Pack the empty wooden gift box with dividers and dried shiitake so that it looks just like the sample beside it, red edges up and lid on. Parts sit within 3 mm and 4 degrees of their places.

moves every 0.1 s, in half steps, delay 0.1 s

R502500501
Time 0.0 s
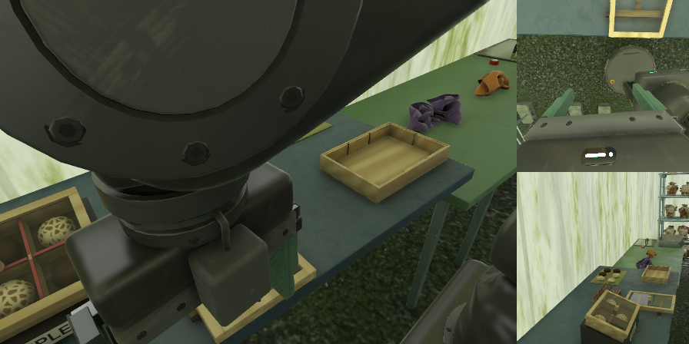C535 R492556281500600500576500565110e571451296

B505499494
B515496480
B526493465
B530493461
B522495472
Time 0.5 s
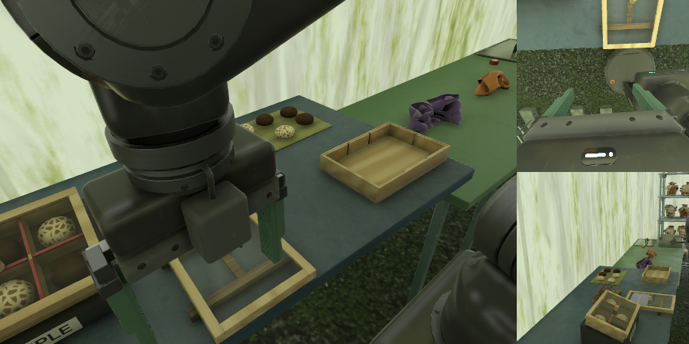C535 R489556295500600500580500560110e569451302

hold
hold
hold
hold
hold
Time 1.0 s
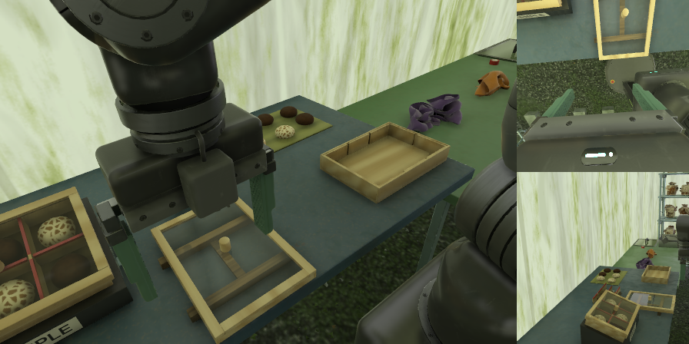C535 R487556301500600500582500557110e567451308

hold
hold
R496502518500508500460
R487506539500516500460
R478512562500524500460
R473514577500532500460
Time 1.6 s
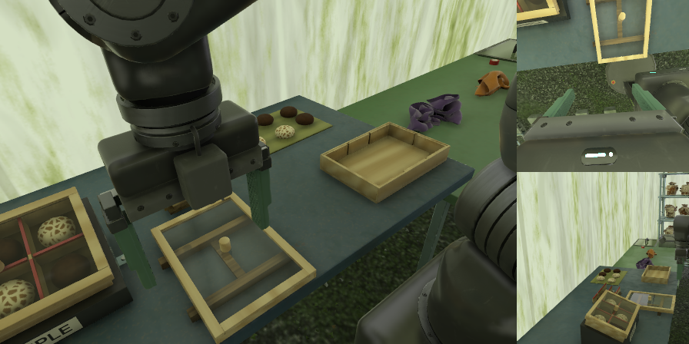C535 R486557305500600500585500552098e565451308

R470514585500536500460
R469514587502536501460
R471516588502536501460
R470514590502536501467
R468514589500538500500
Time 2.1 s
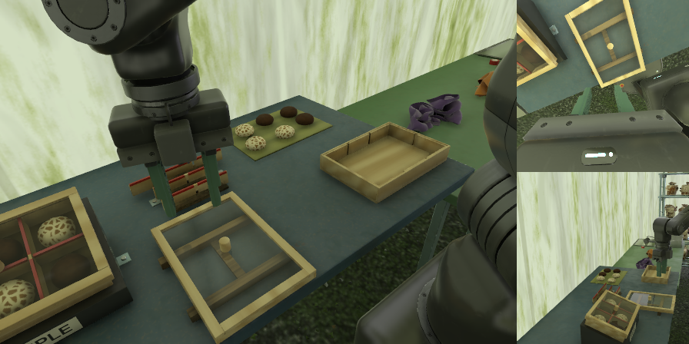C535 R478561327500600500597500523032e554452309

R469516587500538500500
R471516588502536501500
R471514588502536501500
R469514587502536501500
R470514585502536501500
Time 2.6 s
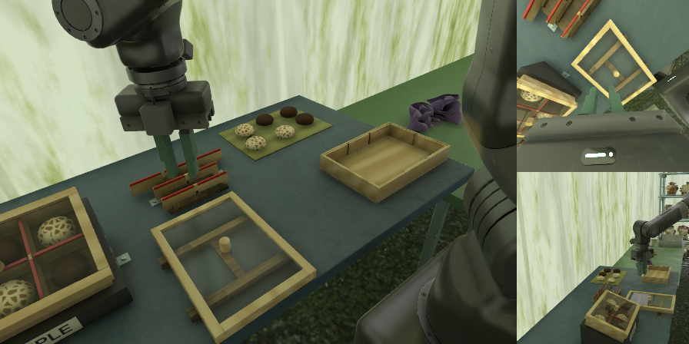C535 R469565350500600499599500489020e539456316

R470514585502536501500
R472514586500536500500
R472516586500536500500
R470516585502538501500
R470514585502538501500
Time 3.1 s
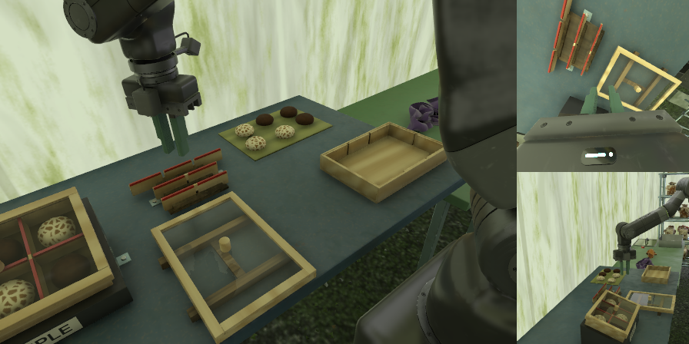C535 R461569374500600499590500457020e525462328

R470514585502536501500
R472514586502536501500
R473514585500534500500
R475512574500532500500
R480510563502528501500
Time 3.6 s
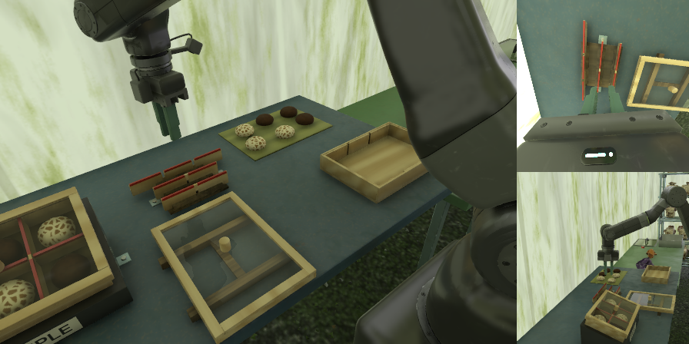C535 R452574397500600499570500429020e514472342

R486506545502520501500
R491502530502512501500
R496500514
R501498503500502500500
hold
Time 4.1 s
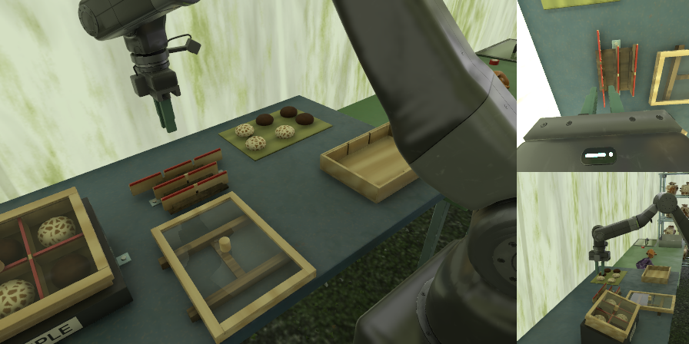C535 R448576408500600500558500418020e509479348

hold
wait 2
R504498498
hold
R504496498
hold
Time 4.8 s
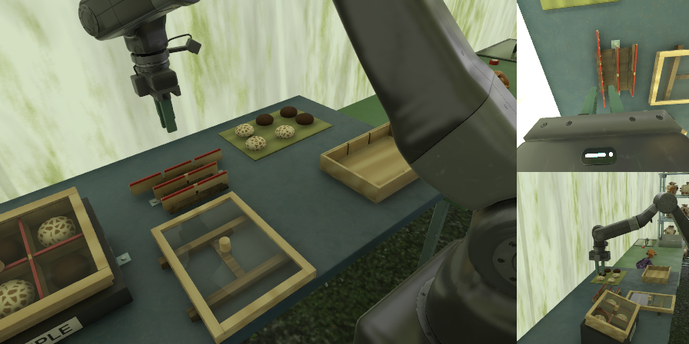C535 R449576408500600500557500418020e509479348

hold
hold
R500514500
R500532500
R497552501
R497562501
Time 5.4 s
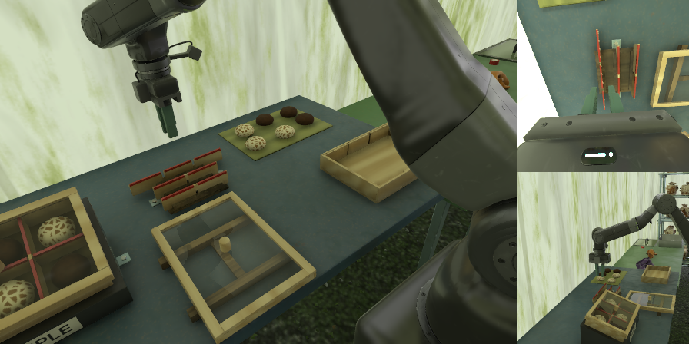C535 R448580408500600500557500418020e508480349

R497560501
R500550500
R501536498
R501524498
R502510501
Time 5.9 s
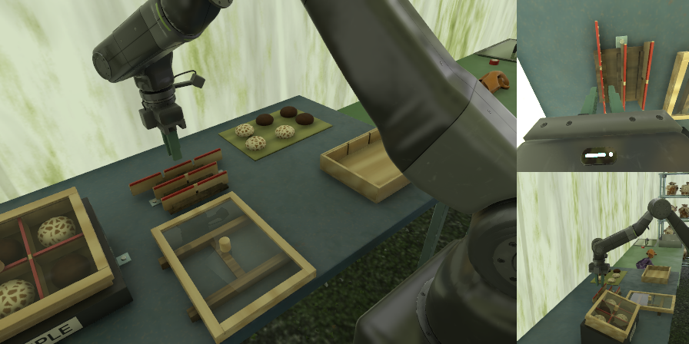C535 R447594408500600500557500418020e503485352

R502502501
hold
hold
R503516499
R501534498
R501538498
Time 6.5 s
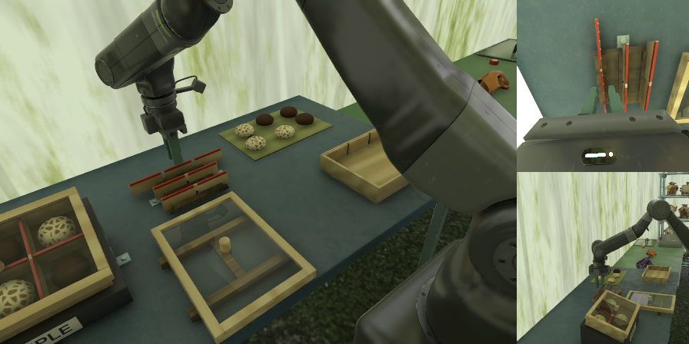C535 R447597408500600500557500418020e502487353

R503530499
R503516499
hold
hold
R503498499502500501480
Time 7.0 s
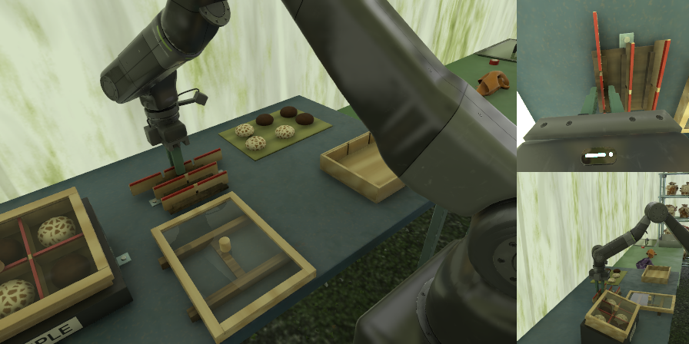C535 R447603408500600500557500418020e500490354

hold
hold
hold
hold
hold
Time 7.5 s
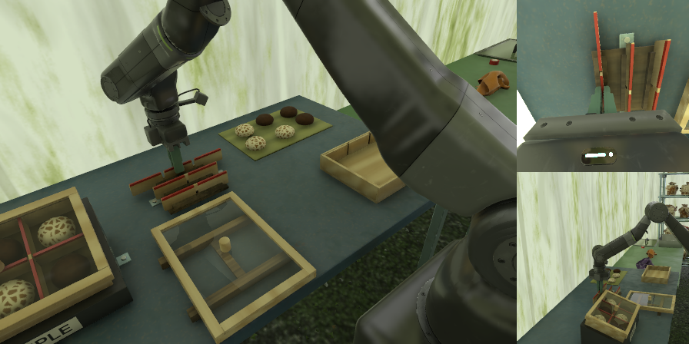C535 R447603408500600500557501418003e500489354

hold
hold
R503478499
R504454500
R519432500
R539424498
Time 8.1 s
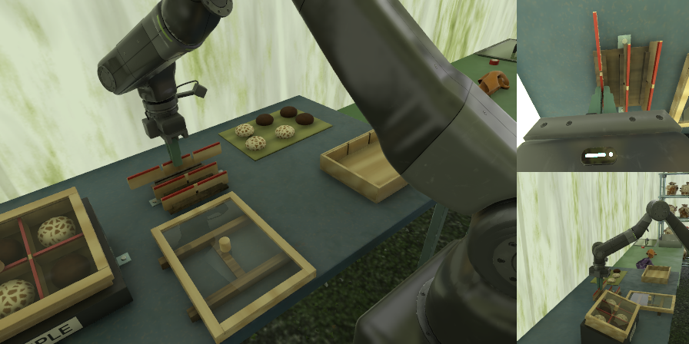C535 R448597408500600501557501418003e501487353

R571440500
R597466500
R609486503499502497500
R610494501
R613498500
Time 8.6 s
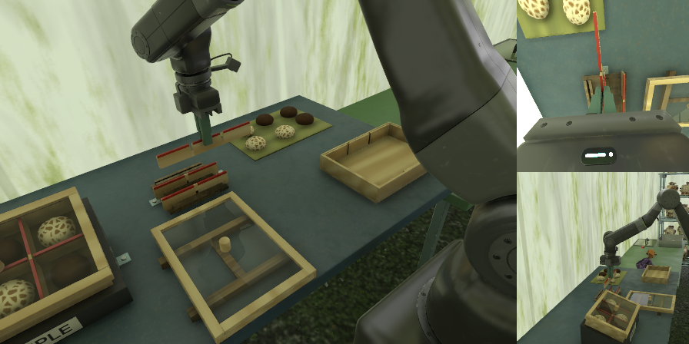C535 R470586408500600500557500418003e516474350

R613498500
R613498500501500498500
R610500501
R610500501
R612498499
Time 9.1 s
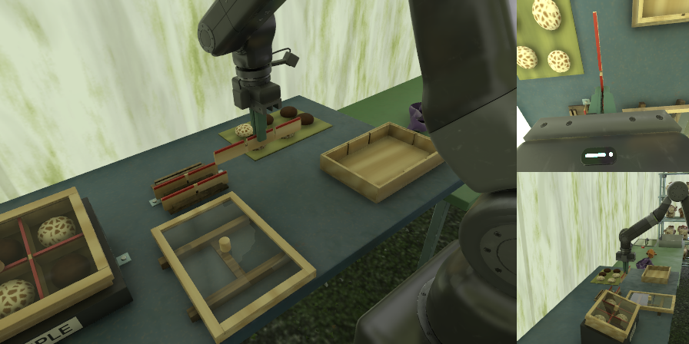C535 R500586409501600501557500418003e531466348

R612498499501500498500
R610498501
R610498501
R612498499501500498500
R612500499
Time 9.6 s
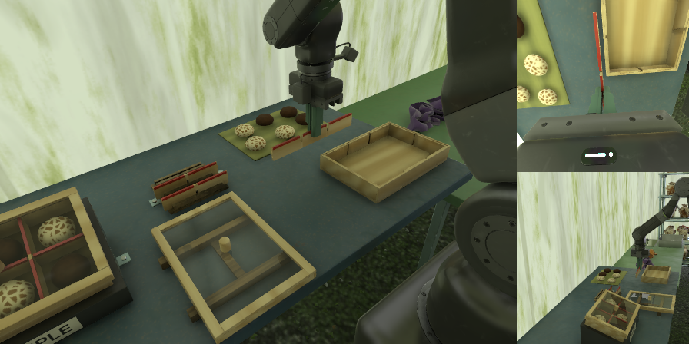C535 R529586409501600501557501418003e545461347

R610500501
R609502500
R604506499
R590512500502500497500
R573520501
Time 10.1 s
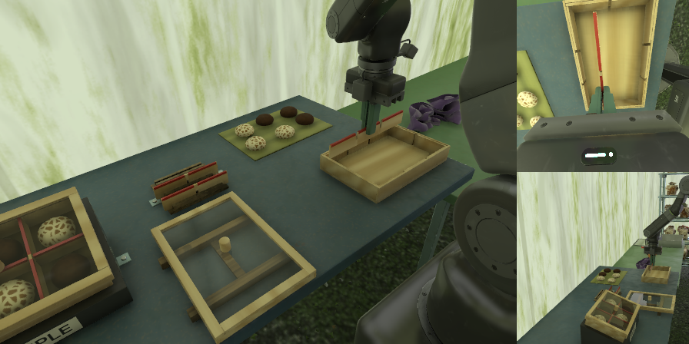C535 R558587409501600502557501418003e557459347

R545522500
R522522499
R508514498
hold
hold
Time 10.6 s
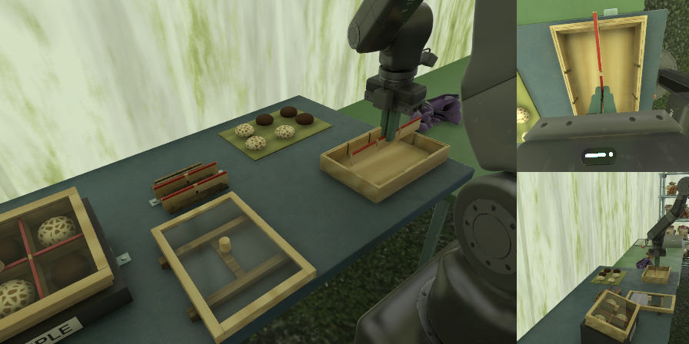C535 R567592410502600502557501418003e560460352

hold
hold
R498498499
R496498500
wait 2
R501500498
hold
R499500497500500500508
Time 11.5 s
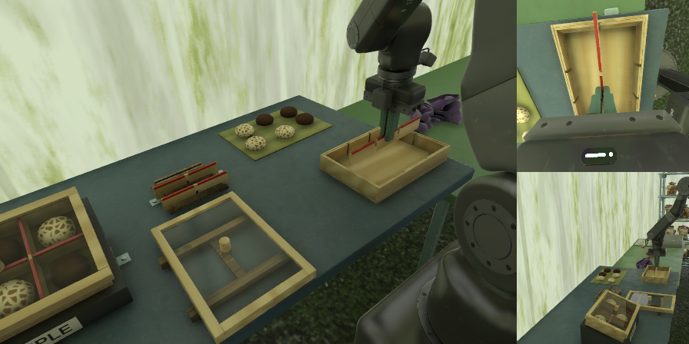C535 R566592410502600502557501418003e560460352

R499502497
R499504497
R500506496
R499506494
R499506497500500500508
R501504498
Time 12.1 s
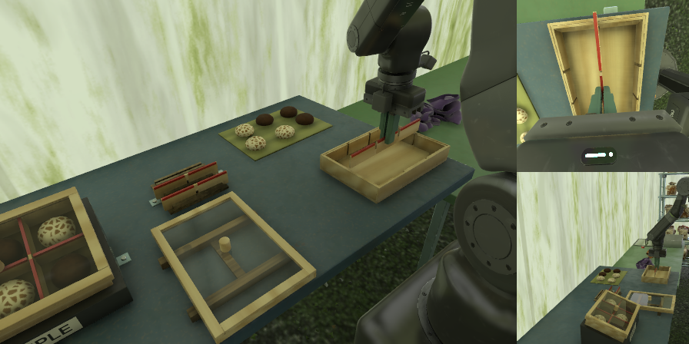C535 R566594409502600502557500418003e560461352

R502504497
R500504496
R498504496
R497504498
R497506498
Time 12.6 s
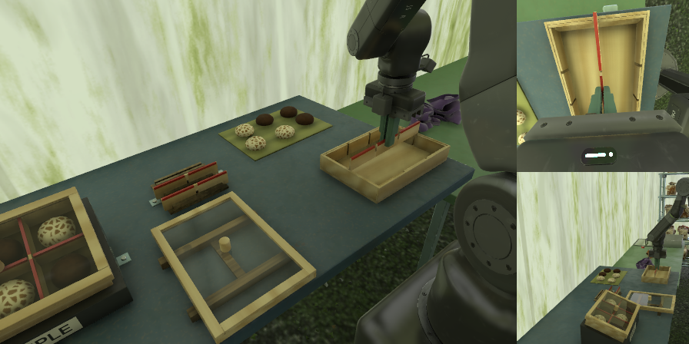C535 R566595409502600502557500418003e560461353

R498506499
R498506499
R500508500
R499508502
hold
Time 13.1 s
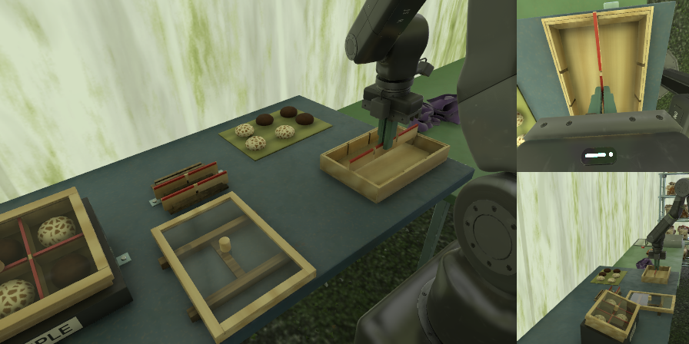C535 R566597409502600502557500418003e559462355

hold
hold
hold
R502504497499500502500
R502512497498500503500
R502520497498500503500
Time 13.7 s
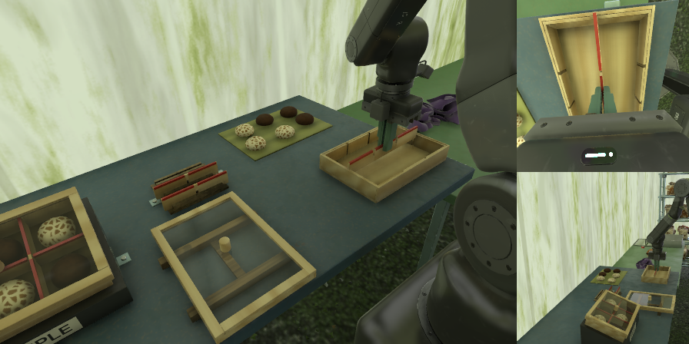C535 R566598409502600501557500418003e559463356

R501522498498500503500
R501518498
R500512500500500500517
R499506497
hold
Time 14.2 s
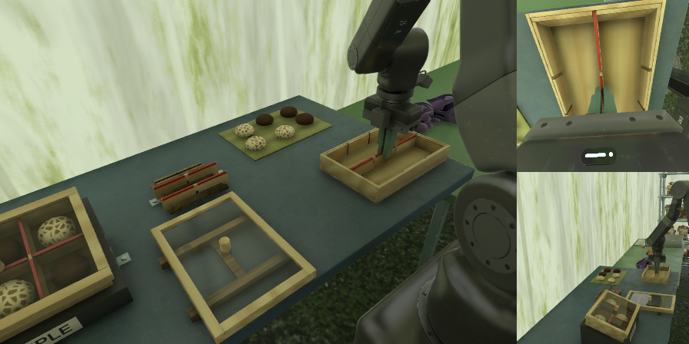C535 R566603409500600500557500418005e559465361

hold
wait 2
R500480500
R496458500
R474442496
R448442493
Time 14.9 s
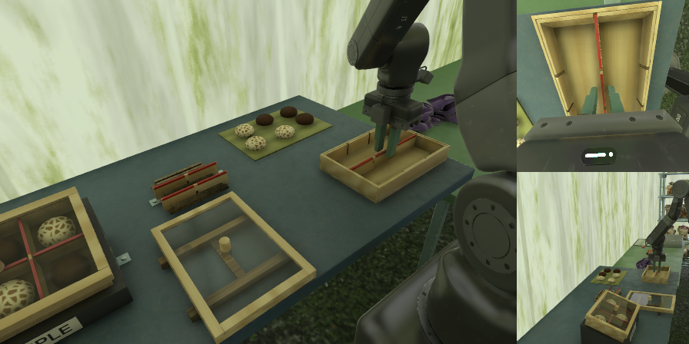C535 R566599409500600500557500418020e559463358

R420458492
R404478492
R394492492
R392498491
R392500491
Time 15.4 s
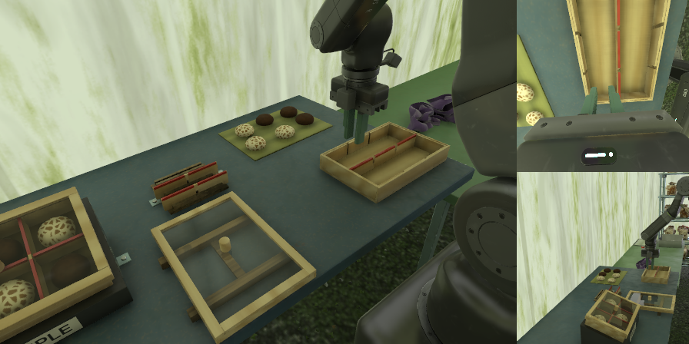C535 R545590408500600500557500418020e552460349

R394500492
R394500492
R394500492
R395498491
R395500491
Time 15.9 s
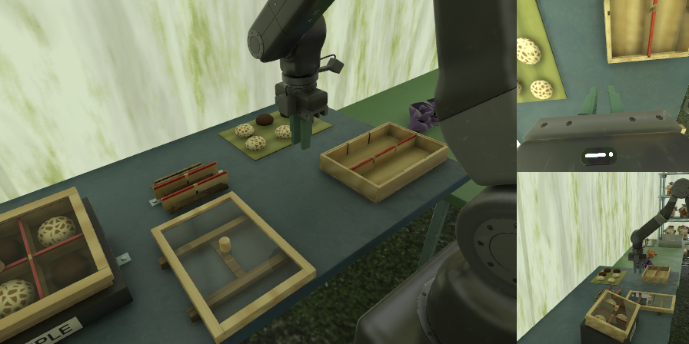C535 R516590406501600500557500418020e539463348

R395500491
R394500492
R394498492
R395498491
R398502490
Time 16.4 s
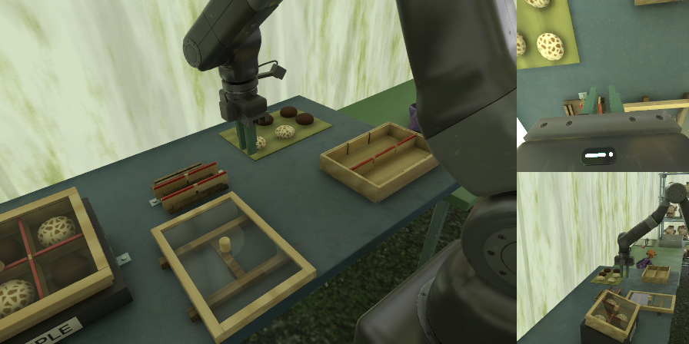C535 R487590404501600500557500418020e525468348

R401504492
R414508493
R433514493
R457518497
R478518498
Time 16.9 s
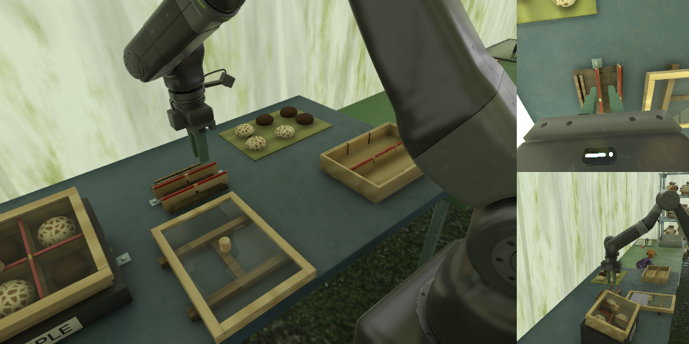C535 R462592402501600500557500418020e512476348

hold
R500502500
hold
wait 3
R504498498
R506496499
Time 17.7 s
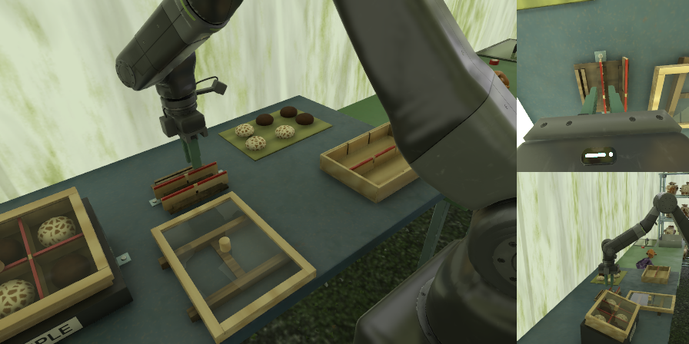C535 R459595402500600500557500418020e509479349

hold
hold
hold
R500518500
R500536500
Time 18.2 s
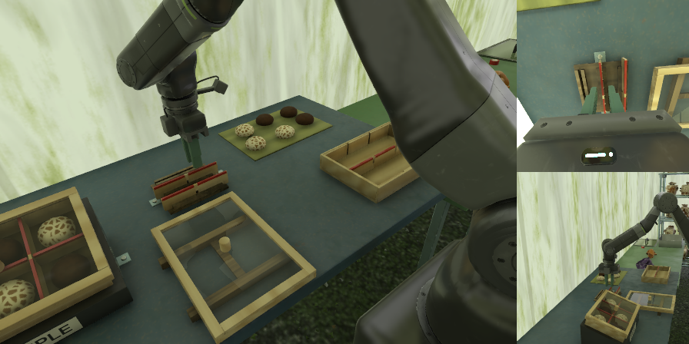C535 R460595402500600500557500418020e509478349

R500540500
R503530499
R503514499
R503504499
hold
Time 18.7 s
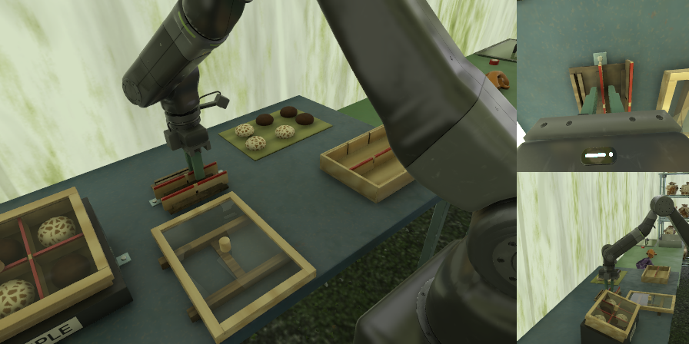C535 R459603402500600500557500418020e506482351

R501498498500500500480
R501498498
hold
hold
hold
hold
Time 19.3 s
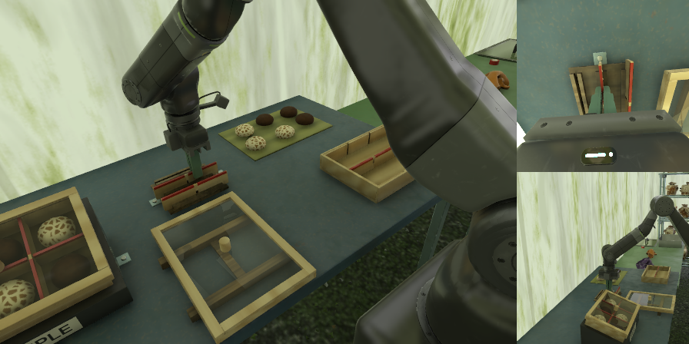C535 R459603402500600500557500418003e506482351

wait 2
R503478499
R504454500500498500500
R519432503500486500500
R537426505500476500500
R566442511500468500500
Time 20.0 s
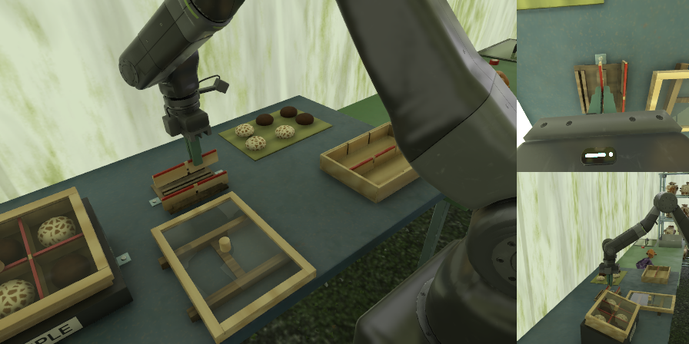C535 R462593402500600500562500422003e510478349

R590466514500464500500
R601486516502462501500
R602494514503460499500
R602498514501460498500
R602498514501462498500
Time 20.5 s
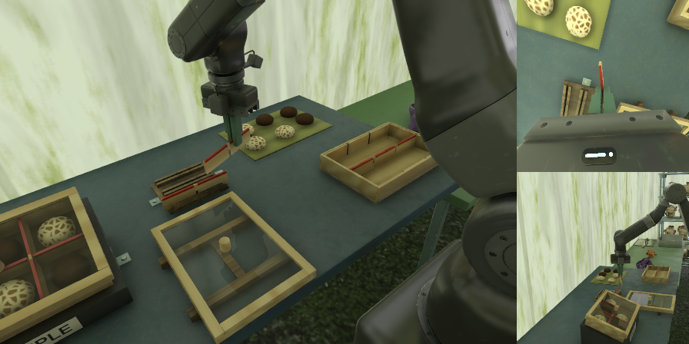C535 R486586406499600501585501448003e525468347

R604500515501462498500
R602498514503460499500
R602498514503460499500
R602498514501462498500
R602500514501462498500
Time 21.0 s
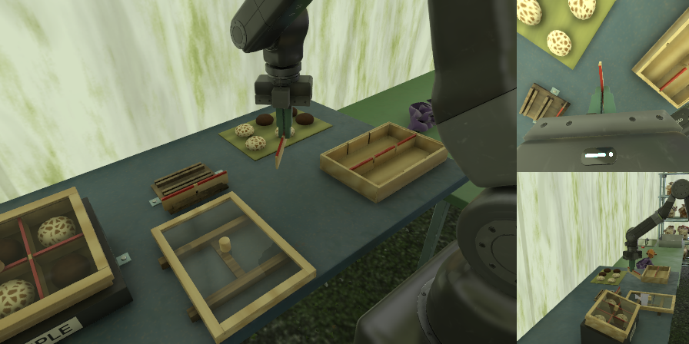C535 R513586410499600502598502481003e538463348

R602500514501462498500
R602498514503462499500
R602498514503460499500
R602498514501460498500
R601500516501460498500
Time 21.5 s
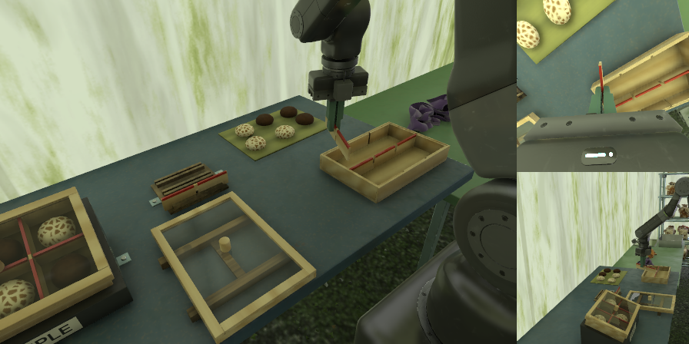C535 R540586415498600503598502517003e550461349

R599502515501462498500
R597504514502462497500
R589510513504466498500
R575516509503470499500
R549520505501478498500
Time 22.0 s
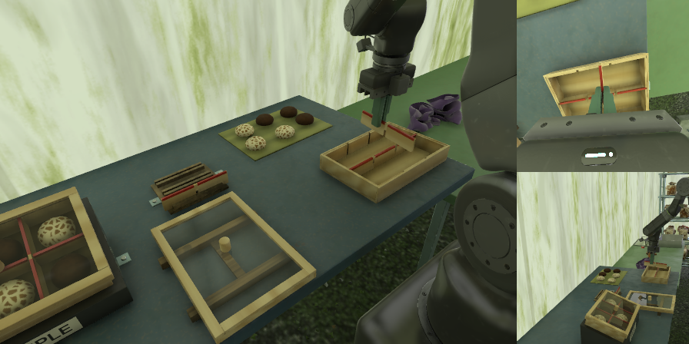C535 R566588419497600504587501549003e561461353

R524518503501486498500
R507512500500492500500
R501504498500498500500
hold
hold
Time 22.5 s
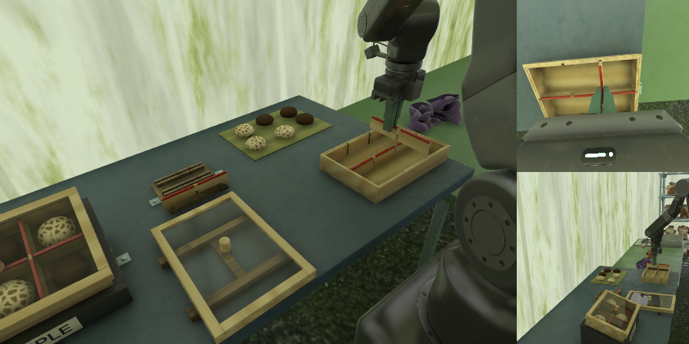C535 R571592420497600504582500557003e563463357

hold
hold
hold
R497498498
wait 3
R499502497500500500508
R499504497
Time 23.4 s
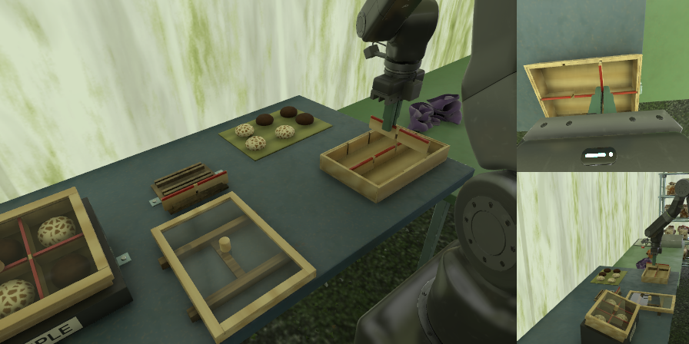C535 R570592420497600504582500557003e563463357

R501508498
R501508498
R499506497500500500508
R499504497
R500504500
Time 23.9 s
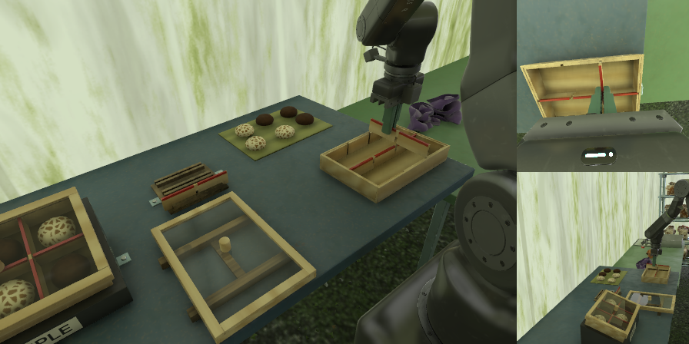C535 R570594420497600504582500557003e563464359

R502504501
R503504499
R501504494
R500504493
hold
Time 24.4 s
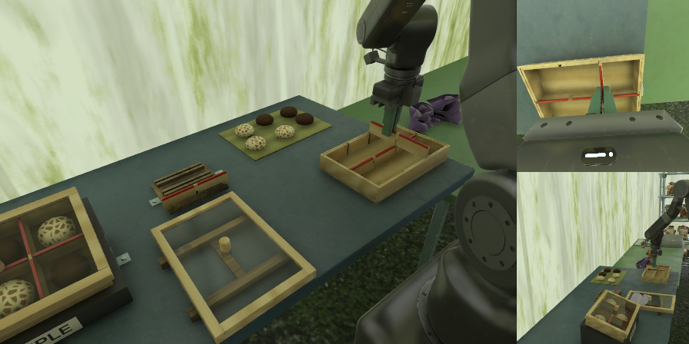C535 R571595420497600504582500557003e563464360

R499504497
R498508496
R496508495
R498504496
hold
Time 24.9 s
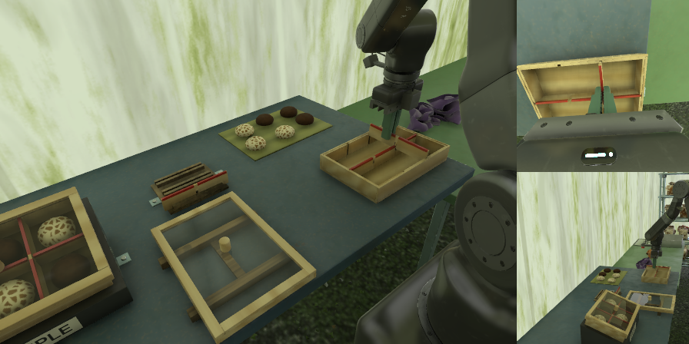C535 R570597419497600504582500557003e562465361

hold
R500506500497500498500
R501514503493500496500
R501522503
R500524500498500496500
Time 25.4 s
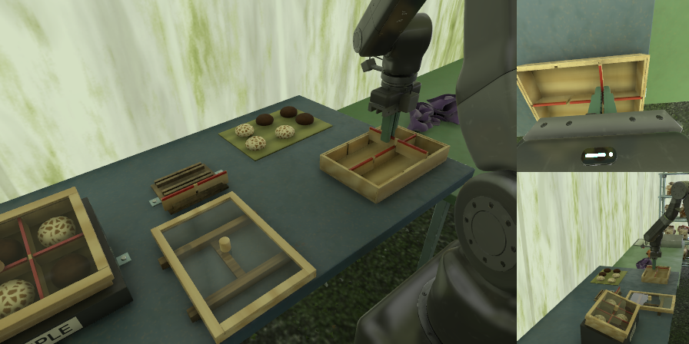C535 R570599419499600500582501557003e562466363

R501520498
R499514497500500500517
hold
hold
hold
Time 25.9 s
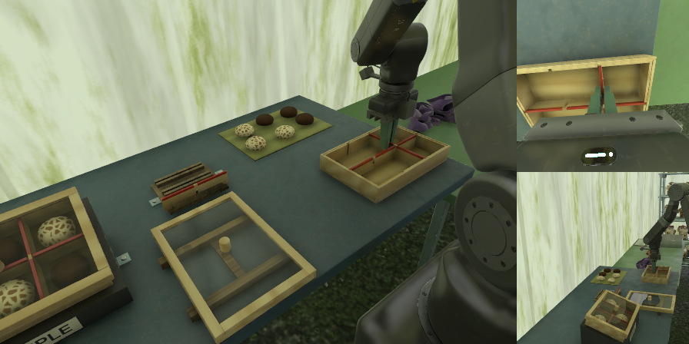C535 R571603420500600500582500557016e561469367

hold
hold
R501478498
R497458498500504500500
R476444492500516500500
R452444486500530500500
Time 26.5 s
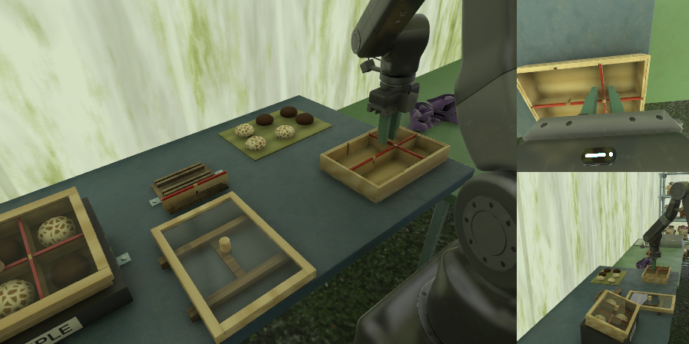C535 R570598419500600500584500554020e561467364

R428458479500536500500
R414478475500538500500
R408492473500538500500
R408498473500538500500
R408498473500538500500
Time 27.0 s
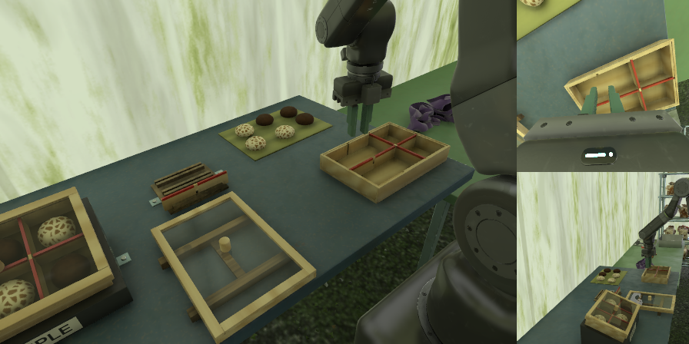C535 R549590414500600500597500524020e554462353

R408498473499538502500
R408498473499538502500
R408500473499538502500
R408500473502538501500
R407500475502538501500
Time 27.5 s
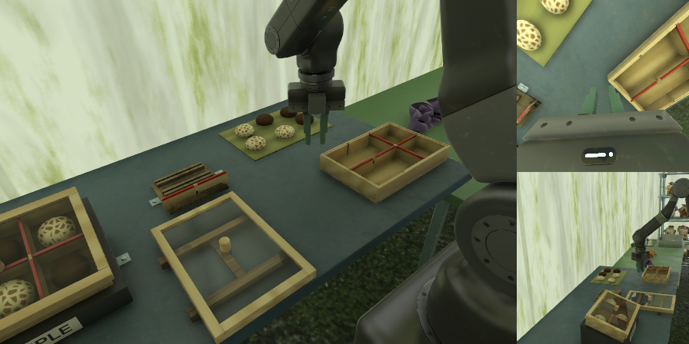C535 R524590407501600500599499489020e544462349

R409498476499538502500
R410498474499538502500
R410498474501538503500
R408500473501538503500
R408500473500538500500
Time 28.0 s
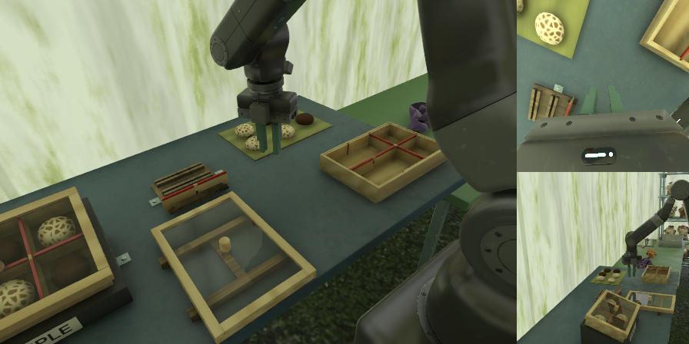C535 R499590401500600500589500455020e533464346

R410500474500538500500
R410500474499538502500
R412504475499538502500
R419508478499534502500
R433514482502530501500
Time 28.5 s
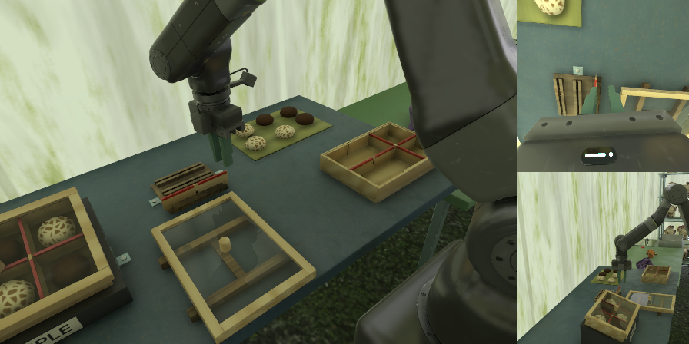C535 R475591394501600500568499427020e521469343

R456518487502522501500
R478518491499514502500
R492510497499506502500
hold
R503498499
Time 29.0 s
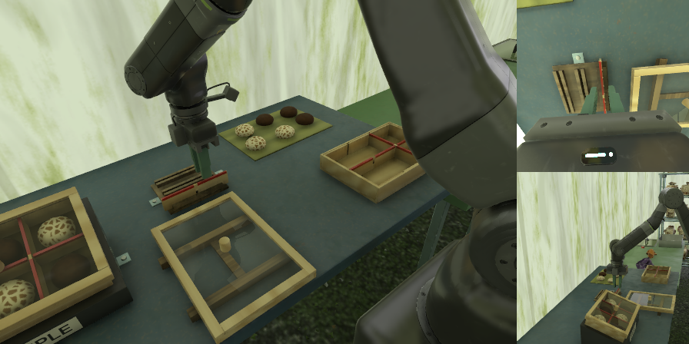C535 R466595392500600500557500418020e513473343

hold
hold
hold
R504498500
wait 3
R503518499
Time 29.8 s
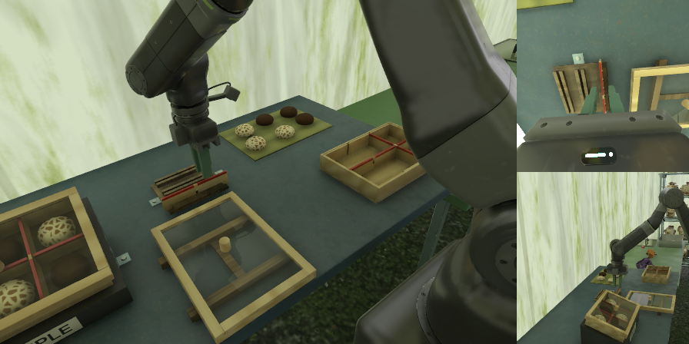C535 R466595392500600500557500418020e514473343

R503534499
R502538501
R500528500
R503516499
hold
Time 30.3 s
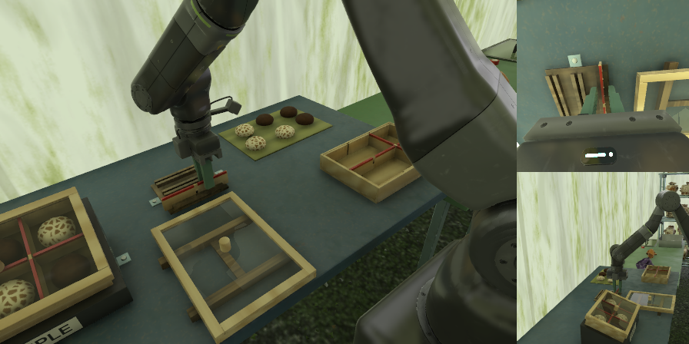C535 R466603392500600500557500418020e510476345

hold
R501498498500500500480
hold
hold
hold
hold
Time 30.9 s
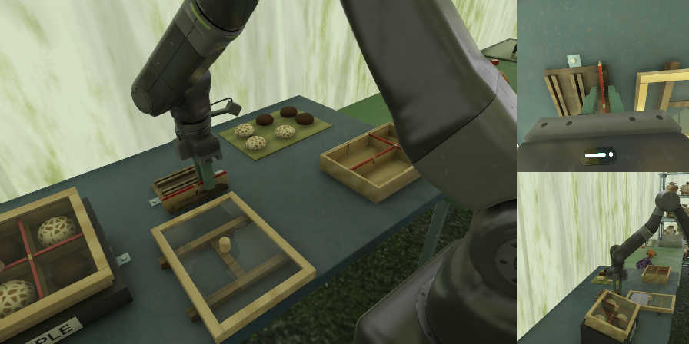C535 R466603392500600500557500418020e510477346

hold
hold
hold
R503478499
R504456500500498500500
R513438501502488501500
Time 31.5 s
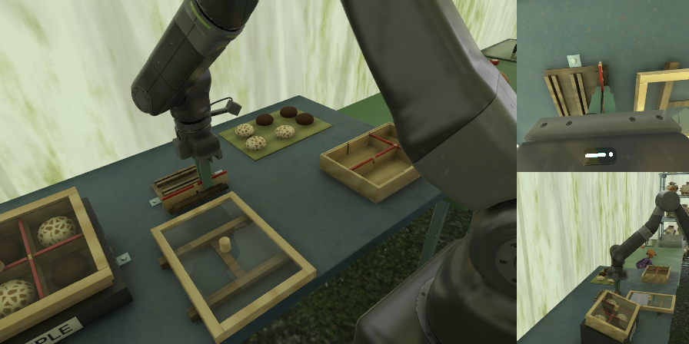C535 R466602392500600500557500418003e510476345

R526432504502478501500
R547444508500468500500
R568464512501464498500
R579482514501462498500
R581490513501462498500
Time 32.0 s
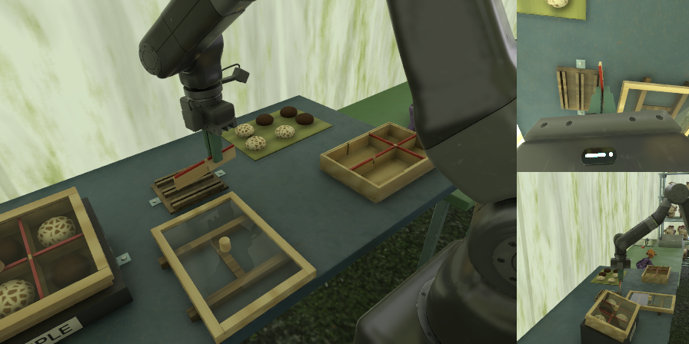C535 R475588394500600501574501432003e522467341

R580496515501462498500
R581498513503462499500
R583500514502462501500
R583500514500462500500
R581498513501462498500
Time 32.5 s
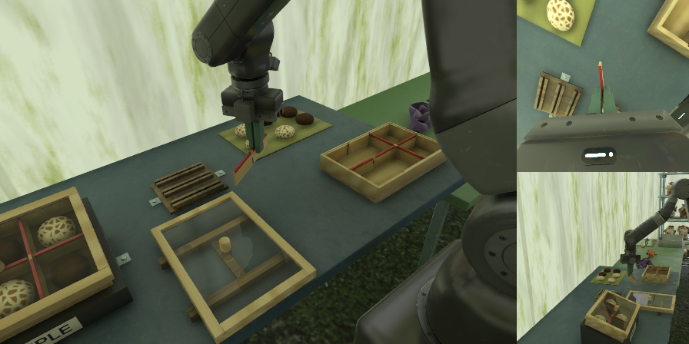C535 R497586398499600502593501462003e533463341

R581498513503462499500
R581498513503462499500
R580500515501462498500
R580498515501462498500
R580498515501462498500
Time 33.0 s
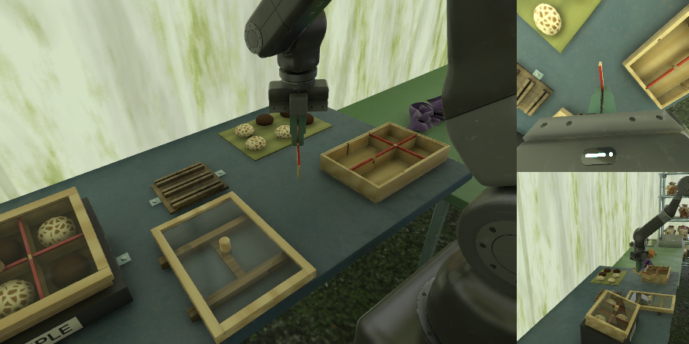C535 R519586402499600503600501497003e543460342

R581500513503462499500
R581500513503462499500
R581502513501462498500
R579504514501462498500
R574510514501464498500
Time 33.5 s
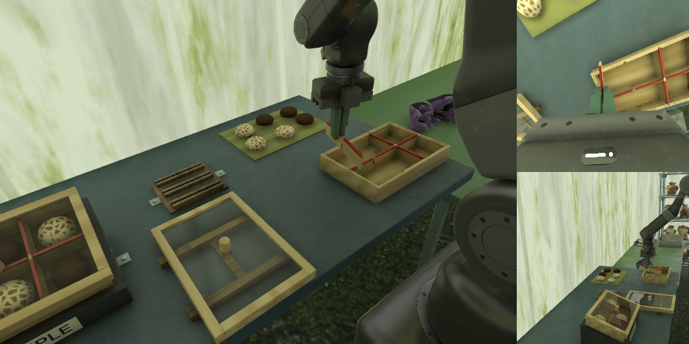C535 R540587406498600503595501532003e552458344

R566516511503466499500
R545520507501474498500
R524518503501484498500
R509512501501492498500
hold
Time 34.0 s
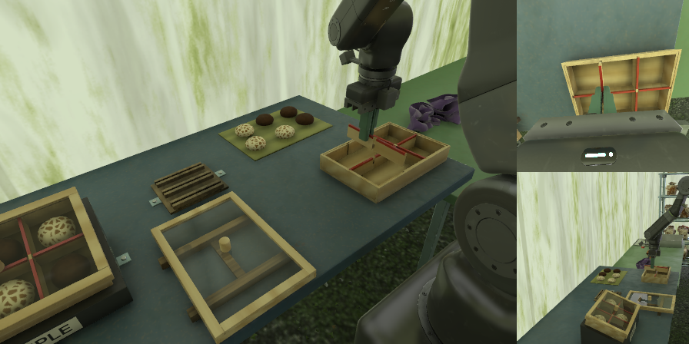C535 R555591409497600503583500556003e557460349

hold
hold
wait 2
R497498498
hold
hold
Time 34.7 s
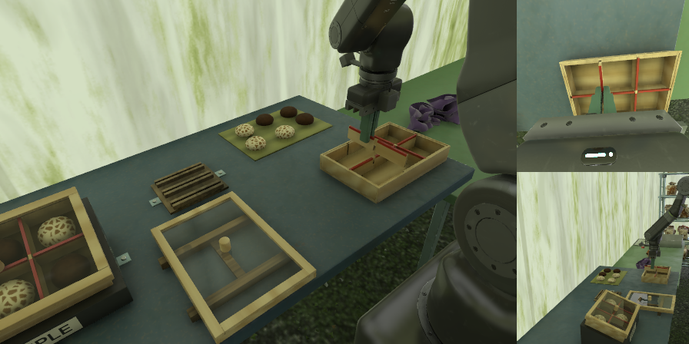C535 R555592409498600504583500557003e557460350

R501500498
hold
R499500497500500500508
R499502497
R501506498
R501508498
R501508498
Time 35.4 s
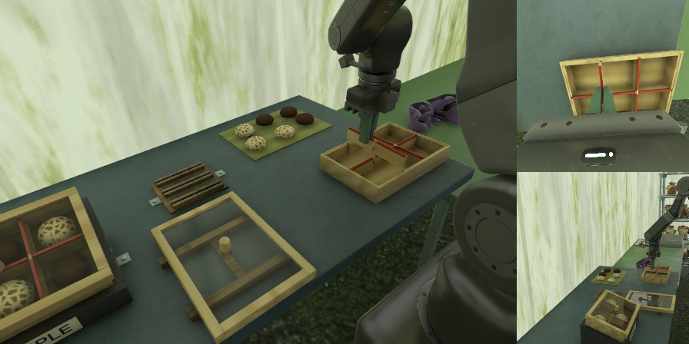C535 R555592409498600503582500557003e556460350

R499506497500500500508
R500504500
R502504501
R503504499
R502504497
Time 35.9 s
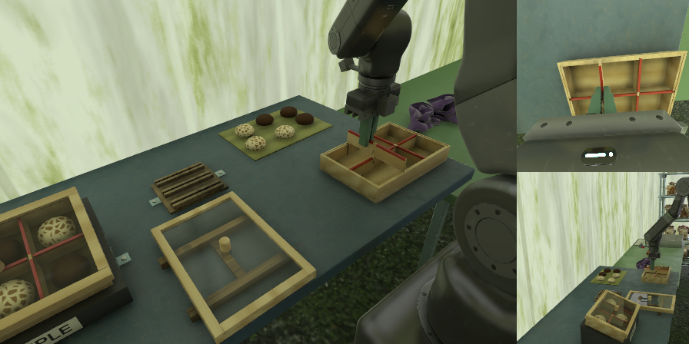C535 R555594409498600503582500557003e556461352

R500504496
R500504496
R499504497
R498506496
R496510495
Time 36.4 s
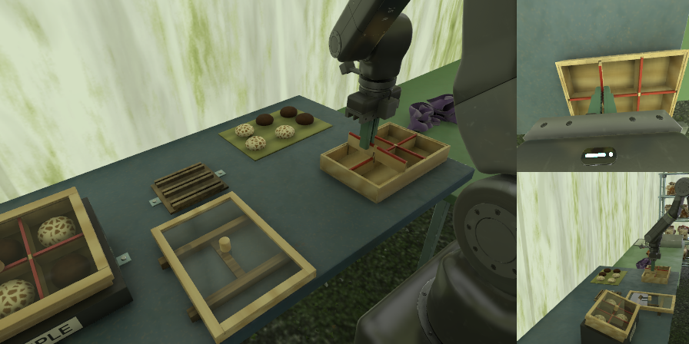C535 R555595408498600503582500557003e556461353

R498508496500500500508
hold
hold
hold
hold
hold
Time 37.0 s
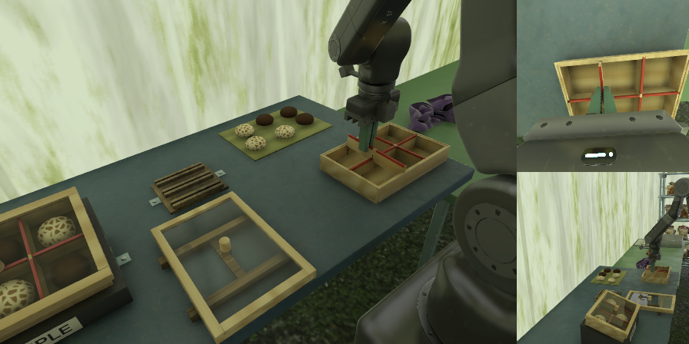C535 R555597408498600504583500556003e555462353

R500508500493500496500
R502516501488500493500
R501522503490500494500
R500524500495500497500
R501520498
R501514498500500500517
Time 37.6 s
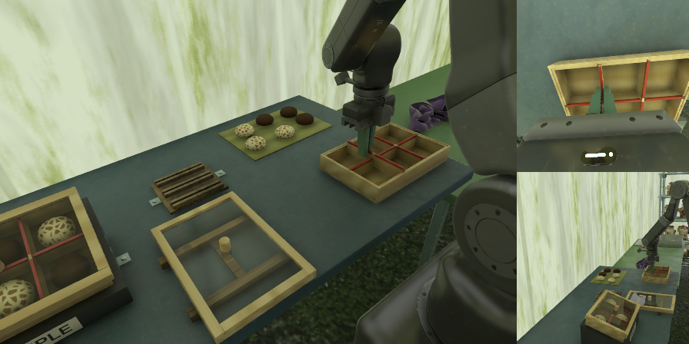C535 R555601409502600497583500556003e553465360

hold
hold
hold
hold
hold
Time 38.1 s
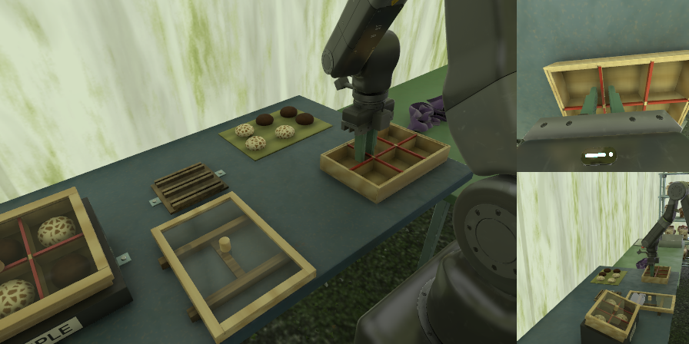C535 R555603409502600497583501556020e552466361

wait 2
R501478498
R497456501500498500500
R484440514500490500500
R465438533500482500539
R445456550500474500500
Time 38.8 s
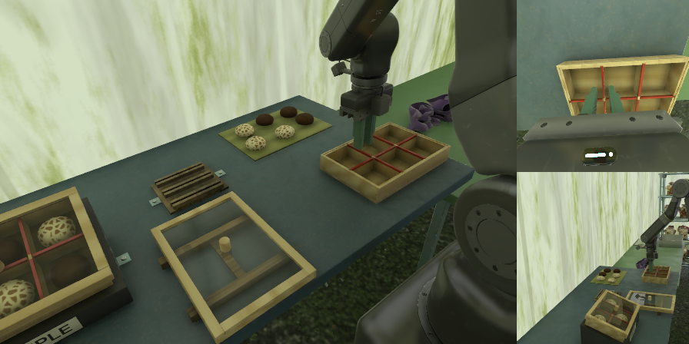C535 R553594411502600497580501560020e554463356

R431478565502466501500
R424494573502462501500
R424498573502462501500
R424500573501462503500
R424500573501462503500
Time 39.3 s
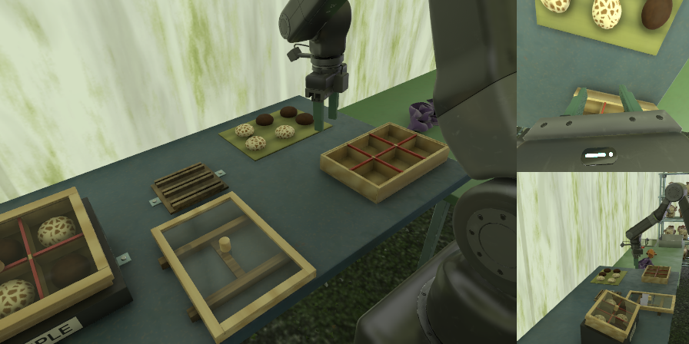C535 R534590429502600498557500582059e546468361

R424504573502462504500
R427510567503462502500
R438520558503466502500
R453530544502472501500
R471530527501482503500
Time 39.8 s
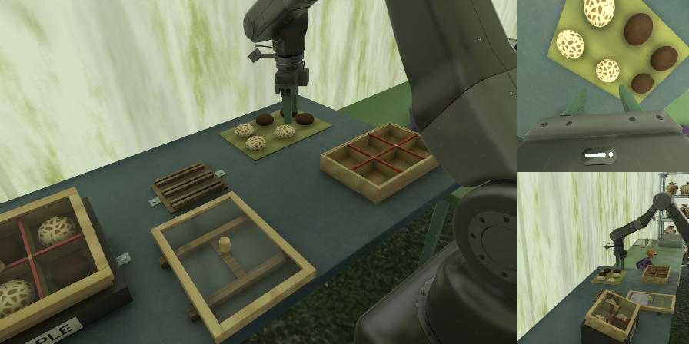C535 R515593447501600500526500597059e535479373

R486526510502488501500
R497514501502494501500
hold
hold
hold
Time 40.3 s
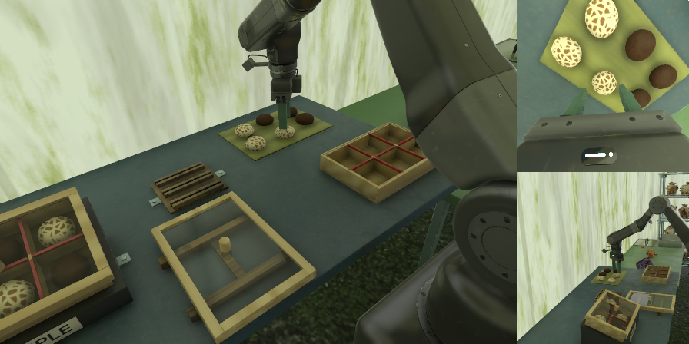C535 R512598450500600500518500598059e532484377

R501510503
R499522506
R500532504
R500532500
R501526498
R499518497
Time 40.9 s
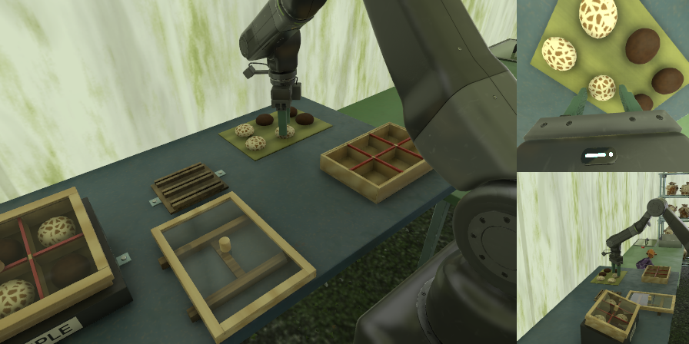C535 R512604451500600500518500598059e531488380

R499508497
hold
R501498498
R501498498500500500497
R501498498500500500496
hold
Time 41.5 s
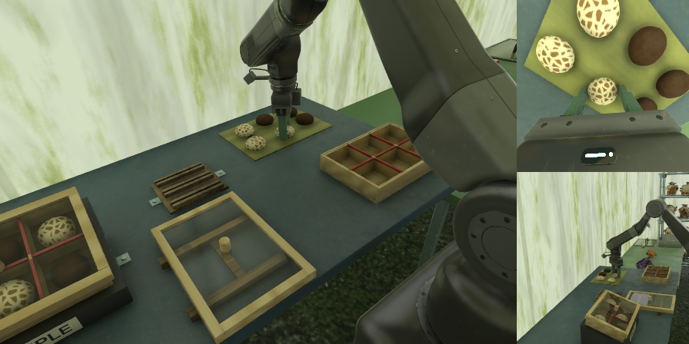C535 R512607451500600500518500598059e530489381

R501498498500500500497
hold
R500498500500500500497
hold
hold
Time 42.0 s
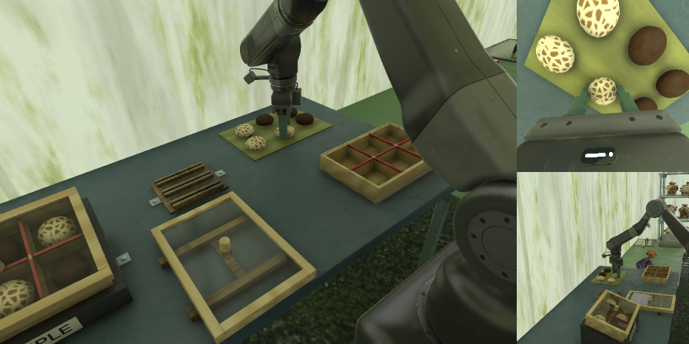C535 R512607451500600500518500598051e530489381

R499500497500500500497
hold
hold
hold
R501478498
R505454496
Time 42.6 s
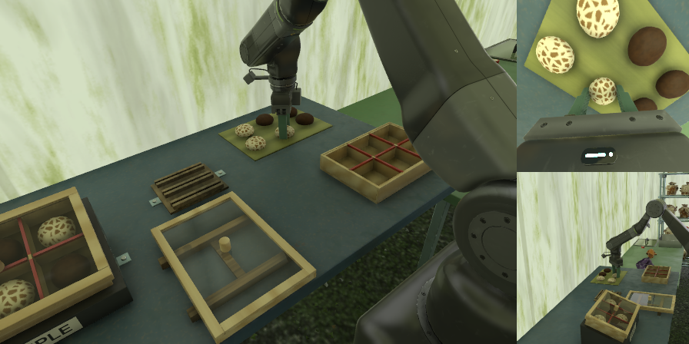C535 R512606451500600499518501598049e530489381

R521434482
R541430464
R563446445
R579472431
R586492427500500500500
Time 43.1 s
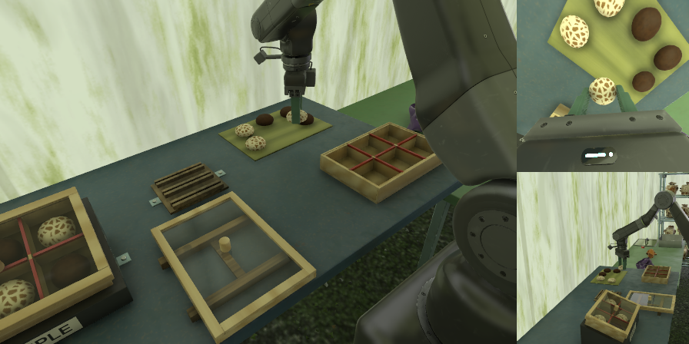C535 R522592442500600500518500598049e538478372

R586498427
R587498425
R587498425
R587498425
R586500427
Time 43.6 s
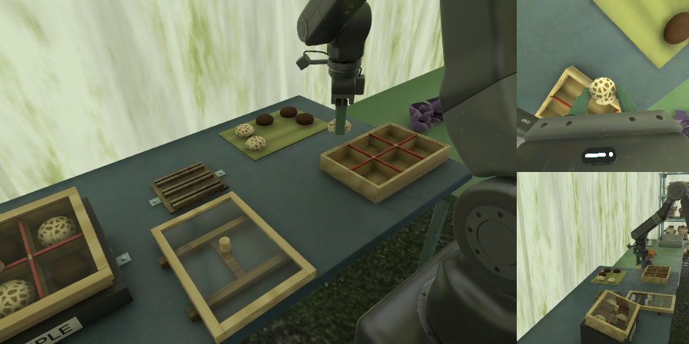C535 R546591423500600500518500598049e550466360

R586500427
R585502428
R574506438
R561510448
R538514465
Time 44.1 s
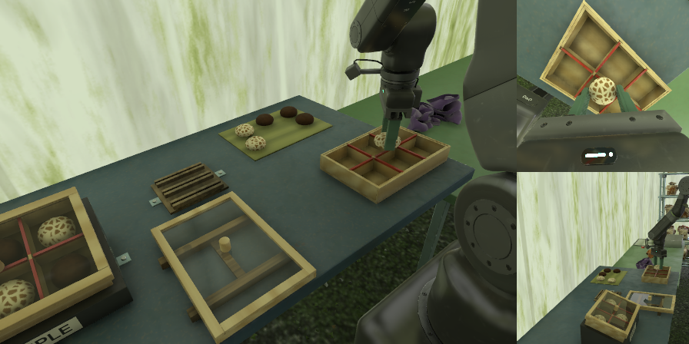C535 R567593405499600500518500598049e561460350

R523514479
R508510491
hold
R501500498
hold
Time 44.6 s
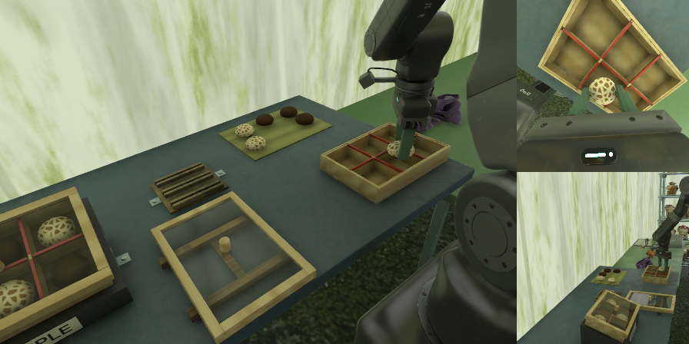C535 R572595401500600500518500598049e563460350

R499502497
R499514497
R499530497
R501540498
R501540498
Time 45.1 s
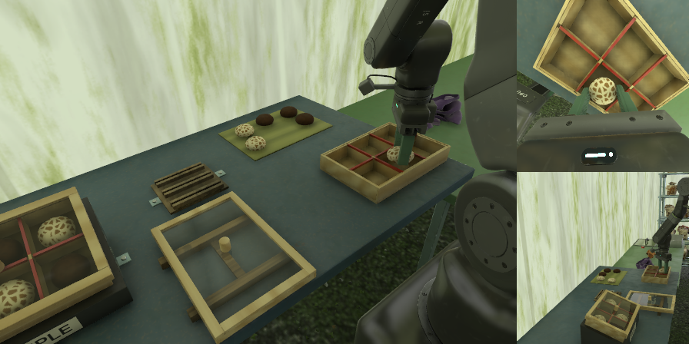C535 R572600401500600500518500598049e562461353

R500532500
R498522499500500500506
R499510497
hold
R501500498
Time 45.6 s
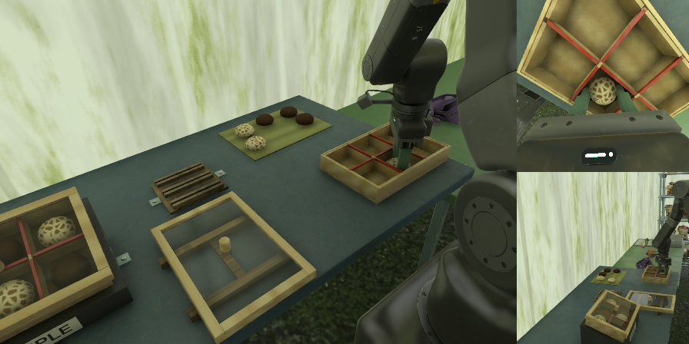C535 R572606401500600499518501598049e561465361

hold
hold
R498498499
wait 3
R501480498
R500456500
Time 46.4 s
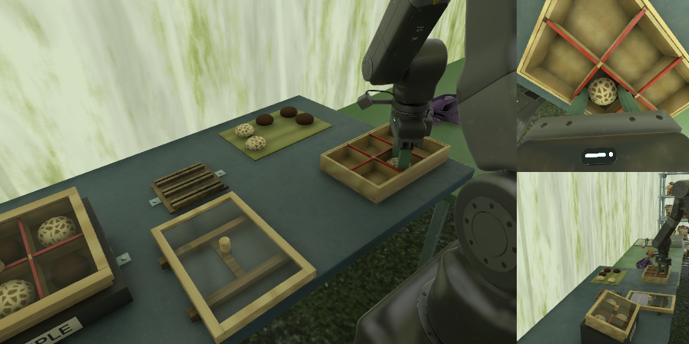C535 R572606401500600499518501598055e561465361

R493432507
R482424522500500500504
R465442549
R450468575
R442488589
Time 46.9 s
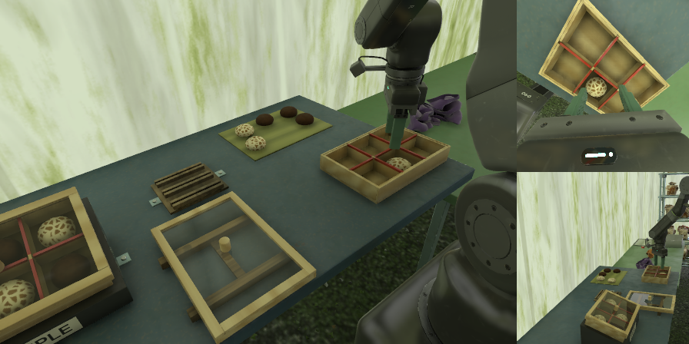C535 R567590408500600500518500598059e562460350

R438496591
R439500589
R439500589
R439498589
R439498589
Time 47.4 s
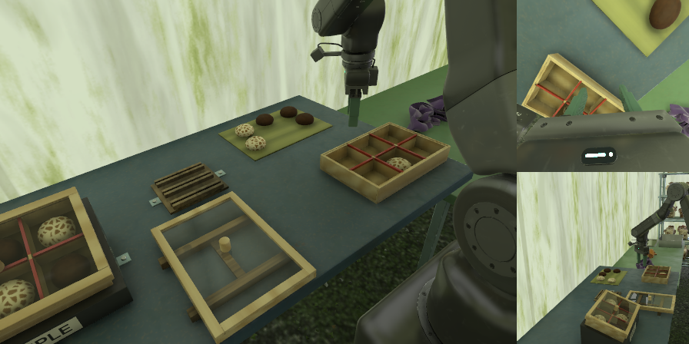C535 R550590433500600499518501598059e554467364

R442500589
R442500589
R440504588
R443510583
R452522569
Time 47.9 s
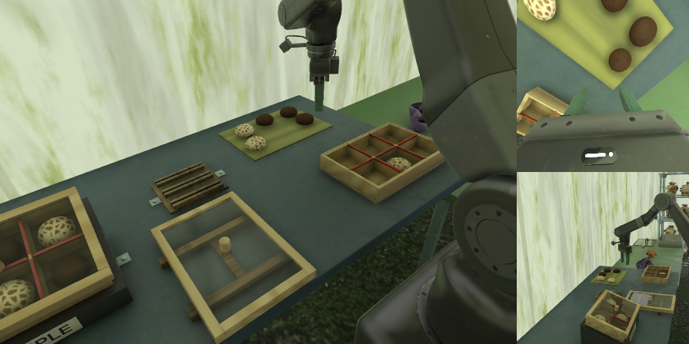C535 R534590458500600499518501598059e545480379

R465530551
R479530529
R490524512
R496512502
hold
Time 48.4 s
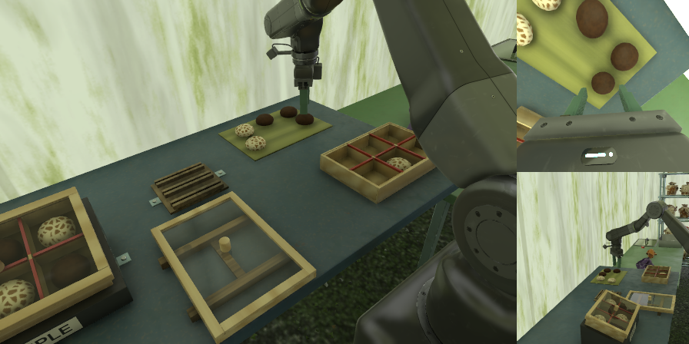C535 R528598468500600499518501598059e540492388

hold
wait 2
R502510497
R502524497
R501534498
R501534498
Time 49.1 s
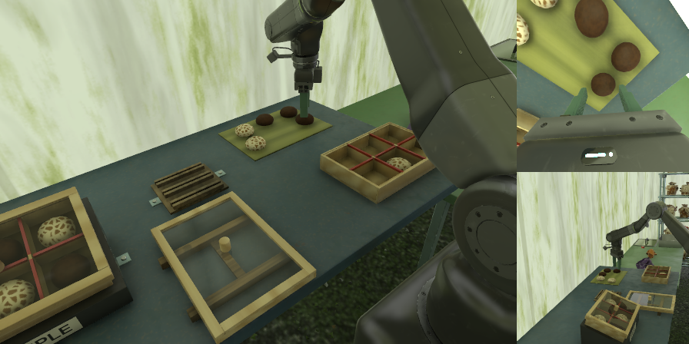C535 R528600468500600499518501598059e539494389

R501526498
R499516497
R499506497
hold
hold
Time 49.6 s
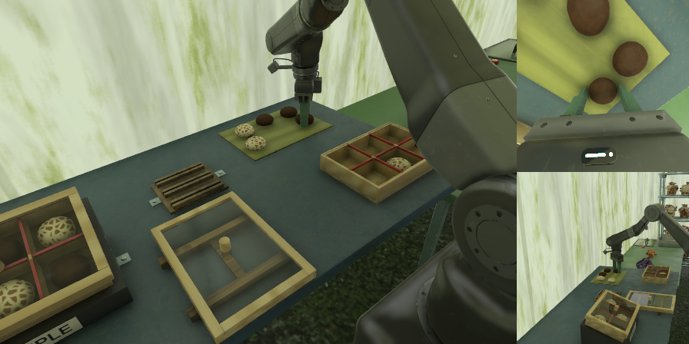C535 R528607468500600499518501598059e539497391

R501498498502500501497
R499498497502500501496
hold
R498498499501500498497
hold
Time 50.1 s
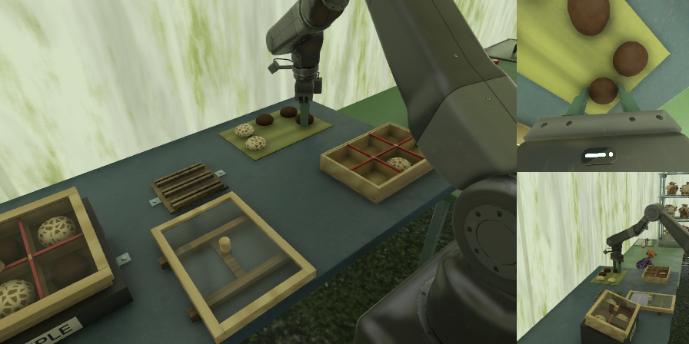C535 R528607468500600500518500598052e539496391

R501498498500500500497
R501498498
hold
R499498497500500500497
hold
hold
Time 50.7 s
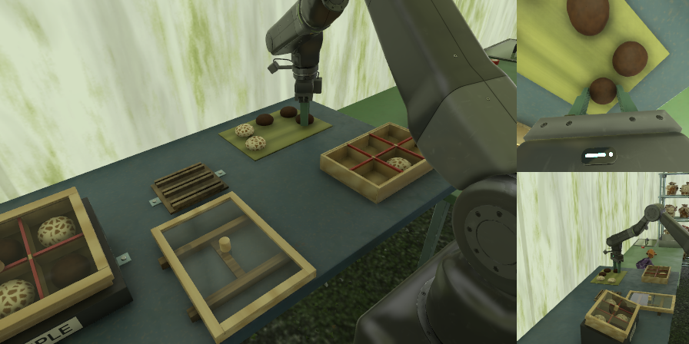C535 R528607468500600500518500598049e539496391

R499480497
R502458497
R514438485
R531432470
R551444449
R568468434
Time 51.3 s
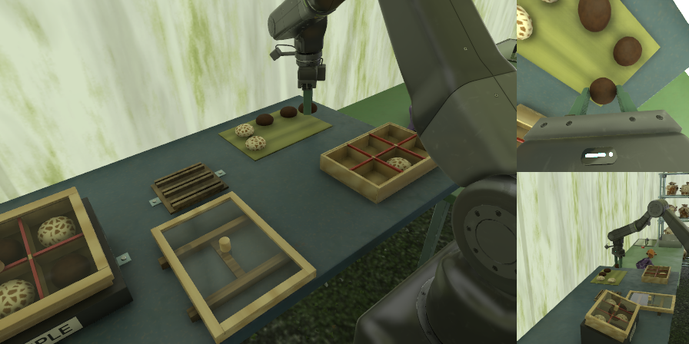C535 R531596465500600500518500598049e542489386

R576486427
R577496426
R578500424
R578498424
R577498426
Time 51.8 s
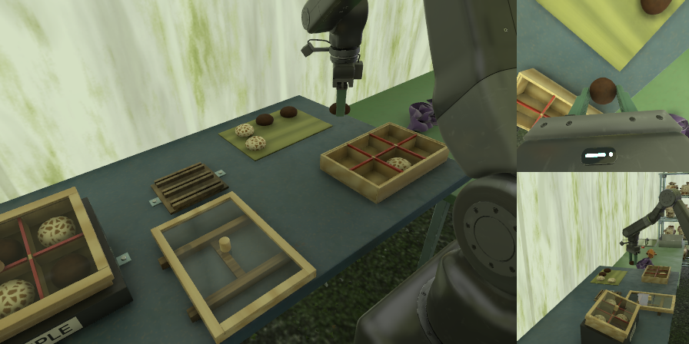C535 R551592446500600500518500598049e552475374

R577498426
R576498425
R576498425
R575502426
R572504430
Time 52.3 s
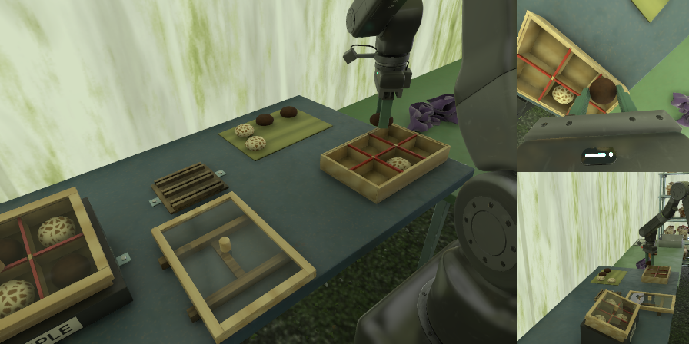C535 R571591427500600500518500598049e563466363

R563506438
R551510449
R533512466
R519514481
hold
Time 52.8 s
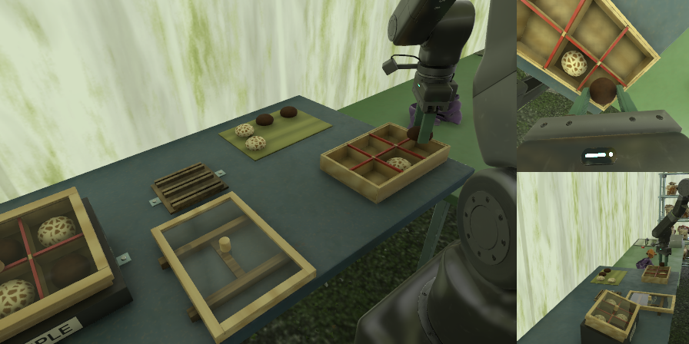C535 R586594412499600500518500598049e570463357

hold
R498500499
hold
R499502497
R498514499
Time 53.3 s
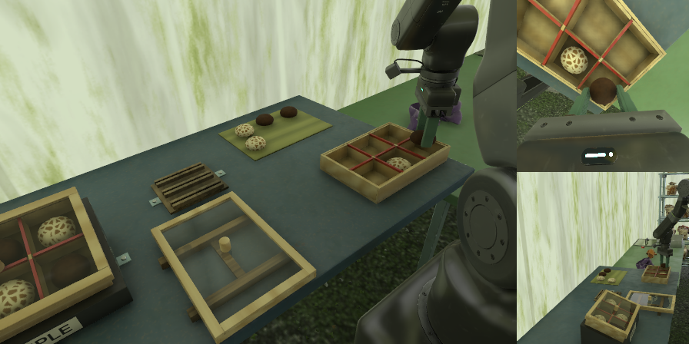C535 R588595412500600500518500598049e570463358

R498528499
R498538499
R499540497
R499534497
R499522497500500500506
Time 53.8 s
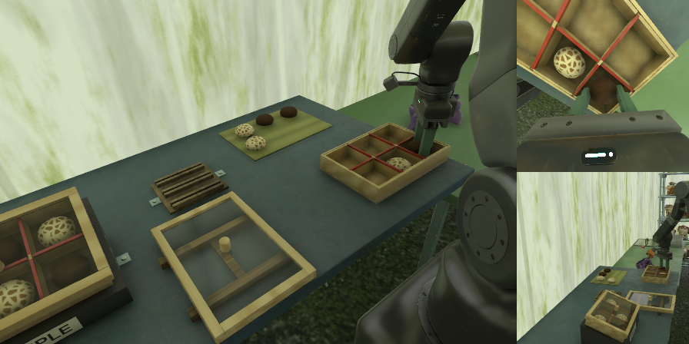C535 R587603412500600500518500598049e570467364

R498510499
hold
hold
hold
hold
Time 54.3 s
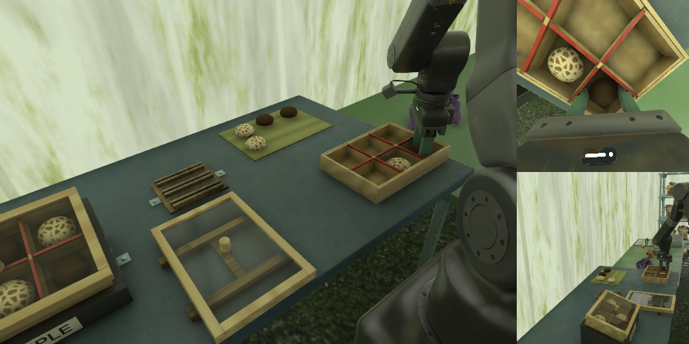C535 R587606412500600500518500598055e570468367

R501480498
R499458497
R491434499
R476424504500500500504
R447440514
R418464522
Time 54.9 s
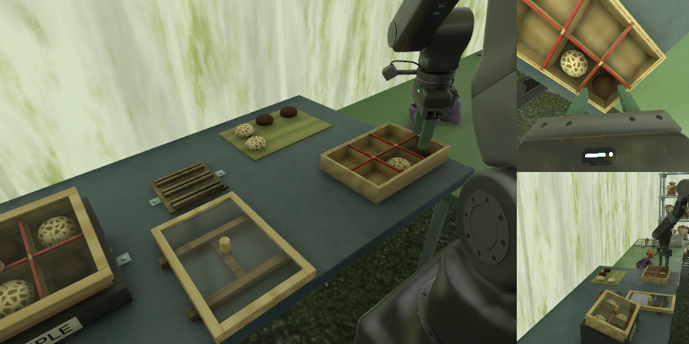C535 R585594412500600500518500598055e569463357

R401484525
R397494525
R397500525
R399500526
R399500526
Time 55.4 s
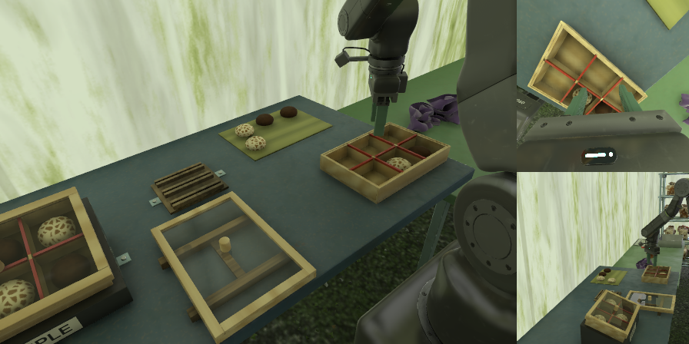C535 R560589419500600500518500598059e558463356

R399498526
R399498526
R400500524
R400500524
R400498524
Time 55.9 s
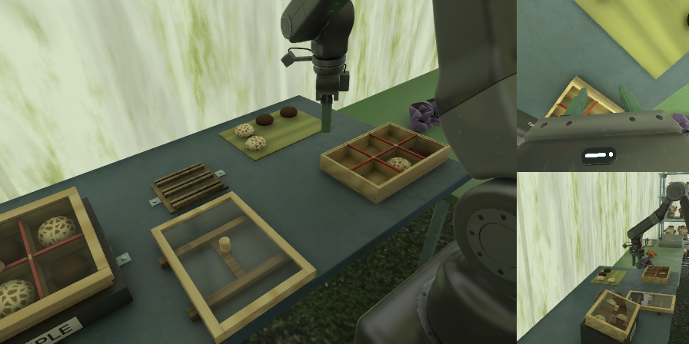C535 R533590426500600500518500598059e545467360

R399498526
R399500526
R401506525
R408512522
R424522519
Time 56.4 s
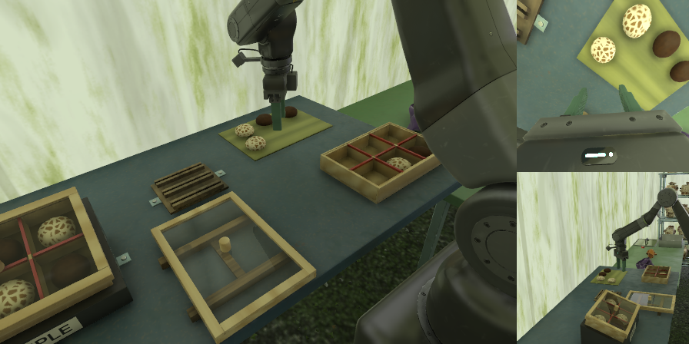C535 R506590434500600499518500598059e532475365

R444530514
R469530509
R486524503
R498512499
hold
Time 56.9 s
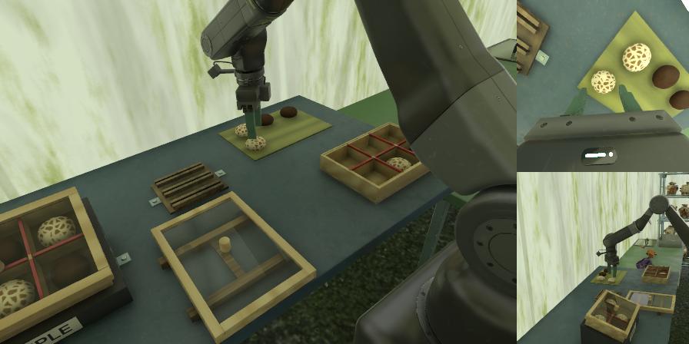C535 R492597437500600500518500598059e523483370

hold
hold
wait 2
R499510502
R496522502
R497532501
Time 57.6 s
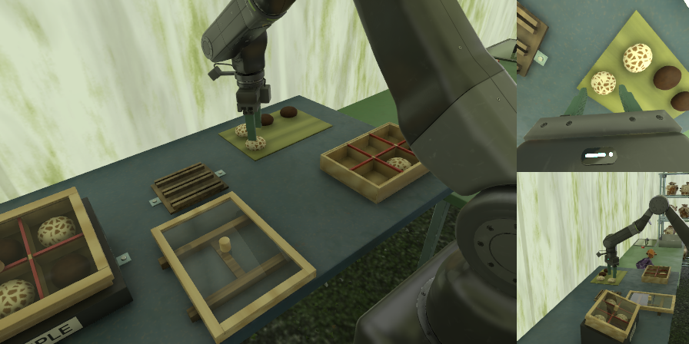C535 R492599437500600500518500598059e523483370

R501534498
R501528498
R501518498
R501508498
hold
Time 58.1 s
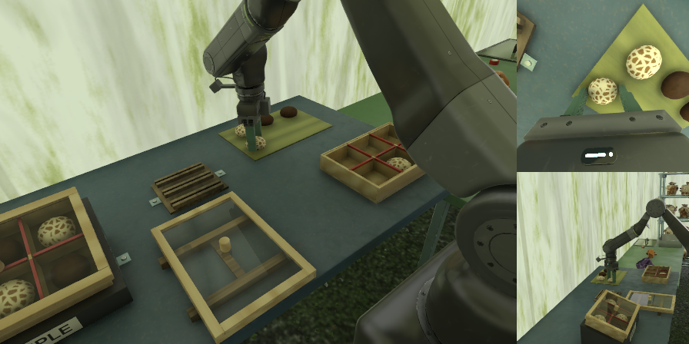C535 R492606438500600500518500598059e520487373

hold
R501498498500500500497
R501500498500500500496
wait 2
R501498498500500500497
hold
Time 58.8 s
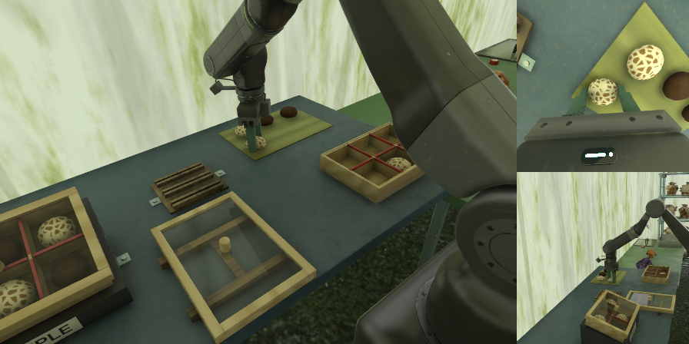C535 R492607438500600500518500598055e520488373

R501498498500500500497
hold
hold
R501498498502500501497
hold
R501498498500500500500
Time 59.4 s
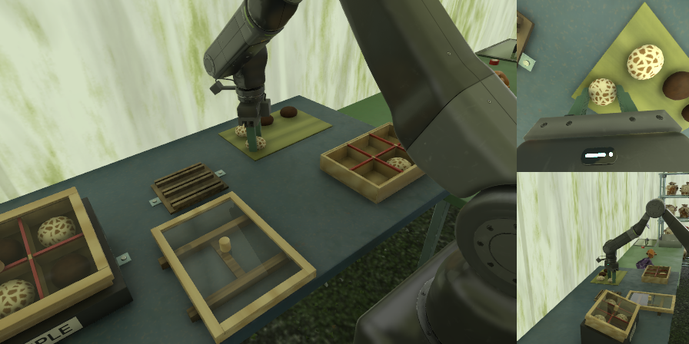C535 R492607438500600500518500598049e520487373

hold
hold
R501478498
R506456499
R524436496
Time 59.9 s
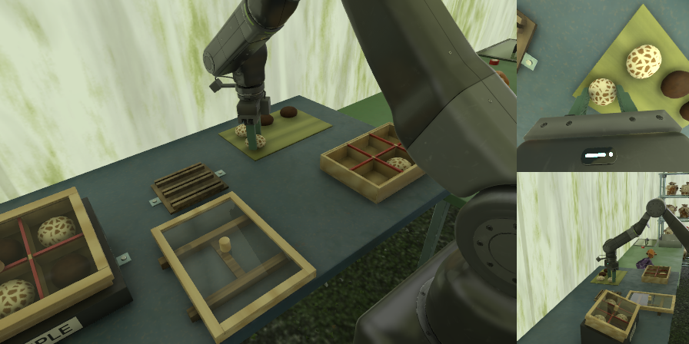C535 R492604438500600500518500598049e521487373

R546430494
R575446490
R596472487
R606490486
R608496485
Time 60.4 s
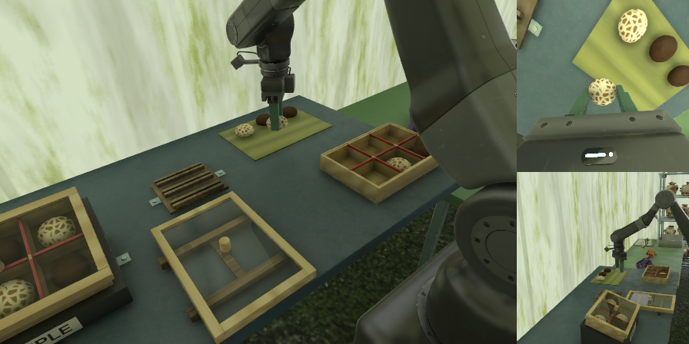C535 R510592436500600500518500598049e532476367

R608498485
R609498484
R608498485
R608500485
R608498485
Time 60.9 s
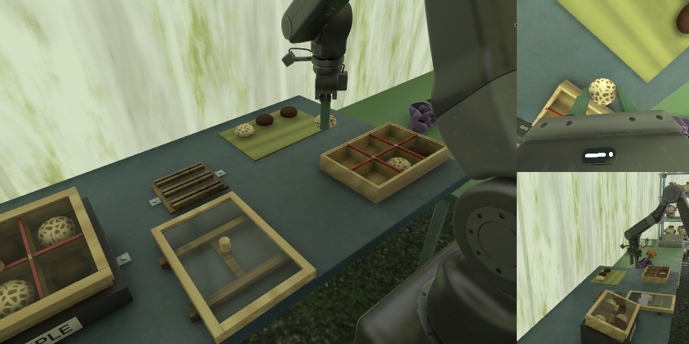C535 R539591432499600500518500598049e546470365

R609498484
R607500484
R603504487
R590506488
R573510489
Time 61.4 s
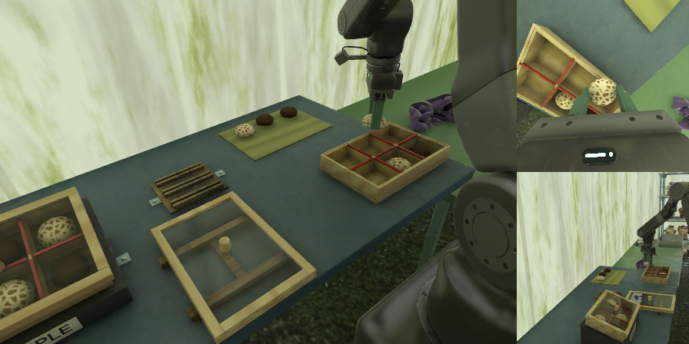C535 R567592429499600500518500598049e559467364

R548512492
R527514495
R510508495
R502502497
hold
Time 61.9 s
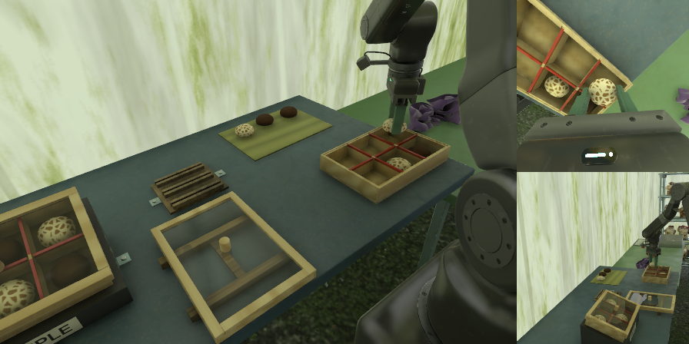C535 R577595427500600500518500598049e565468366

hold
R499516497
R499532497
R499540497
R498538499
R499532497
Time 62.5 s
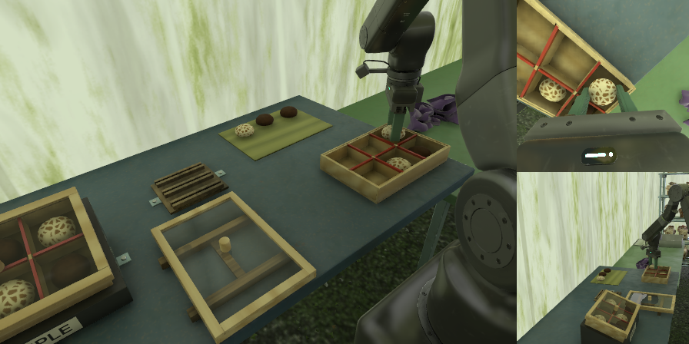C535 R577601427500600500518500598049e564470370

R499522497500500500506
R499510497
hold
hold
hold
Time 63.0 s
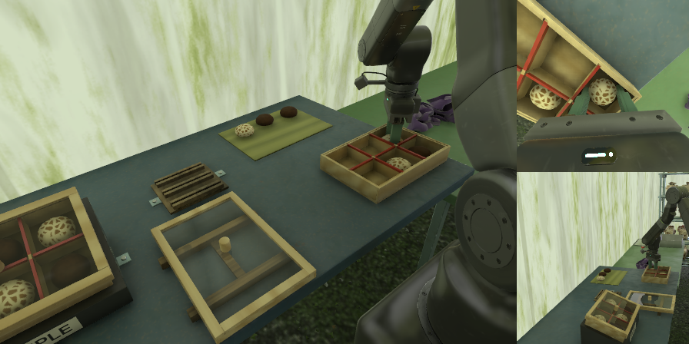C535 R576606427500600499518501598049e564473374

hold
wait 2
R499478497
R498456499
R491432506
R478422517501500498504
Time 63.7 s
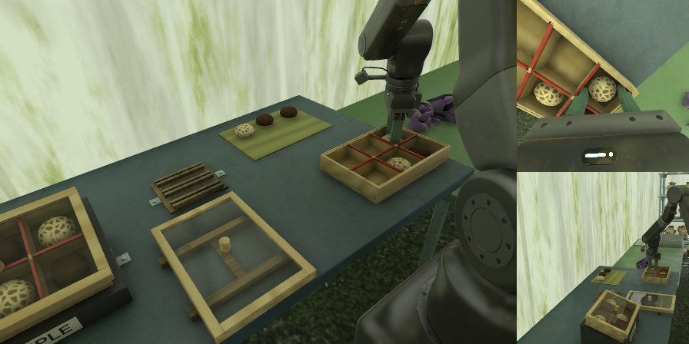C535 R576602427500600500518501598055e564471371

R454438540
R431466561500500500500
R419490572
R418496574
R419498572
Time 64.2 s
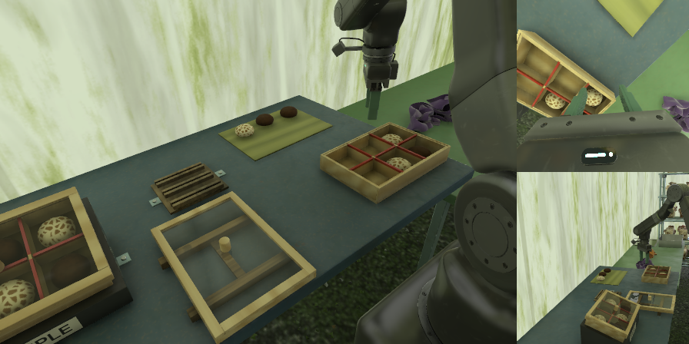C535 R563589440500600500518500598059e558471370

R419498569
R419500569
R419500572
R419498572
R419500572
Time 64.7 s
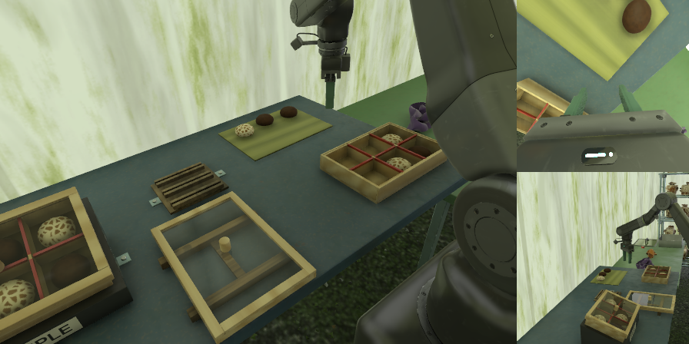C535 R541590460501600499518501598059e547482381

R420504570
R424512565
R437520555
R453528541
R472530525
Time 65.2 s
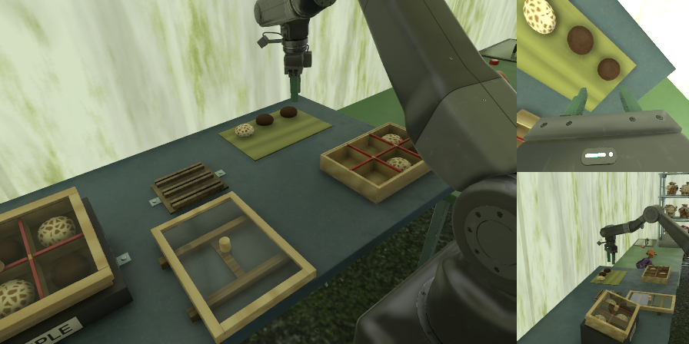C535 R521592478501600499518501598059e536500393

R486526510
hold
R499502497
hold
hold
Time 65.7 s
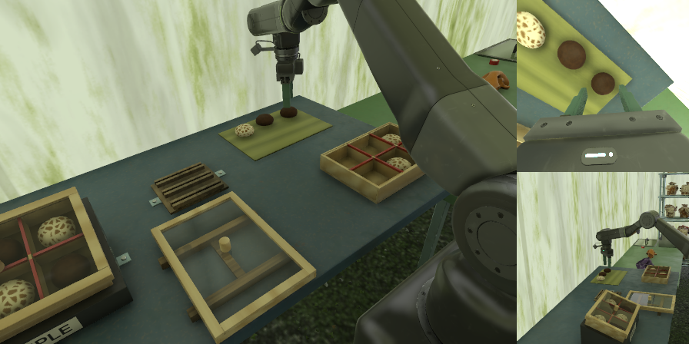C535 R517598482500600500518500598059e534507396

R501512498
R501524498
R501532498
R501532498
R501526498
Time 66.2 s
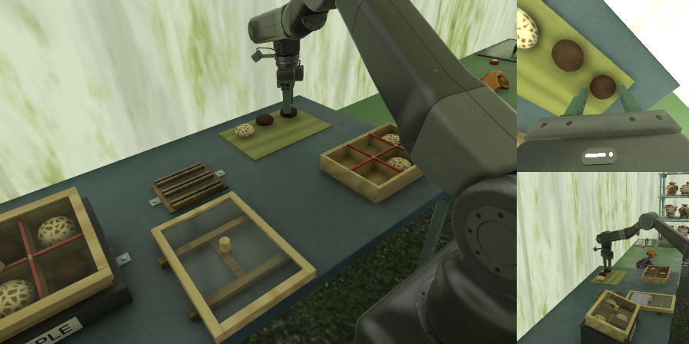C535 R517603482500600500518500598059e533509397

R499518497
R499508497
hold
hold
R501498498500500500497
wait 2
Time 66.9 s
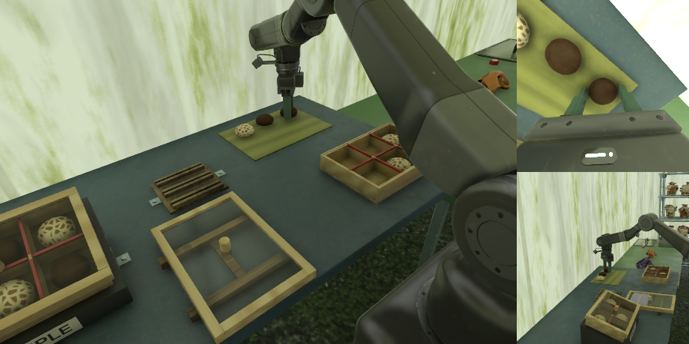C535 R517607482500600500518500598059e533511398

hold
R499496497500500500497
hold
R498498499502500501497
hold
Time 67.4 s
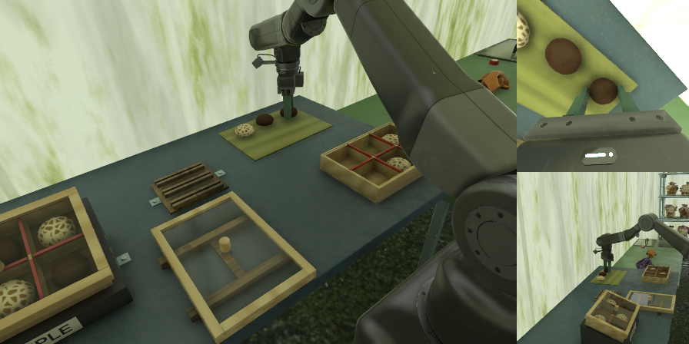C535 R517607482500600499518501598053e533511398

R501498498500500500500
R502498497500500500497
hold
R499498497
hold
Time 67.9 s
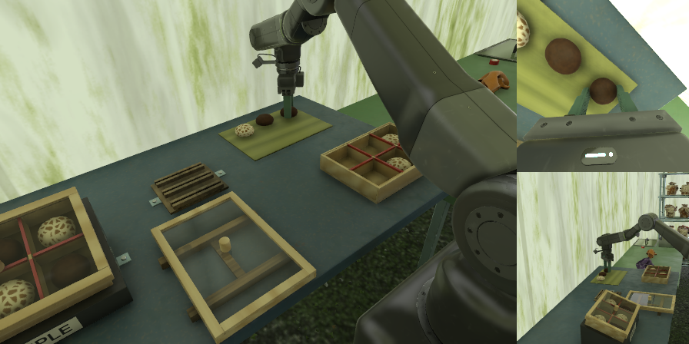C535 R517607482500600500518500598049e533510398

R499496497
R499478497
R501456494
R509436478
R520430453
R531446425
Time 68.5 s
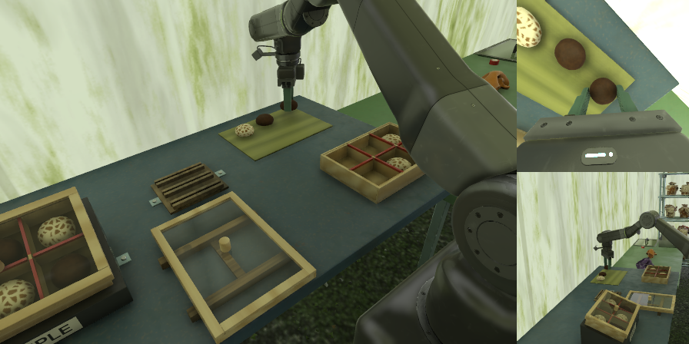C535 R518599480500600500518500598049e534505395

R538472406
R543488397
R544496396
R544498396
R544498396
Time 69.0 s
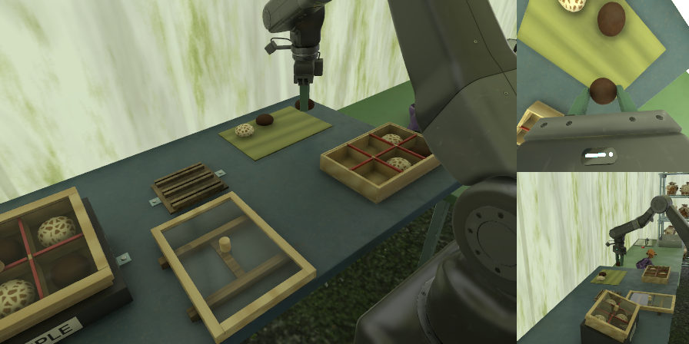C535 R528592456500600501518500598049e541482379

R544498396
R544498396
R543498397
R543500397
R544500396
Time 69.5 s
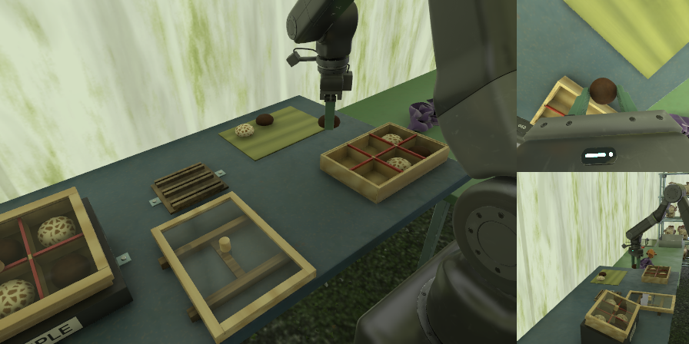C535 R540591429500600501518500598049e548468363

R544498396
R543500397
R541502401
R536506412
R529510428
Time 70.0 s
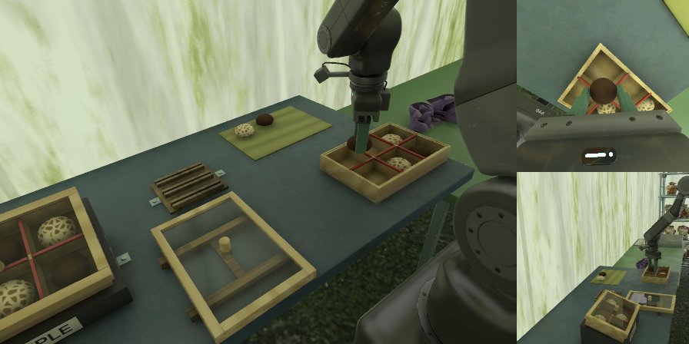C535 R551592402500600501518500598049e555459346

R519514451
R511514471
R505508489
R502502497
hold
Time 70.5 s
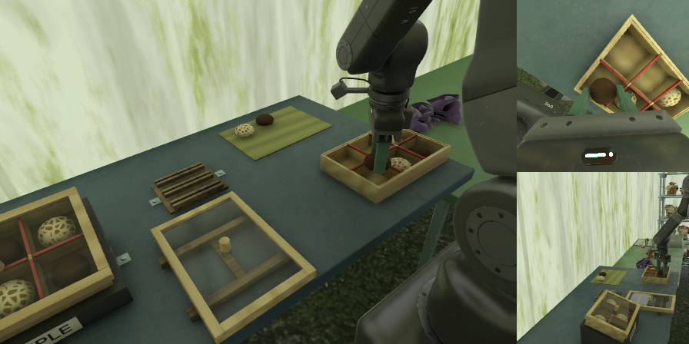C535 R556595390500600500518500598049e557457342

hold
R498516499
R498534499
R500542500
R500540500
R500532500
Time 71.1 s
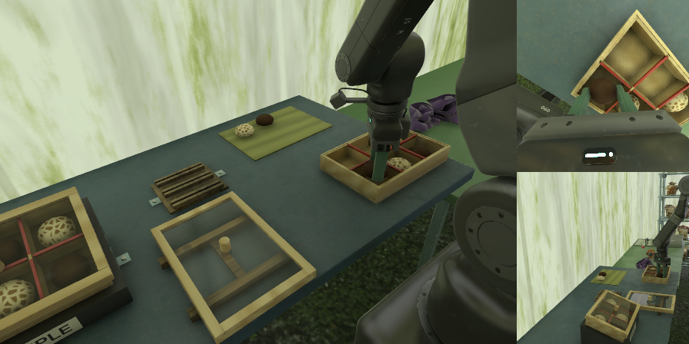C535 R556601390500600500518500598049e554460348

R500522500500500500506
R501512498
hold
hold
hold
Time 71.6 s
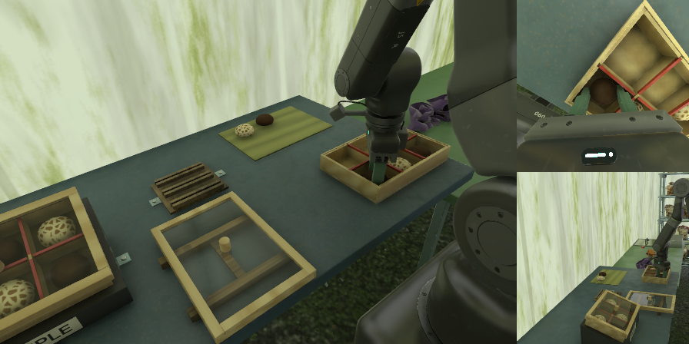C535 R556606390500600500518500598051e552462354

hold
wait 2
R499480497
R498458499
R494434506
R487424518500502500504
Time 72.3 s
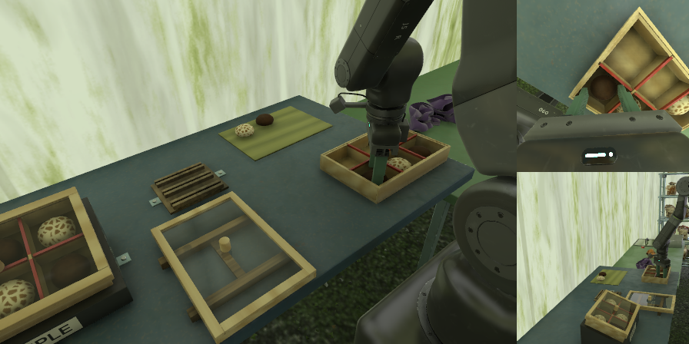C535 R556600390500600500518500598055e554460349

R467440545500504500500
R449466570500504500500
R440488585498504499500
R439496587500506500500
R439500587500506500500
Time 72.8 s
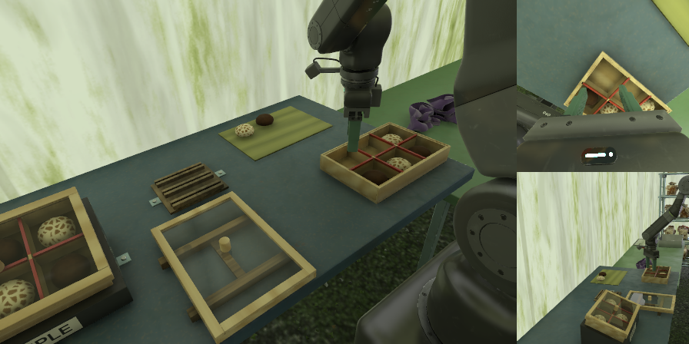C535 R544589406500600499522500598059e553459346

R440498585502506501500
R440498585502506501500
R440498585
R438500584500504500500
R438500584502506501500
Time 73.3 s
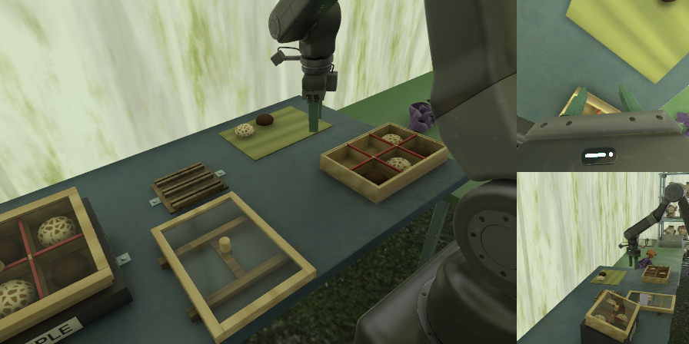C535 R528589430500600499526500597059e544468361

R440500585502506501500
R441498583502504501500
R441498583502504501500
R441500583502506501500
R441506583500506500500
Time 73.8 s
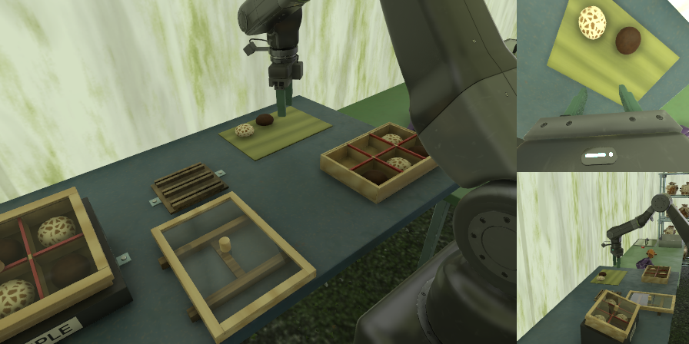C535 R511589453500600500531500595059e534481375

R444512578500504500500
R452522565502504501500
R466528547
R480528528502502501500
R491524511
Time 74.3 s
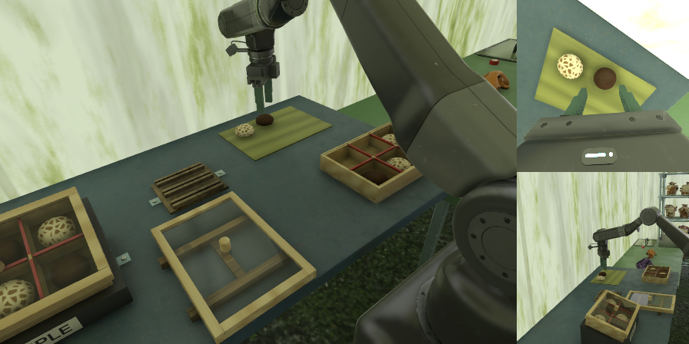C535 R499595470500600500535500594059e526500388

R497514501
hold
R501498498
hold
R501500498
R503510499
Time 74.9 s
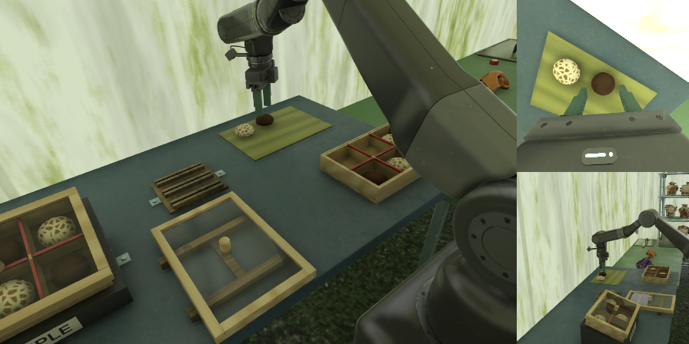C535 R498598471500600500535500594059e524503390

R503522499
R501532498
R501534498
R501526498
R501516498
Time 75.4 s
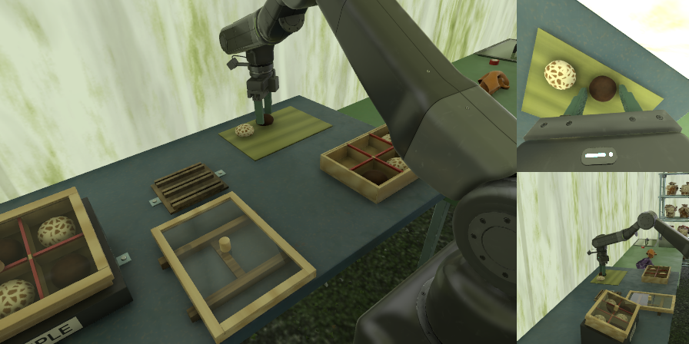C535 R498605471500600500535500594059e524506391

R499508497
hold
hold
R501498498500500500497
R501498498500500500496
hold
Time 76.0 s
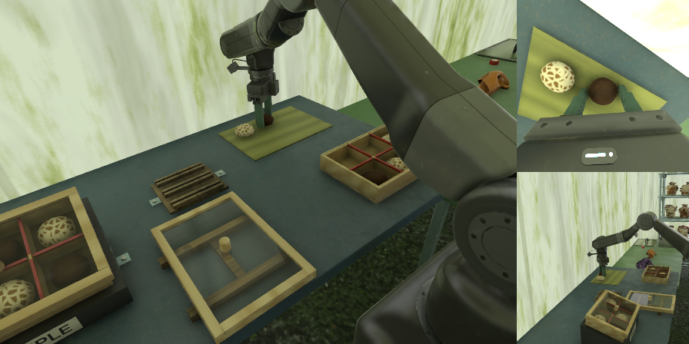C535 R498607471500600500535500594059e523507392

R501498498500500500497
hold
R501498498500500500497
hold
hold
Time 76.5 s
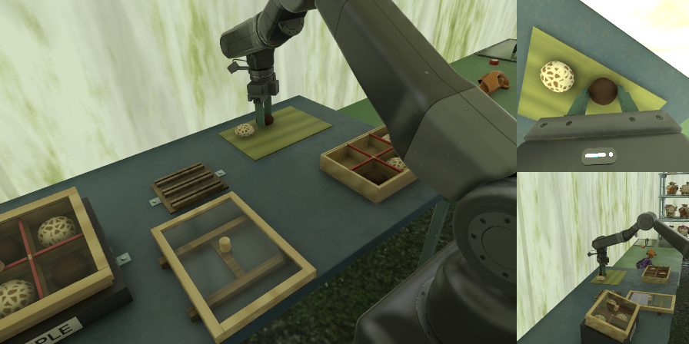C535 R498607471500600500535500594051e524507392

R501498498500500500497
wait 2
R499478497
R502458497
R514436485
R534430469500496500500
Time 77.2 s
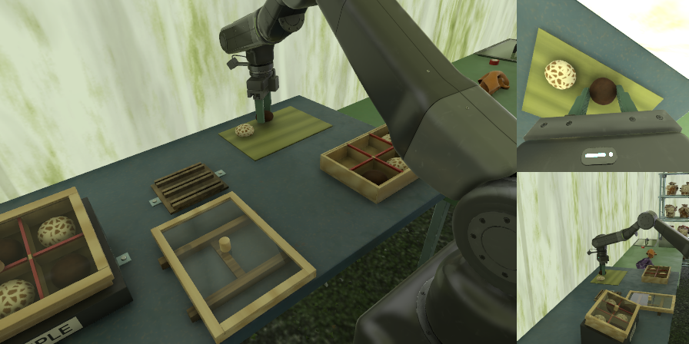C535 R499603471500600500535500594049e524505391

R555444450500494500500
R573470437500494500500
R580488430500494500500
R581494428500494500500
R581498428500494500500
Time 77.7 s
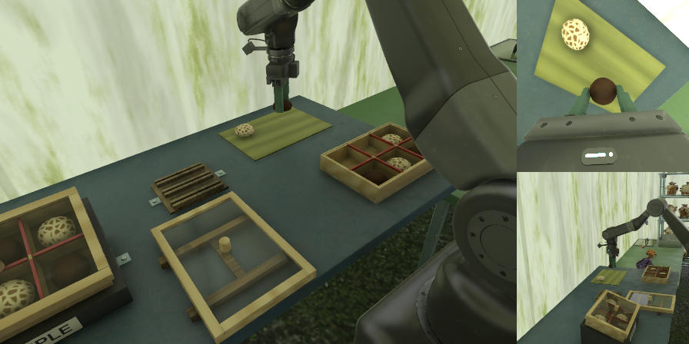C535 R514592458500600500530500595049e534486380

R581500428500494500500
R582498426498494499500
R579498427498494499500
R581498428501494498500
R581500428501494498500
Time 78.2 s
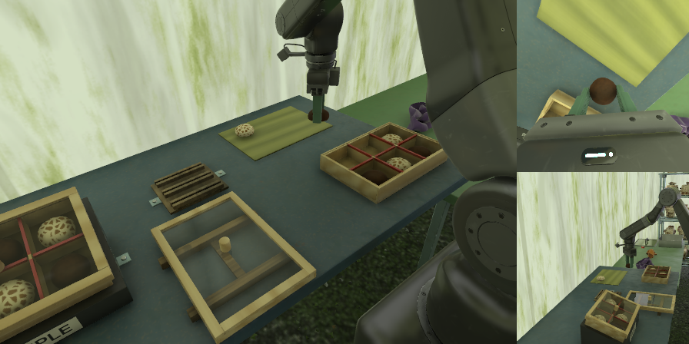C535 R535591439499600500525500597049e545473369

R581500428498494499500
R576502432498494499500
R566506440
R552510450500496500500
R535514467
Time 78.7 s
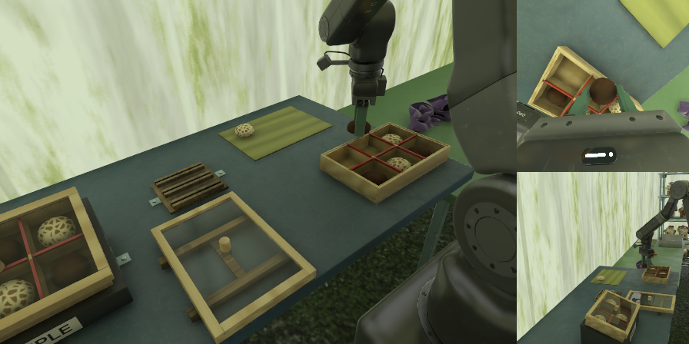C535 R556592421500600500520500598049e555465359

R519514481
R508510491
hold
hold
hold
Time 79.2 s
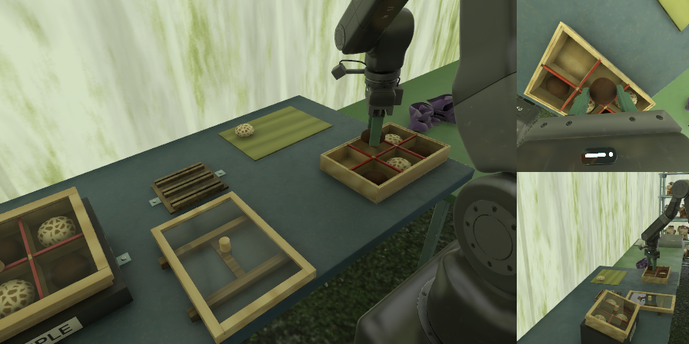C535 R561595416500600500519500598049e558464359

R498514499
R498530499
R499540497
R499540497
R498532499
R500522500500500500506
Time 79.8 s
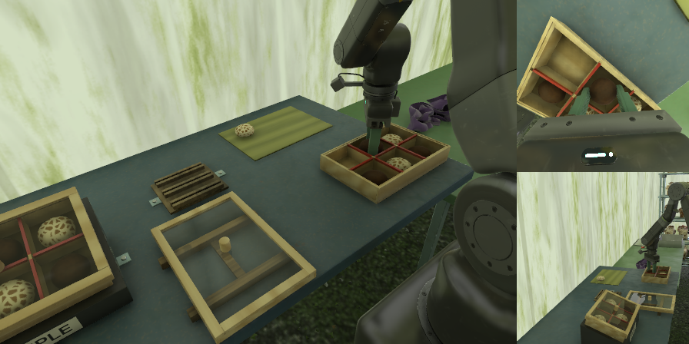C535 R561603416500600500519500598049e556468365

R501510498
hold
hold
hold
hold
R499480497
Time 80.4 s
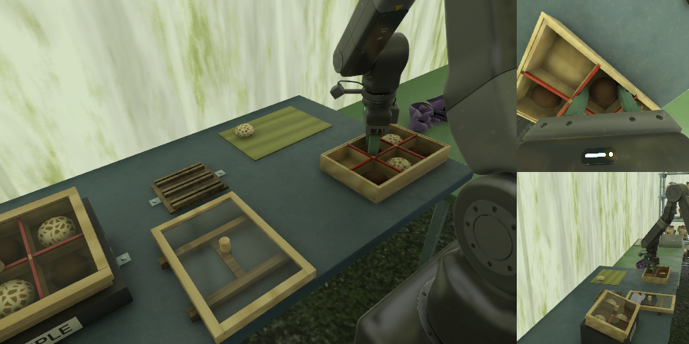C535 R561606417500600500519500598055e556469367

R498458499
R492434502
R480424509500500500504
R452440524
R424464538
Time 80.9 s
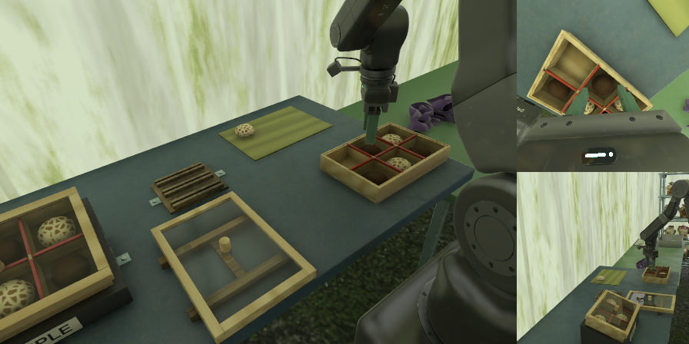C535 R558592418500600500519500598055e557464358

R410486545
R406496547
R406498547
R407498546
R407498546
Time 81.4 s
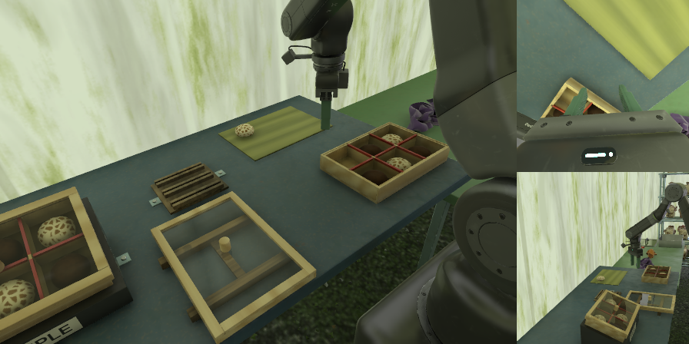C535 R534589431500600499519500598059e547468362

R407500546
R407500546502498501500
R409498547
R408498549
R407500546
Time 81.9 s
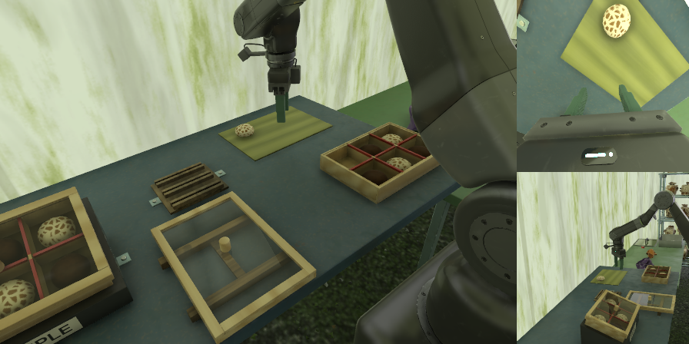C535 R509589444500600500518500598059e534478370

R410506545
R416512544
R430522536
R449530525
R470528514
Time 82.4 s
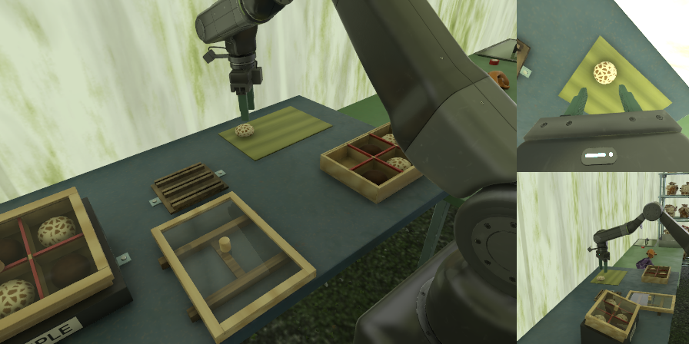C535 R487593455500600500518500598059e521492378

R487524506
hold
R501502498
hold
hold
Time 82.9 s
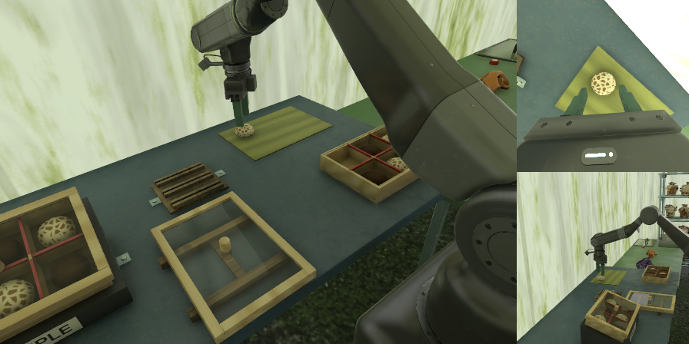C535 R484598457500600500518500598059e518497381

R502512501
R502524501
R503532499
R501534498
R501528498
R501518498
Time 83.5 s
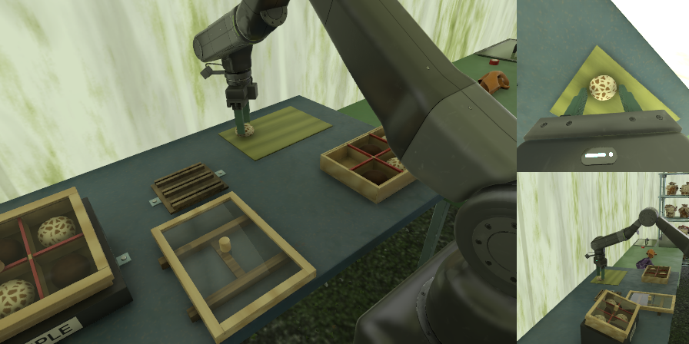C535 R484604457500600500518500598059e517500383

hold
hold
R501498498500500500497
hold
hold
R500498500500500500496
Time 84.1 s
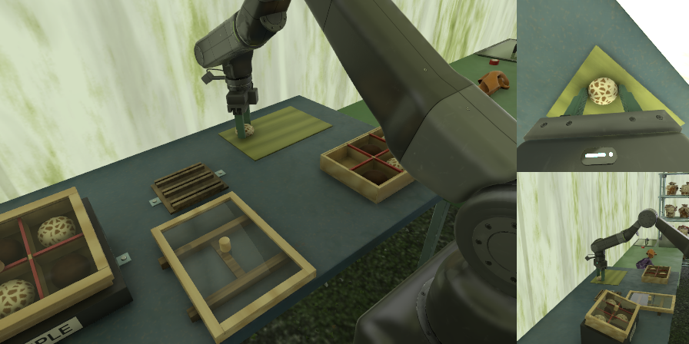C535 R484607457500600500518500598059e516501383

R500498500500500500497
hold
R501498498500500500497
hold
hold
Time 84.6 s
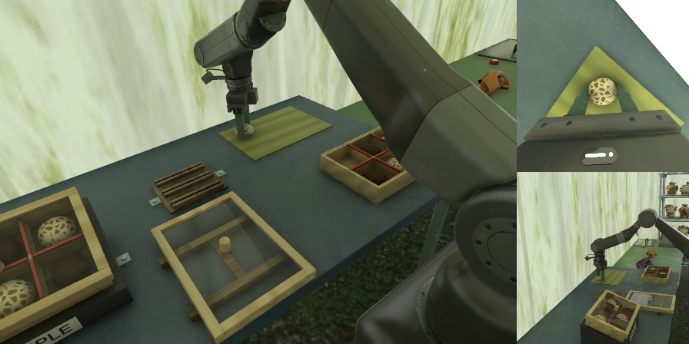C535 R484607457500600500518500598050e516502383

R501498498500500500497
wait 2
R501480498
R503460495
R516438486
R530432474
R552444455
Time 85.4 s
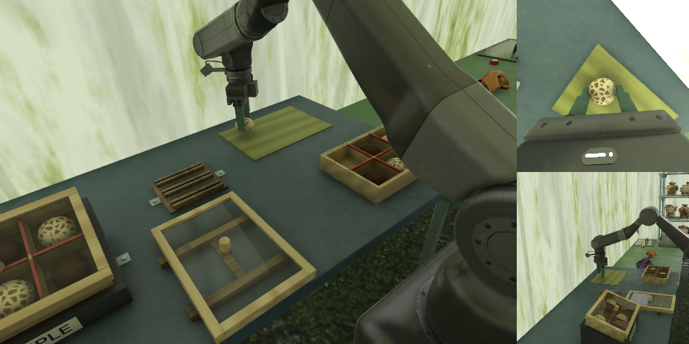C535 R485599456500600500518500598049e518497381

R569468439
R579486434
R580496432
R581498431
R581498431
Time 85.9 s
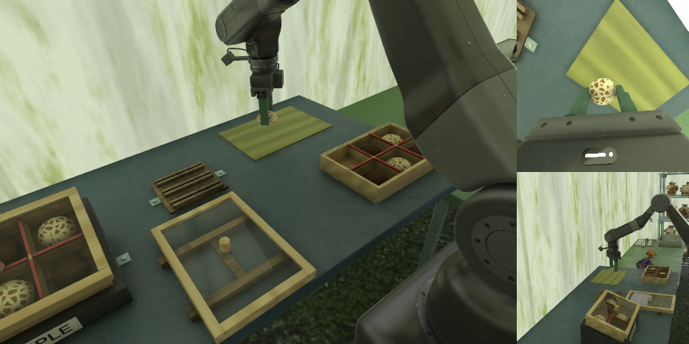C535 R503592441500600500518500598049e529479370

R580498432
R580500432
R579500431
R580498432
R578500433
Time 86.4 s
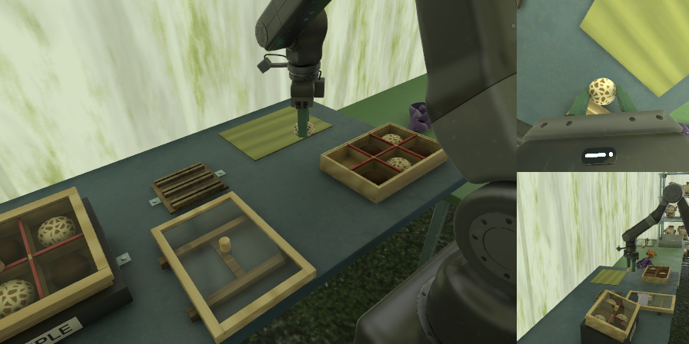C535 R524592423500600500518500598049e541468359

R575502436
R564506443
R552510455
R535514470
R521514482
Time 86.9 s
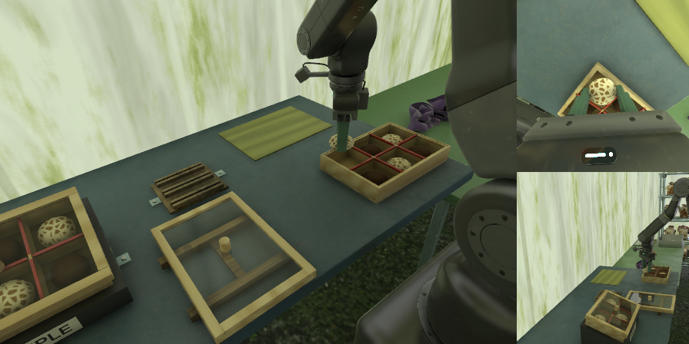C535 R543593408500600500518500598049e550462351

hold
R502502497
hold
hold
R500516500
R500532500
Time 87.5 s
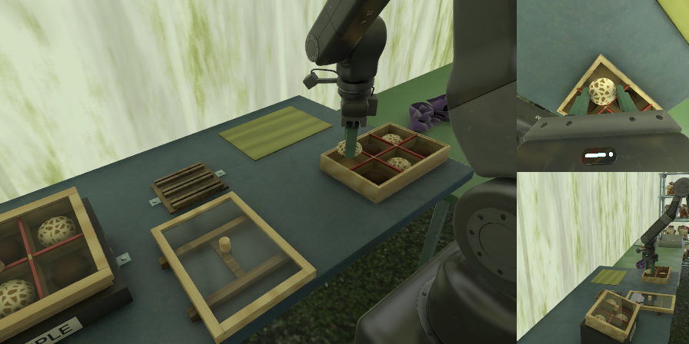C535 R545595406500600500518500598049e551462351

R500540500
R499540497
R499532497
R501522498502500501506
R501510498
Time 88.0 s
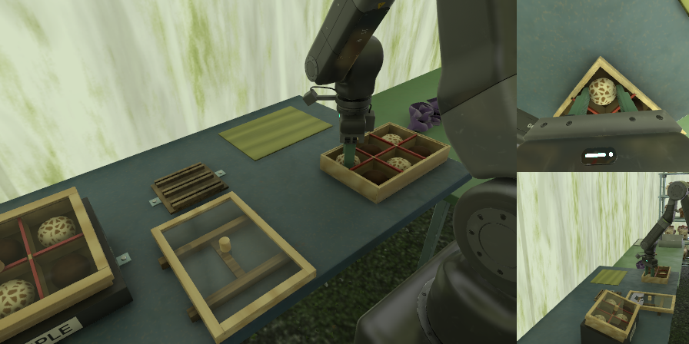C535 R545605406500600500518500598049e547466359

R501502498500500500500
hold
hold
hold
R501480498
R499458497
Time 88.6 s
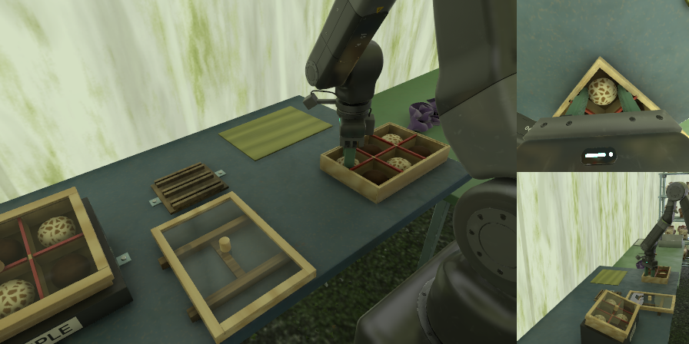C535 R545606406500600500518500598055e547467360

R494434494
R486422484500500500497
R462436462500500500496
R438460440
R427482428500500500497
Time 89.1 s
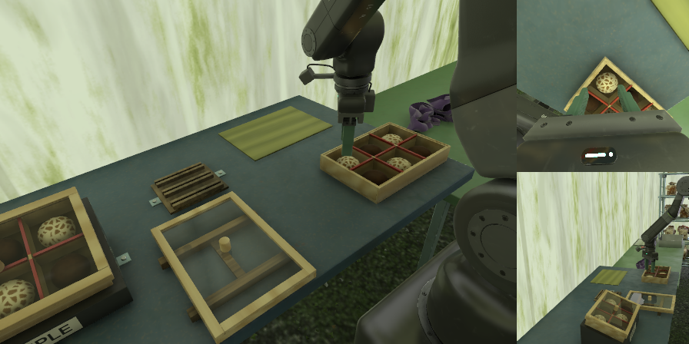C535 R541591402500600500518500598051e551459346

R425494424
R425500424500500500497
R425500424
R424500426499500502497
R424500426
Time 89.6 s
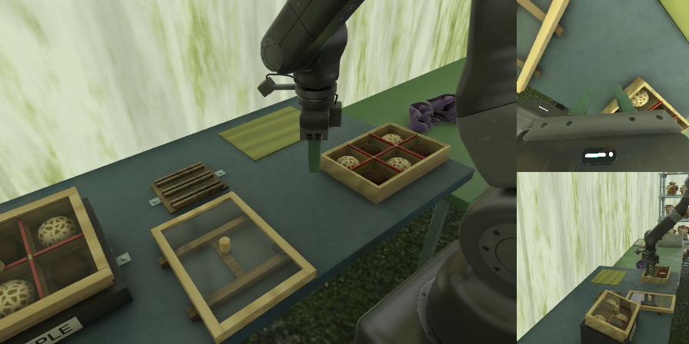C535 R521588383501600501518499598045e546456332

R424500426499500502497
R425500424
R424500426499500502497
R424500426
R425502427
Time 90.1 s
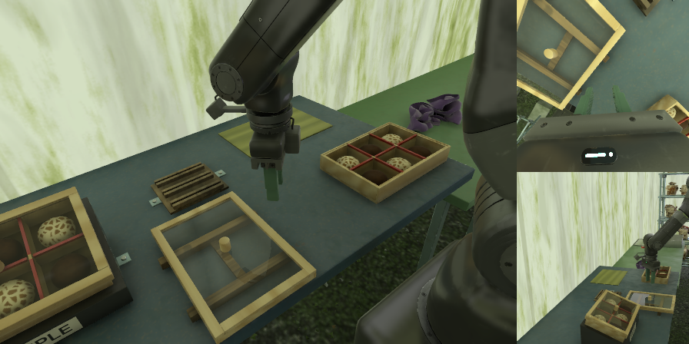C535 R501588363501600501518499598036e541456323

R429506429
R438510440
R450512452
R465514469
R480514483
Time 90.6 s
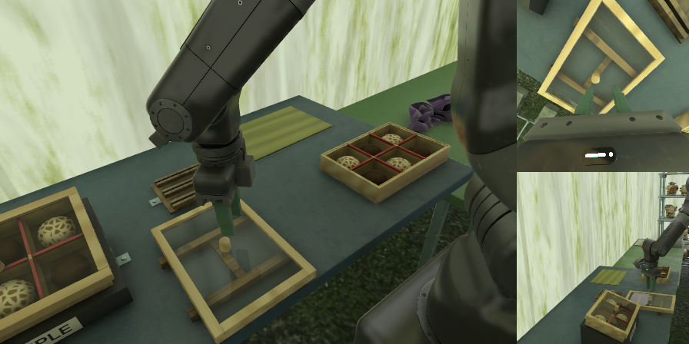C535 R484590346501600501518499598036e532458317

R494510494
R499504497
hold
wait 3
R503498502
hold
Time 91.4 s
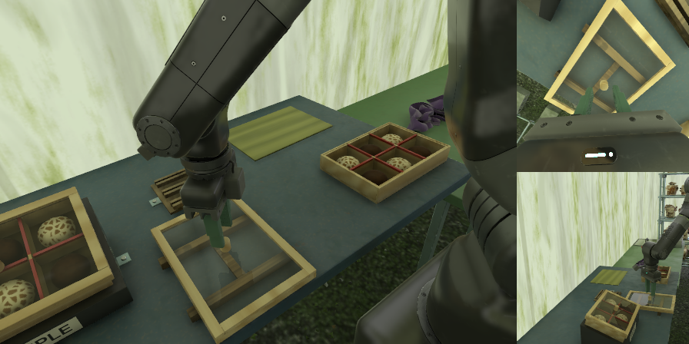C535 R481592343500600500518500598036e529459317

R503500502
hold
hold
hold
R502516501
R502534501
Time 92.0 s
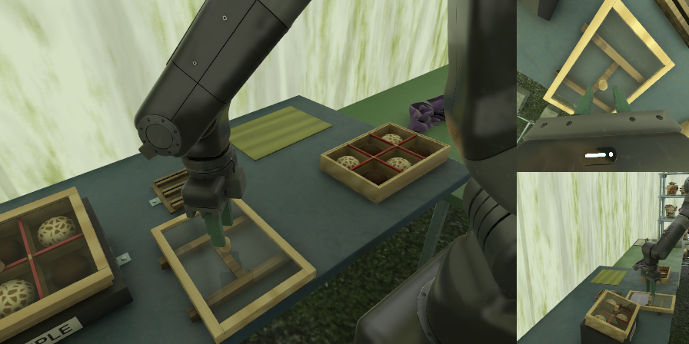C535 R481592344500600500518500598036e529459317

R500538500
R500530500
hold
R502504501
hold
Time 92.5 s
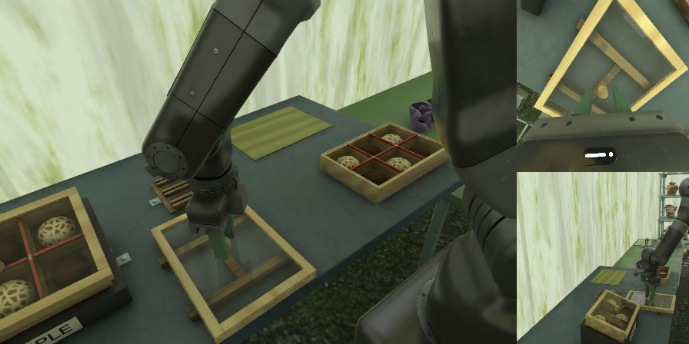C535 R481600344500600500518500598036e522462319

R503500499500498500464
hold
R500498500500500500500
hold
hold
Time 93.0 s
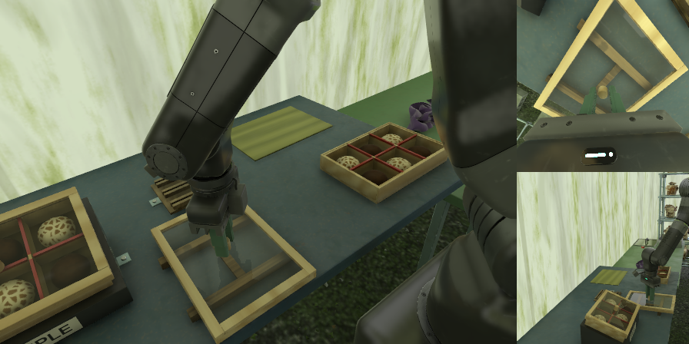C535 R481600344500600500518500598017e522462319

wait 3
R503478499
R506458501500502500500
R524444515499516502500
R542444531500530500500
R561460546502536501500
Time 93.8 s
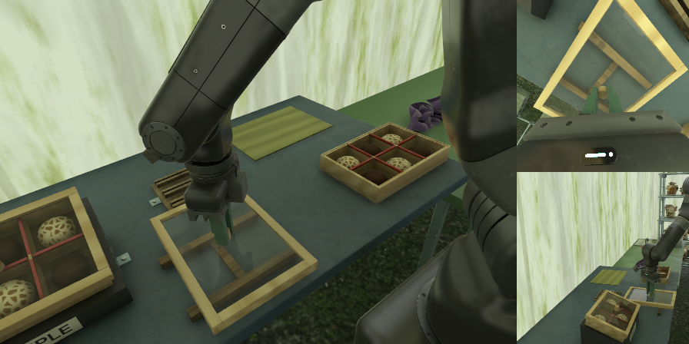C535 R483593345500600500522500597017e529459318

R570480554502538501500
R575494557502538501500
R575498557502538501500
R575498557500538500500
R576500555501538498500
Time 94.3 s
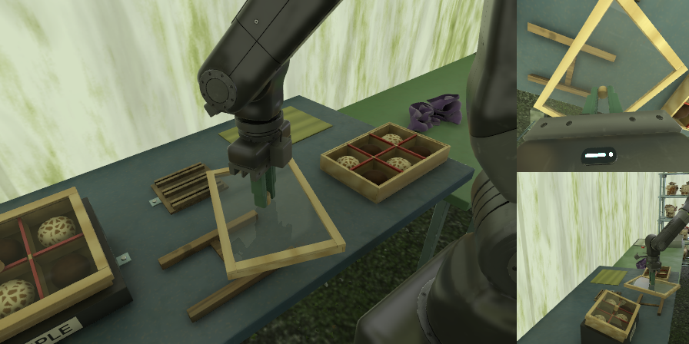C535 R501587359499600501554500584017e543455321

R575500557503538499500
R575500557503538499500
R575498557502538501500
R575498557502538501500
R577500558501538498500
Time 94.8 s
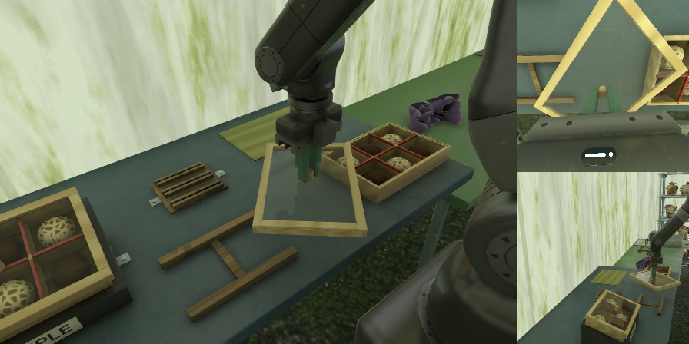C535 R521587374499600502580500560017e550454326

R575500557501538498500
R575500557503538499500
R575500557503538499500
R575500557500538500500
R574500558500538500500
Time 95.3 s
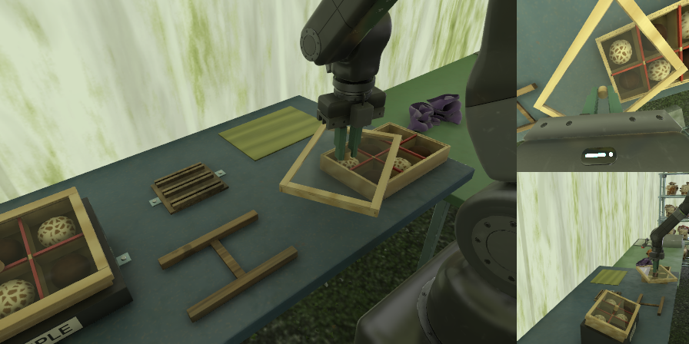C535 R541587389499600503596500528017e554455333

R575500557503538499500
R575502557503536499500
R569506553503534499500
R559510544500530500500
R540512530500522500500
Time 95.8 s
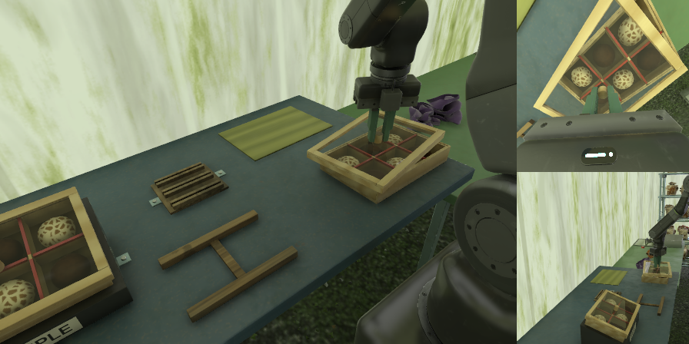C535 R560588404499600504600501494017e560457344

R523512519501514498500
R510508506501508498500
hold
hold
hold
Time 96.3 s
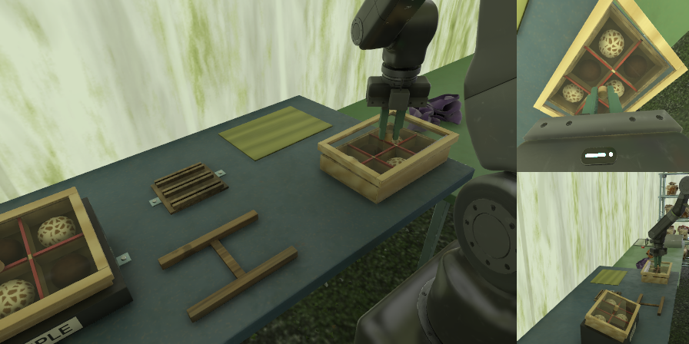C535 R567591409500600504598501481017e561459349

R500498500
hold
R499500497
R498504496
R498508496
R499508497
R500508500
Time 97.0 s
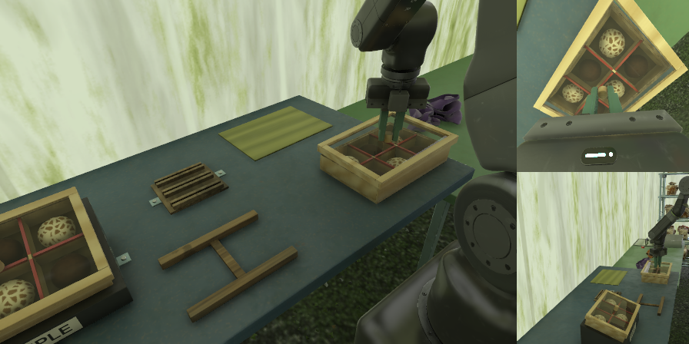C535 R566592408500600504598501481017e561460350

R501506503
R501506503
R500506500
R501506498498500499500
R500506500494498501500
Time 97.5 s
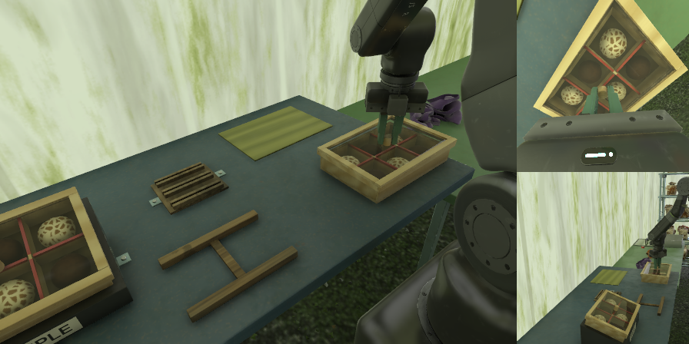C535 R567594409500600504598501482017e560461352

R500506500493498500500
R499506497
R499506497
R499506497
R499504497
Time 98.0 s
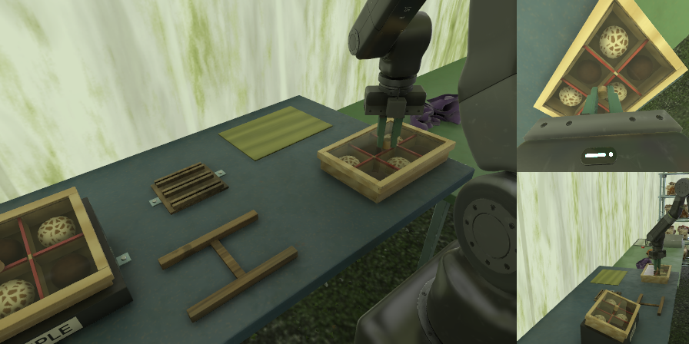C535 R566596409500600500598500482017e560462356

hold
hold
R499502497500500500523
hold
hold
hold
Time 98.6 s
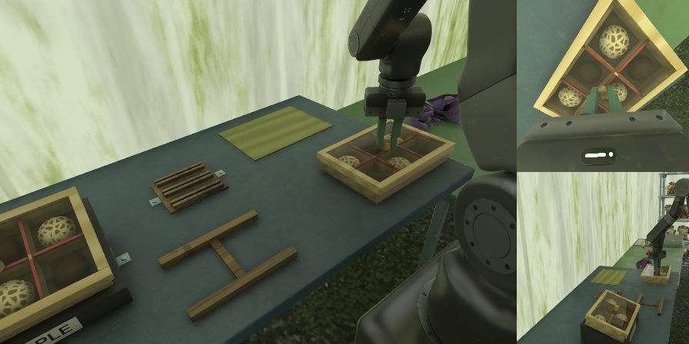C535 R566597409500600500598500482027e560462356

hold
R501498498
R501490498
R501476498
R499456497
R499436494
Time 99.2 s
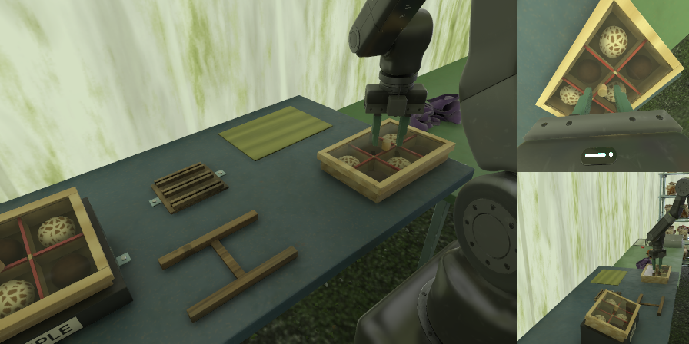C535 R567594409500600500598500482040e560462354

R497424489500500500540
R496422481500500500540
R496430476500500500540
R496442476500500500540
R497456482500500500540
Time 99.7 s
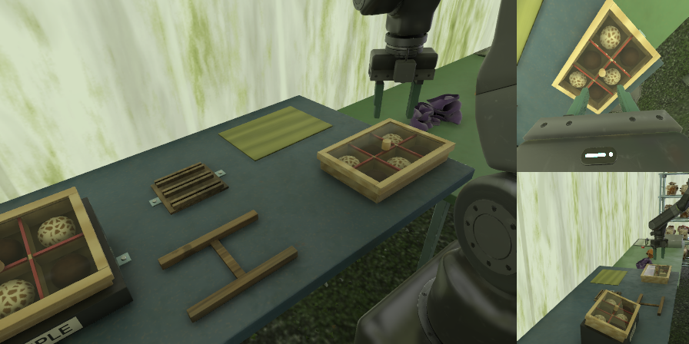C535 R566575405500600500598500482063e563455337

R497470486500500500536
R498484492
hold
hold
hold
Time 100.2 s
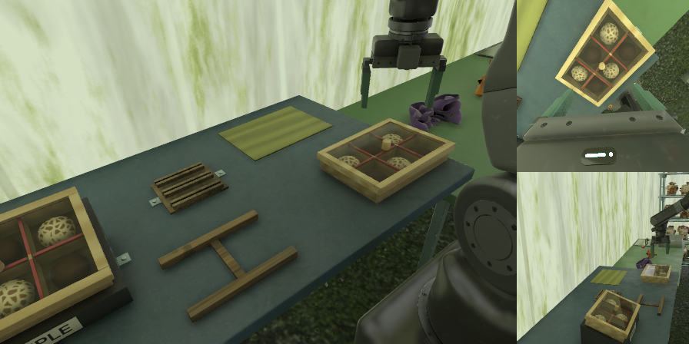C535 R565570403500600500598500482110e564453330

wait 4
R499498497
R498498496
hold
hold
R500500500
hold
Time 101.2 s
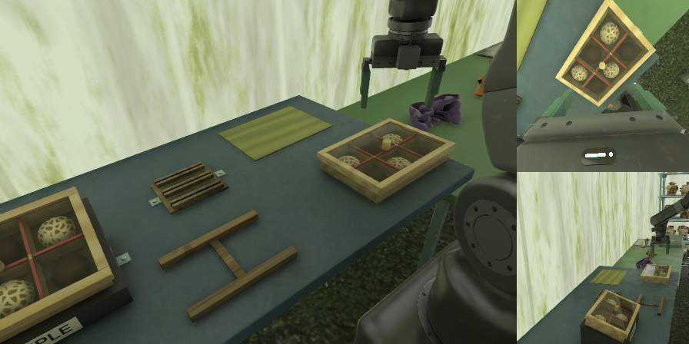C535 R565570403500600500598500482110e564453330

hold
hold
hold
hold
hold
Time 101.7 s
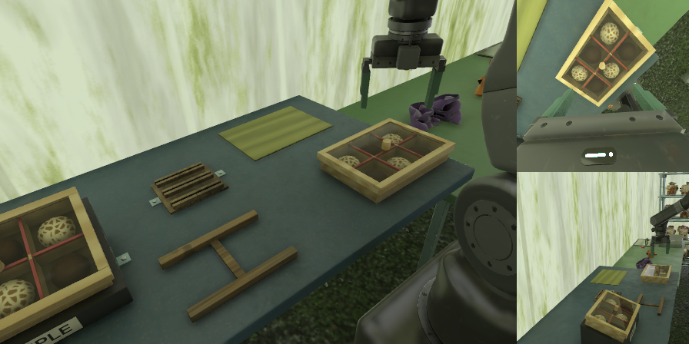C535 R565570403500600500598500482110e564453330

done
